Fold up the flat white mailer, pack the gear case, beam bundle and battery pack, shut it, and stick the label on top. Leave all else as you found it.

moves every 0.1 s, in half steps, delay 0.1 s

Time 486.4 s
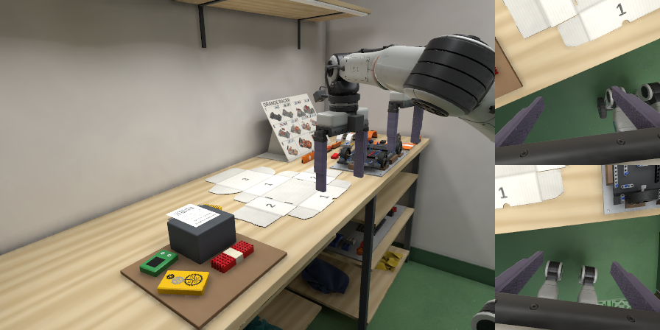C517 R620563494500600500581500558128e691512513 L552566429500600500581500558128e564502354

hold
R500496500 L500496500
R500488500e500488500 L500488500e500488500
R500476500e500474500 L500476500e500476500
R500466500e500466500 L500466500e500466500
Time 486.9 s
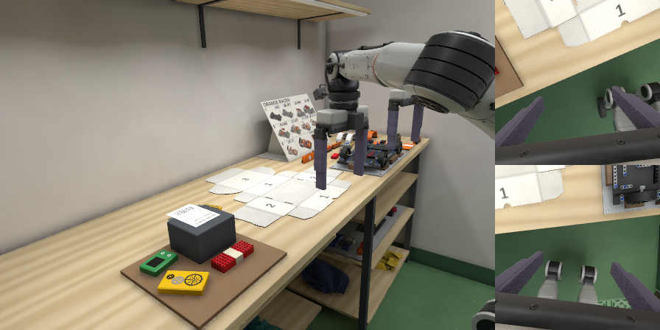C517 R620560494500600500581500558128e691509513 L552563429500600500581500558128e564500354

R500458500e500460500 L500458500e500460500
R500448500e499454497 L500448500e502454501
R500452500e499456497 L500452500e502456501
R500460500e500462500 L500460500e500460500
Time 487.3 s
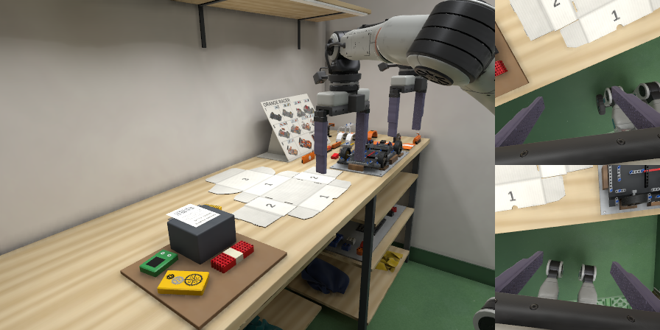C517 R620548494500600500582500558128e691499513 L552552429500600500581500558128e564490355

R500462500e500462500 L500462500e500460500
R500464500e500462500 L500464500e500462500
R500462500e500462500 L500462500e500462500
R500464500e500462500 L500464500e498462499
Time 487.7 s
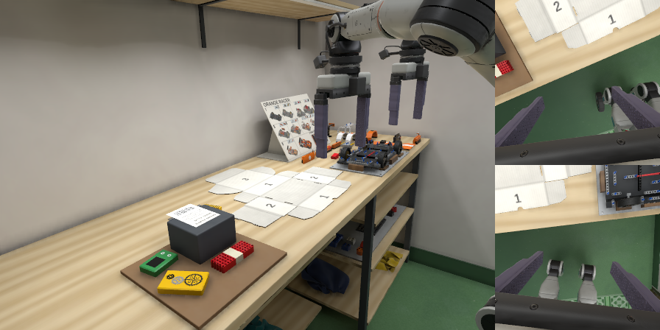C517 R620541494500600500582500558128e691491513 L552544429500600500581500558128e564481354

R500462500e500460500 L500462500e500460500
R500462500e500462500 L500462500e500460500
R500460500e500462500 L500460500e500462500
R500462500e500462500 L500462500e500462500
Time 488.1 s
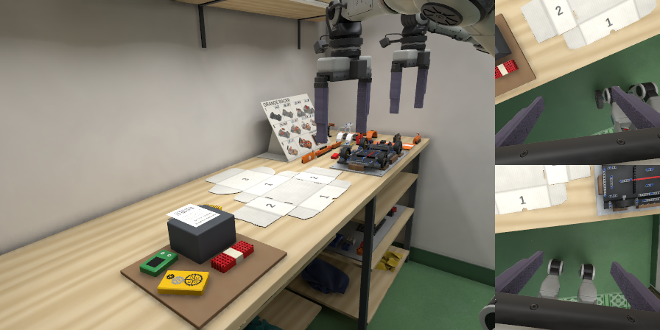C517 R620532494500600500582500558128e691482513 L552535429500600500581500558128e564473354

R500462500e500460500 L500462500e500462500
R500462500e500462500 L500462500e500462500
R500464500e500462500 L500464500e500462500
R500464500e500462500 L500464500e500462500
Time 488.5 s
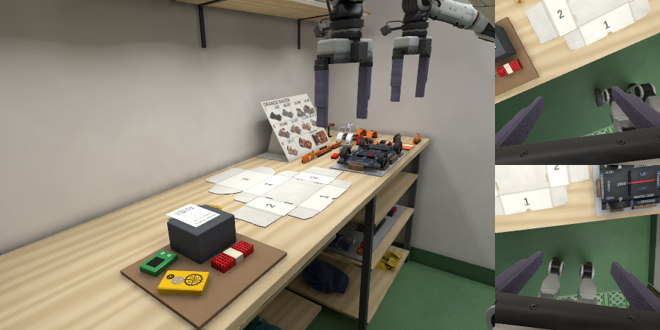C517 R620523494500600500582500558128e691473513 L552526429500600500581500558128e564464354

R500468500e501464503 L500468500e498464499
R500478500e501472503 L500478500e496472498
Le498486499
R500498500
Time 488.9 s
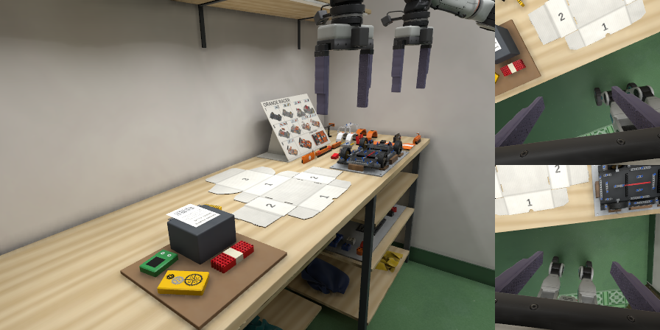C517 R620519494500600500582500558128e691467513 L552522429500600500581500558128e564458354

hold
hold
hold
L500498500
B500500504
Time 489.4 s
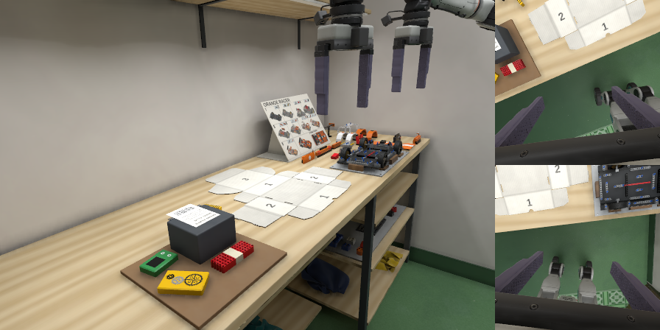C517 R620519494500600500582500558128e691467513 L552522429500600500581500558128e564458354

B501500512
B501500521
B501500531
R498500499 L499500497 B502500540
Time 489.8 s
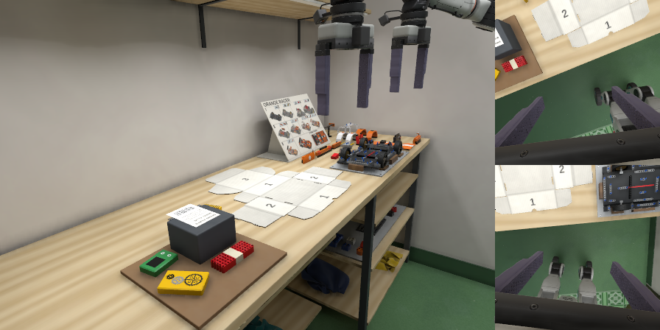C517 R616519491500600500579500562128e684467514 L551522423500600500579500562128e567458347

B502500548
B502500555
L501500498 B503500562
B503500568
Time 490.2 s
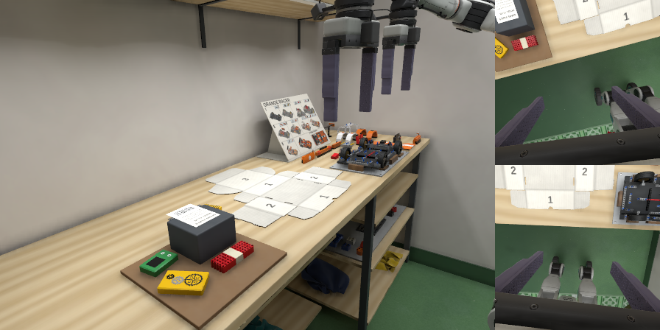C517 R602519480500600500568500573128e665467513 L549522402500600500568500573128e578458329

R498500499 B503500572
B503501575
B504501577
B504500578
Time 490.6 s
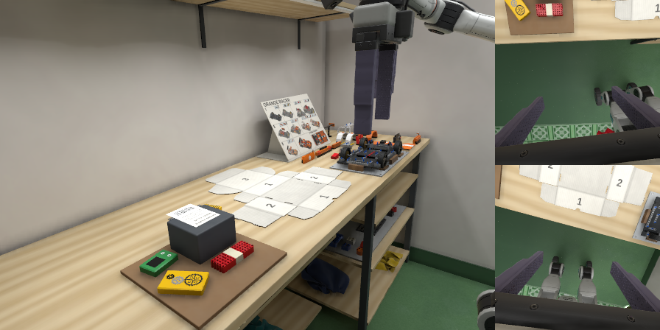C517 R584519458500600500547500588128e639467506 L553522368500600501547500588128e597459307

B503500578
B503500576
L501498498 B503500573
B503500569
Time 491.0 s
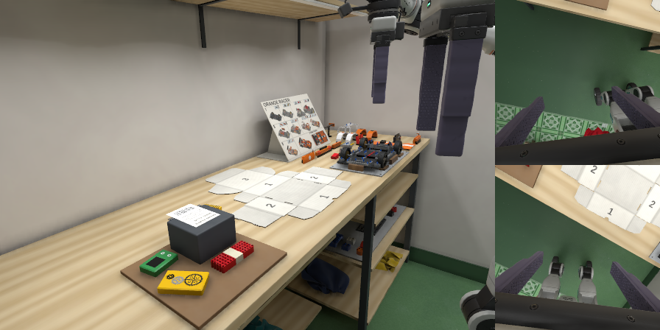C517 R574519437500600500527500596128e615467494 L563522343500600501527499596128e621459291

B503500564
B503500558
B502500551
L499500502 B502500544
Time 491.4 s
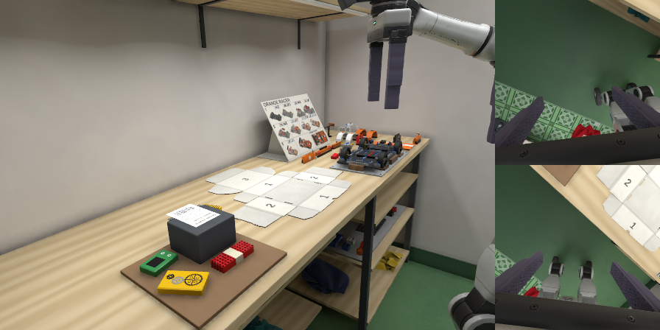C517 R569519416500600500508500600128e599467481 L576522322500600501508499600128e642459282

B502500535
R501500503 B501500526
B501500516
R501498503 L499500502
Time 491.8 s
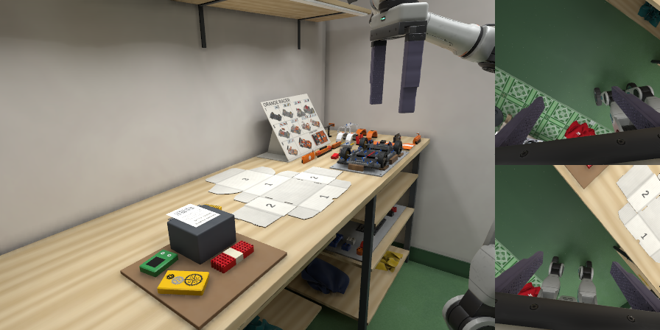C517 R568519405500600500498500600128e593467474 L585522312500600500498500600128e653458280

B503500495
B510500483
B518500471
R495502502 L495502502 B526499459
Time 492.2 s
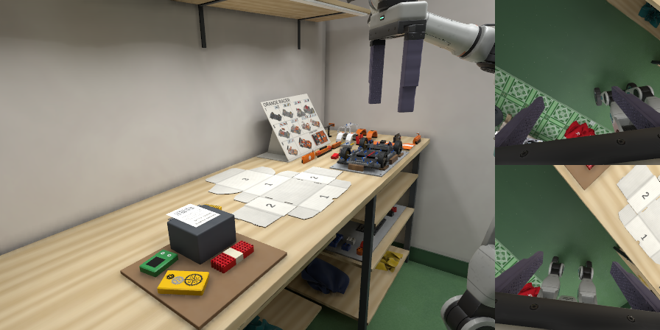C517 R566518409500600500501500600128e592467478 L579522315499600500501500600128e642458281

B532499449
R498502504 B537498441
L498500504 B541498434
B543497429
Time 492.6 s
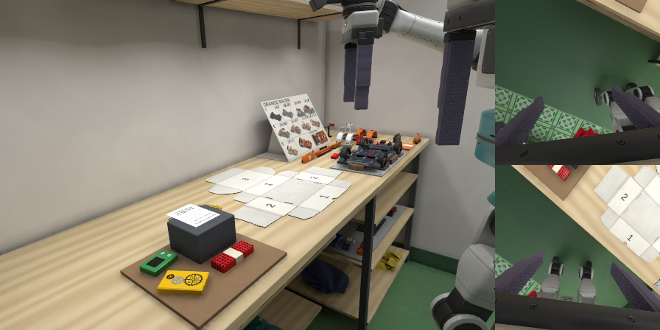C517 R551519432500600500521500598128e590467494 L545522337500600500520500598128e604458291

B545497426
B545497426
B544497428
B541497432
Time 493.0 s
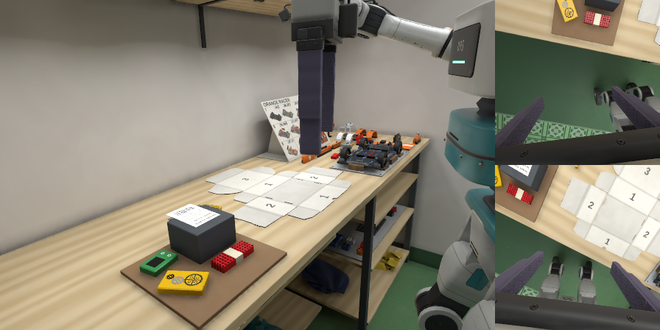C517 R540519458500600500540500592128e592467514 L516522367500600500540500592128e559458313

B538497438
B533498446
L501498498 B527499456
B520499467
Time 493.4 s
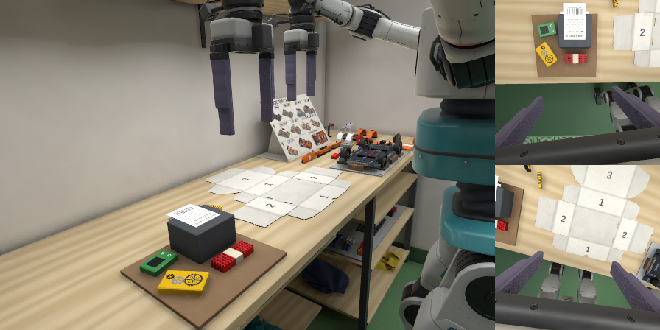C517 R536519487500600500557500582128e597467528 L494522402500600500557500582128e530458336

L502498496 B513500479
R501498498 B505500491
R500498496 L501500494
hold
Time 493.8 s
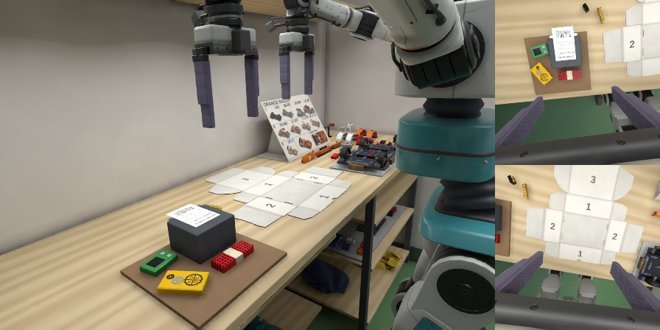C517 R536519492500600500560500580128e598467531 L490522409500600500560500580128e524458341

hold
hold
R504528509479512510493 L503514499504502500460
R511556514457524519500 L507530495509506500460
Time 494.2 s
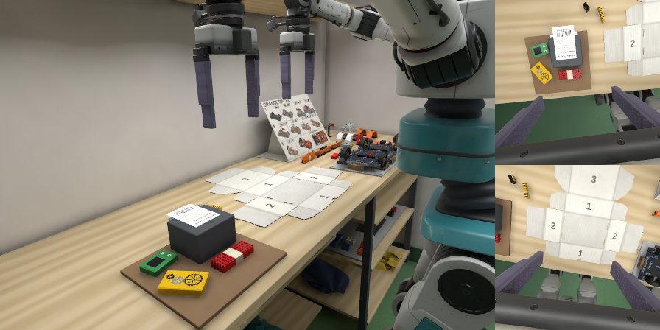C517 R536519491499600498561502579128e601470535 L491522408500600501560499580128e524460340

R514570521444536519500 L509544496513508502460
R510568521436546517500 L508552493517510502460
R505558516440548513500 L510558489520512501460
R504548515449546508500 L512558490524514501460
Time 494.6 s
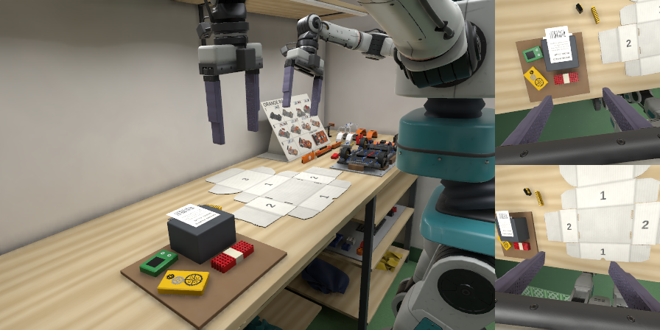C517 R538534496478589459578541547121e623492553 L493533407500599512566491575076e525477329

R501542516450544506500 L513558493524516501460
R499540515449546504500 L517558497524518501460e521682488
R496538518450548502500e580550506 L518556500526518502474e542662496
R495540520447552498500 L522558500529518501500e561634499
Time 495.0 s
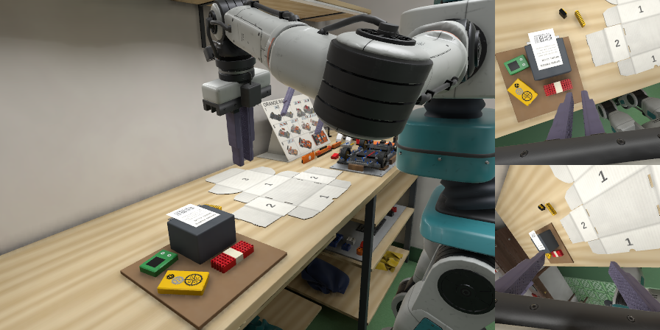C517 R538545500454564439584553492121e643506557 L496547406502594535576477560000e531515325

R494542521441558497500 L526560502531520500500e574620503
R489544526437560496500 L530558511532522503500e575600511
R487542527437560491500 L533552519530522503500
R486540529436562489500 L537544525513528506500
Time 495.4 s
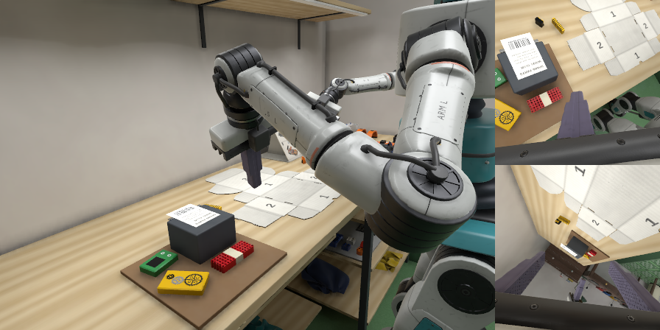C517 R536553504431541440572536441121e658517554 L502558408507584553584466542000e548538327

R486538529435562488500 L539536529495534511500
R483540530434560485500 L540528536487536513500
R481540529436556481500 L541522538484536514500
R482538527435554479500 L542516541484536514500
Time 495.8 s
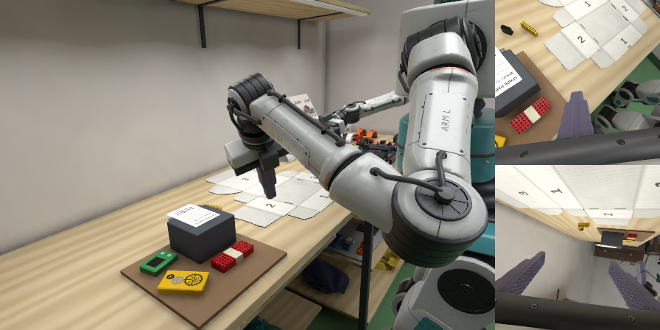C517 R533563512410525464532482407121e664526550 L512566416513588546596476517000e542535327

R483538525434554476500 L544510542484536514500
R484538523435552474500 L541506543484536514500e429468536
R483536521436550471500 L541504543485534513500e437502560
R483536516439546465500e456490512 L540504545486534511500e444528582
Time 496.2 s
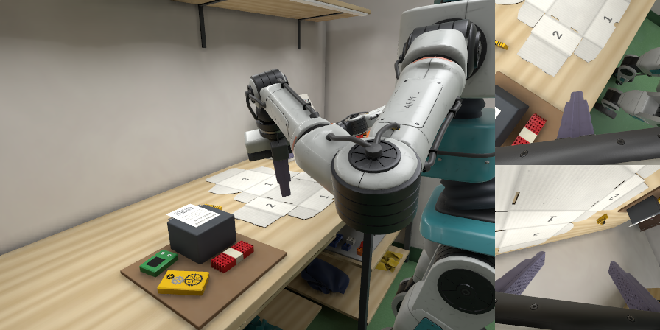C517 R529572517406532488487435425121e660528550 L521568425514594530599488492000e527529336

R486536515441542462500 L543504548487536513500e445528593
R488536512443540458500 L548504553487536513500e445518602
R488532510445538457500 L549506554485536513500e449508611
R490530506449536455500 L551510554484536514500e455498618
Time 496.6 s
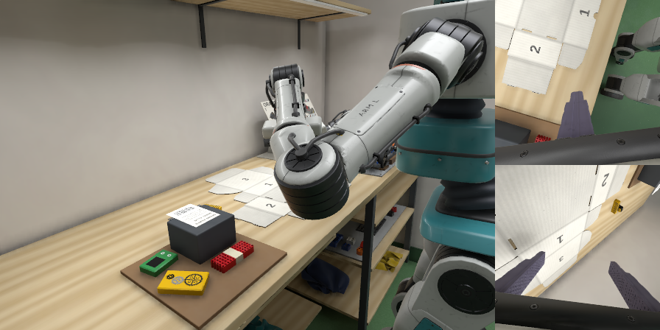C517 R526578519416554497451421463121e647524553 L530569435511598517595495469000e515534358

R492528503452534454500 L556512559484536514500e458488624
R493524501454534453500 L557516562488534512500e466474622
R496522500454534453500 L557520562488530510500e478466621
R496518498454536453500 L557524560492522507500e488462610
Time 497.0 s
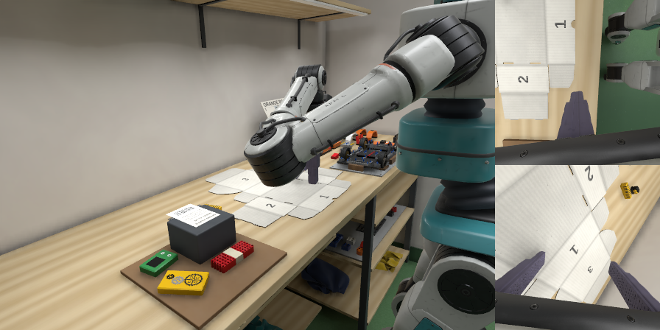C517 R524584520439579492421439508121e632517553 L542572449503600504584500445000e507529387

R496516496454538453500 L556528559496512504500e495460596
R497510492459536457500 L550530556e501466579
R497506492462534463500 L548528553501502498500e512488566
R496506494468530471500 L542528545e521508553
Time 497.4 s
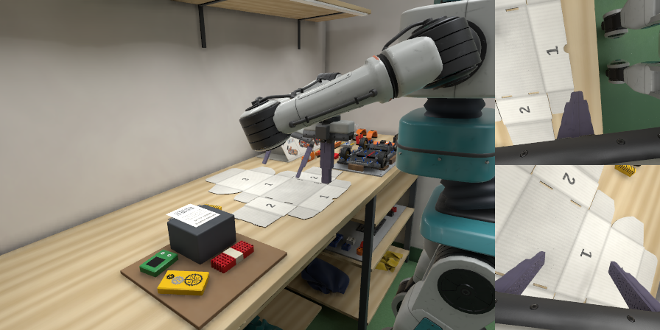C517 R523587519466591475415482549121e619516549 L555579463499600499579500438000e508522406

R496506496474526476500 L535528537
R497516496481518484500 L528530529
R497530496 L519532521
R499542497 L512530512
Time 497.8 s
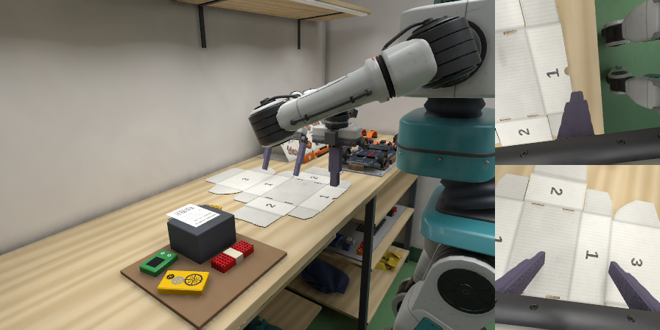C517 R522591518474590466421501562121e614519545 L561586470500600499579500438000e512526413

R499546497 L506526505
R498540499 L502518501
R498530499
R498520499
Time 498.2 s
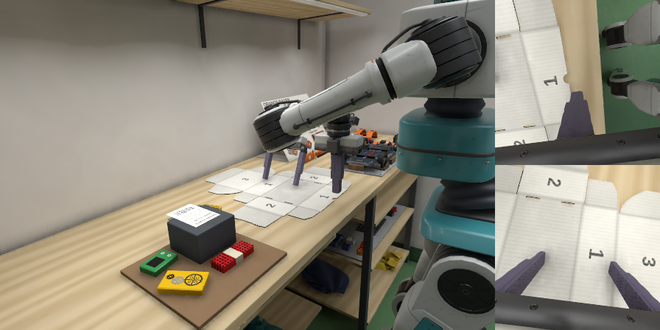C517 R522598518474590466421500561121e613522543 L562590471500600500579500438000e513528413

hold
hold
hold
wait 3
L496526503
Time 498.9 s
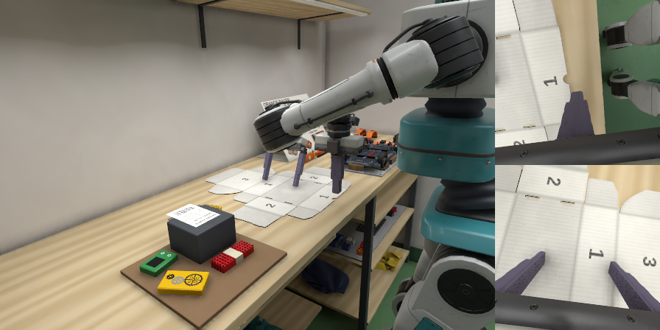C517 R522598518474590466421500561121e613522543 L562590471500600500579500438000e513528413

L496548503
L497550501
L497538501
L494522504
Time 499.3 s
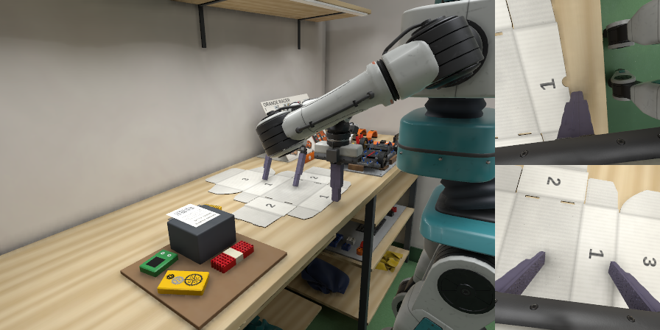C517 R522598518474590466421500561121e613522543 L561599471500600500579500438000e515532412

L490506506
L486502511
L486498511
L488484510
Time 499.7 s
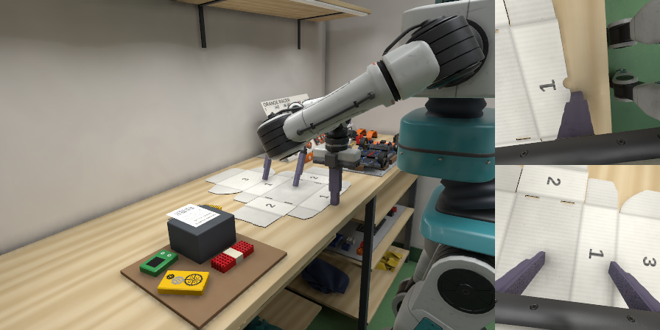C517 R522598518474590466421500561121e613522543 L560600471500600500578499438000e515532412

L488464512
R504520497501500498500 L482450518
L479450519
L495484506509498509500
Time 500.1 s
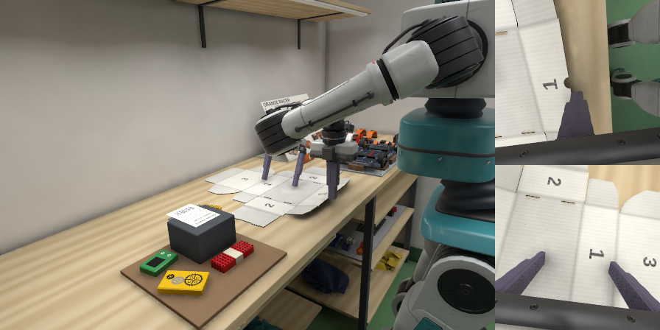C517 R521598518474591467421500562120e613522543 L558593473501600499578499438000e513528413

L513524491515498519500
L516542490518500522500
L509540496518502522500
L496522503519500521500
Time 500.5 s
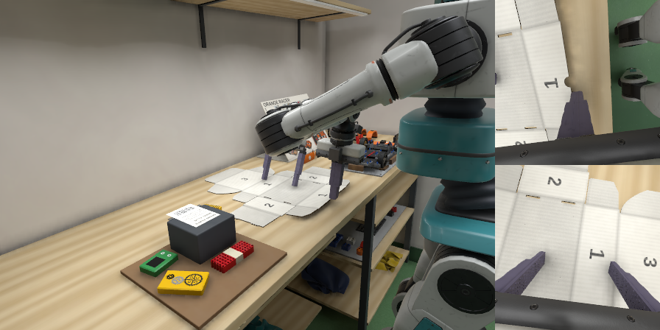C517 R521598518474590467421500562120e613522543 L560598472485598511577519439000e515532413

L491502509515500519500
L485482513512500517500
L479464516509500513500
L464448527
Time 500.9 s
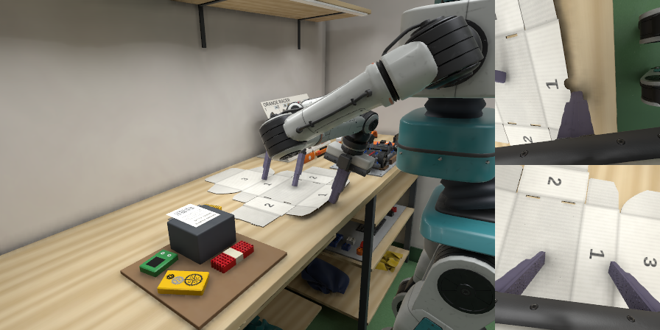C517 R521598518474590467421500562120e613522543 L558595473473594520574533441000e516531415

L449444539501500498500
L434454552493498487500
L426470559483498480500
L430492555478498473500
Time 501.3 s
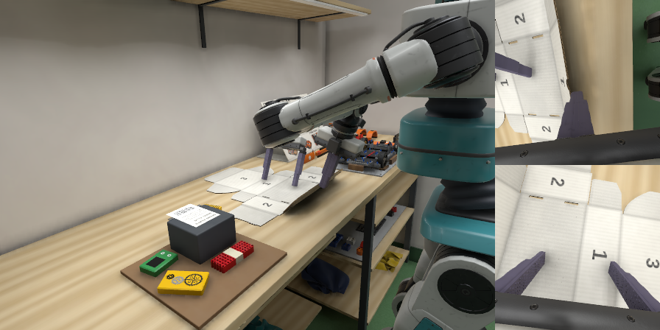C517 R522598518474591467421500562121e613522543 L549585481479597516576526440000e512523415

L438510549478498471500
R504520496 L444530541485500477500
L454540533490500484500
L487512507493500492500
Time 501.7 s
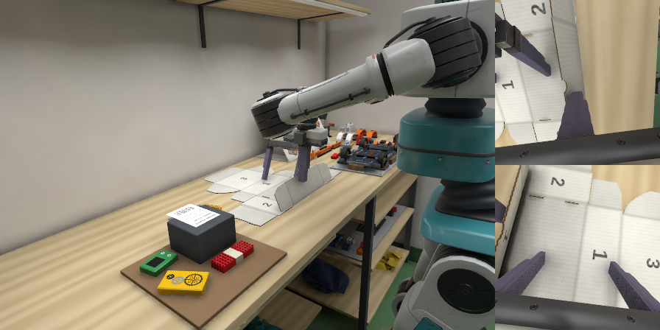C517 R522598518474591467421500562121e613522543 L536588491498600502579503438000e513522419

L523474476e490486493
L540468442
L542480416500498500540
L531498410500498500540
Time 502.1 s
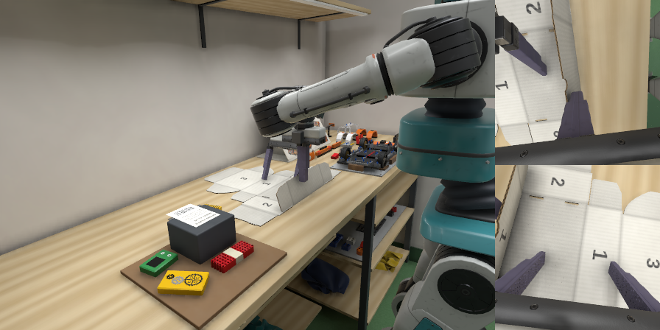C517 R522598518474590467421500562121e613522543 L543584480500600500579500438000e510521412

L518510415498500499540
L510516409498500499540
L504518402498500499540
L500520411499500497540
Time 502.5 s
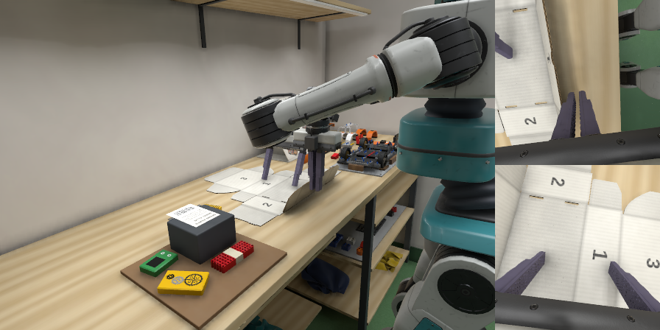C517 R522598518474591467421500562121e613522543 L546587459499600501579501439040e506524396

L494518426498500499540
L493514443498500499531
L491512460
L493508479
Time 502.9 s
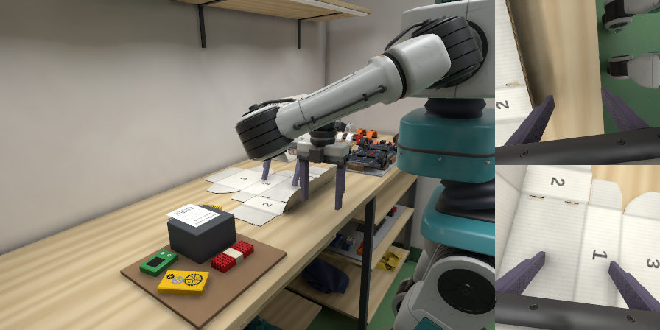C517 R522598518474591467421500562121e613522543 L545590446500600501579501439090e505524382

hold
hold
hold
hold
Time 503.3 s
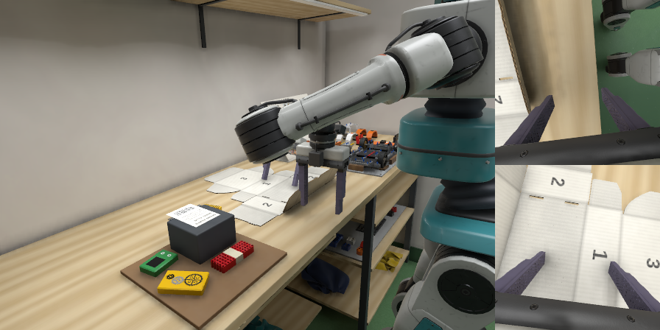C517 R522598518474591467421500562121e613522543 L544591445500600500579500439090e505524381

L454506533498502499500
L414512560498504499500
L421508559e494484526
L446504545
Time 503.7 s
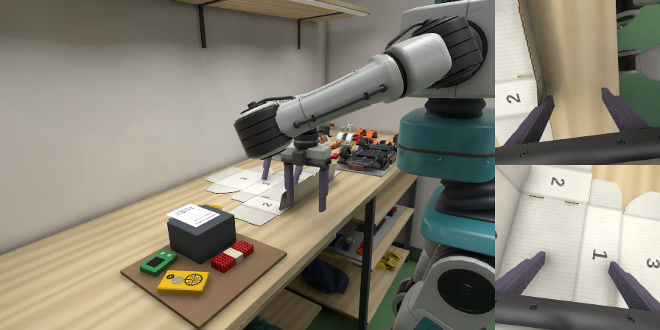C517 R522598518474591467421500562121e613522543 L530592456501600499578499437090e504522385

L466502550
L477500560
L497500565
L515500563
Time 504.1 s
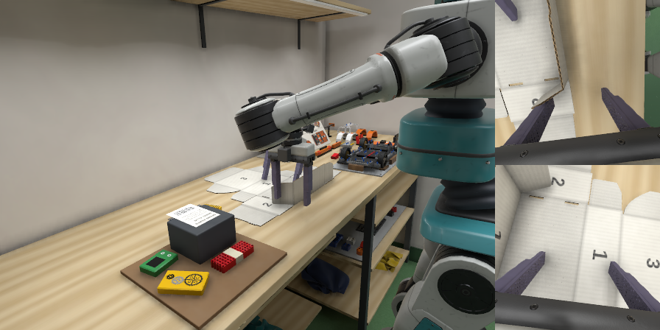C517 R522598518474591467421500562121e613522543 L527592467501600499578499437090e505522395

L531500554
L538500541502500501460
L529502532502500501460
L515504528500500500460
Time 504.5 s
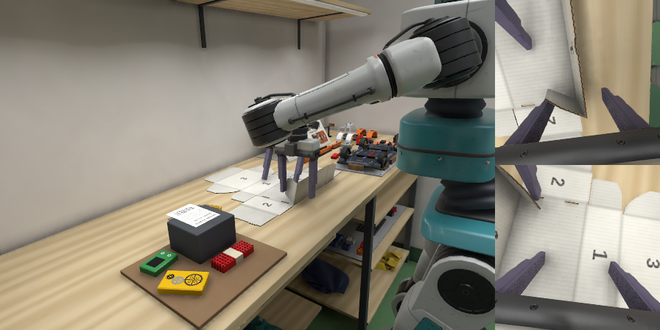C517 R522598518474591467421500562121e613522543 L534592477500600500578500438089e508523406

L507502526
L505502525501502498460
L503502517503500499460
L499500506500500500460
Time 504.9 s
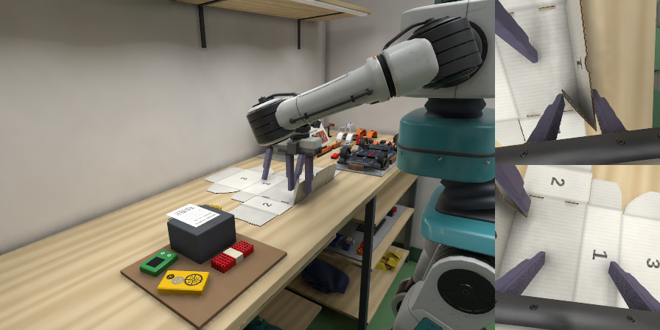C517 R522598518474591467421500562121e613522543 L535592481500600500578500437044e510523411

L499500502500500500500
L498502499500500500475
L498502499
hold
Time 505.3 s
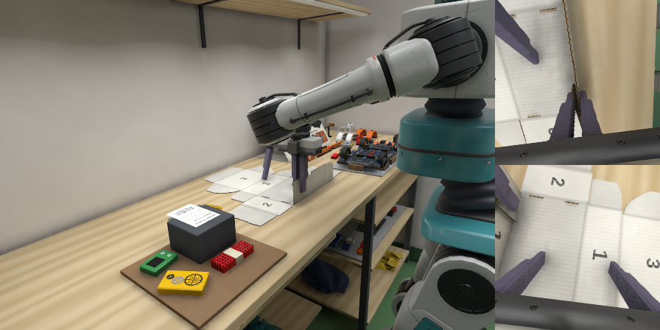C517 R522598518474591467421500562121e613522543 L535592481500600500578500437010e510523411

hold
L497502501500500500530
hold
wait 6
L496500498500500500540
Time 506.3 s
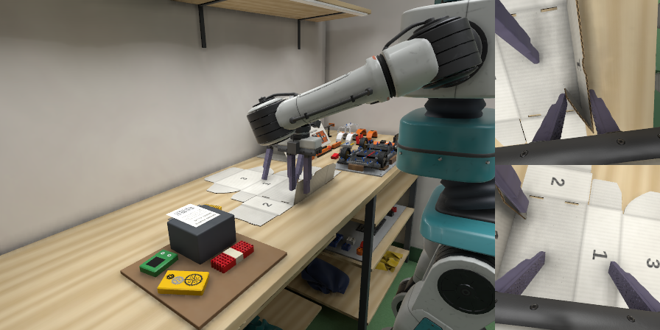C517 R522598518474591467421500562121e613522543 L535592481500600500578500437040e510523411

L489500495500500500540
L484500492500500500528
L482500491
L485486490
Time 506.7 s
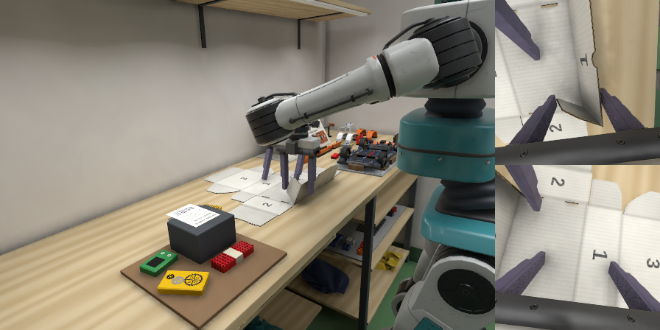C517 R522598518474591467421500562121e613522543 L533592480499600500578501437081e509523408

L490462493
L484436496498496499460
L471416495498486499460e483454494
L447428494500466500460
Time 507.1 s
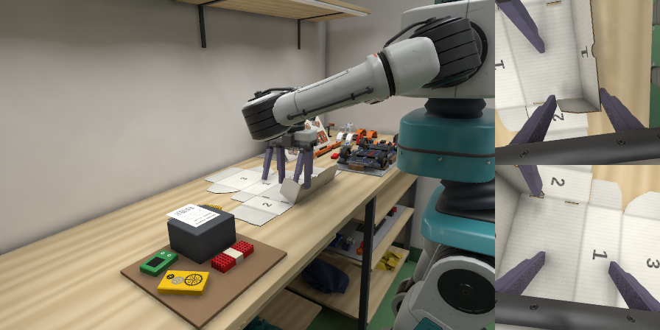C517 R522598518474591467421500562121e613522543 L529581478500600500580500439080e506516407

L417468497500440500500
L402500500499422497460
L405512502498416499460
L413516504499416502460
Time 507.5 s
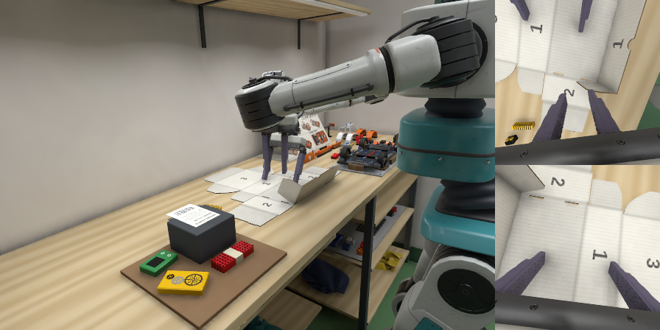C517 R522598518474591467421500562121e613522543 L509575478501600500600499492032e504514403

L418520508501416503500
L419526515501416503500e505502516
L418536522500416500500e510502529
L425546521500426500500
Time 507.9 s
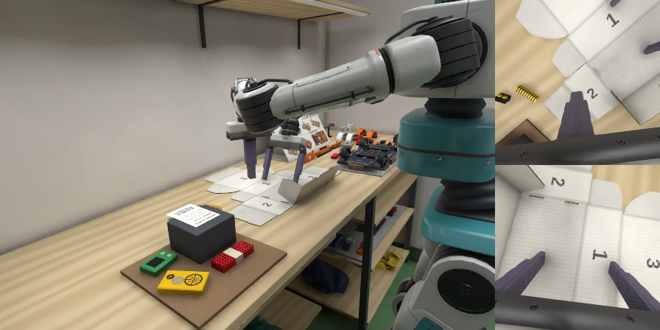C517 R522598518474591467421500562121e613522543 L493579480501600500588500547000e506515407

L442554518499442502500
L462554514501462503500
L479548510501482503500
L491534504
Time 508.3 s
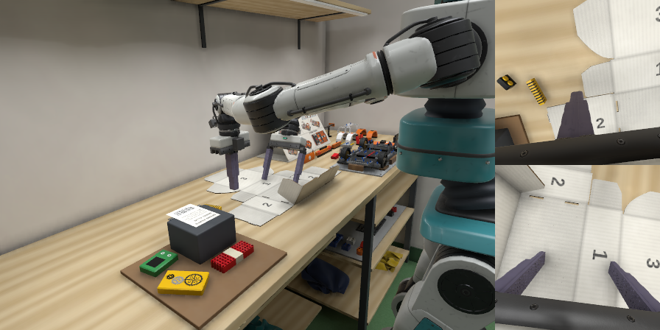C517 R522598518474591467421500562121e613522543 L482590483501600500563500578000e509519414

L496516503
hold
hold
hold
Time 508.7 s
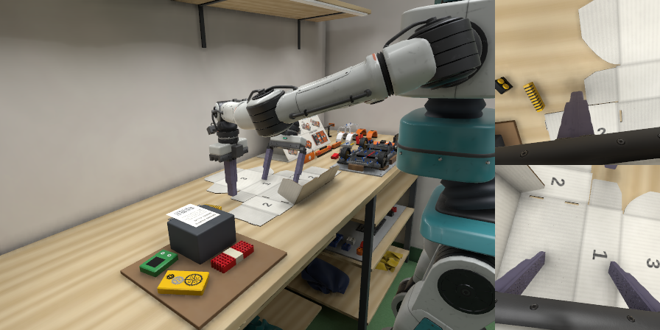C517 R522598518474591467421500562121e613522543 L481593483500600500563500578000e510519414

hold
hold
L500504500
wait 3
L499518502
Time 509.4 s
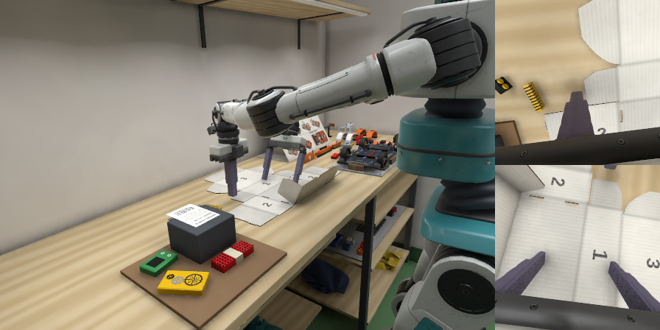C517 R522598518474591467421500562121e613522543 L481593483500600500563500578000e510520414

L497536501
L497536501
L499526502
L504516506
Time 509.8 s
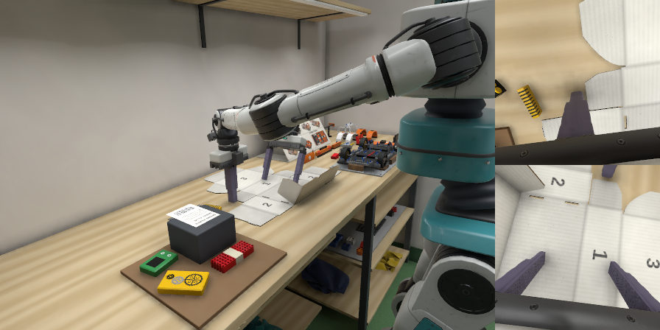C517 R522598518474591467421500562121e613522543 L481600484500600500563500578000e512522416

L505506507
L510506512
L513504515
L511490514
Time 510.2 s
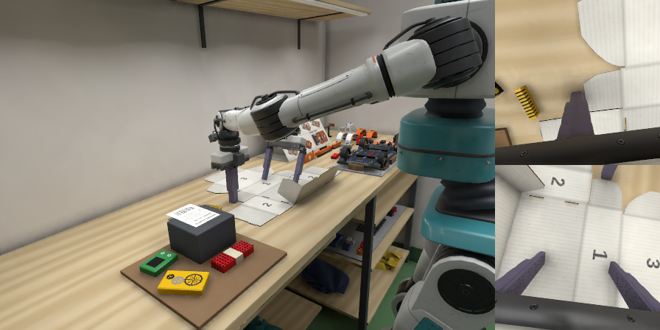C517 R522598518474591467421500562121e613522543 L482600485499600500563501578000e512522417

L508474511
L512458517
L514458521504500497500
L504488506511502492500
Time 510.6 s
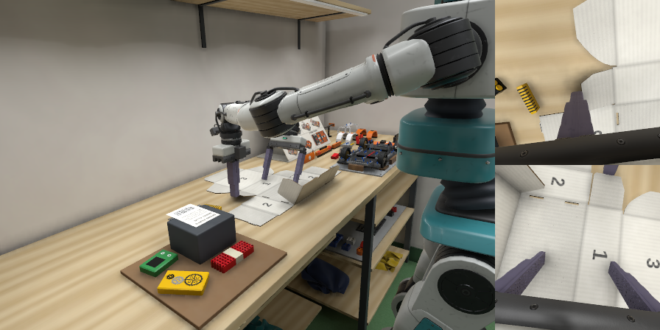C517 R522598518474591467421500562121e613522543 L483592486499600499562501578000e511519417

L491524491516502486500
L488540488521500481500e491520460
L494536495523498480500
L499520502522500482500
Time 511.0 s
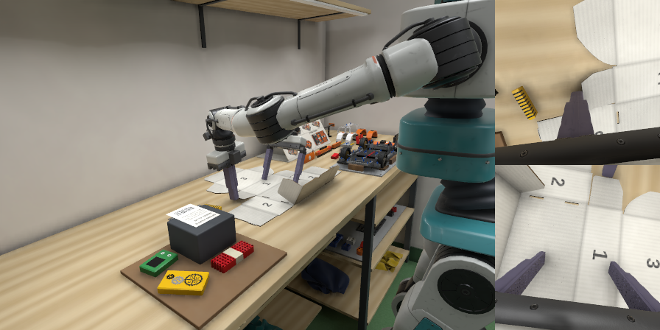C517 R522598518474590467421500562121e613522543 L482599485512598514562482577000e510524410

L506504510519500485500
L510488516517500488500
L514472521514500489500
L524458532511500496500
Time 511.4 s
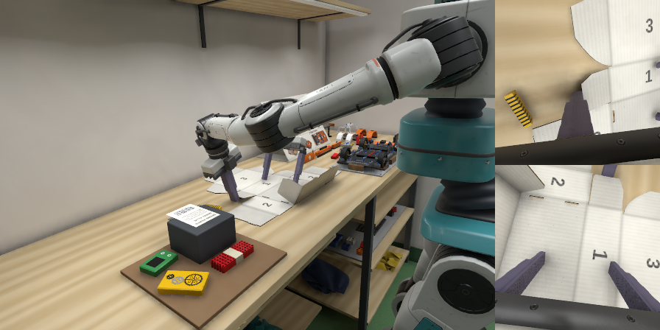C517 R522598518474591467421500562121e613522543 L483596486521594526559466573000e509525405

L534454544508500506500
L547462559508500511500
L545478558506500510500
L543496557504500511500
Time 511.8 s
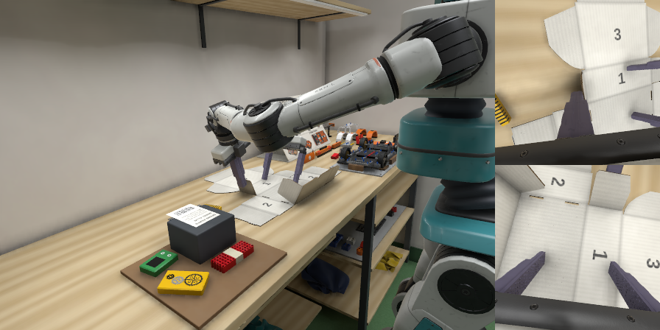C517 R522598518474591467421500562121e613522543 L492588497515594531561466571000e509525405

L541518556500500513500e514504534
L537542547493498514500e520504546
R504516497501500498469 L529554537488498512500
R506496505 L515540519489498508500
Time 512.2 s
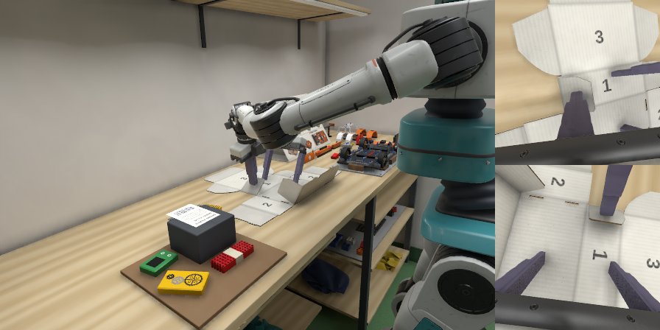C517 R522598518474591467421500562121e613522543 L501596508504597526564478574000e513526416

R513470515504500497500 L504512506
R527432527507500495500 L491472491504500497500
R547410526511500492500e531438536 L482442478507502490500
R578416514514500489500e554440540 L472434466493502487500
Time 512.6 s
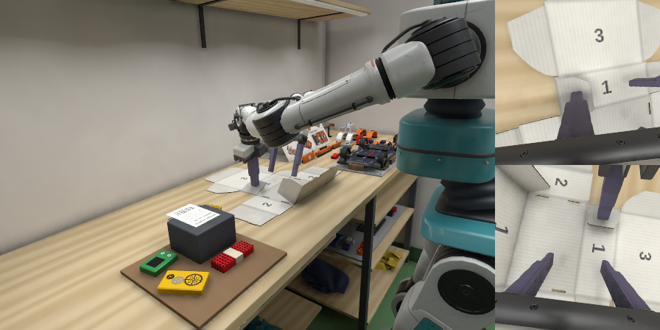C517 R528586523477593472422499562090e618514548 L499591506507596527563475573000e512525414

R606432499516500486500e571452537 L472438466478506487540
R623450487516500486500e572460531 L500448491490534497540
R629462475515500483500e564462523 L530462515513564509540
R629478461516500481500 L539476524524582514540
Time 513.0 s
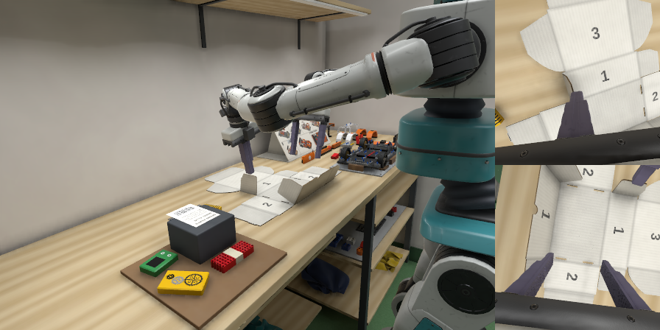C517 R553573521486598484422499562090e633505556 L499579503514597521580477556017e510518417

R625490455517500484500 L540486527527590518540
R619502454514500485500 L541502525529592519540
R606508457511500487500 L539514520530592517540
R585520464509500491500 L535526515528592516540
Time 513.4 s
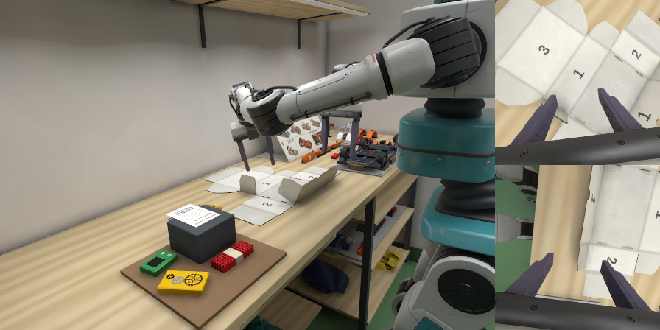C517 R579573511496600496422499563090e643503557 L508579508519594530598485486097e510521415

R563532471506500492500 L531534513526588515524e506516501
R538540483504500493500 L524540510521566511500
R514538494503500495500 L514540507513540506500
R504524497 L507526504505518503500
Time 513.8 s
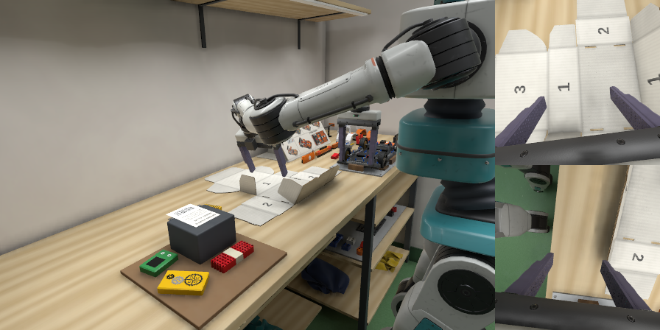C517 R588581507500600500422500563090e644507557 L513588511527591532578499437121e512525415

L502508501
hold
hold
hold
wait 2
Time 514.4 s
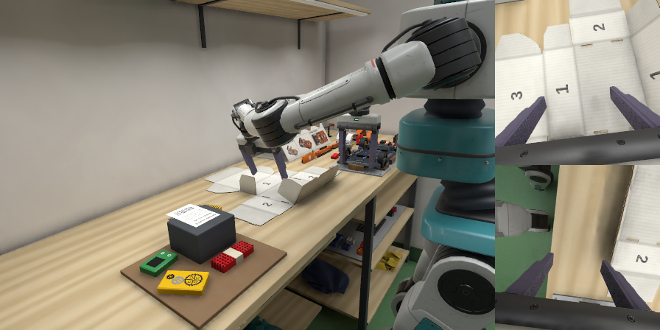C517 R588581507500600500422500563090e644507557 L513588511527591533578499437121e513525416

L500498500
hold
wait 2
R499520502e498502499 L502520501
R496540503 L504540502
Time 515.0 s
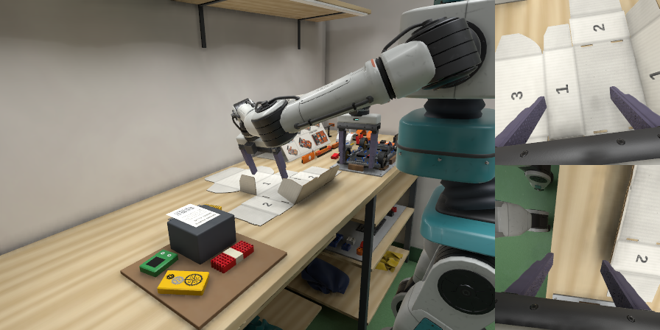C517 R588583507500600500422500563090e643507557 L513589511527591533578499437121e513526416

R496544503 L504548502
R493536505 L503546504
R473526522 L503538504
R456516539 L502528501
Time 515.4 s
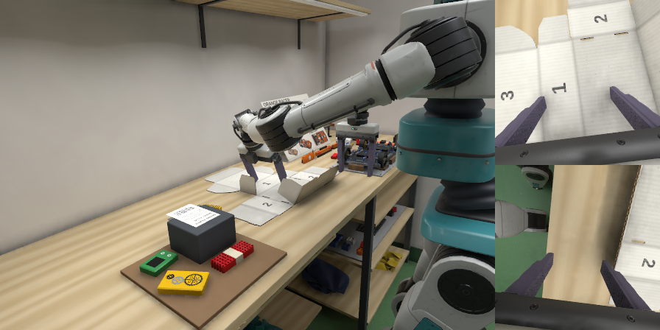C517 R586591508501600500422500563089e642510556 L514598512527590533578499437121e516529417

R450508542 L503526499
R450504538
R444502523
R437502511
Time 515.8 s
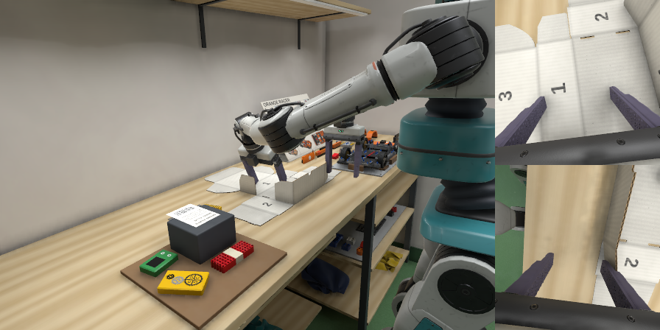C517 R574592516501600500422501563089e636511555 L514598512527590534578500437120e516529417

R435500492e442502487
R439500474e439502483
R451500460e444504481
R465500454499500502460e453506481
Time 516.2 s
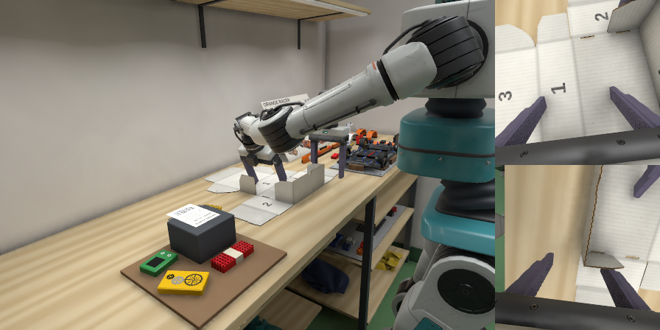C517 R562592511501600500422500563090e623512551 L514598512527590533578500437120e516529417

R472502466499500502460
R475504483500500500460
R476502490500500500460
R478502491500500500461
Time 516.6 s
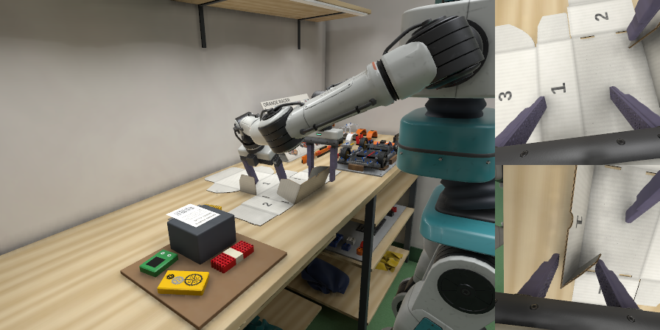C517 R557592506500600500422500563050e616513548 L514598512527590533578500437120e516529417

R485502495
R494502499
hold
R498502504498500499540
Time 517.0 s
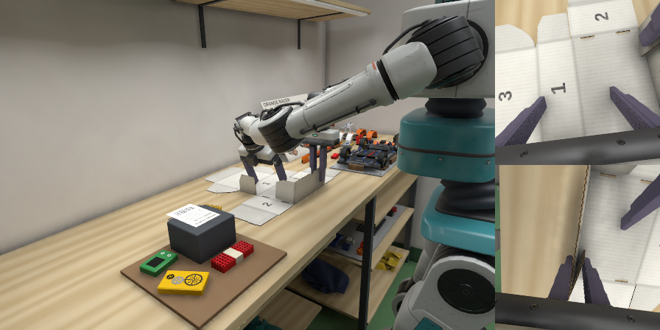C517 R554592505500600501422500563019e615513547 L514598512527590533578500437120e516529417

R502500510498500499540
R505500518500500500540
R505500521500500500540
R504496520498500499540
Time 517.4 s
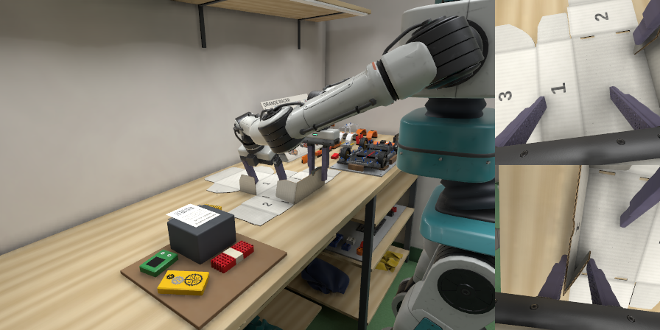C517 R555592507500600501422500563057e617512548 L514598512527590533578500437120e516529417

R504474515500500500531
R503450513500502500460
R500426522500508500460
R498418539498520499460
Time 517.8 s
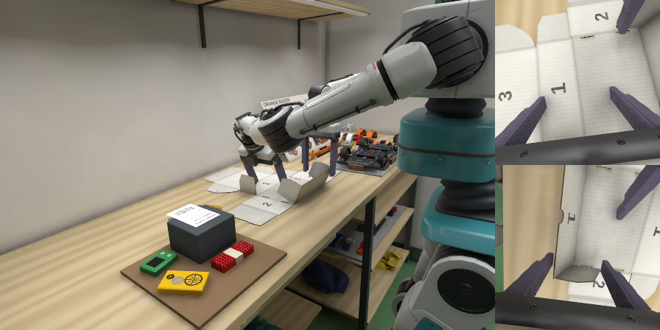C517 R556583510499600500423499564090e620507551 L514598512527590534578500437120e516529417

R490448569499548497460e521470512
R481488593499572497460e518484509
R479508597500582500460
R478514590500584500460
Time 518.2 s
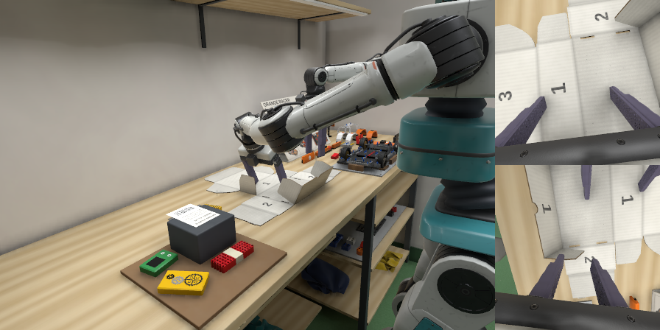C517 R553574528500600500464500593050e624503553 L514598512527590534578500437120e516529417

R476518584500584500460
R472524580502584501471
R466532577503584499500
R464542573500580500500e467512486
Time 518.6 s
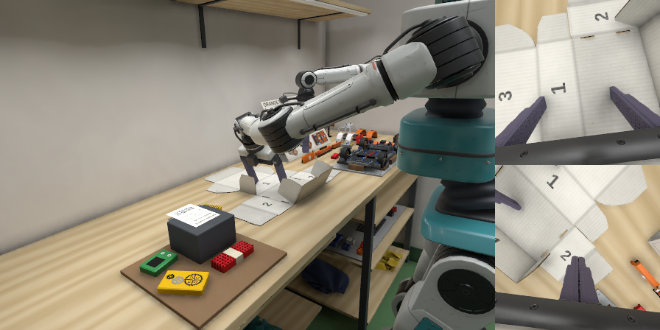C517 R547579546500600500528500596000e621507552 L514598512527590533578500437120e516529417

R464550563500566500500
R472556547502550501500
R482554527502528501500
R491544513
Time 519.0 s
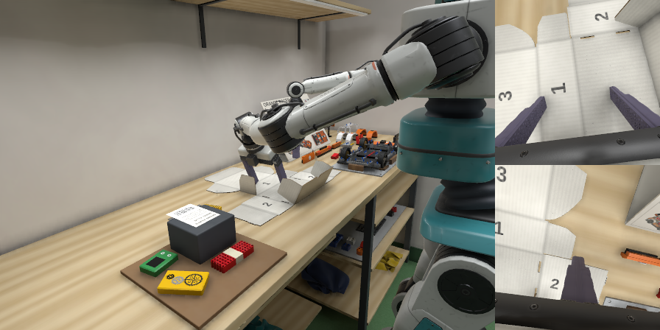C517 R542590556500600500563500578000e615511548 L514598512527590533578500437120e516529417

R495526506502500501500
hold
R499502502500500500500
R499502502
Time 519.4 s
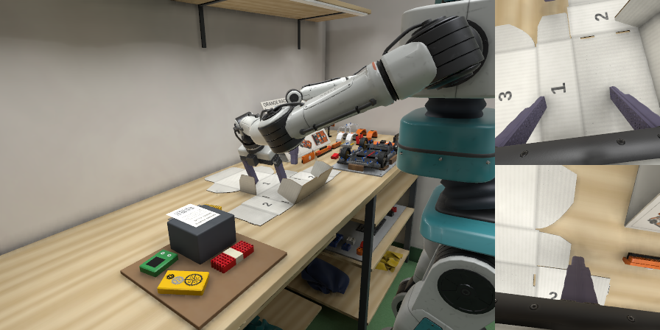C517 R541593557500600500563500578000e614512547 L514598512527590534578500437120e516529417

R497506501
R497520501
R498536504
R498536504
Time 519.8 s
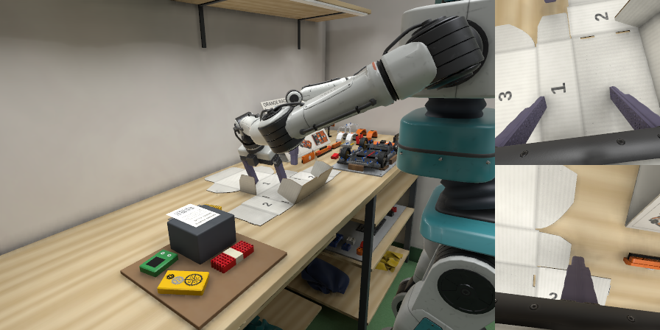C517 R541597557500600500563500577000e614514546 L514598512527590533578500437120e516529417

R496528503
R495518497
R491508496
R490502493
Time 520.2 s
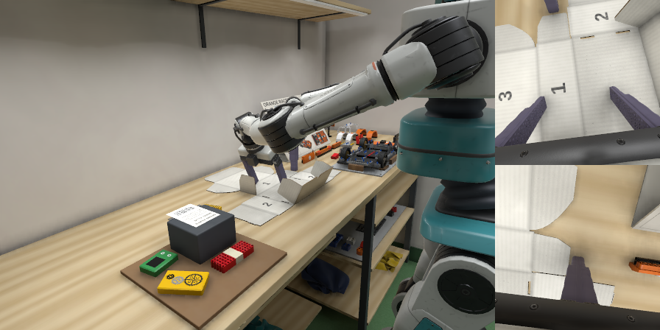C517 R541600557500600500563500578000e612516545 L514598512527590533578500437120e516529417

R488498492
R492486494
R490470493
R485458486
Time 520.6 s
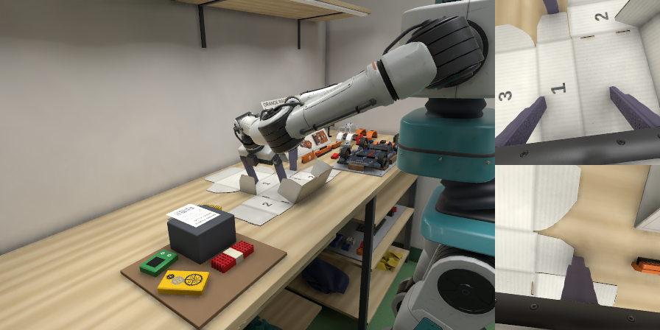C517 R540597556501600501563499577000e612514545 L514598512527590533578500437120e516529417

R484460483496500503500
R495492497489500508500e519492512
R510528516482498513500
R512542517479498516500
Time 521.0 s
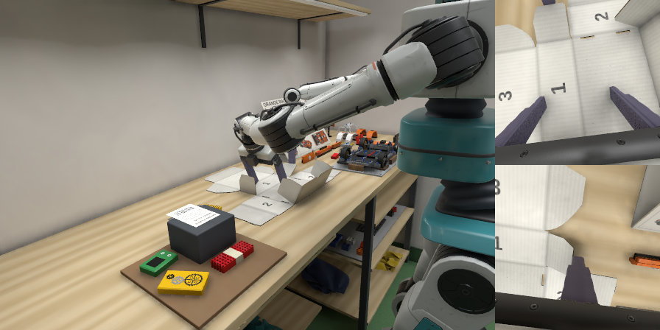C517 R539593555497600496563505577000e615514547 L514598512527590534578500437120e516529417

R504538509478500518500
R496522500479502519500
R490504493481500515500
R487488489483500512500
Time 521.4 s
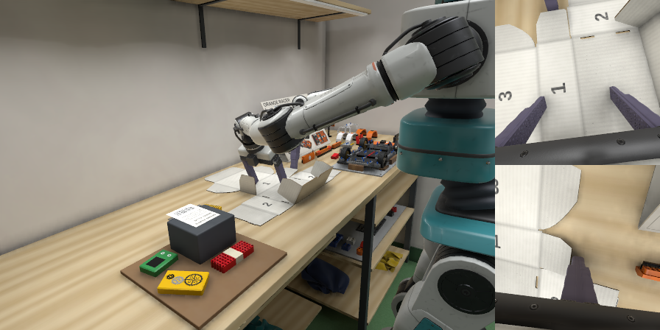C517 R540599555483596479560528575000e621519549 L514598512527590533578500437120e516529417

R482474482488500512500
R474460471497500510500
R462456459504500509500
R452466445507498508500
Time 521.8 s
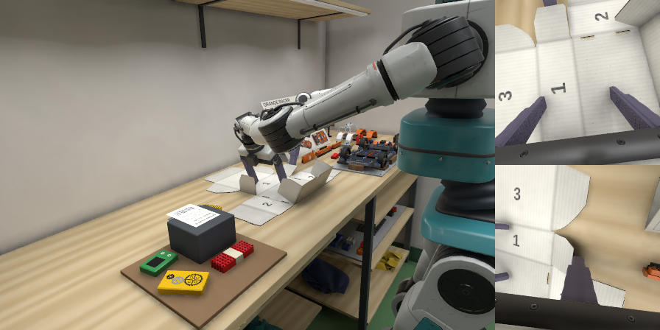C517 R537591552476594475559534573000e624517550 L514598512526591533578500437120e516529417

R452480447507500508500
R452498447508500506500e479496492
R454520448512500504500e467500486
R461544456515502496500e453508477
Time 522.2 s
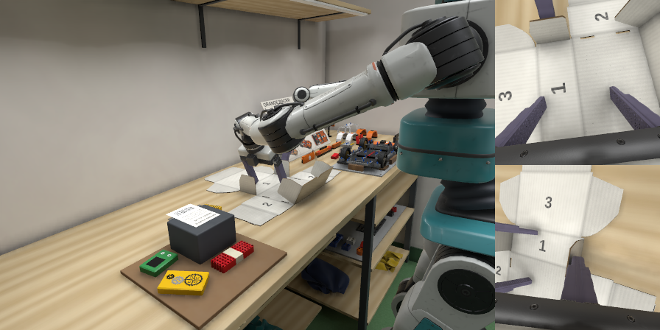C517 R526588540471594482557532576000e619516548 L514598512527590533578500437120e516529417

R470556465514502489500 L502520496
R482540482512502490500 L497498492
R495512497 L495470484497494501460
R508472511496500503500 L489440477497464501460
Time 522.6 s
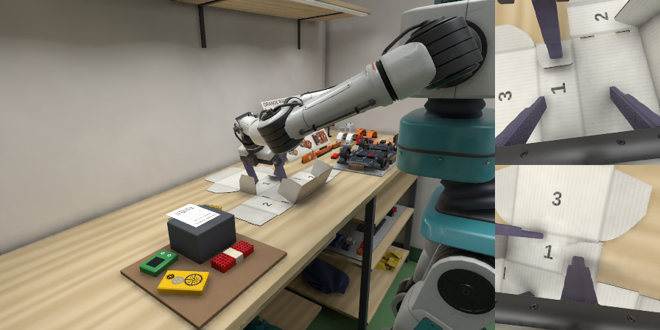C517 R521597533476597492559521578000e611518544 L513596510526591533579500439121e514529415

R518440522491498504500 L487426473498432499460
R524434532494500486500 L485438472498416499500e470484438
R530442535502502465540 L487452473496412498460
R513458527507502468540 L487458471496410498460
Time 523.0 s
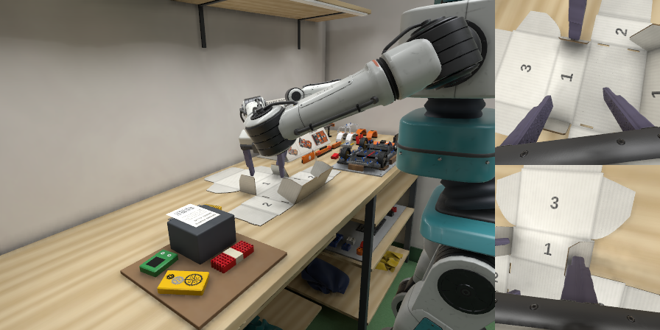C517 R526584540487599489562517577000e610511545 L510581504503591541600500494073e508526402

R497478519511500479540 L486458469495408497471
R490488515513500487540 L486458466496408498500
R487490513514500489531 L485460463496410498500
R491494509510500494500 L485464463496426498500
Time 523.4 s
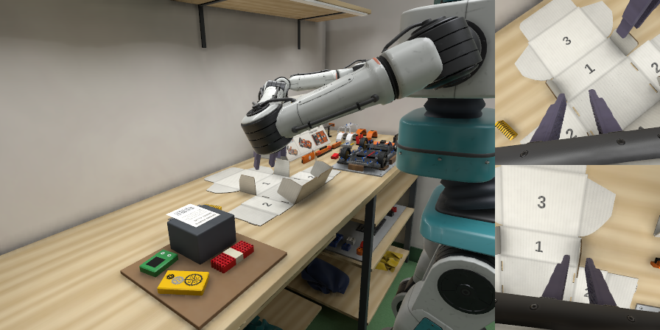C517 R525580543498600497563504577049e600506539 L507573497480592533585499552044e508525403

L486472469498448499500
L494484481498472499500
R500500500 L499496493498490499500
hold
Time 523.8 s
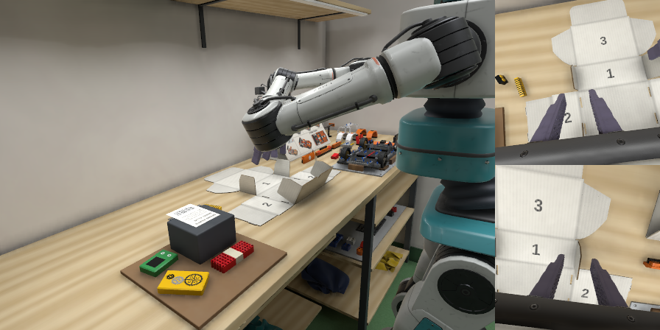C517 R524579544500600500563500578050e599506538 L505568492471593524563500578044e508524405

hold
hold
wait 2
L502502501
hold
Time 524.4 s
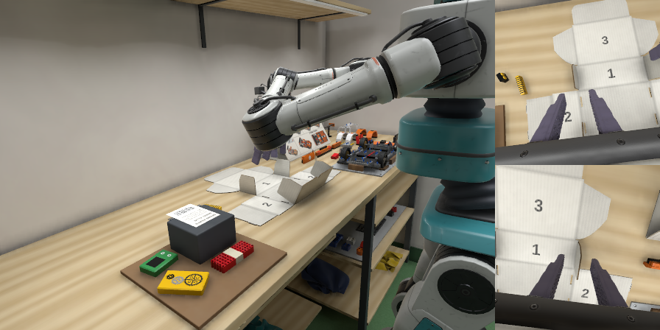C517 R524579544500600500563500578050e599506538 L505568492471593524563500578044e508524405

hold
hold
R500520500
R498542499
R497554501
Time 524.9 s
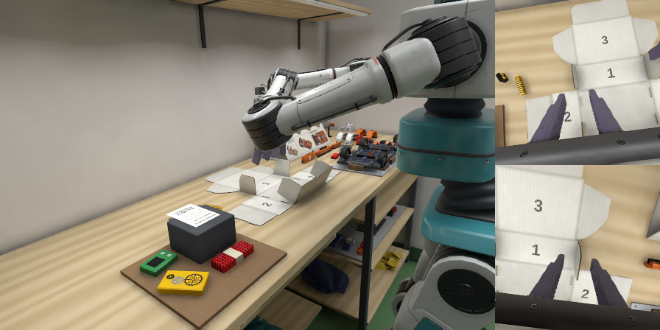C517 R524584544500600500563500578050e599508537 L505568492471593524563500578044e508524405

R496552503
R497544501
R498534499
R498518499
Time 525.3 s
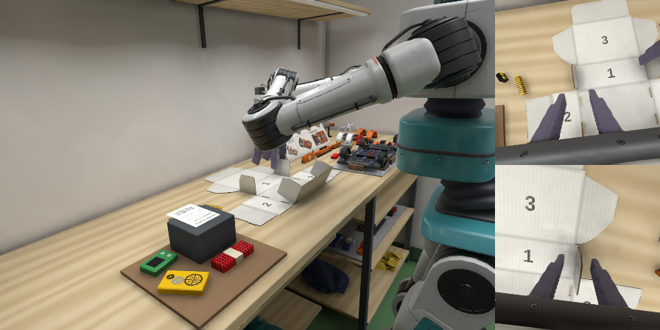C517 R524593544500600500563500578050e597513534 L505568492471593524563500578044e508524405

hold
hold
R502500501500500500460
R502500501500500500460
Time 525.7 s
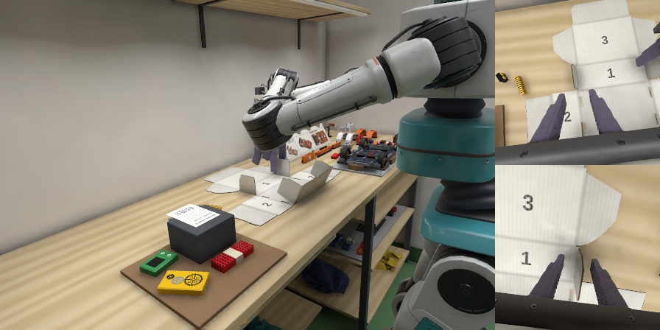C517 R524594544500600500563500578050e597514534 L505568492471593524563500578044e508524405

R500500500500500500460
hold
R500500500500500500460
R500500500500500500476
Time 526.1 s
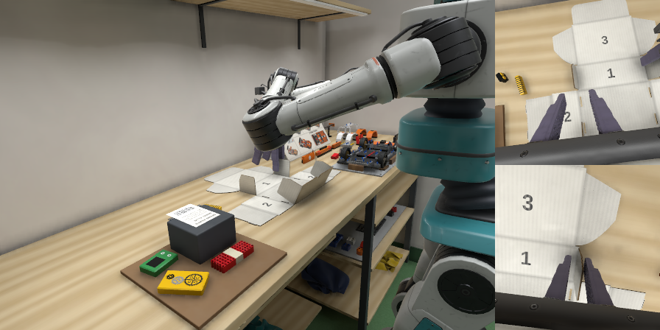C517 R524594544500600500563500578003e597514534 L505568492471593524563500578044e508524405

hold
hold
R500500500502500501500e500490504
R503494499511500510500e530490530
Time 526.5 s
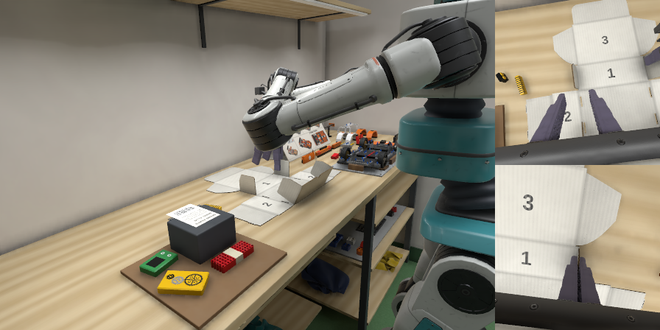C517 R524594544499600501563500578002e597513534 L505568492471593524563500578044e508524405

R504488497519500521500
R506488496521500526500
R507488495522500529500
R511488492522500529500
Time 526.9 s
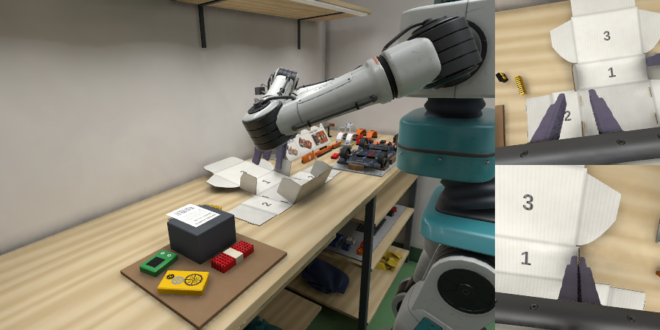C517 R525591543479596518564500577002e610511545 L505568492471593524563500578044e508524405

R511488492523498529500
R509490491523498529500
R509490491523500529500
R512492490524500528500e529510510
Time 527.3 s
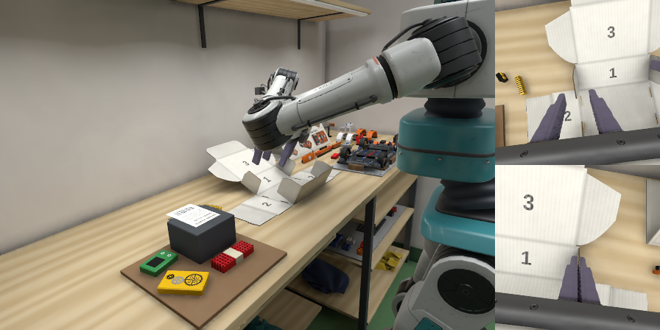C517 R528588541458584534563500577002e621513550 L505568492471593524563500578044e508524405

R512494490526500529500
R512494490526500529500
R512496490523498529500
R508498493516498521500
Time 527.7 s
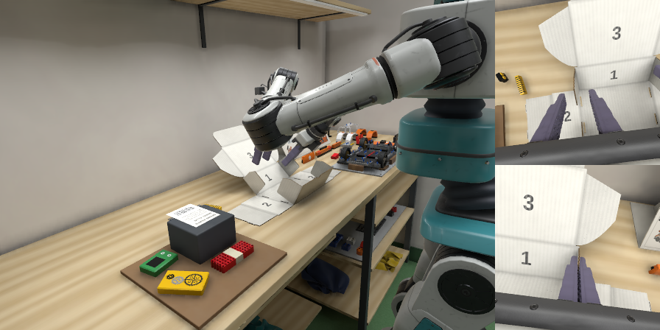C517 R530586539443568546563500578002e626518551 L505568492471593524563500578044e508524405

R503502499507500508500
hold
hold
L493524505e501502498
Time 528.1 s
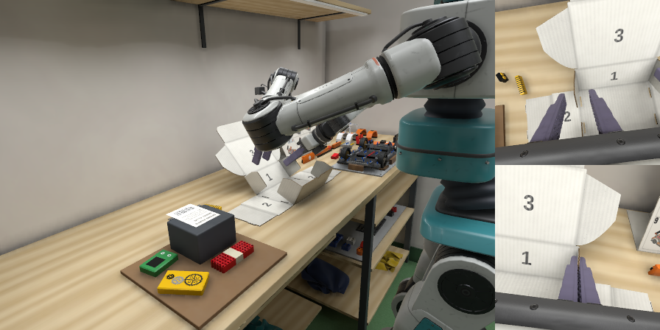C517 R531586538440565548563501578002e627519550 L505568492471593524563500578044e508524405

L485548513
L479560514502500501500
L479562514
L483552512501500503500
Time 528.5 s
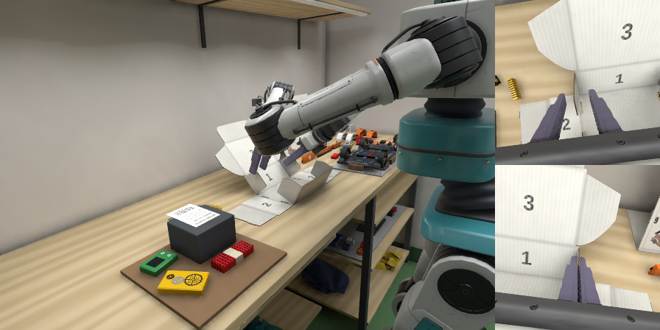C517 R531586538441565548563501578002e627519550 L501582495471593524563500578044e510528405

L488538510
L495520506
hold
hold
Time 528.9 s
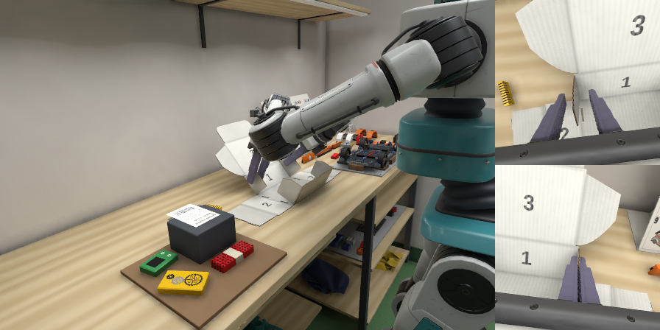C517 R531586538441565548563501578002e627519550 L500586496470592524563500578044e511530405

L498500499500500500460
L498500499500500500460
L500500500500500500460
hold
L500500500500500500460
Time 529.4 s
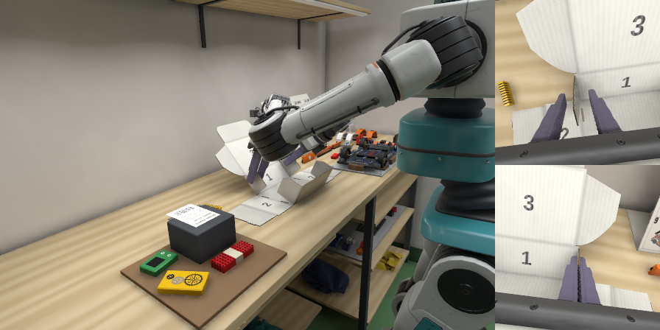C517 R531586538441565548563501578002e627519550 L500586496470592524563500578021e511530405

L500500500500500500479
hold
hold
R499502502502500501540
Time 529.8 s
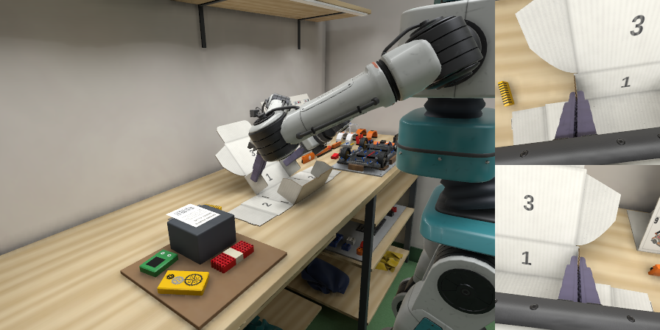C517 R531586538440565548563501578002e627519550 L500585496470592524563500578002e511530405

R499502502502500501540
R499502502502500501540
R499502502502500501540
R499500502500500500529
hold
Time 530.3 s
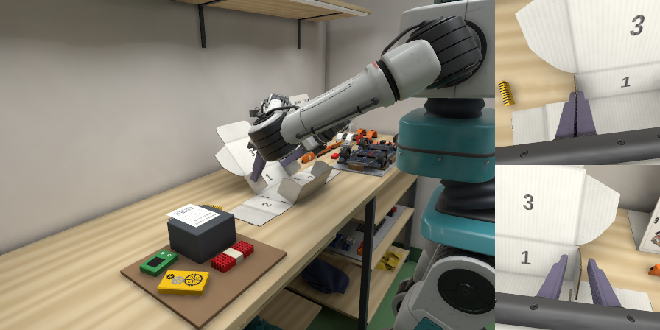C517 R531586538440565548563500578056e627519550 L500585496470592524563500578002e511530405

R499500502
hold
hold
hold
R519498485496500494500 L504500497510500512500
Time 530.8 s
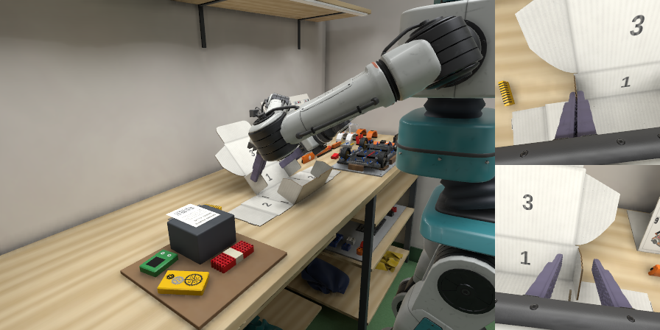C517 R531586538441565547563500578056e627519550 L500585496469592525563500578002e511530405

R538498468489502486500 L508500493518500522500
R553496457480502477500e504476509 L512502488521500526500
R562500451474500467500e504468511 L512502488521502526500
R566504448471500463500e499474506 L512504490521502526500
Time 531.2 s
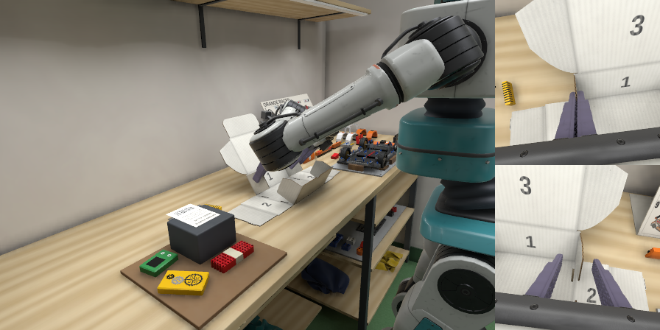C517 R543586528456582536563500578056e628515552 L503585493453579539563500578002e511534397

R564508447469500463500e499478506 L512506490520500523500
R560508452472500466500 L512506490519500525500e510522476
R553508457478500471500 L511506492518500522500
R542508465485500481500 L507504495511500514500
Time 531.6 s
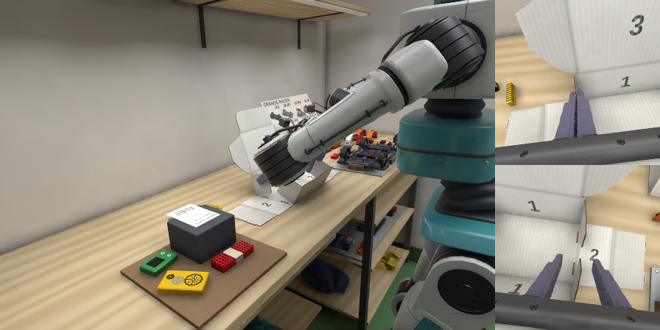C517 R556587518476595520563500578056e628512553 L505586491440564549563500578002e514540391

R530506475490500488460
R517504488495500493460
R504502496499500497460
R500500500500500500460
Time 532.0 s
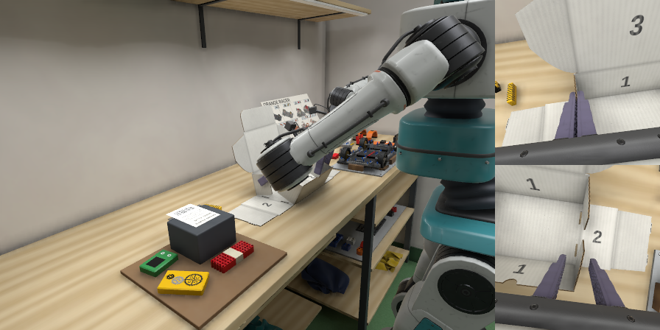C517 R559588515480597517563500578011e629512553 L505586491440563549563500578002e514540390

R500500500500500500478
hold
R499502502499502497500
R496504504494502490500
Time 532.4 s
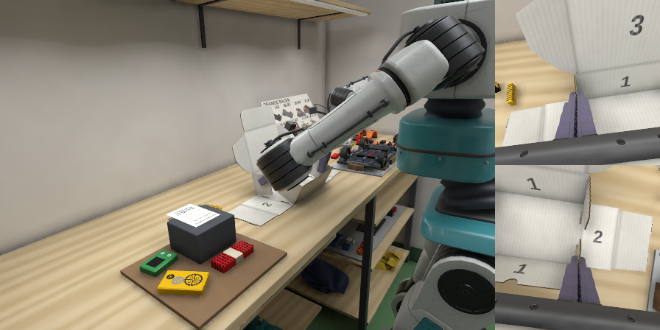C517 R559588515481597515563500578002e629512553 L505586491440563549563500578002e514540390

R492504507487500482500
R491506509484500479500
R491506509484500479500
R491508509484500479500
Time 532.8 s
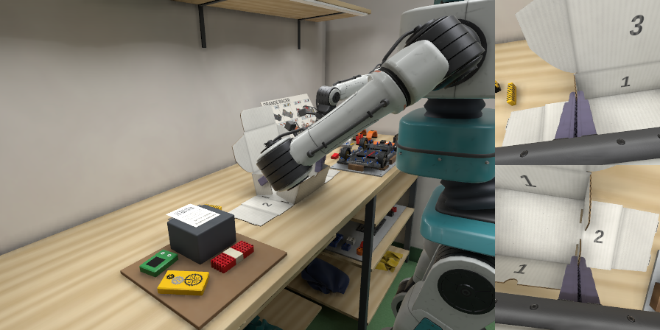C517 R557589517498600501563500578002e625512552 L505586491440563549563500578002e514540390

R492508507484500479500 L500502500502500501500
R492508507484500479500 L502504496508500511500
R493508505485500481500 L505506494513500518500
R496506503492500489500 L508508493516500521500
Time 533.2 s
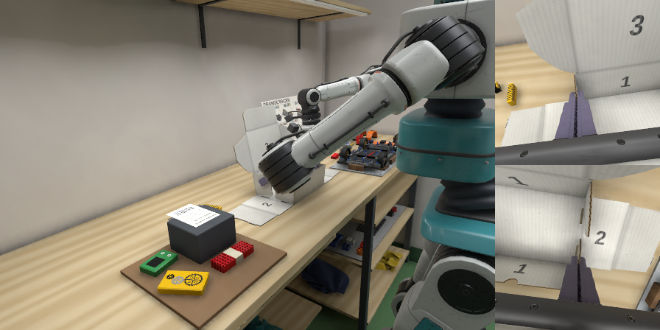C517 R556590518513599489563500578002e617513549 L506587491435556552563500578002e516543388

R499504502499500497534 L508508493515500519500
L504506496510502512500
hold
hold
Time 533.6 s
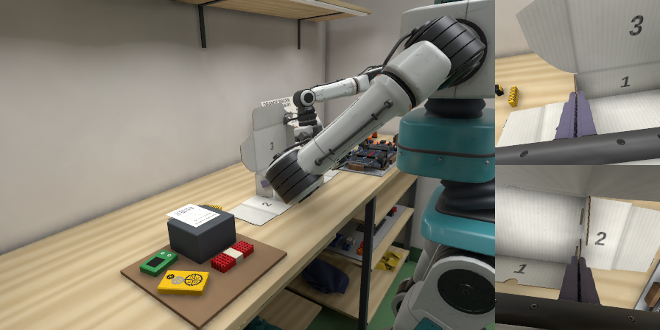C517 R555590518514598489563500578002e617513548 L507587490432547556563500577002e518545386

hold
hold
hold
hold
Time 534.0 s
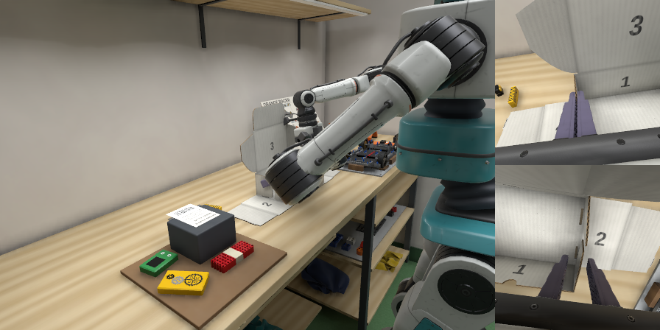C517 R556591518514598489563500578036e617513548 L507587490432547556564500577002e518545386

R496472503e498480504
R497444505
R499420515496500504500
R506414532492502512464
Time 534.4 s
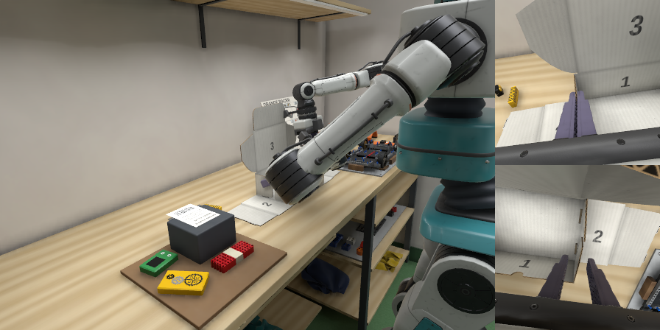C517 R555577521511599487563503577036e618508550 L507587490432547556564500577002e518545386

R526442569487502522500
R547482599480502530500
R556506613476502535500 L500506496505498498500
R554516612476502535500e631506507 L498506495513498493500
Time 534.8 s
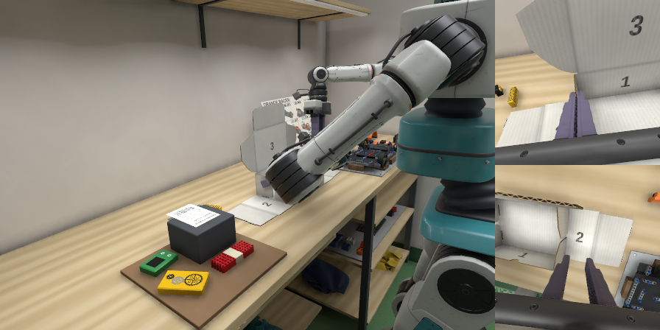C517 R564573539491596474561526575008e645507557 L507587490432547557563499577002e518545386

R551524604480504532500e602504497 L497506492515500492500
R547534595484504528500 L496506494513500491500
R534550571490502520500 L500508496509500496500
R521558544495500511500
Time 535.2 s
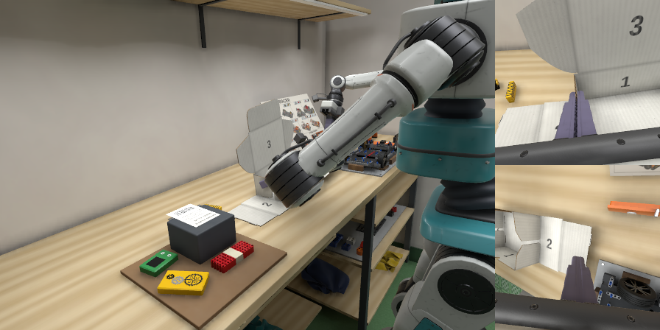C517 R574580560471588462555548568000e662509556 L506587489435546560563488577002e518545381

R509554522
R502544505
R498524499502500501500
hold
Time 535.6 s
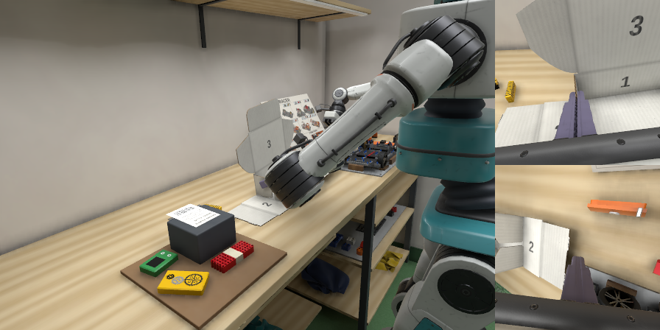C517 R575590562469587461554550568000e661513555 L506587489435546560563488577002e518545381

R500500500
hold
R500504500
R496514498
R492526494
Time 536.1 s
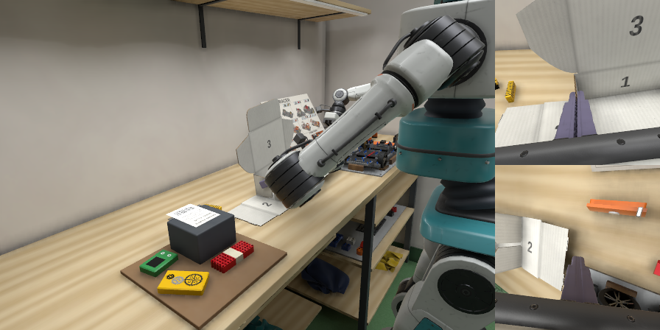C517 R575591562469587461554550568000e660514555 L506587489435546560563488577002e518545381

R483522480
R476508468497500501500
R478484471493500505500 L502506501498500504500
R485466477486500511500 L504508502495500506500
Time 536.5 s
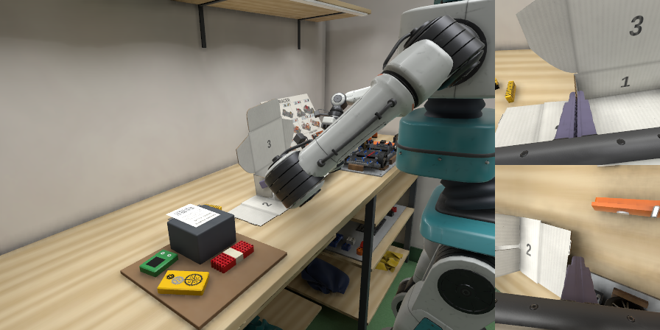C517 R571592557467585459553552567000e659515555 L506587489435546560563490577002e518545382

R480450463481498515500 L504506504494500508500e502502519
R473442451482498513540 L504506504496500507500
R467446446489500508540e503486504 L504506504496500507500
R463458444496500503540 L504506504494500508500
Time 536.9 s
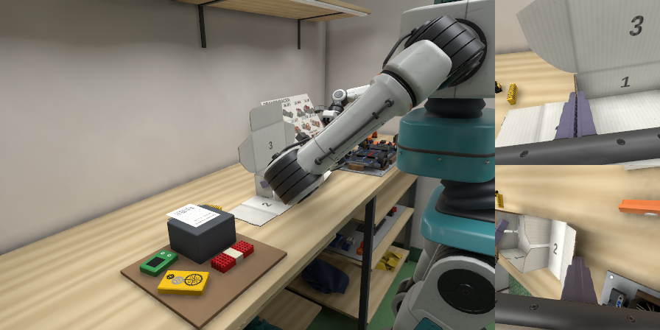C517 R567582550461578450548563561000e661514555 L507587489433547557563496577002e517545385

R466472447499500502540
R469482451500500500540
R467486454501500498537
R463488453504500496500
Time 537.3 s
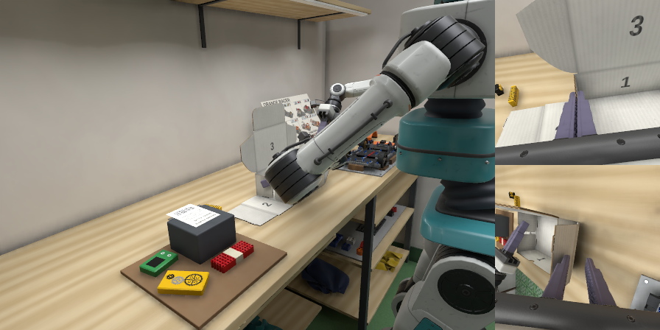C517 R558576537461577450548563561056e658513555 L507587490432547556563500577002e518545387

R458494450
R457500447
R465510458
R473518469
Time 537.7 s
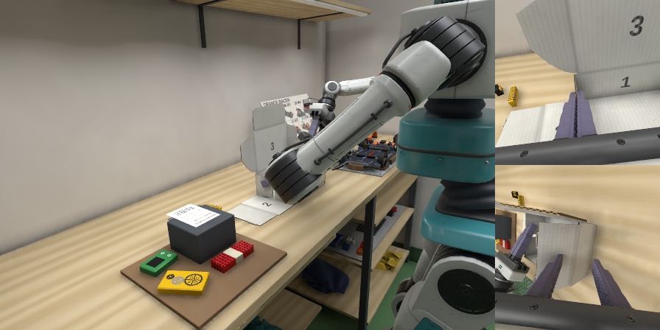C517 R550576526462579452549561562055e650514556 L507587490432547556563500577002e518545386

R479522474
R486522479e483504498
R491514487
hold
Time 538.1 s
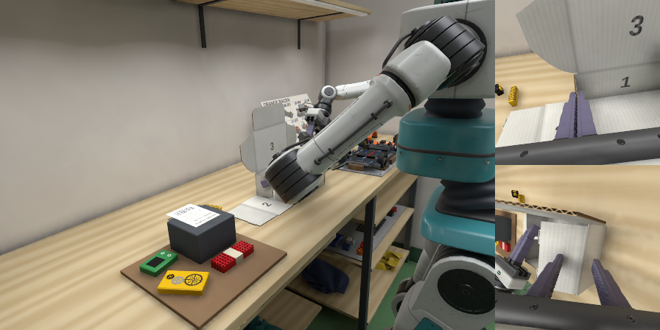C517 R547579522462579452549561562055e647516555 L507587490432547556563500578002e518545387

hold
hold
R497510496505500494500
R495518493512500488497
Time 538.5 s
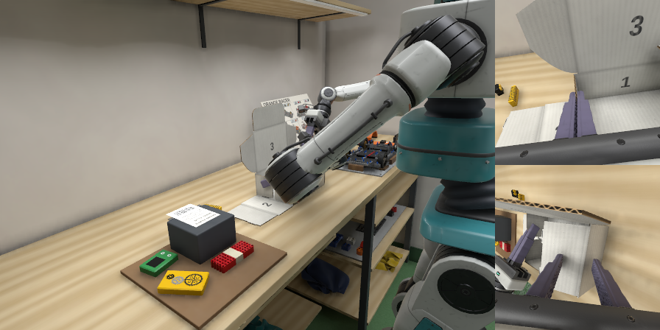C517 R546580522462579452549561562056e646516555 L507587490432547556563500578002e518545387

R495522493520498483500
R498522495526498479495
R500524500529500477500 L503506499503500504500
R500526500530500475496
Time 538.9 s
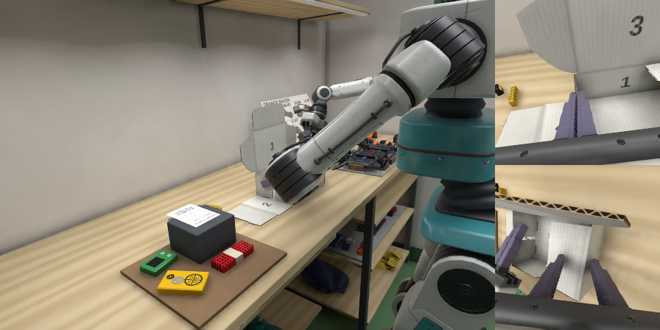C517 R545584520475592469557540572050e635513554 L507587490431547556563500578002e518545387

R499530502530500475500
R500534504530500475491
R504540506530500475500
R504540504527500478485
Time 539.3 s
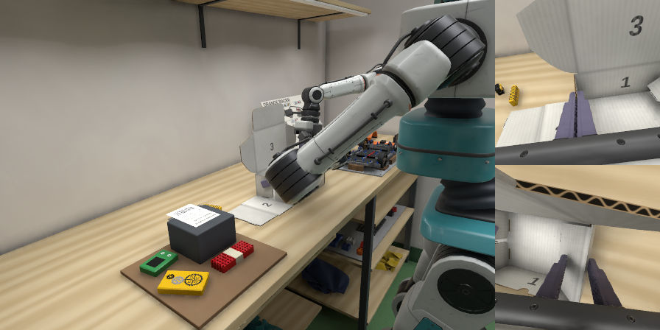C517 R545590521491599489562514578038e620511550 L507587490431547555563500578002e518545387

R509532509518500487500
R506524505507500495490e489500495 L503504504
R511522510499500497490
R513520513499500497490
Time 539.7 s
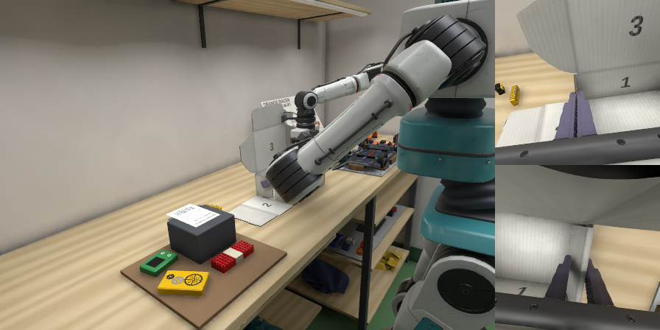C517 R546593522498600499562502578023e616510549 L507587489431547555563500578002e518545387

R513522513502500496490
R512522512503500495490
R512522512503500495490
hold
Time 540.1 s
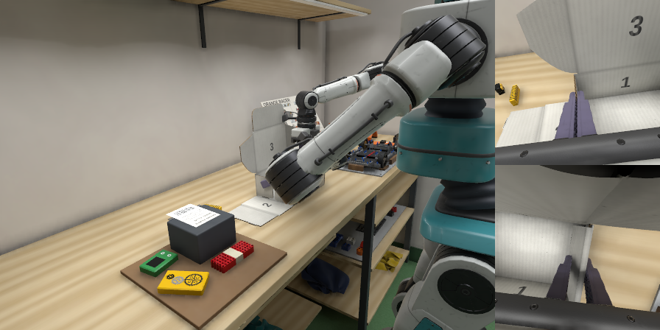C517 R546593522498600498562503578022e617511549 L507587489431547555563500578002e518545387

hold
hold
hold
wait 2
R508516506504500493517
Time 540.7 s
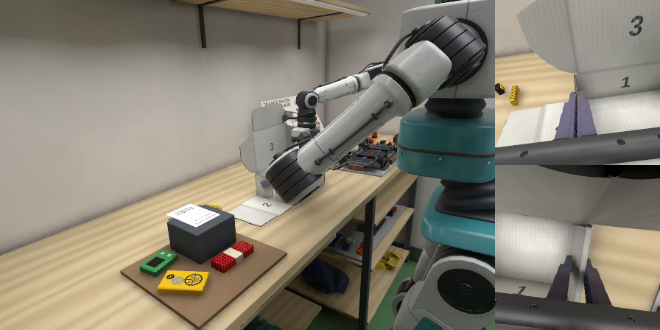C517 R546593522497600498562503578021e617511549 L507587489431547555563500578002e518545387

R504514502504500493513
R503516499
R501520498503500495511
R496510498
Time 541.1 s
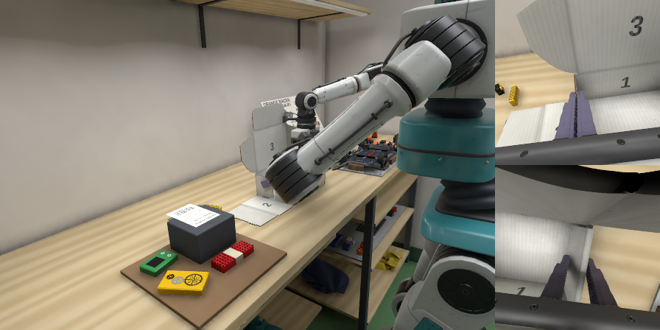C517 R547595522500600499562501578032e616512548 L507587490432547556563500578002e518545387

R500506500503500499491
R503504504
R505504507500500500490
R508502511500500500490
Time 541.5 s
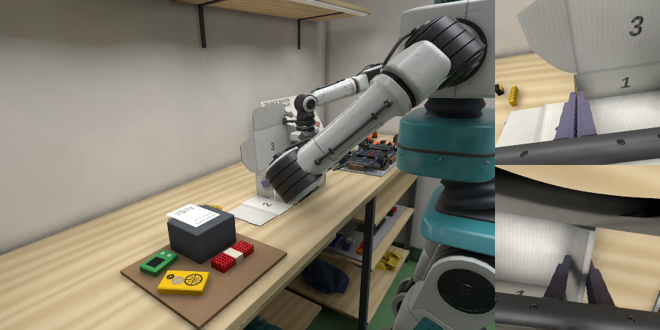C517 R547595522500600499562501578024e616512548 L507587490431547556563500578002e518545387

R508502511503498499490
hold
hold
R504504504504500497492
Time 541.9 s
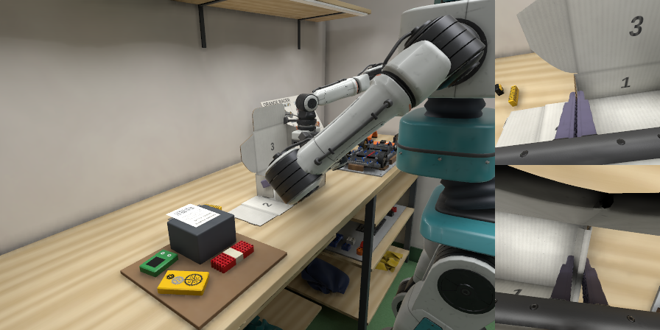C517 R547595523499600499562501578015e617512549 L507587490431547556563500578002e518545387

R504504504504500497493
R502502501501498498495
R501502503500498500500
hold
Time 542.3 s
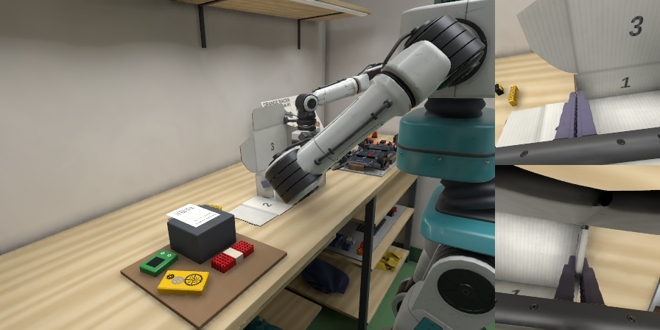C517 R548595524500600500562500578009e617511549 L507587490431547556563500578002e518545387

hold
hold
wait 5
R504504504512498490500
R507504508523498480500
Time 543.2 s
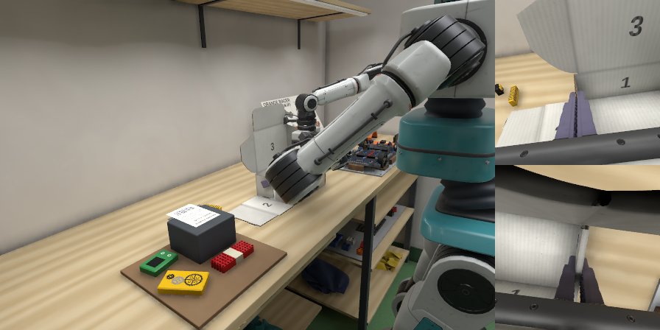C517 R548595524501600502562498578008e616511548 L507587490431547556563500578002e518545387

R509508509530500475500
R512510512537500471495
R511510510532498476494
R509510509525498481520
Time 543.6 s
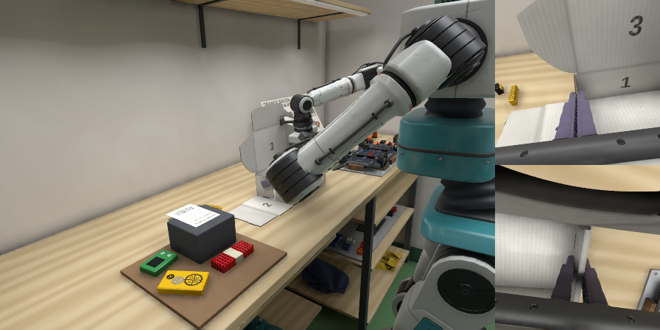C517 R548594525511598514562482577017e607510543 L507587490431547556563499578002e518545386

hold
hold
hold
hold
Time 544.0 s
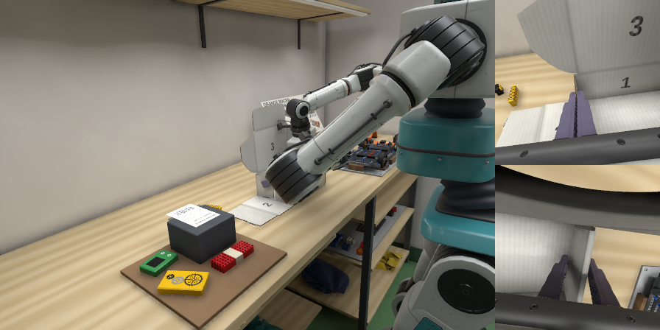C517 R549596526517596522560473575036e604511541 L508587490431547556563500578002e518545387

hold
R500500500501500498500
R500500500
hold
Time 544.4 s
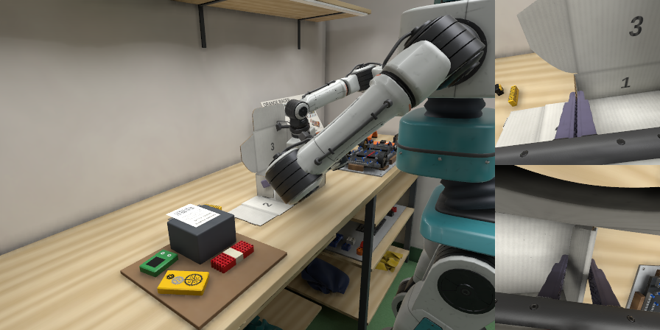C517 R549596526518596523559471575036e603511540 L508587490431547556563500578002e518545387

R500494500499500502500
R497464496488500510500e524476523
R494430495478500518464e548460542
R494416495471500523500
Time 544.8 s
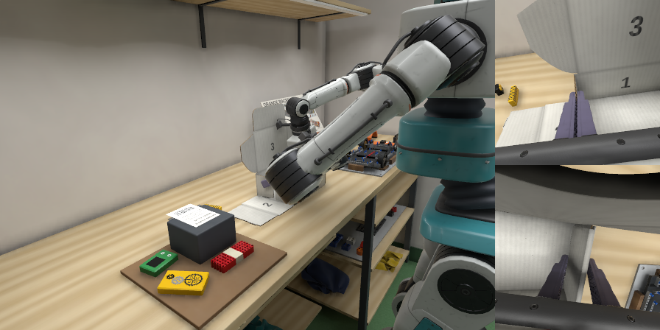C517 R549590525513598517561478577036e608506545 L508587490431547556563500578002e518545387

R495422493469500522500
R496450496479500514500
R497482496
R498502499
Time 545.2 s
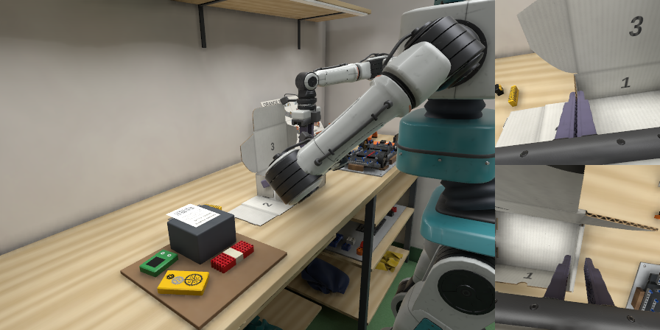C517 R548576524500600500562500579000e618503551 L508587490431547556563500577002e518546387

R500510500
R502514501
R500516500
R498522499
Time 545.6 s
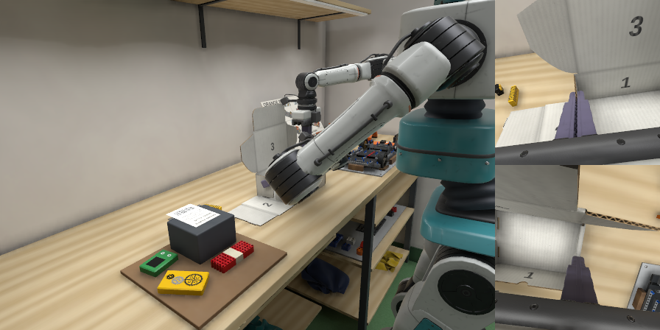C517 R548578524500600500562500579000e618504551 L508587490431547556563500577002e518546387

R500528500
R501524503
R501526503
R503522504
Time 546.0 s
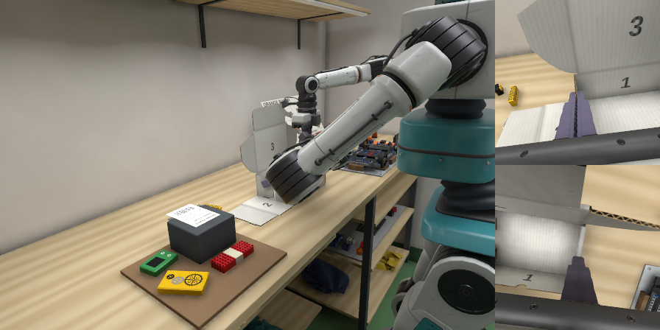C517 R548580524499600500562500579000e618505550 L508587490431547556563500578002e518545387

R503518504
R503516504
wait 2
L500504500502500501534
hold
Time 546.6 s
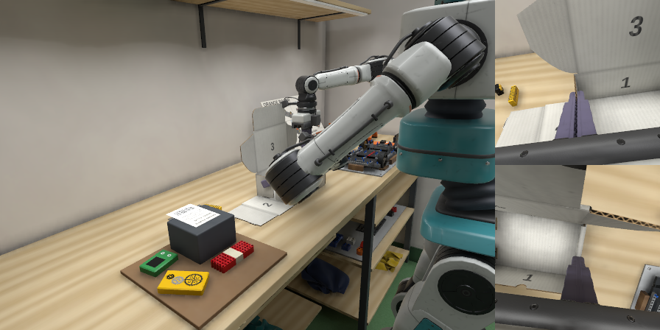C517 R548580524499600500562500579000e618505550 L508587490431547556563500578002e518546387

hold
hold
hold
L499504502
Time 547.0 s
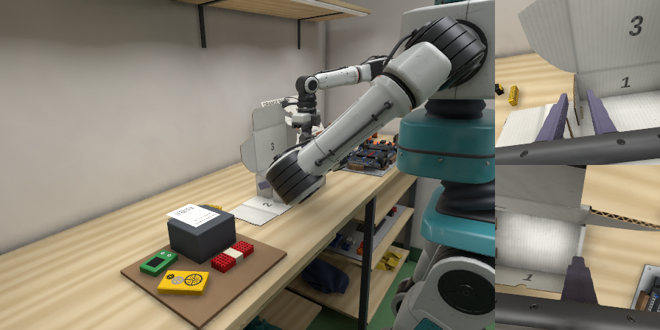C517 R548580524499600500562500579000e618505550 L508587490431546556563500578036e518546387

hold
hold
L504490496500500500500
L515468487
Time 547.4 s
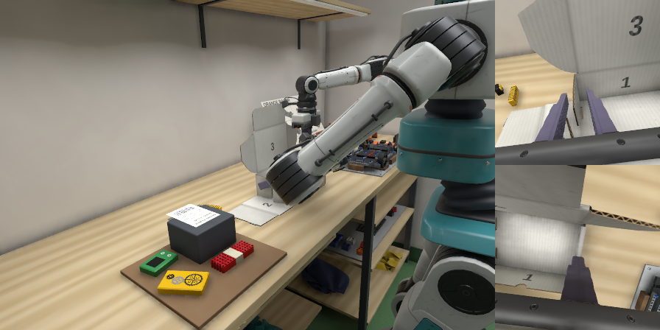C517 R548580524499600500562500579000e618505550 L508587489431546556563500577036e518546386

L520444474497502492500e484476483
L518428455494506477500e468454462
L501440440489508463464e459434430
L476472432486512453500e461416398
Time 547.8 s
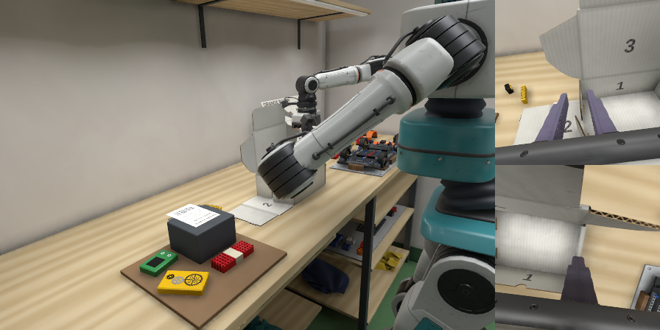C517 R548580524499600500562500579000e618505550 L511574479442559556566493575036e512537377

L460494433484514447500e472404386
L458502437485514445500e487408400
L460504442486512448500
R504516506495500502500 L460506446486512448500
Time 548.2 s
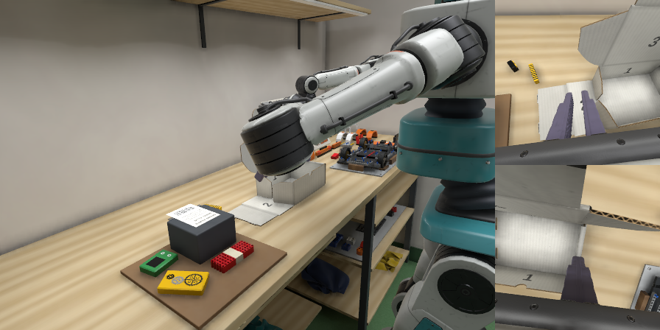C517 R548580524499600499562501579000e618505550 L501574463480583551566473570000e509518355

R506516510490500506500 L460510446486512448500e506476470
R508516511489502508500 L454518444485514445500
R510516512489502508500 L450530439483514445500
R506516510493500505500 L455538451489512454500
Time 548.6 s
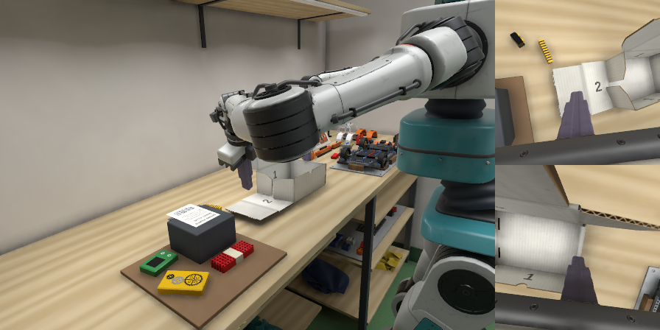C517 R549580525492599491562512578000e625506553 L490578450520589542558455568000e509515353

L468554462492510467500
R503516504 L480560477494506481500
L491552491
L498532499
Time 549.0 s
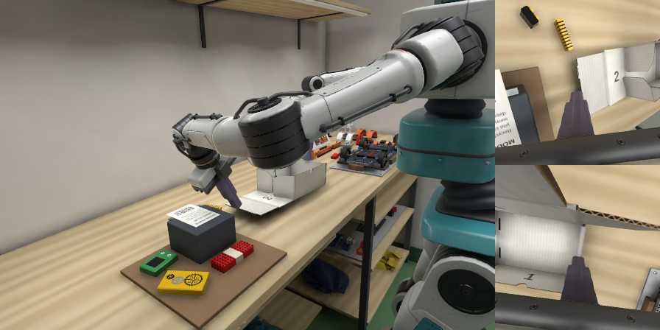C517 R549580525492599490561513578000e626506553 L487588446532586539555449567000e508520359

L500514500
hold
hold
hold
hold
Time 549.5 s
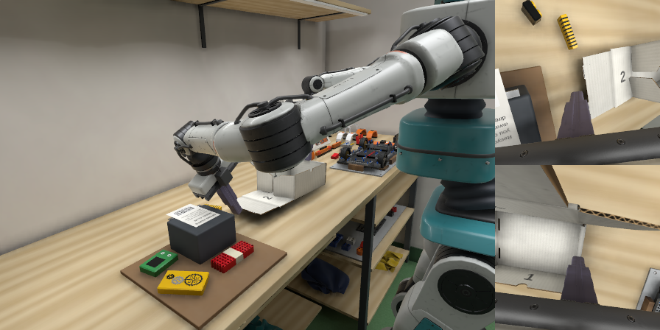C517 R549580526492599490561513578000e626506553 L487590446531587539555450567000e508520359

hold
L496500503
hold
hold
L518482513
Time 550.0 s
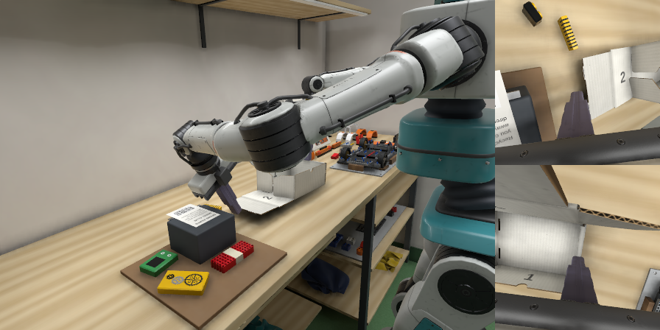C517 R549580526492599490561513578000e626506553 L487590446531587539555450567000e508520359

L541466529
L565472554
L583488579
L593496591e491514549
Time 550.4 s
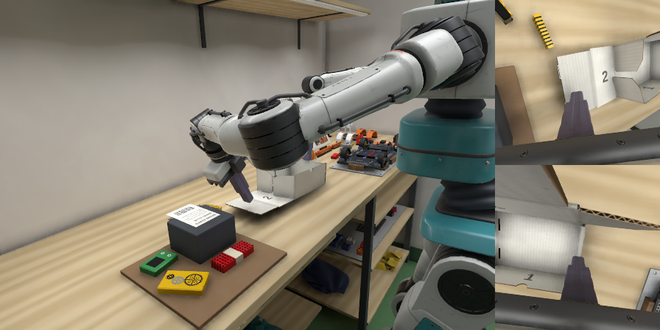C517 R549580526492599491561513578000e626506553 L500584458531587538555450567000e507521362

L591496592e491512558
L580498582
L564500570
L547500554
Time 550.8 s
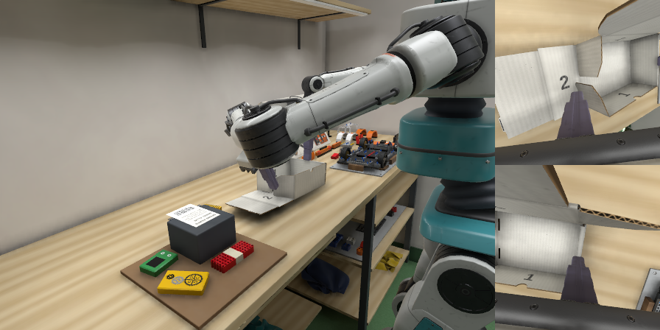C517 R549580526492599491561513578000e626506553 L519584477531587538555451567000e506524375

L530500535
L492502494
L453502455
L426502425
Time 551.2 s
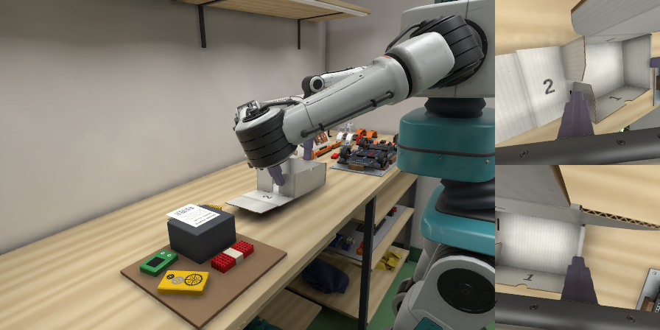C517 R549580526492599491561513578000e626506553 L515584473531587539555450567000e506524375

L413504414
L409506413e504478442
L409508417e503476453
L419510429
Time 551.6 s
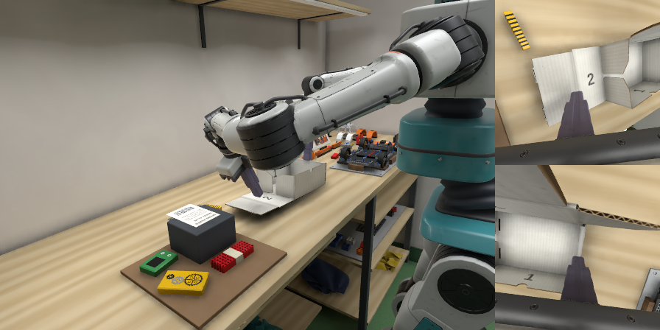C517 R549580526492599490561513578000e626506553 L497585456532587539555450567000e507519361

L435516443
L457530461
L477536479
L490524493
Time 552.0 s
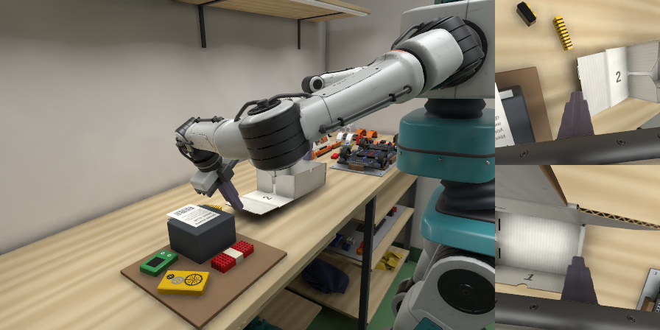C517 R549580526492599490561513578000e626506553 L487591446532586539555450567000e508520359

L496510498
hold
hold
L504518506
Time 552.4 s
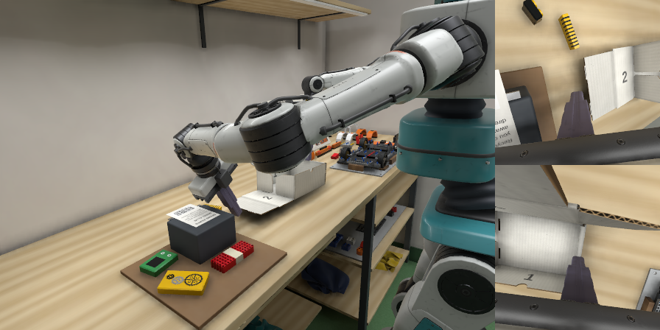C517 R549580526492599491561513578000e626506553 L487592446531587539555450567000e508520359

L508532511500498500500
L516526521
L523508529501500498500
R503516499504500496500 L523484529508500493500
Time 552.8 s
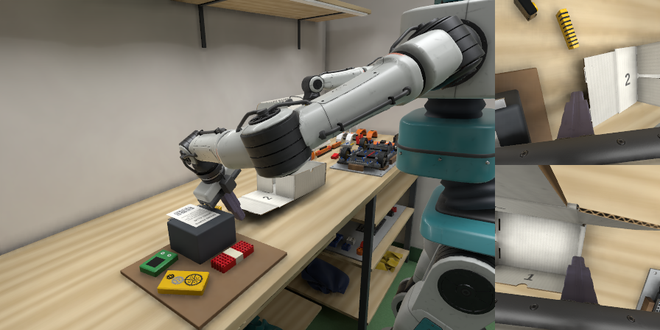C517 R549580526492599491562512578000e626506553 L491595451532586540554449567000e508523362

R501516498508500493500 L517462524514500489500
R500516496509500491500 L524444532518500487500
R501516498509500491500 L532436543516500486540
R502516496509500491500 L541440552510500489540
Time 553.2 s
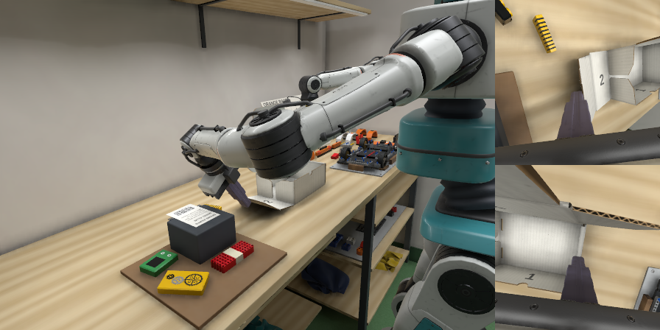C517 R548580525497600497562504578000e621505552 L496583458540577549548437560000e508523361

R500516496508500493500 L542450554504500496540
L538466550503500499540e490490520
L534482544500500500529e491494522
R502516496499500497500 L534488544496500503500
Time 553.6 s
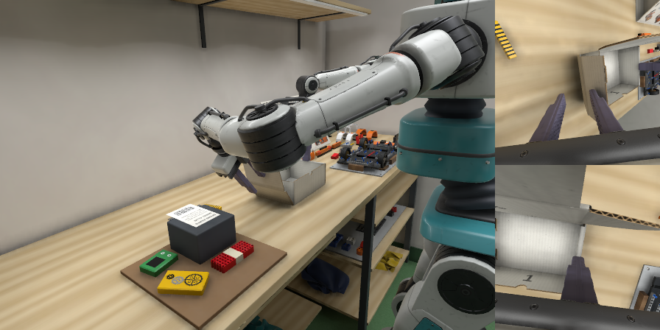C517 R548580524499600501562500578000e618505551 L504577467540577550548436560056e507521365

L537488547494500504500
L541494552
L543502553
L534512544
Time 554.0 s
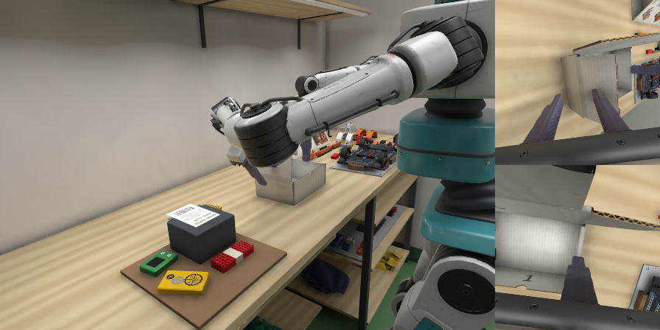C517 R548580524500600501562499578000e618505550 L513575478539579548549439562056e505523373

L526518533
L519520525
L516520521
L509514513
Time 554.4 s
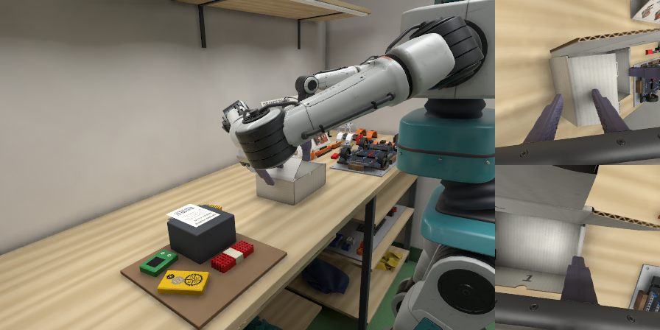C517 R548580524500600501562499578000e618505550 L518579484539579548549439562056e506525378

hold
hold
hold
L502512505493500505500
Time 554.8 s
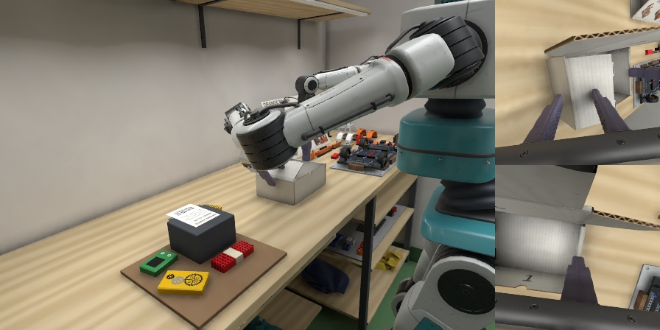C517 R548580524500600501562499578000e618505550 L518579485539579548549438561056e506526378

L504520509486500511497
L505522507480500517500
L503522504474500521494
L499524502471500523500
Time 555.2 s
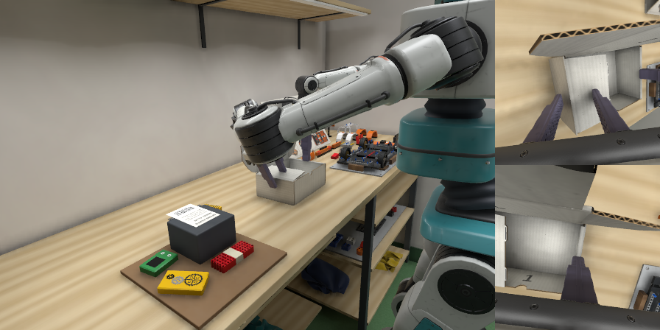C517 R548580524500600501562499578000e618505550 L519583486529589536555454569050e505523387

L497528501470500525496e498476566
L497530501471500523500
L496534498471500523491
L496542494469500522500
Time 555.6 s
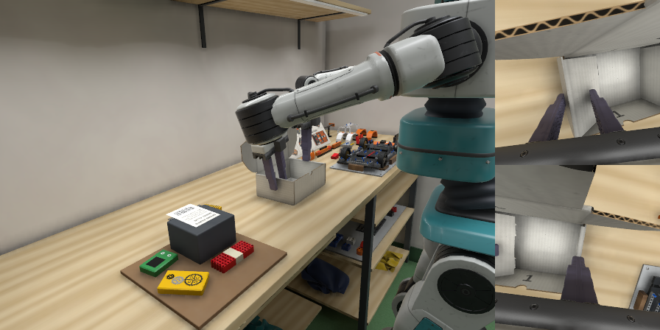C517 R548580524500600501562499578000e618505550 L519589486511598515561482577038e505519401

L497544496471502522497
L496534496482500513500
L496520496493500505488
L495510493
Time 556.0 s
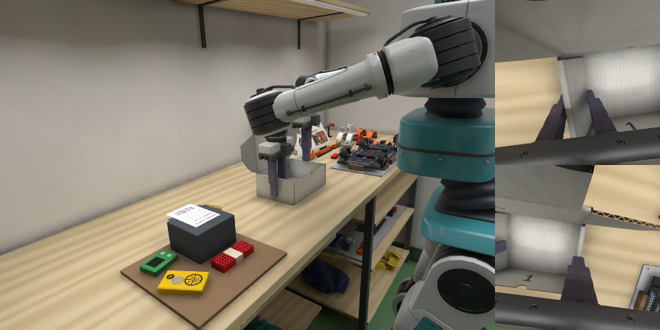C517 R548580524500600501562499578000e618505550 L518595485500600500563500578027e508519411

L495508493500500500490
L492506489500500500490
L490506488497500501490
L491506491496500503490
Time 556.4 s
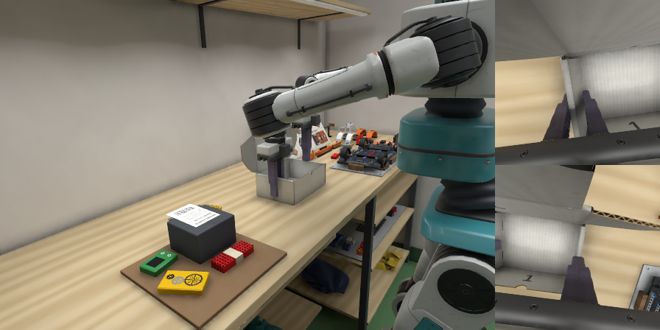C517 R548580524500600501562499578000e618505550 L517595484501600502563498578019e508519408

L493508492496500503490
L495508493496500503492
L497508496497500501494
L498508499498500499495
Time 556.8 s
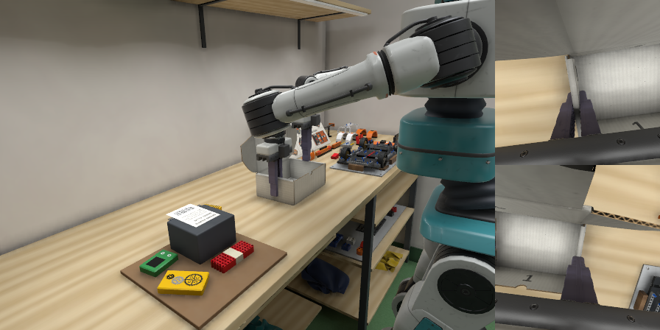C517 R548580524500600501562499578000e618505550 L517595483500600500563500578009e507519408

hold
hold
L496508496487500509500
L495510493475500519500
L492510489468500524500
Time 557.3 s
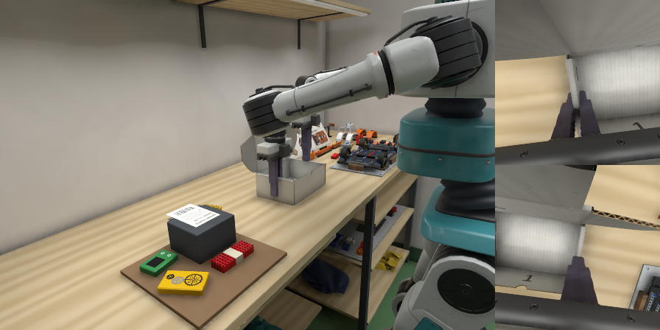C517 R548580524500600501562499578000e618505550 L516595483497600498563503578009e508518412

L490510488464500527495
L492510489469500522493
L494510490476500517519
hold
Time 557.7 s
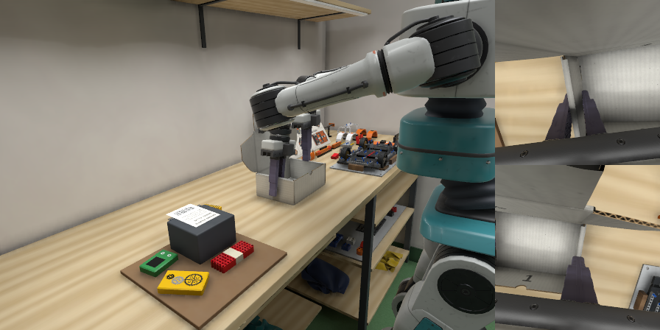C517 R548580524500600501562499578000e618505550 L515595481486597483561522576032e512517420

L498506499487500509500
hold
hold
hold
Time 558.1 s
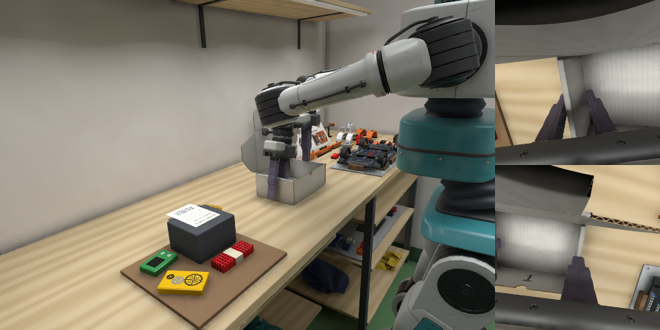C517 R548580524500600501562499578000e618505550 L515596481482596477560529574036e514518424

L501462503511500492500e477476475
L504426506522500482464
L504414506530500475500
L505424507530500475500
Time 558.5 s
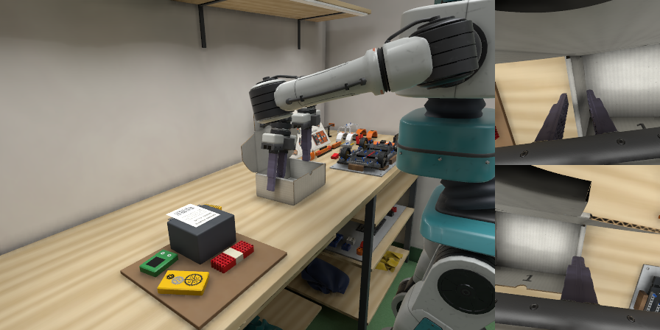C517 R548580524500600501562499578000e618505550 L516583482493599492563511577036e507512414

L502450505519500485500
L500480504505500494500
L501500503
L499510502
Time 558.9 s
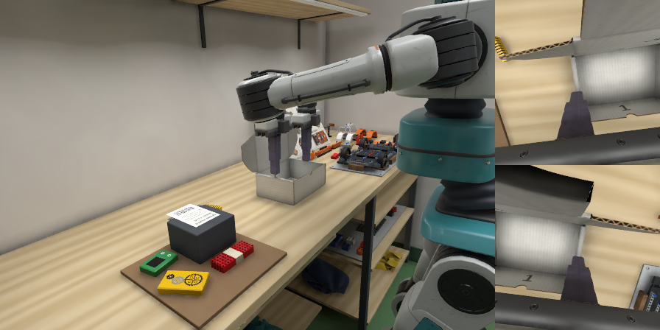C517 R548580524500600501562499578000e618505550 L516576483500600500563500578000e505511408

L500516500
L500518500
L499524502
L497528501
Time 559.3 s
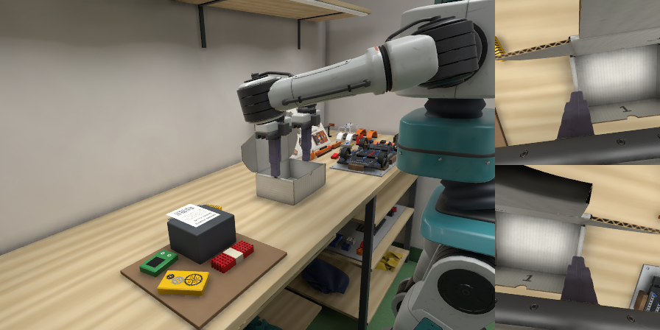C517 R548580524500600501562499578000e618505550 L516579483500600500563500578000e505513408

L498526499
L496528498
L496524498
L496518498
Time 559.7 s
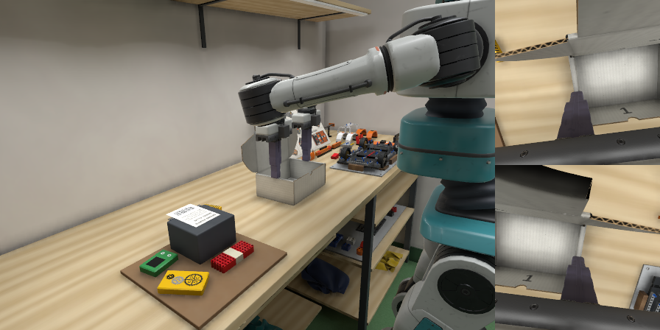C517 R548580524500600501562500578000e618505550 L517580483500600501563499578000e506513408

hold
hold
R503492499 L496490498
R504466500498496499536e506476505 L492460494e493474496
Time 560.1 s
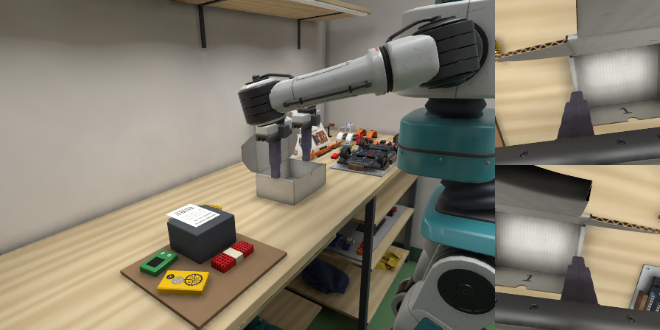C517 R548579524500600500562499578000e618505550 L516579483500600500563500578000e505513408

R507434513498476504500 L477432471e483460471
R515422523500454504500 L458426441e477464442
R518436531499436506500 L439454412e477478411
R521454535499424506500 L425484389498498499540e483490386
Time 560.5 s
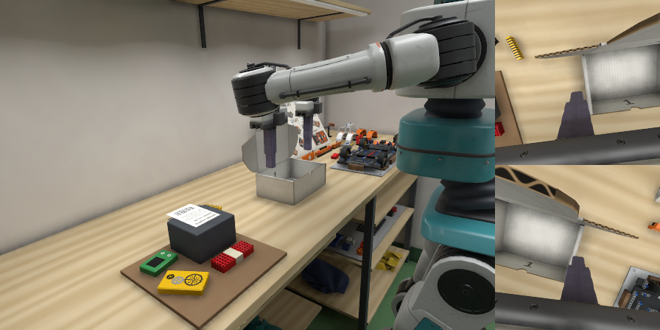C517 R550566528497600500541501591012e624497554 L510566474500600501563500578000e501506396

R523464538499420506500 L424498379498492499540e492490377
R523470538499418506500 L430500376498486499540
R523470538498418508500 L433502373498480499540
R523470538500420509500 L436504372498474499540
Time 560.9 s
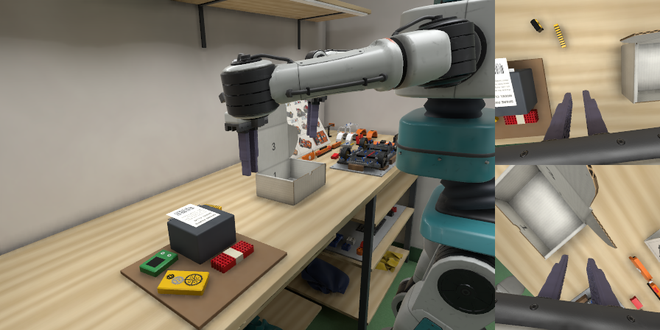C517 R556557537492600495473503596036e635495556 L492565443500600500555499584050e502504368

R524470541501422507500 L438504373499470502530
R525468544499426506500 L436502372499468502500
R522472536500444504500 L436502372498468499500
R518480527501464503500 L438504373498470499500
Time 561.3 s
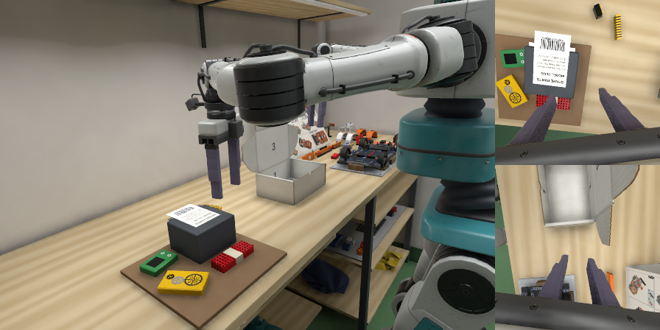C517 R561550546491599490428501569036e642494557 L478566414500600501533499594080e510502346

R510490516501480503500 L442504378497474501500
R504498506500494500500 L447502387497476501500
L453504405500482500500
L460506422500488500500
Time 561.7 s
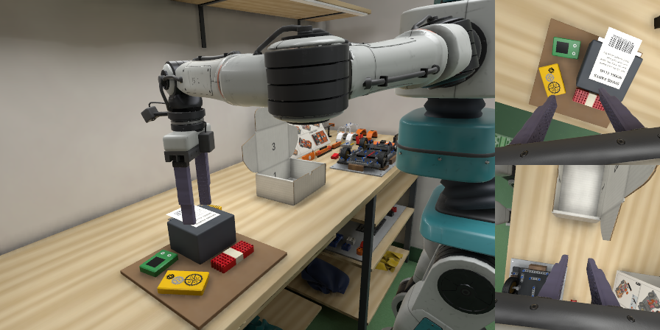C517 R563549548491599489422500563036e643494558 L466567389501600501516499599080e518499334

L472514444
L482518464
L493514483
L498506495
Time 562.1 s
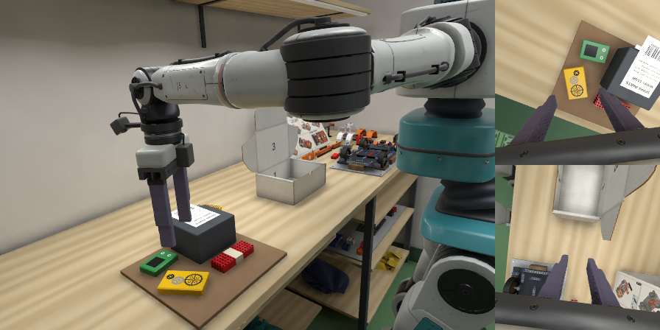C517 R563549548491599489422500563036e643494558 L462569380501600500513500599080e519499332

hold
hold
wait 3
L502498501
hold
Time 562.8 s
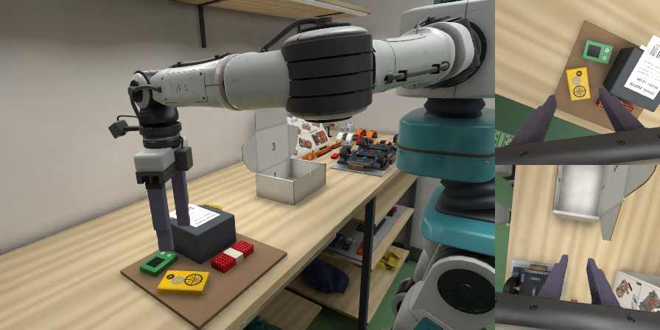C517 R563549548491599489422500563036e642494558 L462570380500600500513500599080e520499332

hold
hold
L502526501
L503554504
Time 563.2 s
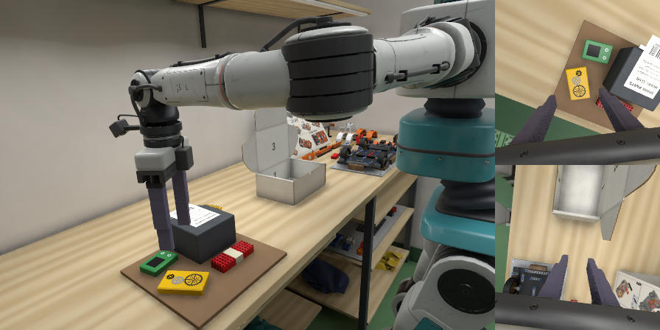C517 R563549548491599489422500563036e642494558 L462573380500600500513500599080e520499332

L501574503
L502582501e491506509
L502578501e493508510
Re504492500 L499566502
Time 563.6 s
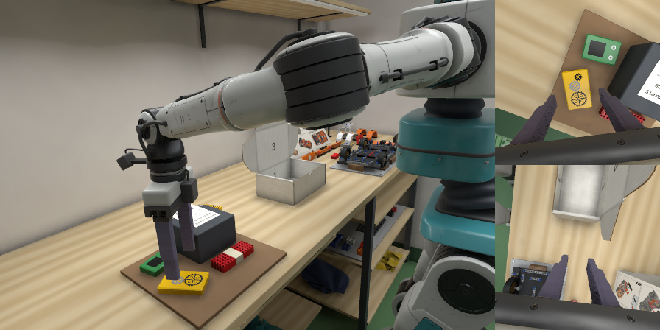C517 R563549548491599489422500563036e642494558 L463591381501600500513500599080e518501334

L501552498
L500536500
L500518500
hold
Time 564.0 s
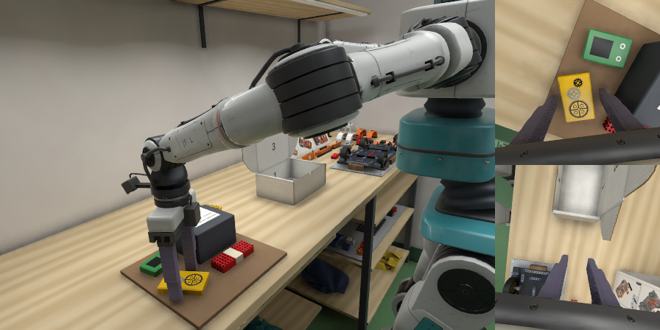C517 R563549548491599489422500563036e643493558 L463597381501600500513500599080e517504336

hold
L500500500500498500471
hold
hold
hold
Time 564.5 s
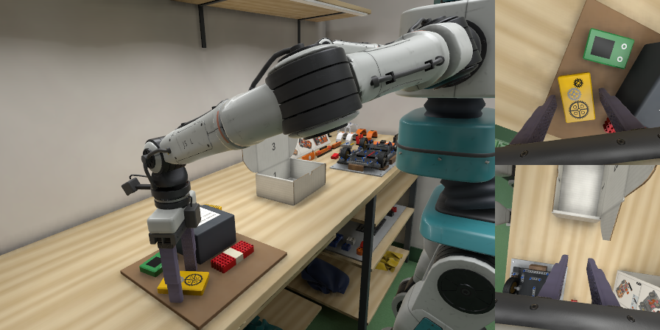C517 R563549548491599489422500563036e643493558 L462597381500600500512500599080e517504336

hold
hold
hold
hold
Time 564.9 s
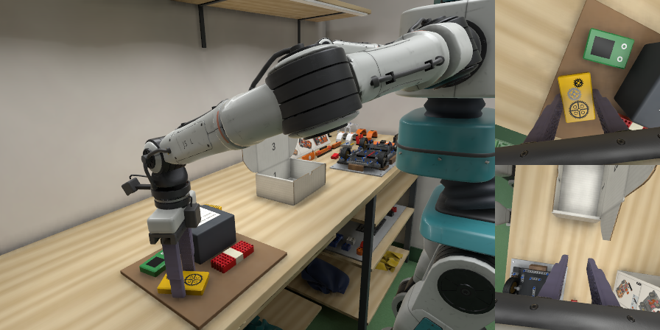C517 R563549548491599489422500563036e643493558 L463597381500600500512500599055e517504336

hold
L500500500500502500495
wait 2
L500472500
L500440500
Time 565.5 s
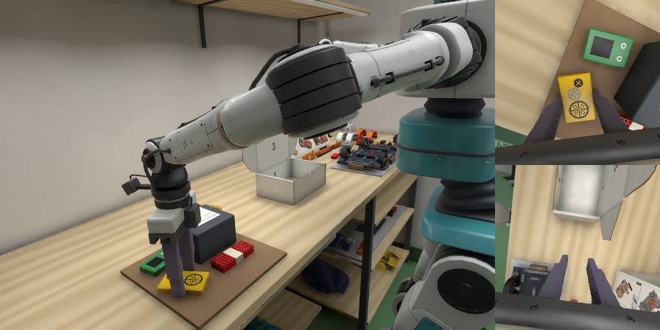C517 R562549548491599489422500563036e643493558 L463597381501600500513500599055e517503335

L500412500
L502394505
L512390526500502500500
L524402550500504500500
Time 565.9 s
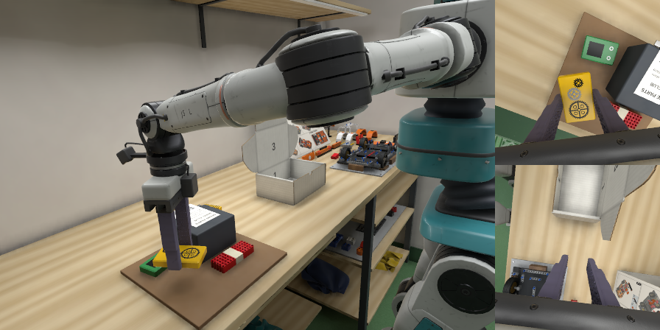C517 R563549548491599489422500563036e643493558 L463576382500600500513500599055e519499333

L538440581498510499500
L549478607499514497500
L555498619501516498500
L557502620503518499500e462508559
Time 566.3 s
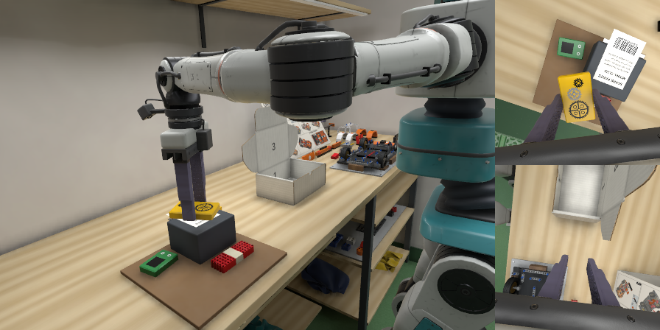C517 R562549548491599489422500563036e643493558 L473565405500600500523500597055e513500341

L558504618500520500500
L556502617500522500500
L556502617501522498500
L558502616503522499500
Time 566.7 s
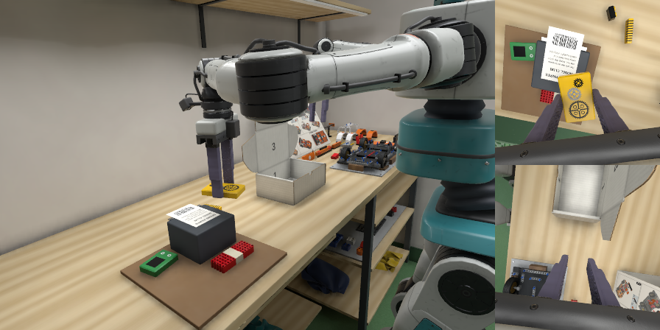C517 R562549548491599489422500563036e643493558 L484565428500600499537501593055e504503359

L558502616502522501500
L561504615502522501500e483504606
L562504613501520498500
L566504611501518498500
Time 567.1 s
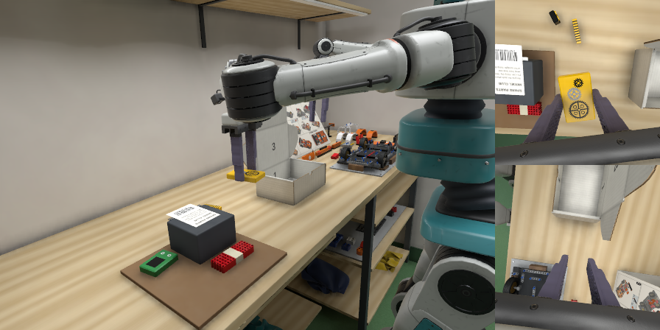C517 R562549548491599489422500563036e643493558 L498566454500600499552501585055e500505382

L568506610502516501500
L571506609502514501500
L575506606503510499500
L575508604503506499500e535500605
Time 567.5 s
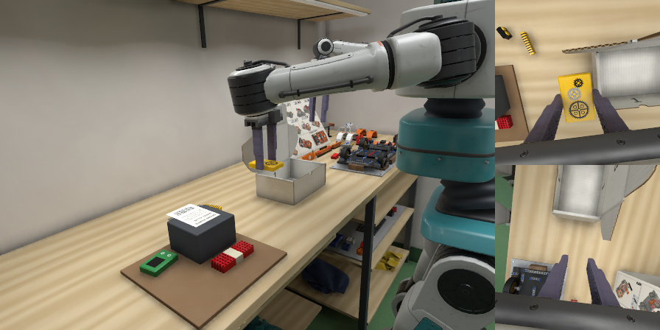C517 R563549548491599489422500563036e643493558 L515567481500600499562500578055e504507408

L574508599e542496599
L570506593e549498591
L561512579
L547518563
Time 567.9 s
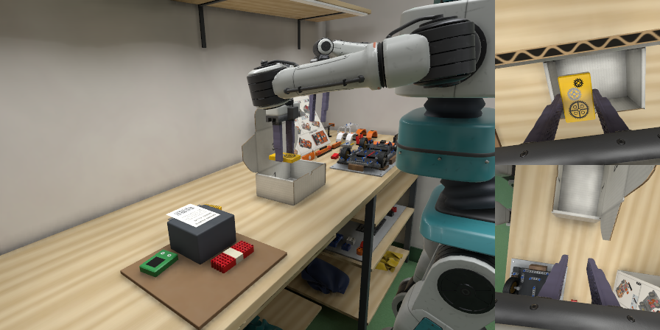C517 R563549548491599489422500563036e643493558 L531569502500600499563500578055e515506429

L530526539
L515530519
L505522507
hold
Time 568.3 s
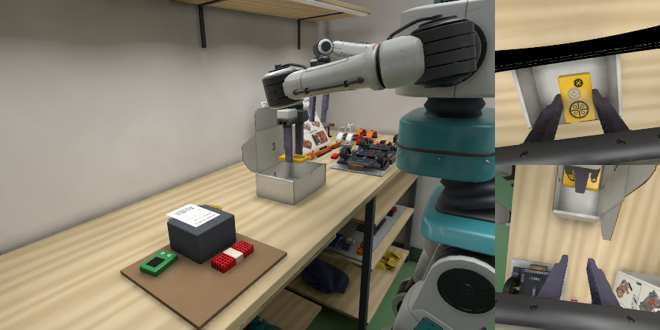C517 R563549548491599489422500563036e643493558 L535575507500600500563500578055e519509434

hold
hold
L498522499
L499546497
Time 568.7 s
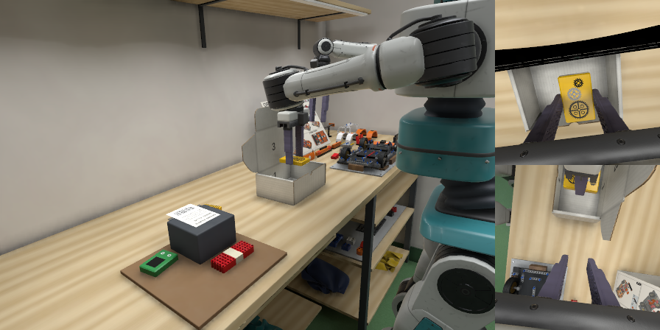C517 R563549548491599489422500563036e643493558 L535579507501600500563500578055e519510434

L501564498
L501572498
L501568498
L500558500500502500500e509520500
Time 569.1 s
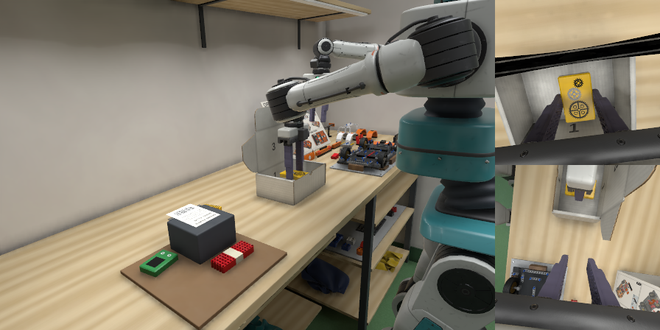C517 R563549548491599489422500563036e643493558 L535592507501600500563500578055e522518433

L500544500
L500528500502500501513
L500514500
hold
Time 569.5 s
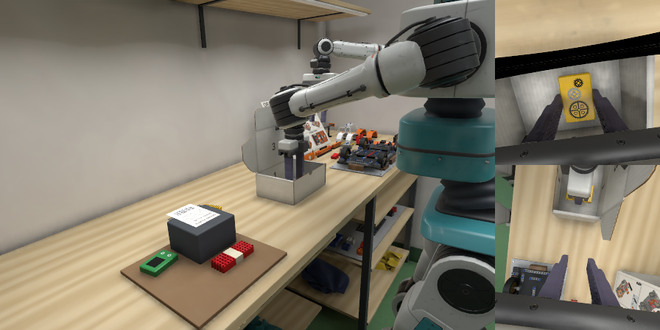C517 R563549548491599489422500563036e643493558 L535599507500600500563500577065e523520434

hold
hold
hold
L500470500
L500436500
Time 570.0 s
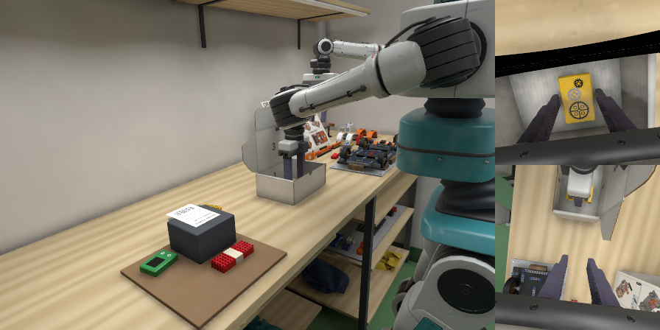C517 R563549548491599489422500563036e643493558 L535598507500600500563500577068e522519433

L497404501
L496386496
L478386471e466444479
L457406443498500499540e451448451
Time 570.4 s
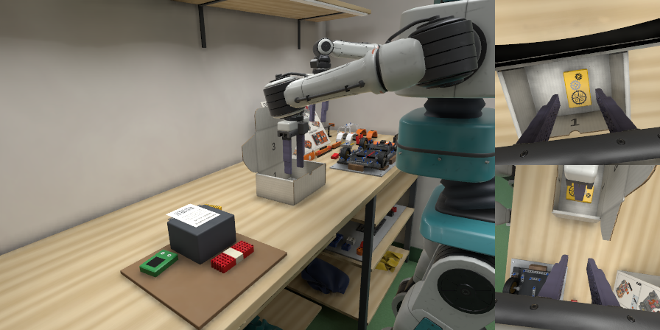C517 R563549548491599489422500563036e643493558 L534576506500600501563499577068e517509431

L434446413498500499540
L417482392498500499540
L414498381498500499540
L416500378498500499540
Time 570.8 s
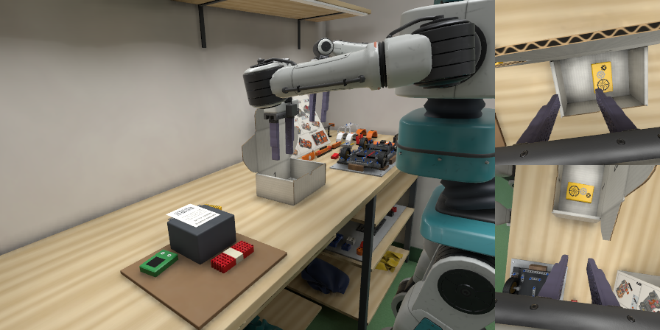C517 R562549548491599489422500563036e643493558 L516566483500600501563500577091e504506408

L421500376498500499536e471496374
L427502372e483488373
L436502368
L444502365498502499500
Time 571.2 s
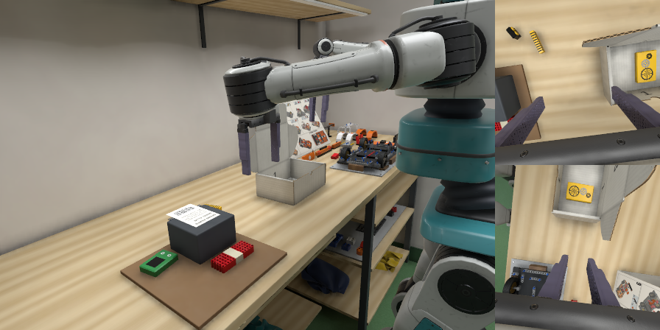C517 R562549548491599489422500563036e643493558 L502565458500600501563499577127e500504379

L451504364
L458504363
L464504366
L468504375
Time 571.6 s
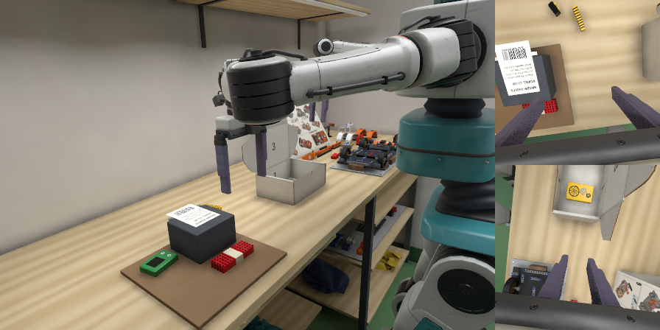C517 R562549548491599489422500563036e643493558 L492566428500600501564499577127e508502350

L473504393497500501500
L477506415
L486514439
L489518459
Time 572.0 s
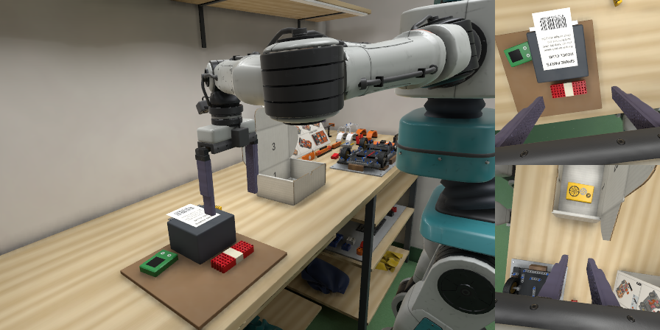C517 R563549548491599489422500563036e643493558 L486568404500600500564500577127e517499335

L495512479
hold
hold
hold
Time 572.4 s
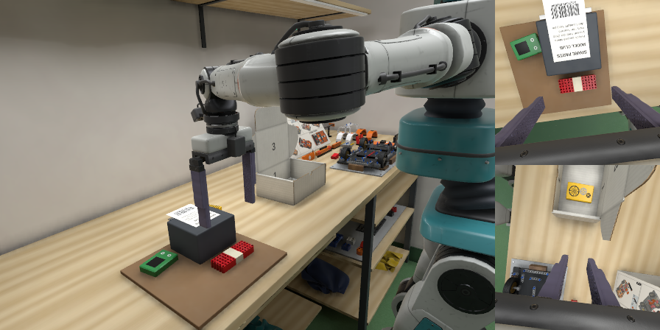C517 R563549548491599489422500563036e643493558 L486570402500600500564500577127e518499334

L499526502
L499554502
L500574500
L500582500
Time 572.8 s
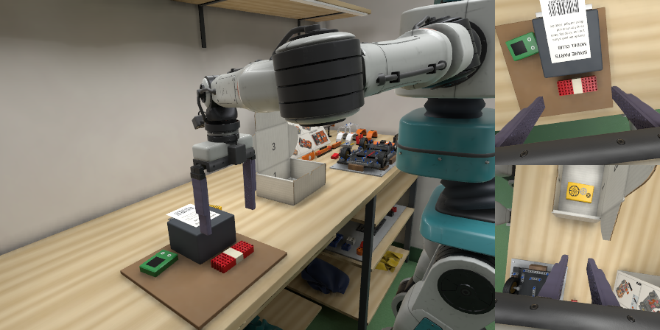C517 R563549548491599489422500563036e643493558 L486580402500600500564500577127e517501335

L500578500
L500566500e492508512
L501550498e493504510
L500534500e497508505
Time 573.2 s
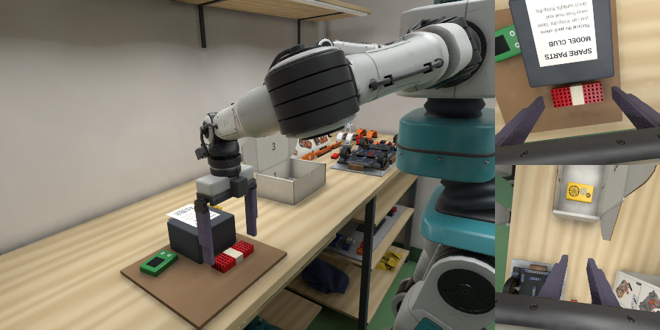C517 R562549548491599489422500563036e643493558 L486594402500600500564500577127e516504337

L500518500
hold
hold
L500498500500502500471
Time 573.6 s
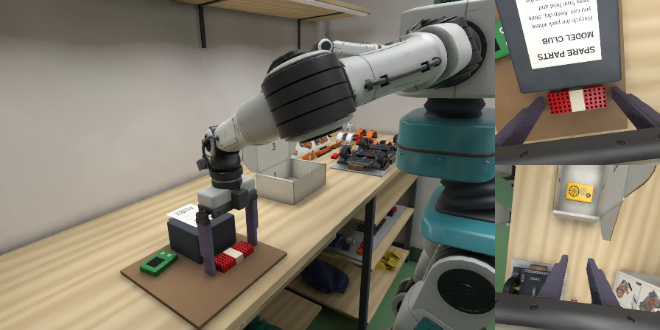C517 R563549548491599489422500563036e643493558 L486597402500600500564500577127e516505338

hold
L500500500
hold
hold
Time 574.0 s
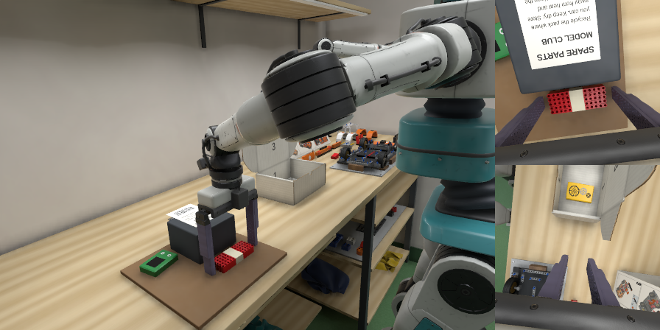C517 R563549548491599489422500563036e643493558 L486597402500600500565500576110e516505338

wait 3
L500500500500500500495
hold
hold
L500472500
L500442500
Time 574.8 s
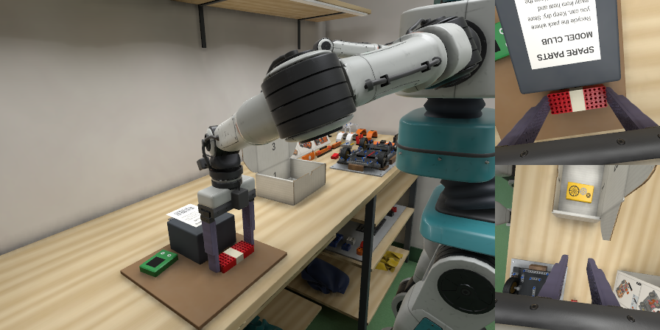C517 R562549548491599489422500563036e643493558 L486595402500600500565500576102e516504337

L500412500
L502392505
L506390528
L514404556
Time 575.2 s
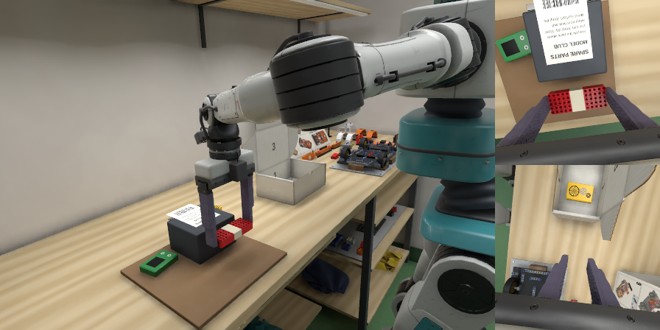C517 R563549548491599489422500563036e643493558 L486576403500600500565500576102e517500336

L523442589
L528478614500498500500e447510590
L531498627e448512604
L533502628e456516615
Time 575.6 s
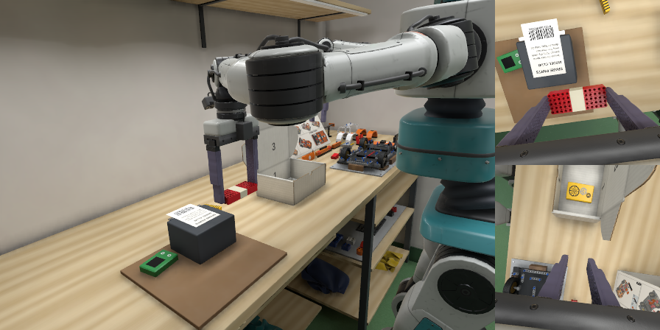C517 R562549548491599489422500563036e643493558 L492565428500600499564501577102e506502354

L538504626e467516615
L541504623e477508618
L547506622
L552506620503498499500
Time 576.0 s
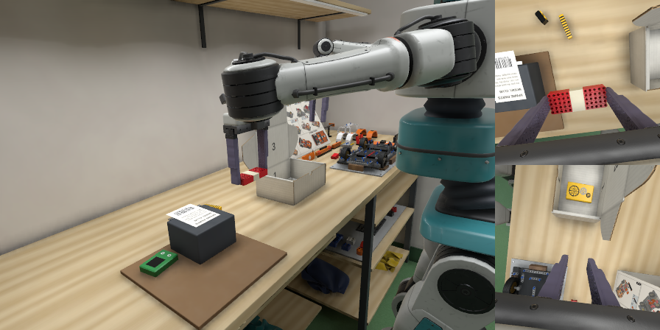C517 R563549548491599489422500563036e643493558 L501566455500600499564501577102e500505381

L561506615
L567506612
L571508609
L573508605e535496609
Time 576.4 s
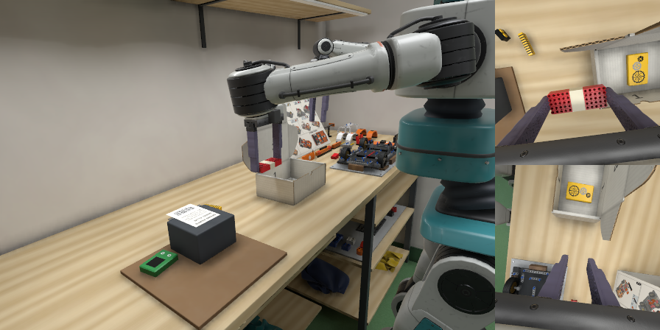C517 R563549548491599489422500563036e643493558 L515567481500600499563500577102e504507407

L574508599
L570506593
L561512579
L548518564
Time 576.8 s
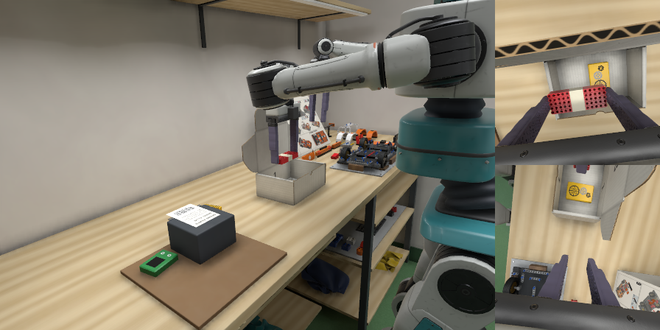C517 R563549548491599489422500563036e643493558 L530569501500600499563500577102e514507428

L531526540
L515530519
L504522506
hold
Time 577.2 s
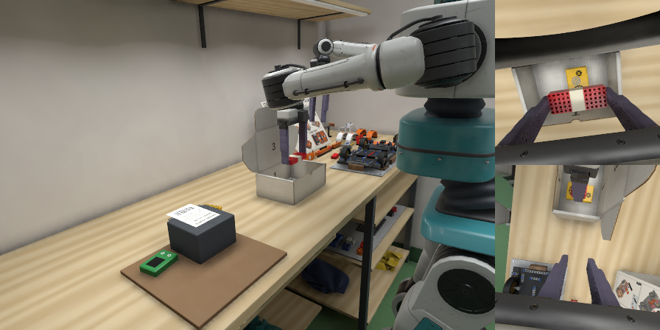C517 R563549548491599489422500563036e643493558 L535575507500600500563500577102e519509434

L500500500
hold
L500504500
L500528500
L499556502
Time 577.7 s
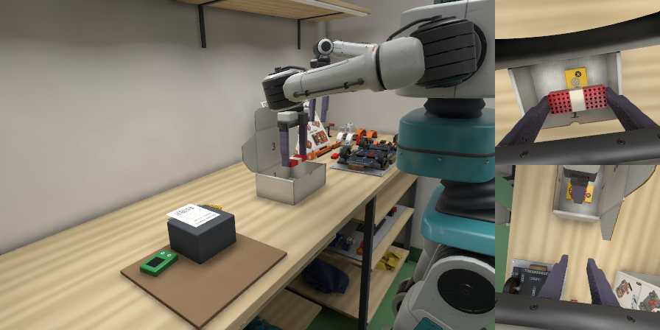C517 R563549548491599489422500563036e643493558 L535576507500600500563500577102e519511433

L499572502
L502572501e511530501
L501558498e508520502
L500540500500500500513
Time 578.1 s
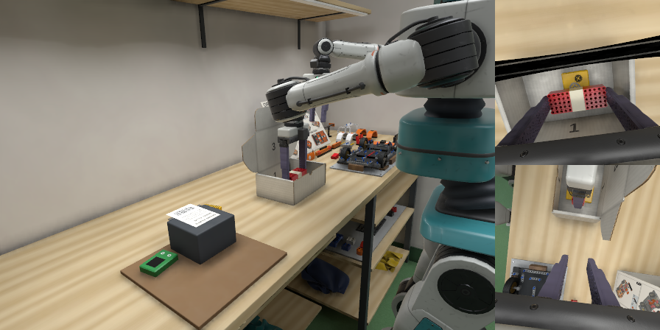C517 R563549548491599489422500563036e643493558 L535593507500600500563500577102e522517434

L500520500
hold
hold
hold
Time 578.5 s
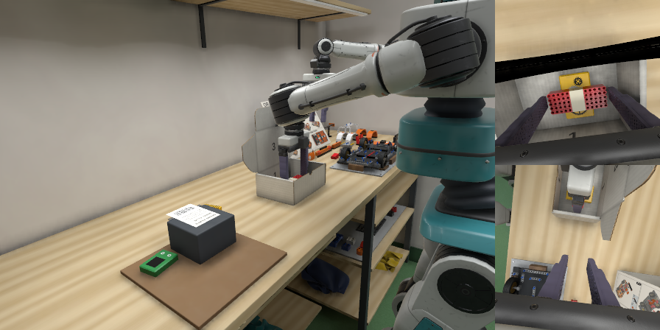C517 R563549548491599489422500563036e643493558 L535595507500600500563500577115e522518434

hold
L500472500
L500440500
L499408502
L494392495
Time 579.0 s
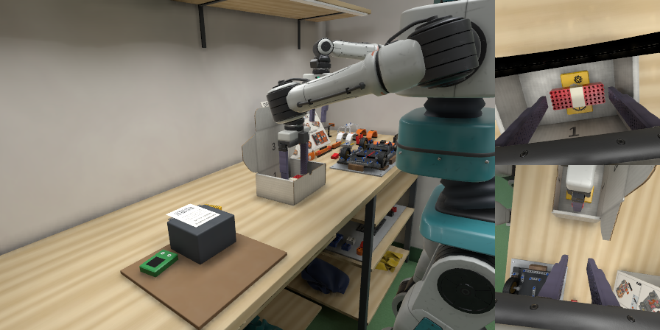C517 R563549548491599489422500563036e643493558 L535583507500600500563500577115e520513433

L473400464
L449424432500500500460e444462437
L430458407500498500460e437474411
L417486392498494499460
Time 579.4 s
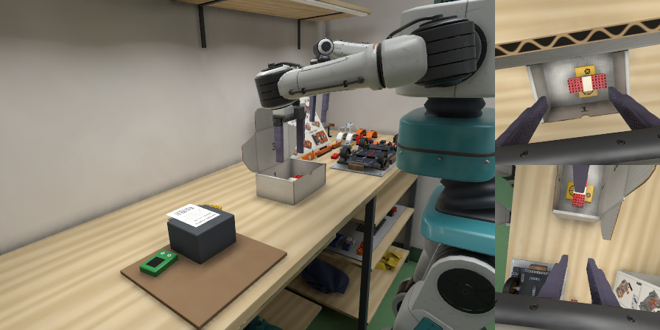C517 R563549548491599489422500563036e643493558 L527566497500600501563499577115e509505420

L413498388498478499500
L413500388498460499500
L415500388498446499471
L414500390498438499500
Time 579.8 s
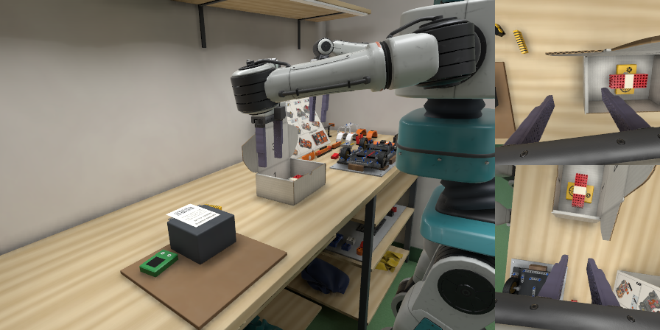C517 R562549548491599489422500563036e643493558 L508566472500600501545499589071e501506394

L414500395498434499500e493492401
L416502400497432501500e501490409
L416502405497430501500e506494420
L417502407498430499500e509496433
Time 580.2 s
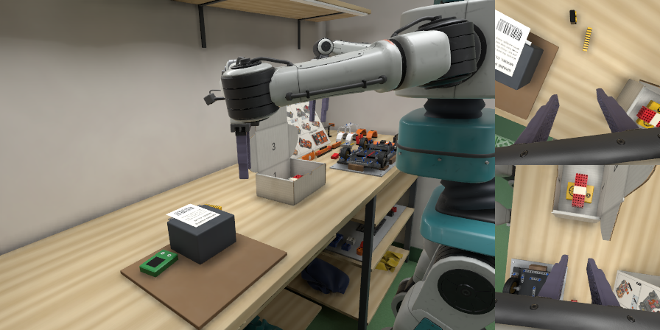C517 R563549548491599489422500563036e643493558 L487566446500600500487500599072e501505373

L416502409498430499500e512492435
L416502409499432502500
L411502405499432502500
L408502401498434499500
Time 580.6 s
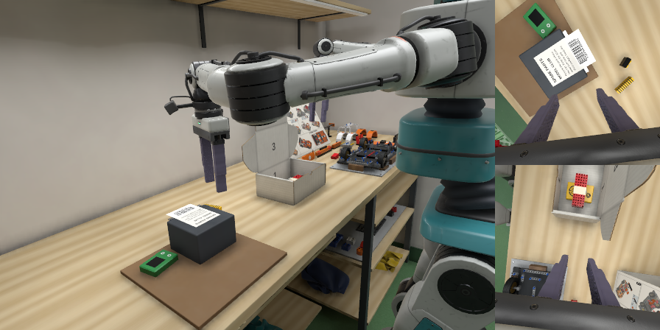C517 R563549548491599489422500563036e643493558 L470566428500600500443500582072e504504360

L413502405500442500500
L420504413499452502500
L431504423499464502500
L443506438499476502500e498492499
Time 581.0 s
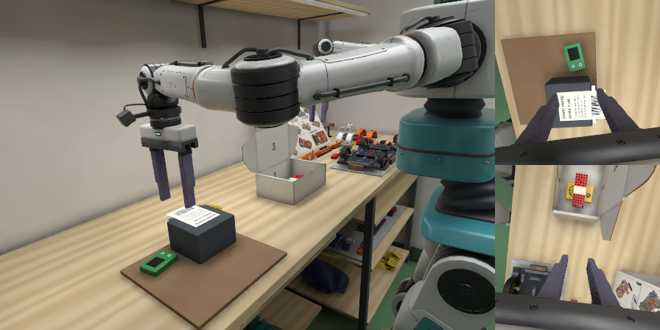C517 R563549548491599489422500563036e643493558 L452567408501600501414501552072e506503355

L459514457
L473518473499498502500
L487514487
hold
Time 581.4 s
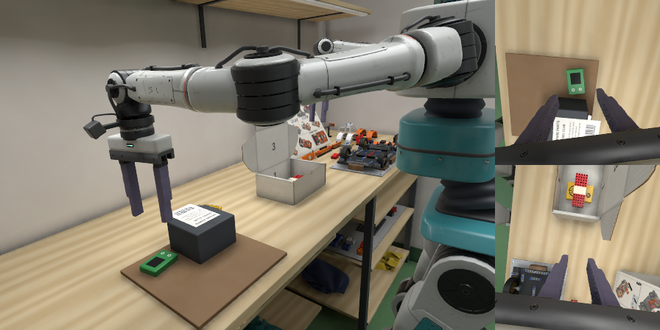C517 R563549548491599489422500563036e643493558 L444570399501600500410500545072e505503356

hold
hold
L503524499500504500500
L507552499500506500500
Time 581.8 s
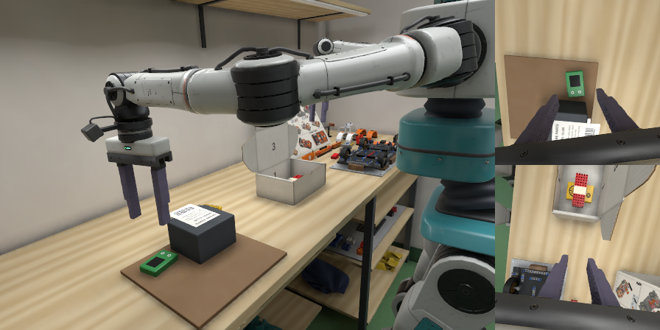C517 R563549548491599489422500563036e643493558 L443570399500600500411500545072e505504356

L507574499500506500500
L507582499500506500500
L505578498
L503568499
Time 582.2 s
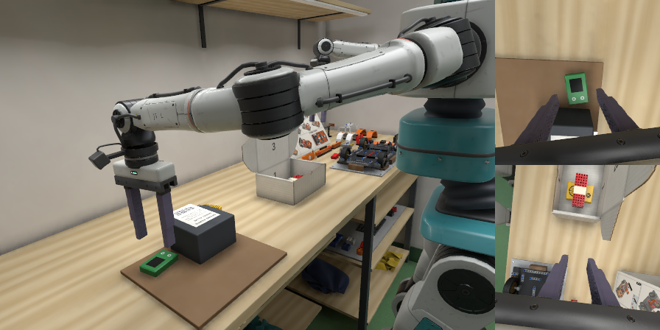C517 R562549548491599489422500563036e643493558 L445589399501600500413501549072e506510356

L500552500499500502500
L500534500
L498516499
L500504500
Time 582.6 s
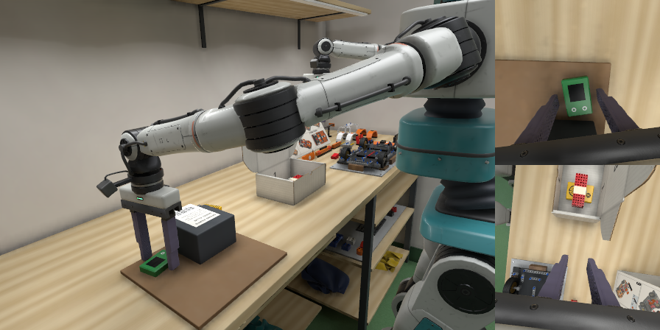C517 R563549548491599489422500563036e643493558 L445597398500600500413500549072e506513358

L500500500
L500500500500500500471
hold
hold
hold
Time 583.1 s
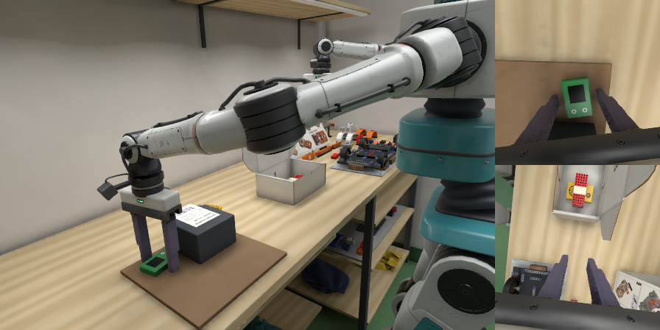C517 R563549548491599489422500563036e643493558 L445597399500600500413500549047e506513358

hold
hold
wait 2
L500472500
L500440500e497472487
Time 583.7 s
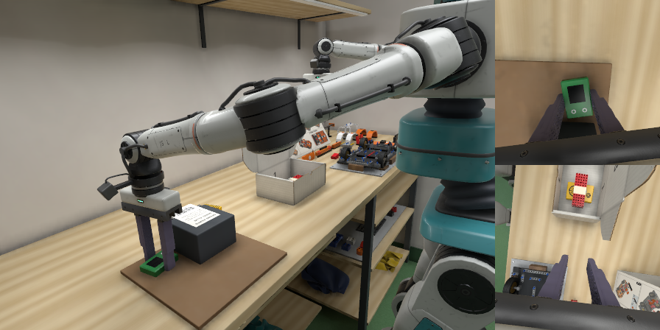C517 R562549548491599489422500563036e643493558 L445593399500600500413500550047e506512357

L500408500e495460487
L503390504
L519390521501510498500
L540404545501522498500
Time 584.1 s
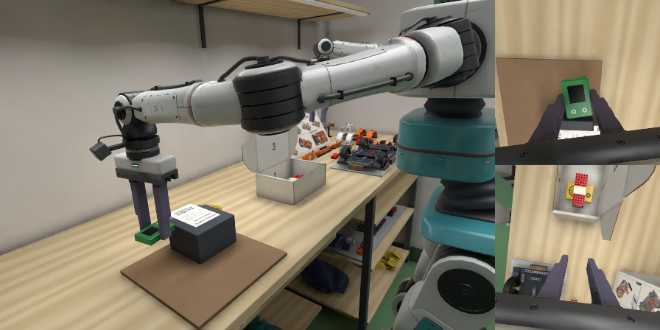C517 R562549548491599489422500563036e643493558 L447573400500600500415500552047e506504354

L563442571498534499500
L578478590498546499500
L584498595501556498500e490500524
L583502593501560498500
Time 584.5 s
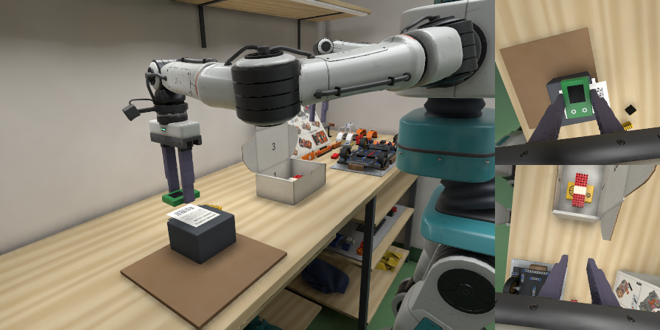C517 R563549548491599489422500563036e643493558 L465565421499600499442500581047e505503357

L582502592501562498500
L577504587501562498500
L574502584501560498500
L574502584501560498500
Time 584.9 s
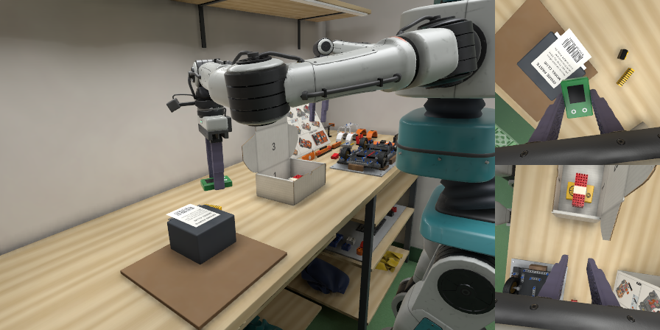C517 R562549548491599489422500563036e643493558 L480565438500600499480500598047e502505367

L574502586501562498500e489504566
L574502586501560498500e492502570
L575502591500560500500e496502581
L579504597500560500500e501502592
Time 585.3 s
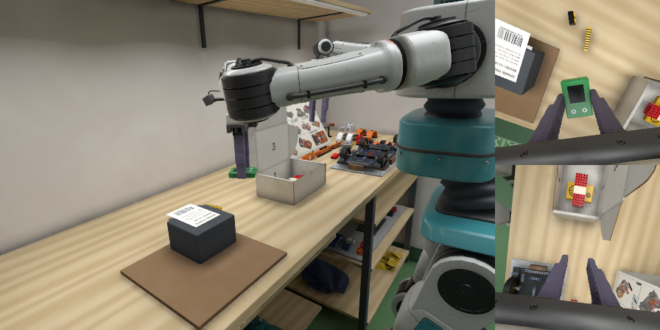C517 R562549548491599489422500563036e643493558 L499566461500600499533501594047e500506384

L580504600501556498500
L582506601503548499500
L581508603502534501500
L579508602502522501500
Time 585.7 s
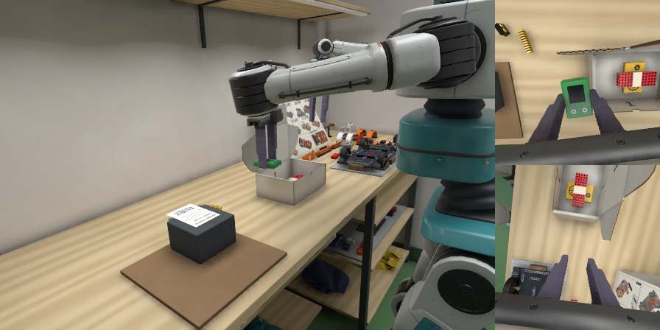C517 R562549548491599489422500563036e643493558 L517568484500600499561501579047e504507407

L575506600
L571506596e549498591
L560512581e547494577
L548516564
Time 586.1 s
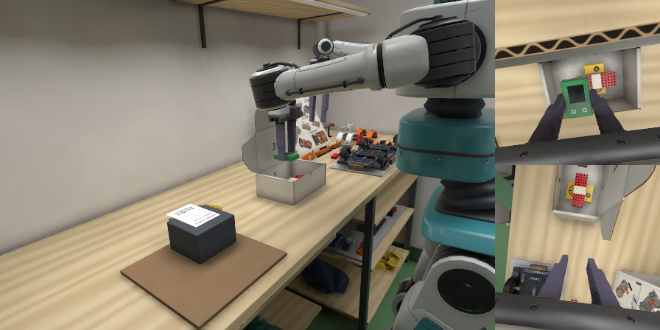C517 R563549548491599489422500563036e643493558 L532570503500600499563501577047e515507428

L531526540
L514532521
L503522508
hold
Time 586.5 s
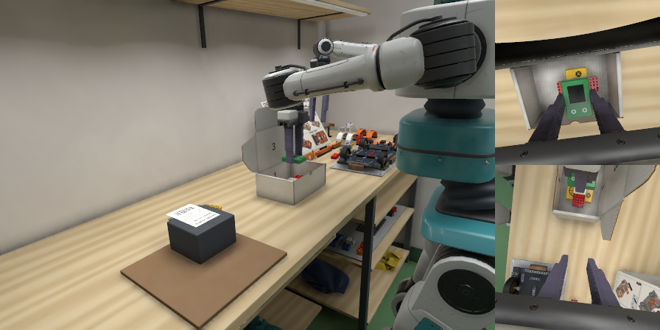C517 R562549548491599489422500563036e643493558 L535575507500600500563500578047e519509434

hold
hold
L501522498
L501548498
L500558500
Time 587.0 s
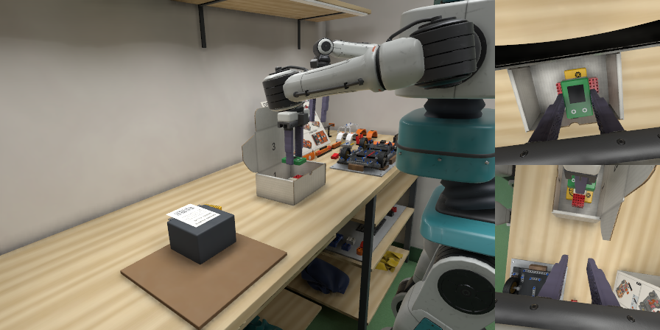C517 R563549548491599489422500563036e643493558 L535580507500600500563500578047e520512434

L500556500
L500546500
L500532500500500500513
L501516498
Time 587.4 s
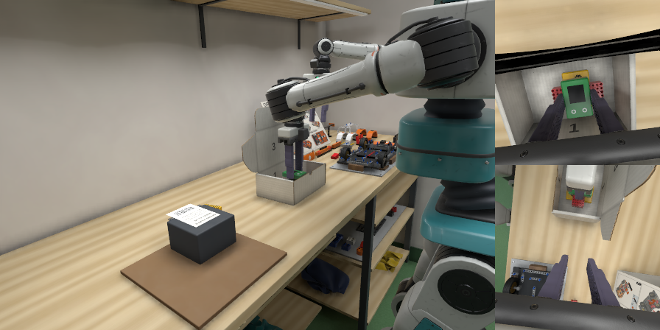C517 R563549548491599489422500563036e643493558 L535590507500600500563500578047e521517434

hold
hold
hold
hold
L499470502
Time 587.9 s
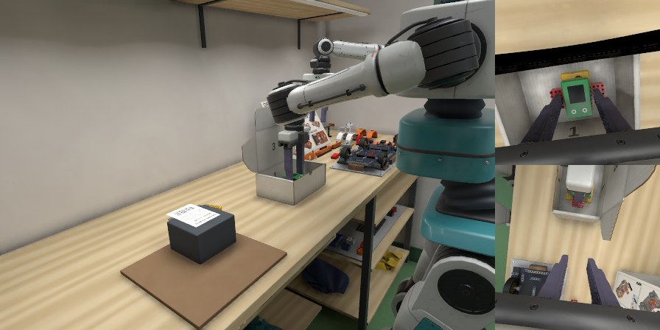C517 R563549548491599489422500563036e643493558 L535591507500600500563500578060e521517433

L499436502e488462501
L496406498
L492390489500502500476
L469400460503508499500
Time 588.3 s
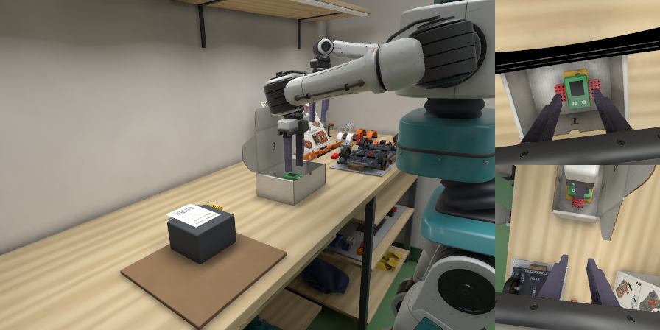C517 R563549548491599489422500563036e643493558 L534572506500600500563500577060e518508433

L441424430507520499500
L429448418518546500500
L432466417528572503500e435496356
L440476423532584503500
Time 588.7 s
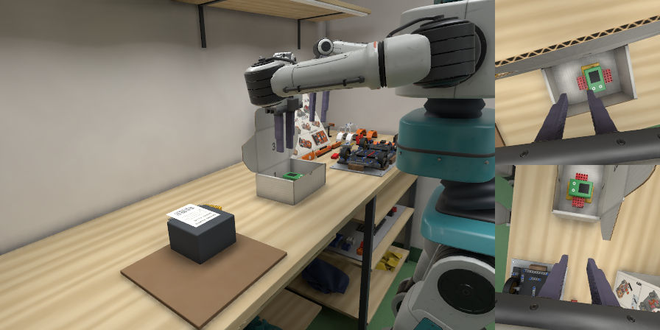C517 R562549548491599489422500563036e643493558 L522560492501599511581493558036e504504407

R498498499 L444478432532586503500
R485490495 L448480438532584503500
R468480488 L449482441532582503500
R453476486 L440482450531578504500
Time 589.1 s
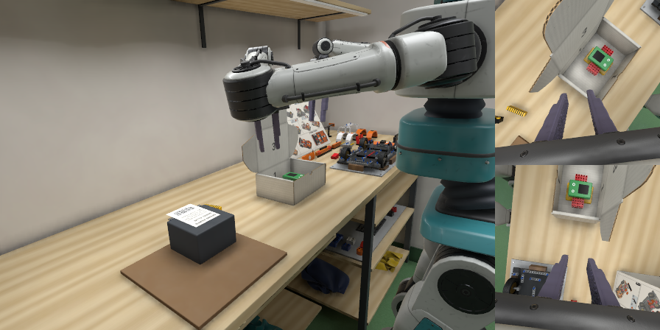C517 R560547547491599489422500563036e639492557 L510554477513594533599488494036e501508378

R445474486 L431480459530574503500
R442480487 L432488489525564504500
R443492489 L437500529519550503500
R452504498 L453510550512532504500
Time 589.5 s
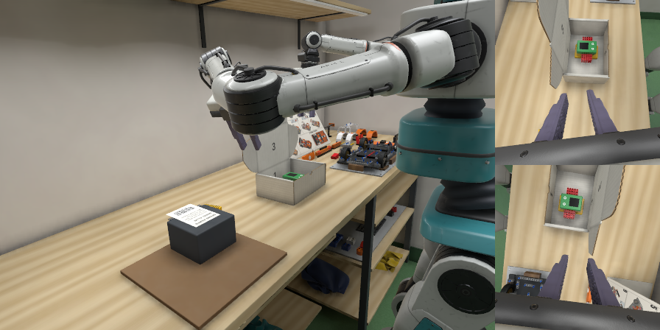C517 R548542544492599489422501563036e626490554 L495551471531586541583497445036e501510378

R465512503 L470518547
R479510501 L485514530
hold
L499502502
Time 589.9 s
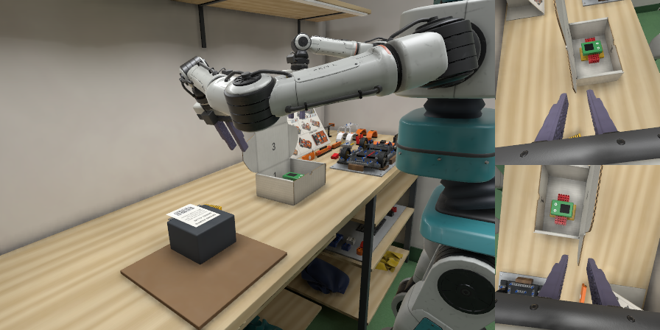C517 R541544544492599489422501563036e621491552 L489554480534585541577500437036e501510387

R500500500 L502502501500500500500
hold
hold
R496518500 L502510505e499496502
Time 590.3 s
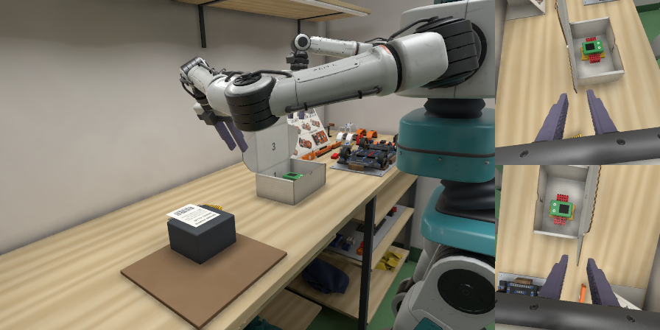C517 R541544544491599489422500563036e621491552 L489554480534585541577500437036e501510387

R490546502 L505526516
R489562499 L511538523
R493558496 L515544523
R496538496e500510500 L515540519
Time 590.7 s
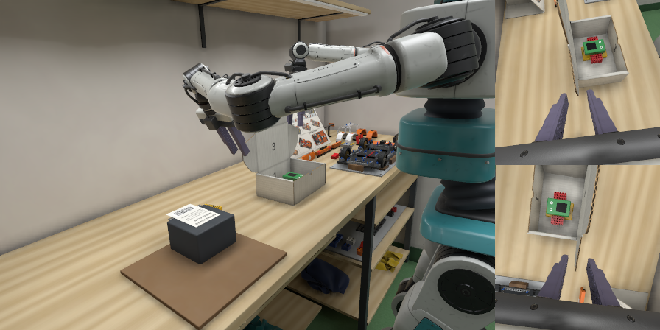C517 R539556544492599489422500563036e620496552 L492562484534585541577500437036e502513389

R499514497500500500464 L513532515500498500464
L509520509
hold
hold
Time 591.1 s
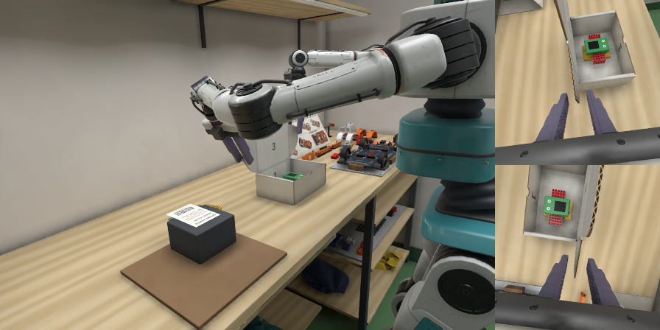C517 R539558543492599489422501563017e620496552 L494566486534585541578500437013e502515390

hold
hold
hold
R501500498502508501500 L501500498500494500500
R505500494502520501500 L507500495500482500500
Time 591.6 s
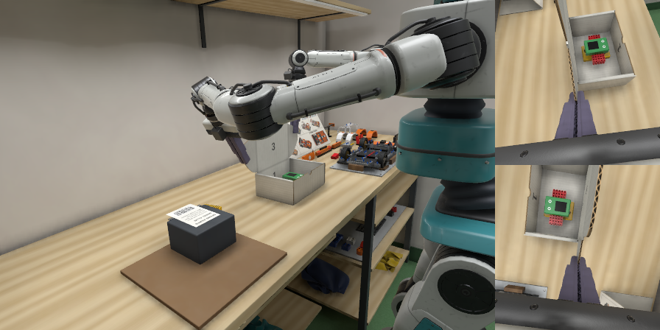C517 R539558543491599489424501565002e620496552 L494566486533585542579500439002e502515390

R510500489502532501500 L514500489500466500500
R512500484500544500500 L520500487500454500500
R514500480500554500500 L526500488498446499500
R513500478500560500500 L529500490498440499500
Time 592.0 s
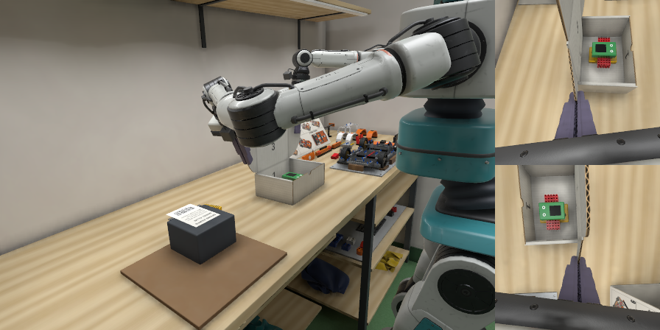C517 R542558540488599493448499586002e625496554 L498566484517585551595501468002e503516376

R512500477498564499500 L532500494498438499500
R507500477498564499500e502490501 L533500496498438499500e500494491
R504500478498564499500 L532502503496438498500
R501500476498564499500 L530502506496438498500
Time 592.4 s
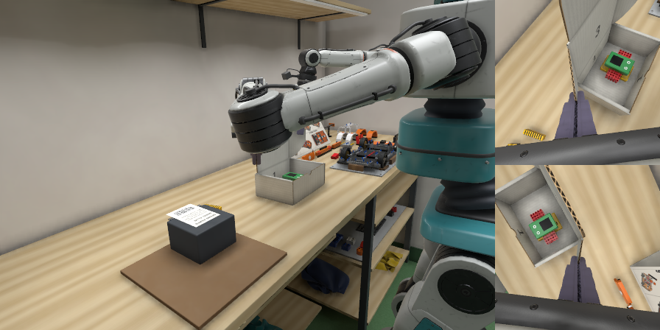C517 R544558536486599499488500599002e626495554 L504566483494584553599501510002e503516373

R496500476500564500500 L529502510498438499500
R495500475500562500500 L528500512498438499500
R496502476501560503500 L525502512502440501500
R496504476505556507500 L524506514506444505500
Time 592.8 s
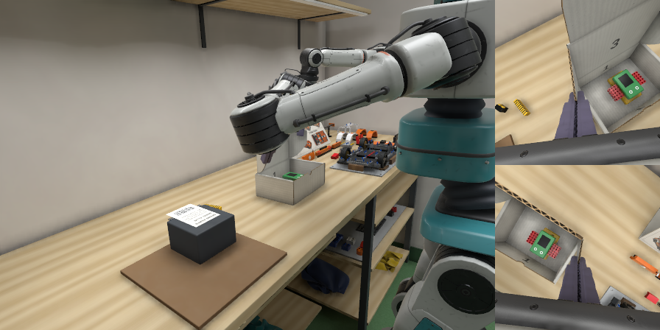C517 R543558530486599507541500591002e622495553 L511566486467584543580501560002e504522388

R501508476509548513500e494498499 L524510510511452510500
R506510479511540519500e504498502 L521514506515464514500
R510514480515528523500 L517518502520476519500
R513518482518516527500 L514520498522484522500e518532509
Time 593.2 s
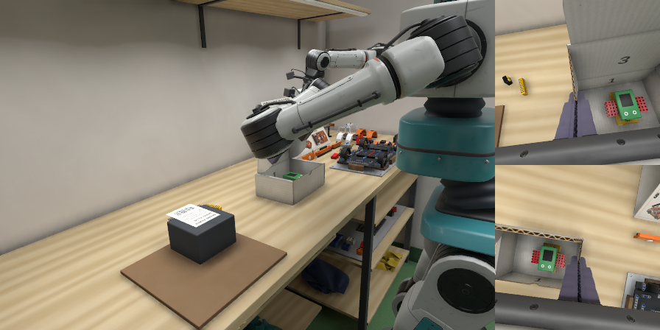C517 R544560525478596519565500576002e622495553 L515568487448575540560500580002e509530399

R517522484520508528500 L512522495522492524500e515526496
R518522487522504527500 L510524494521498526500e516530490
R517524488523498525500 L506524492520502528500e512528486
R518526491524492523522 L503524490517508529500
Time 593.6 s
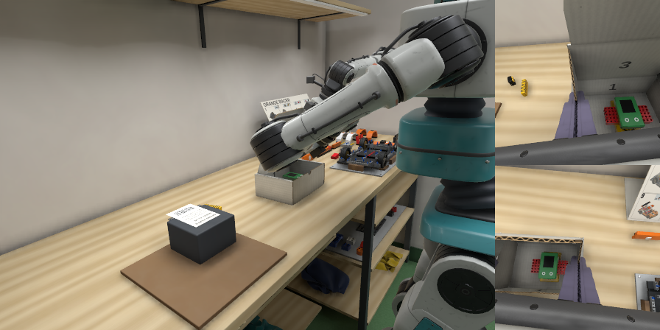C517 R548565521457582537568503573002e625500554 L518574486431552551558497582002e512536397

R513518493519492516500 L502518492512508521500
hold
hold
R499500502
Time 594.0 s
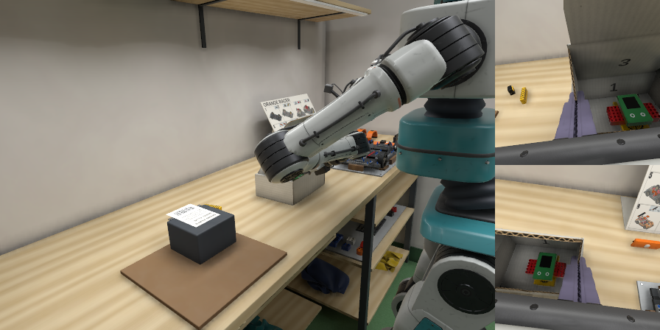C517 R549567520449575542565502576024e625503553 L518576485428542556561498579002e513538395

hold
hold
hold
R508484493493500492500
R520470483487500482500
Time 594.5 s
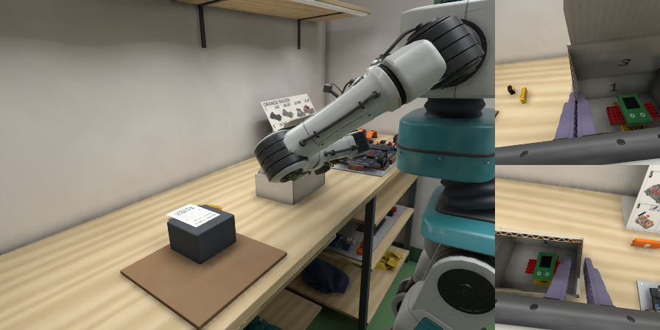C517 R550567520450577541565502576024e626502554 L518576485428542556561498579002e513538395

R526462479482500478500
R530460484482500478500
R539468515490496484500 L500502500
R544474546498486490500
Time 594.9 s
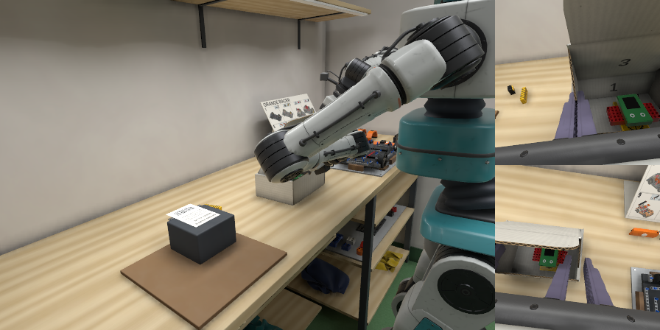C517 R556558517463588531565501576024e631495555 L518576485429542556561498579002e513538395

R517456560507460486500
R480434557514434476540e539448502
R455426545519420471540
R446430531520414470540
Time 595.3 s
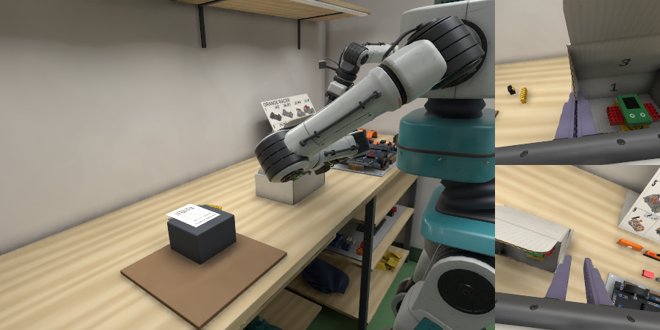C517 R555545530466591523524485596036e641487557 L518576485428542556561498579002e513538395

R442440514520412470530
R434452494519412471500
R430470465519414471500
R430490438519418471500e393476458
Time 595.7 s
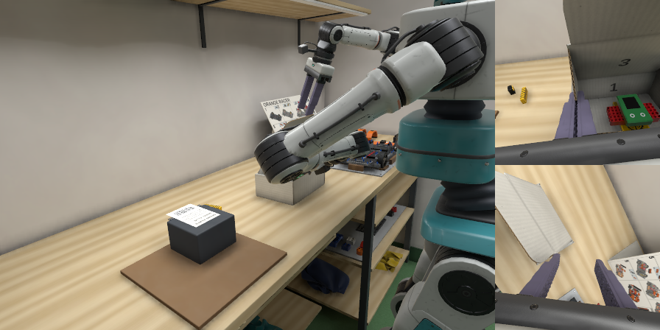C517 R541534529475596515456475586066e624480552 L518576485428542556561498579002e513538395

R433504424515432478500e398478449
R440514419512452486500
R458522428507476495500
R477526442501492498504
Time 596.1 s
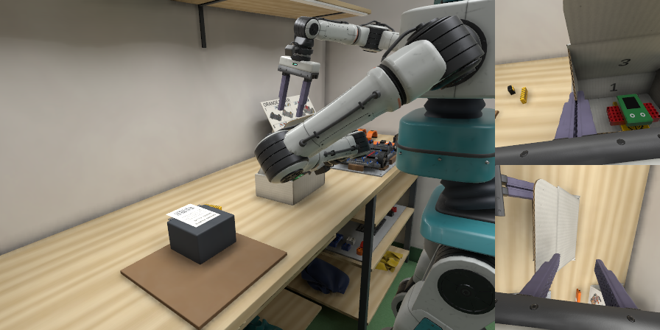C517 R530536513482597515425476561066e604478541 L518576485428542556561498579002e513538395

R498526463492500494500
R510526480486502484506
R516534486480500477500
R519544485478500473500
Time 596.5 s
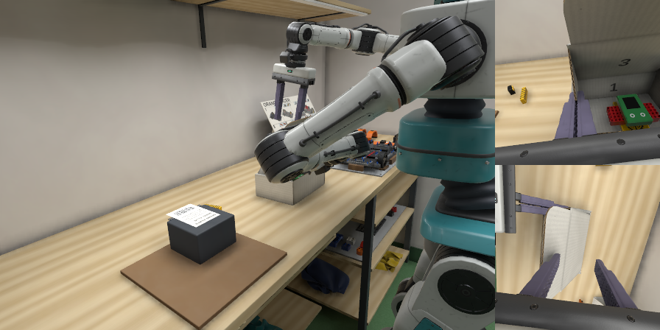C517 R529542506491599509423487562072e600482538 L518576485428542556561498579002e513538395

R515552487474500471500
R512556490475500470492
R510552494477500471500
R509546496481500475484
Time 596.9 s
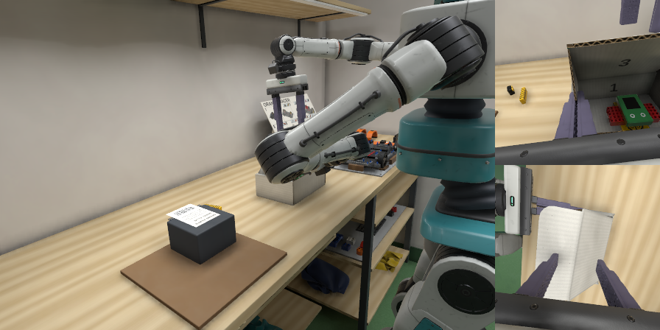C517 R532551503514598489423518562072e593490533 L518576485428541556561498579002e513538395

R505538498497500496500e500512500
R498528504514500516492e523496525 Le499498502
R497520505522500527500e533490532
R494518508523502529492 L502500501499500497522e501496498
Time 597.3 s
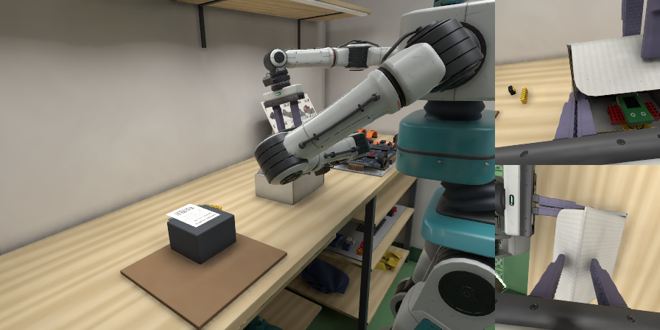C517 R533557503514598489423517561048e596491535 L518576485428542555560499580002e513538395

R494516508521502526493e526492524 Le501494498
R495514506516500521500
R497510505512500512500
R497506505
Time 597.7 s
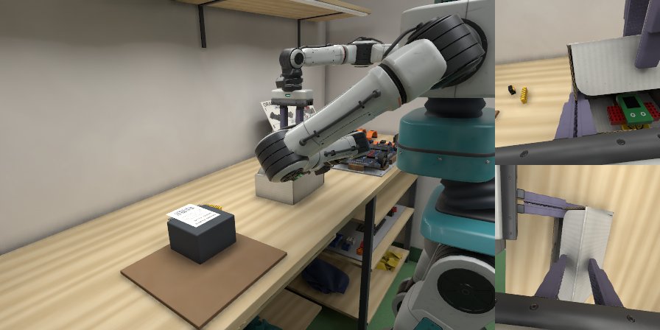C517 R532559504495600504422494562042e600489539 L518576485428542555560498580024e513538395

hold
hold
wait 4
L498502499
hold
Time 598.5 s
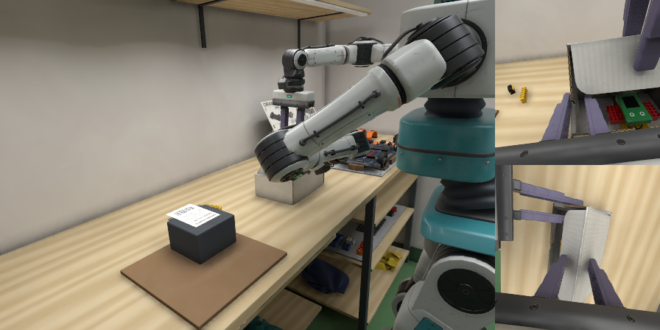C517 R532559504495600504422494562041e599489539 L518576485428543555560498580024e513538395

hold
hold
L511500492498508499500
L523498480497516496500
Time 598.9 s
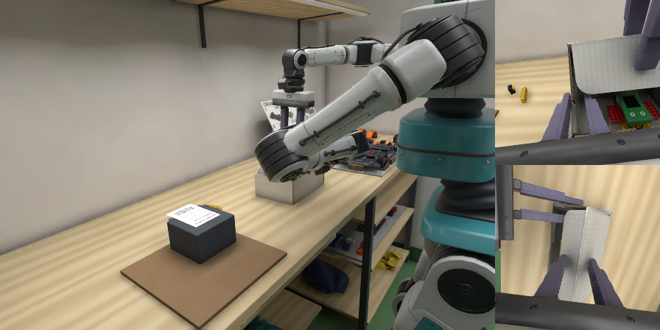C517 R532559504495600504422494562042e599489539 L519576484430543557562498578024e513537394

L530496470496524496500
R500504504503500504500 L529496463494530495500
R507514499511500514500 L505496458494534495500e468438406
R515526492520502523500 L477492453494532495500e470414385
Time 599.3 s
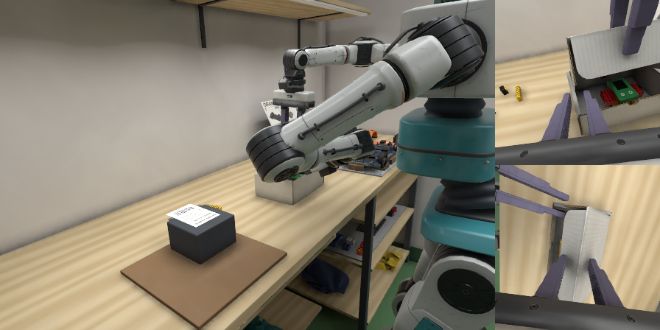C517 R533561503488599509423485562042e601489540 L523575474448549570580499560024e508529378

R519532489524502528500 L452490449488524496500
R519536489525500530500 L437492447481518502500
R518538491527500531500 L437494438467522508500
R515538492525500530500 L444496428453528510500
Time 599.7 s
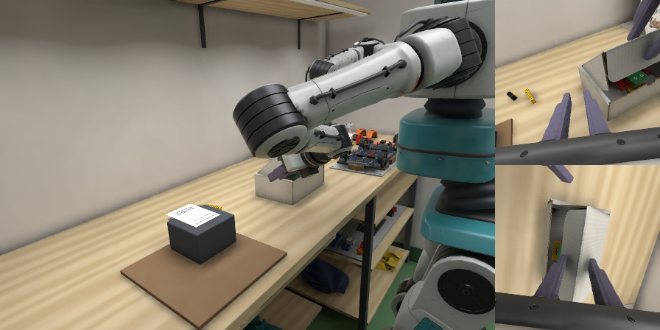C517 R536567501468591526429459557042e602490541 L512573463457559569587509548024e507510354

R513540491525500530500 L458496428447530512500e514416445
R513538491521500526514 L468496435447532512520e512434468
R513528491501500503500 L473498437445532511500
R513518491482500478524 L478498440445534511500
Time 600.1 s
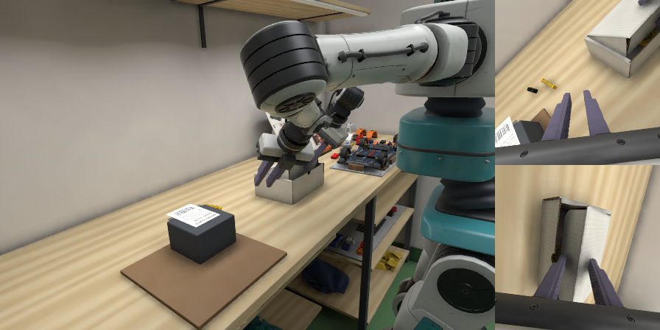C517 R539574499454581537437441551042e599495539 L504572448465579551594530517036e510495344

R513510491476500468500 L480500441445534513500
R513508491473500469519 L479500443445532511500
R512506490475500470500 L479500443451530500500
R512510490477500471500 L477500442455526487500
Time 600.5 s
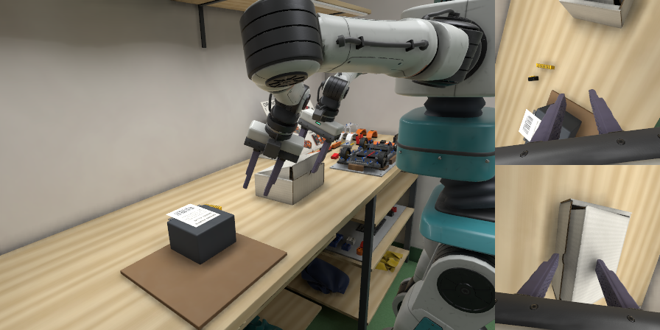C517 R542576496478596518425471560070e602495541 L498571433472594522592532477044e509489347

R509514491478500473500 L477500442462518468500
R505516494479500474500 L477498442469512451500
R504516496482500478500 L477498442472508444500
R502516496484500483500 L477498439472508444500e480492544
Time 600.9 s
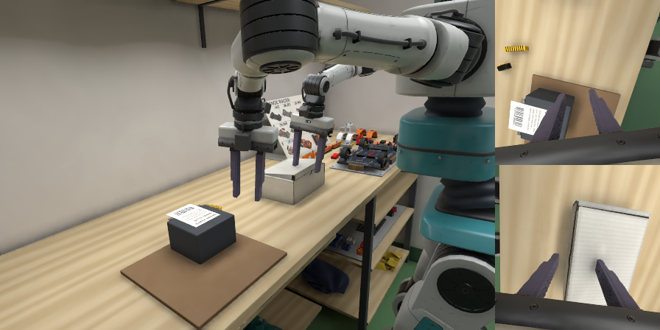C517 R543579495494600505422492562070e602497541 L494571422504600502594497466044e508486349

R501516498490500488500 L474498436472508444500e475498559
R500514500496500494500 L468494430474508445500e473510567
L463496412477506453500e479518556
R500502500 L455496397482506464500e488516538
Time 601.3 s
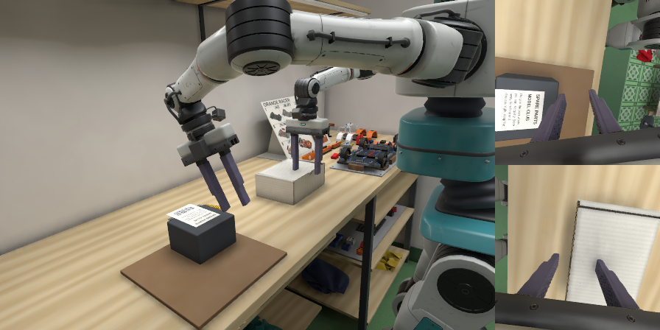C517 R543581495500600500422500563069e601499540 L487570405544588482581453466044e503488362

R500482500499506502500e504488504 L453496387490504479500
R498460499497516505460e511474510 L453496387
R496454496496536513460 L460496395
R496462496495554520460 L467496414
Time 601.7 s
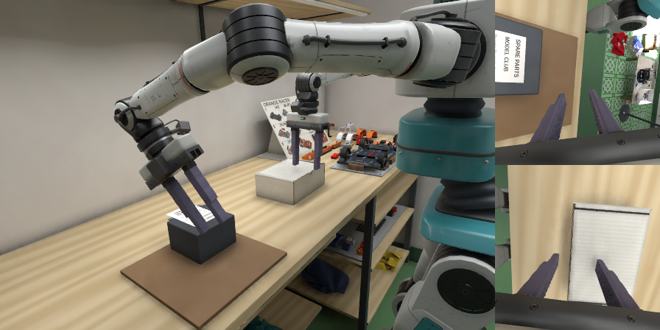C517 R542574495494600499432497574070e604496543 L478569381552583479575444466044e504490359

R495468497493562523500 L474498436
R495472497495564524460 L483500454
R496474496495564524480 L490500475497500501500
R494474495493564523500e513494509 L497500492
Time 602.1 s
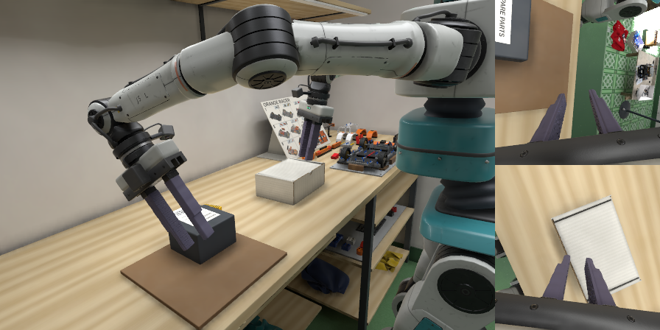C517 R541567494474596503482492598026e609494547 L473568371552583478576444467044e505491357

R493476496493564523500e502492501 L500500500
R491474496493564523500
R491472491494560521500
R491472491496550518500
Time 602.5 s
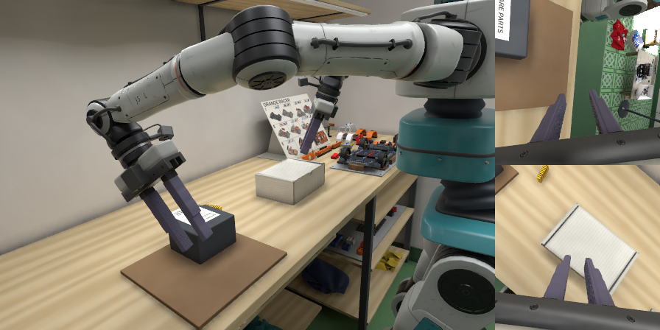C517 R539560492461591514529498596026e608494546 L474568371552583478576444467044e505491357

R493482496496530512500
R498494499
hold
hold
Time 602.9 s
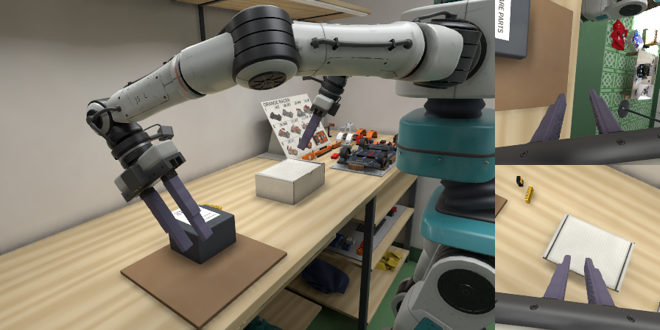C517 R539559492459590516537500593026e606493545 L473568371551583478576444467044e505491357

B500500499
B504500490
B512500474
L497500505 B519499457
R499502506 B525499445
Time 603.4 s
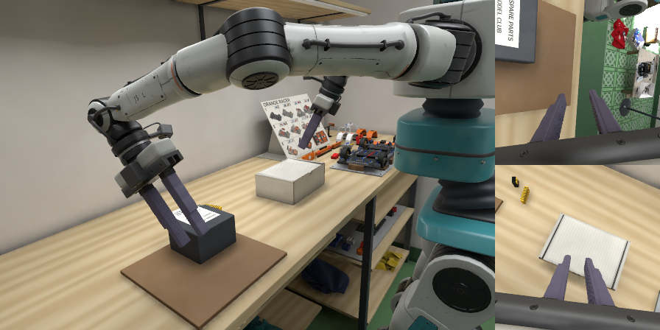C517 R540559501460590519544500590026e612493548 L466568385550583474573444461044e496491369

B528499440
B527498440
L500502500 B524498447
R501500498 B518499459
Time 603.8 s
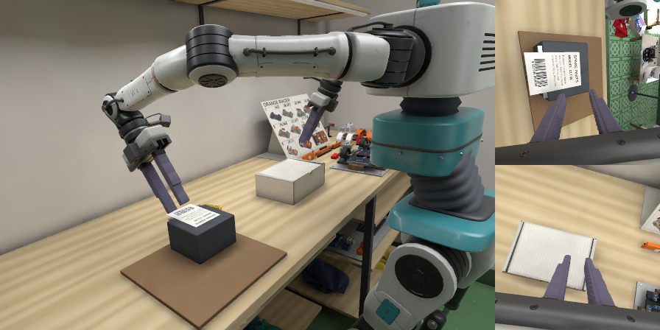C517 R546559521464590525558500582026e626493557 L454569419545583466566444450044e480491401

L501500498 B511500476
L501500494
hold
R499500497
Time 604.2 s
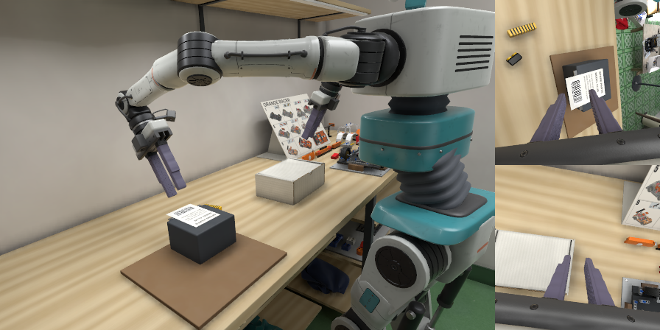C517 R549559528466590527563500578026e629494558 L451569432543583463563444446044e476491409

L500500500
hold
hold
hold
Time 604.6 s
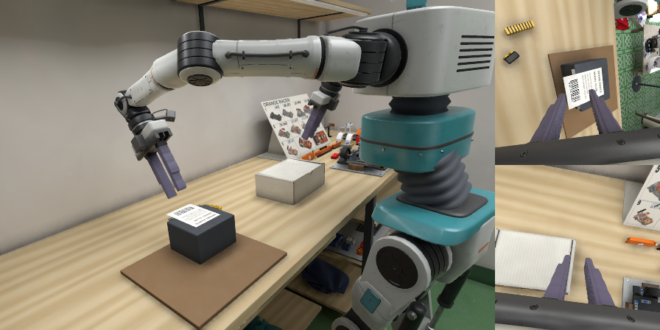C517 R549559528466590527562500578026e629494558 L451569431543583463563444446044e477491408

L506526492
L512552484
L516552481
L516538486
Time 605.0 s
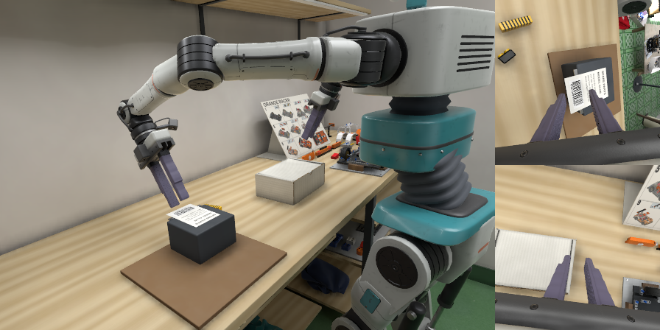C517 R549559528466590527562500578026e629494558 L453577428543583463563444446044e477494406

L512514490
L507494495
L504482497
L504480496
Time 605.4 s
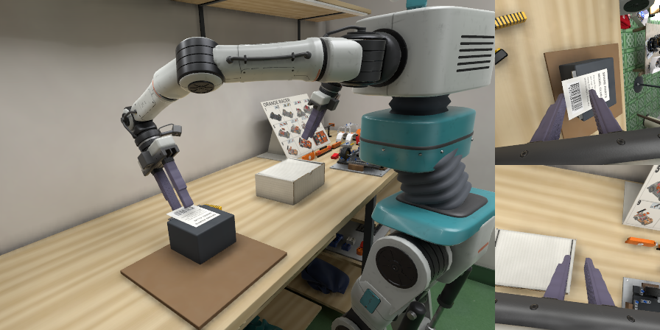C517 R549559528466590527562500578026e629494558 L455577427542583463563444446044e477494403

hold
L501496498
hold
L500500500500500500460
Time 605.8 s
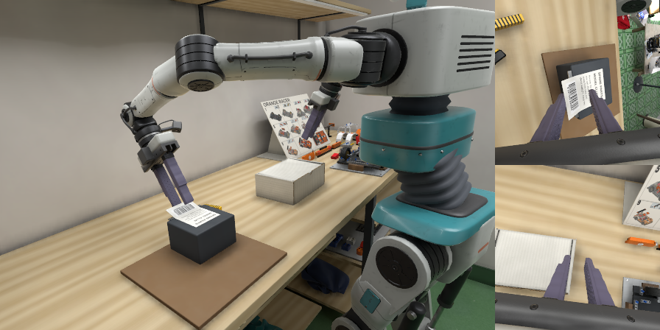C517 R549559528466590527562500578026e629494558 L456575426543583464563444446044e477493402

L500500500500500500460
L500500500500500500460
hold
hold
L507502495498500499472
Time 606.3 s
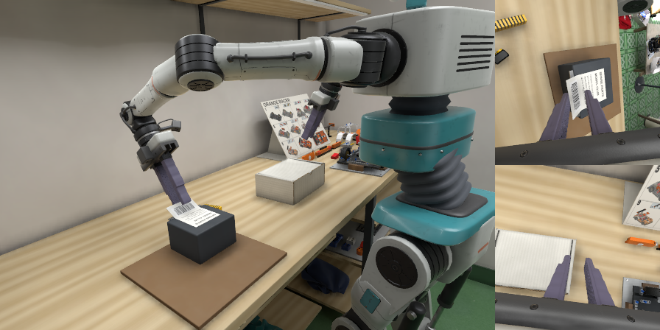C517 R549559528466590527563500578026e629494558 L455575427542583464563444446006e477493402

L503502499500500500500
L500502500
hold
hold
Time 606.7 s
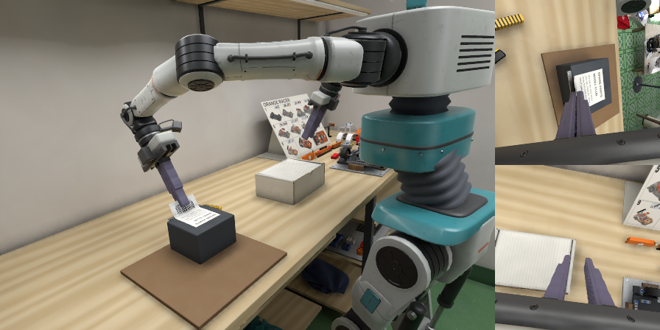C517 R549559528466590527562500578026e629494558 L456575426542583463563444446000e477493402

hold
hold
hold
hold
L501488498503500504500
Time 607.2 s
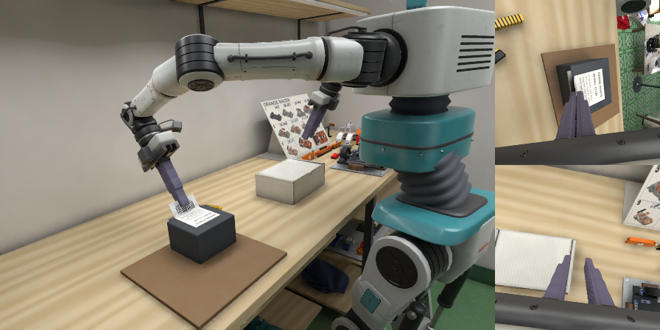C517 R549559528466590527562500578026e629494558 L456575426542583464563444446000e477493402

L504472497506500505500
L508454493510500512500
L514442489513498515500
L521428488508490506500
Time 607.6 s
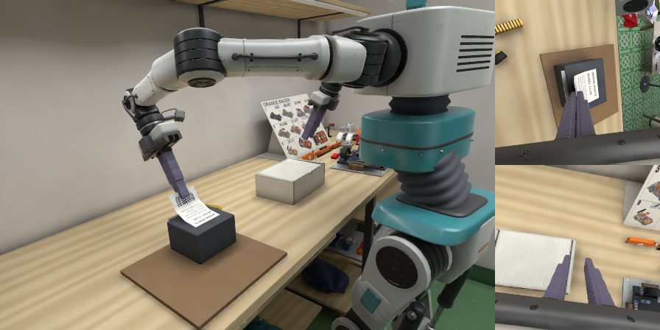C517 R549559528466590527562500578026e629494558 L457566425535589470568454443000e480491388

L528426498502482496500
L539446542497470492500e497486510
L552470584496460489500e488478538
L560490604497452487500
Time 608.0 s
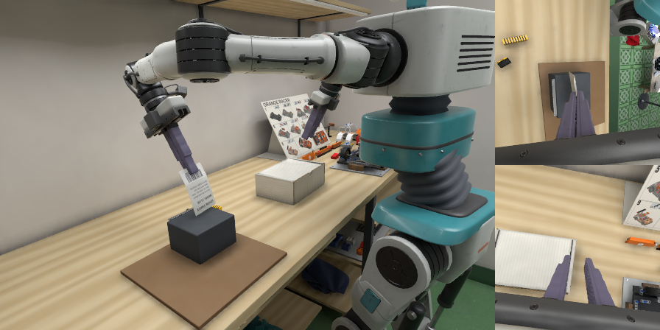C517 R549559528466590527563500578026e629494558 L466554433544587478577451459000e481488388

L563504607498448486500
L566510602498444486500
L571508596498444486500
L574504588498444486500e503500495
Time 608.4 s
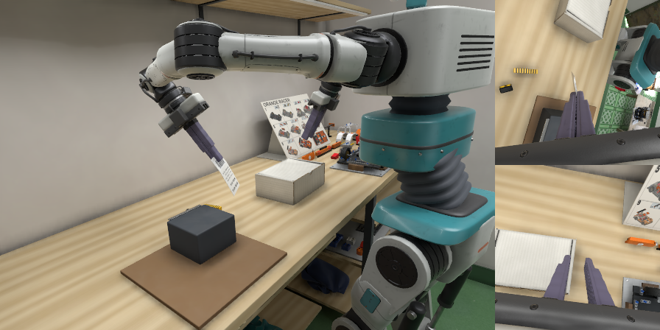C517 R549559528466590527563500578026e629494558 L483555458559581501581441497000e479489393

L576504585498442486500
L579502584500442487500
L584504582500444487500
L588504584504444487500
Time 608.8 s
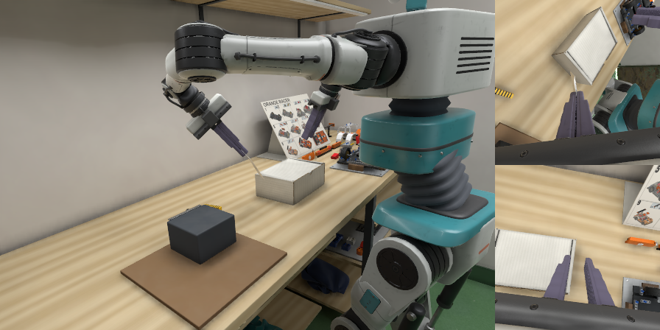C517 R549559528466590527562500578026e629494558 L501556477561575526569434531000e480490389

L589502587510444489500e509506473
L589502587511448492500
L588502584508454493500
L580502573508462493500
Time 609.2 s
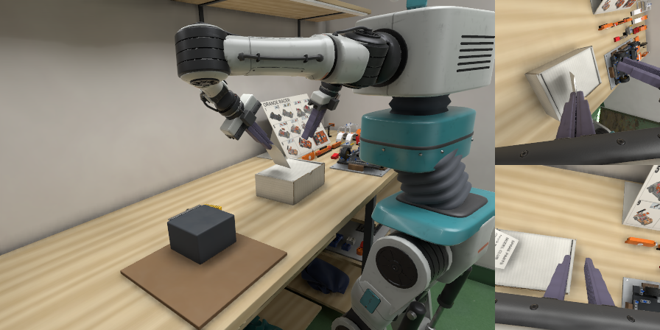C517 R549559528466590527563500578026e629494558 L518556493552570548551429548000e481490388

L567500562507472495500
L552500548504484496500
L538500537504492497500
L520500519
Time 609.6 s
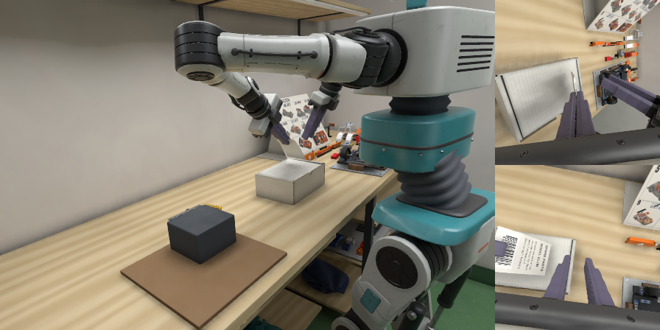C517 R549559528466590527563500578026e629494558 L530556505547567558542426553000e478488397

hold
hold
L500500500
L500504500
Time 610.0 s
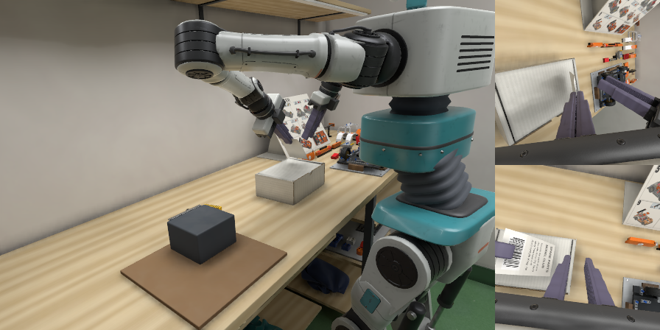C517 R549559528466590527562500578026e629494558 L531556505547567558542425552000e478487398

L500524500500498500500e498512504
R496500498 L496544498500496500500e497522505
R486504488 L491540491e500528491
R474510476 L486528484
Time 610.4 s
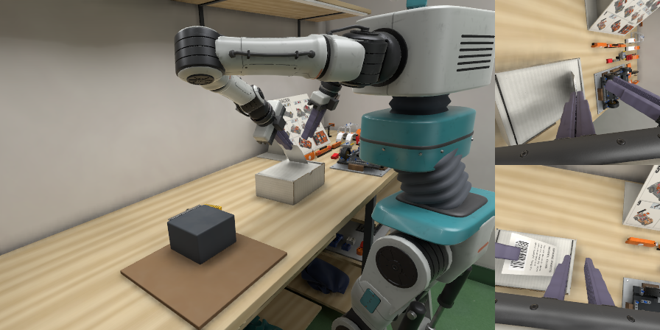C517 R547560526466590527562500578026e627494558 L530564504546567559541425553000e478492397

R461516463 L485526481
R452520454500498500500 L486526484
R452532454 L489530486
R458540459500498500500 L490532488
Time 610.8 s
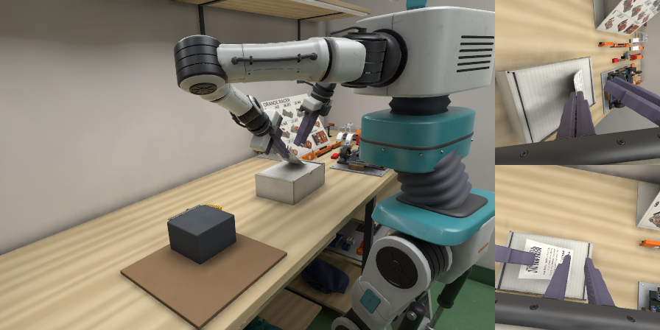C517 R537566516466590527562500579026e614498552 L527570500546567559541425553000e479495394

R469542469 L493530492
R479542479e475516483 L495528493
R487536485499498502500e484512488 L498526495499500502500
R494530490e491516491 L499524497
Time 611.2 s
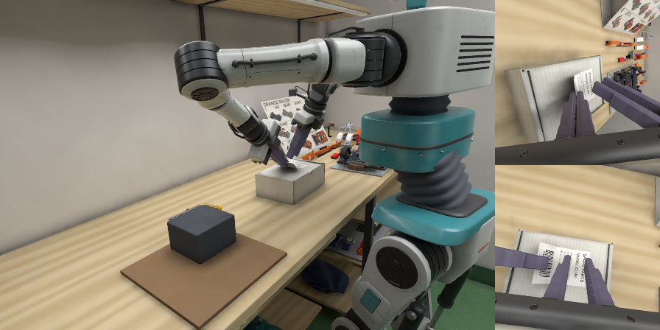C517 R532574512466590527561500579026e607502547 L526576499545567559541426553000e479497394

R497526496 L500514500
R500526500 L500504500500500500516
R500520500
R500514500
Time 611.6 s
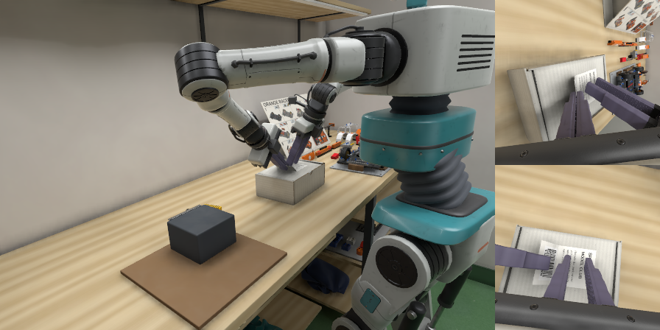C517 R532579511465590527561500579026e607505547 L526577499545566559541425552000e479497394

L500502500
L500500500
L497498496
L496494496
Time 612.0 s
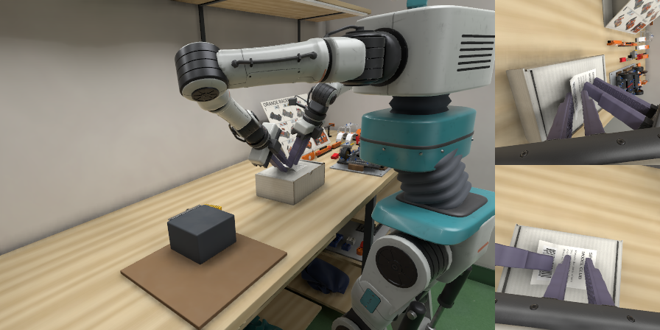C517 R532579511465590527561500579026e607505547 L526577499545567559541425552016e479497395

L491488491
R501506503 L487482487
L472472475
R499502502 L453460463497500501540
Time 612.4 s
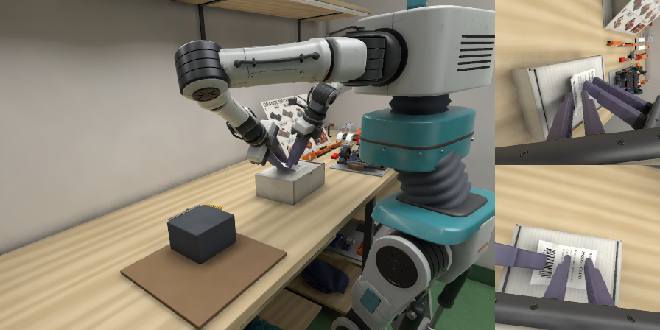C517 R532579511465590526561500579026e607505547 L521571494545567559541426553016e480497388

R497482496 L434450454487500509540
R490464488 L419448451475500519540
R474472467 L422454455471500523540
R463494453 L430464461469500522526
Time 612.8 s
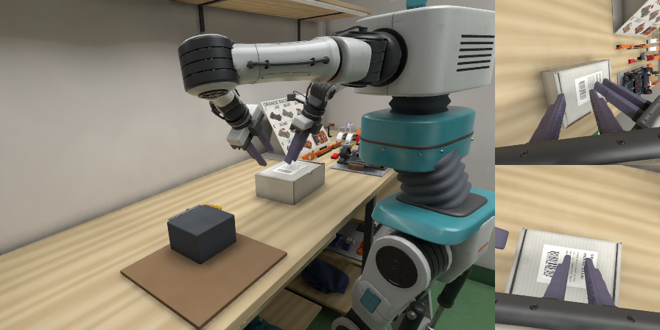C517 R529574508465590526561500579026e604504544 L507562485537580548549440563064e484494379

R471518463 L441474471476500517500
R486530484 L456482480486500511500
R497526496e493508492 L479490489493500505500
R501516498 L495498497
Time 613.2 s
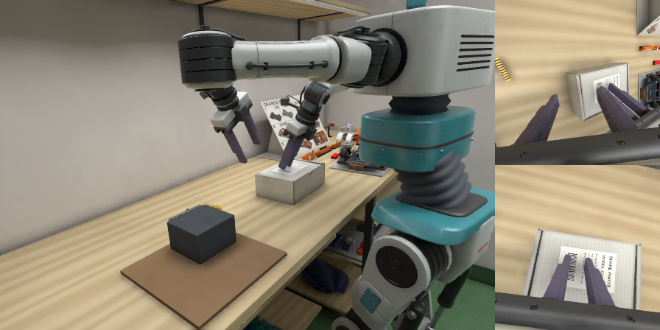C517 R525579503465590527561500579026e599506539 L497557480529588537554453570072e484493380

R500506500 L499500502499500502500
hold
hold
hold
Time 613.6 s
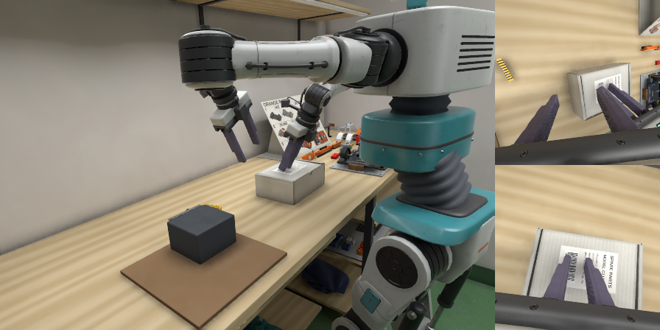C517 R525579503465590527561500579026e599506539 L497557480528588537554453570072e484493380

R504480502
R510454507500500500540
R525430521500500500540 L500500500
R545424536500500500540
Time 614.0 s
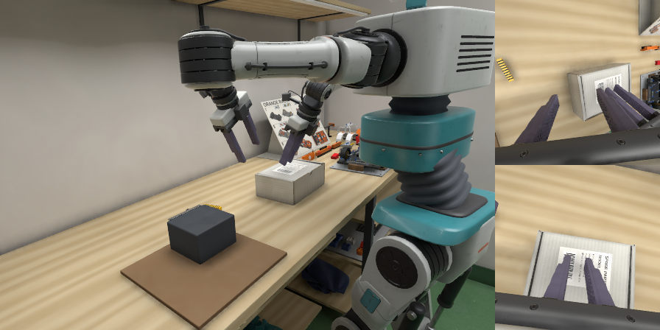C517 R529568506465590527561500579030e601502543 L497557480529588537554453570072e484493380

R564436552500500500540e565458550
R577452561501500498531e582464554 Le500500500
R582464565e593474551
R580470564
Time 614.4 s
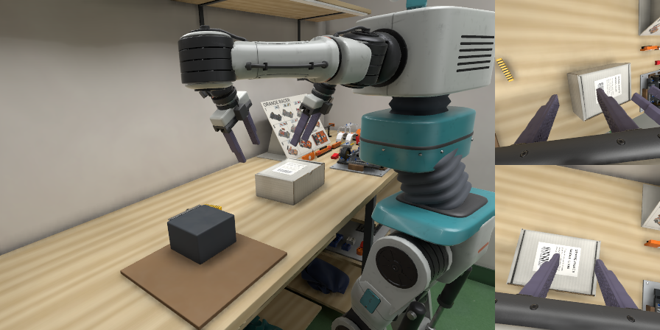C517 R544558517465590527561500580066e619494554 L497557480529588537554453570072e484493380

R573476556
R561480548
R547484537
R534490526
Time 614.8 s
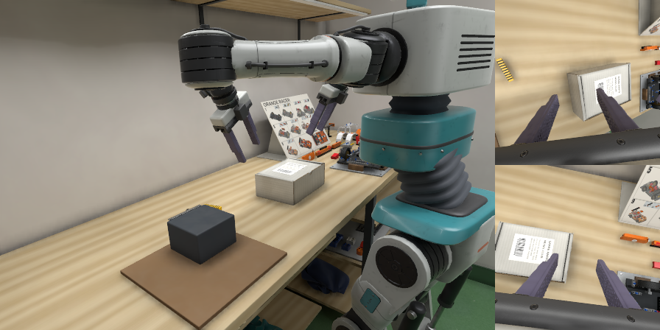C517 R558553529465590527561500579072e637492560 L497557480529588537554453570072e484493380

R518496513
hold
hold
hold
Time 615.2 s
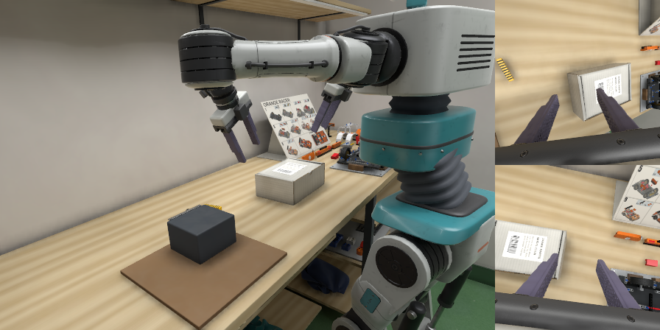C517 R560552530465590527561500579072e640492561 L497557480529588537554453570072e484493380

hold
hold
hold
hold
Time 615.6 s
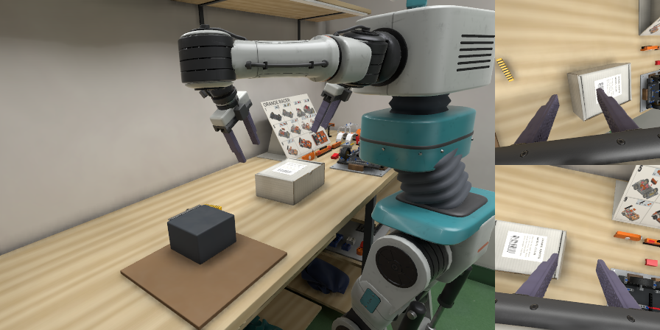C517 R560552530466590527561499579072e640492561 L497557480529588537554453570072e484493380

hold
hold
hold
hold
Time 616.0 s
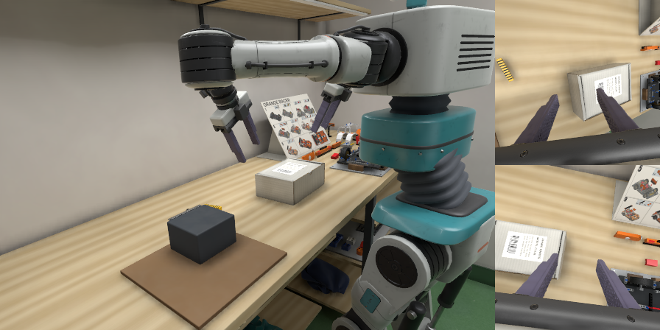C517 R560552530466590527561499579072e640492561 L497557480528588537554453570072e484493380

done
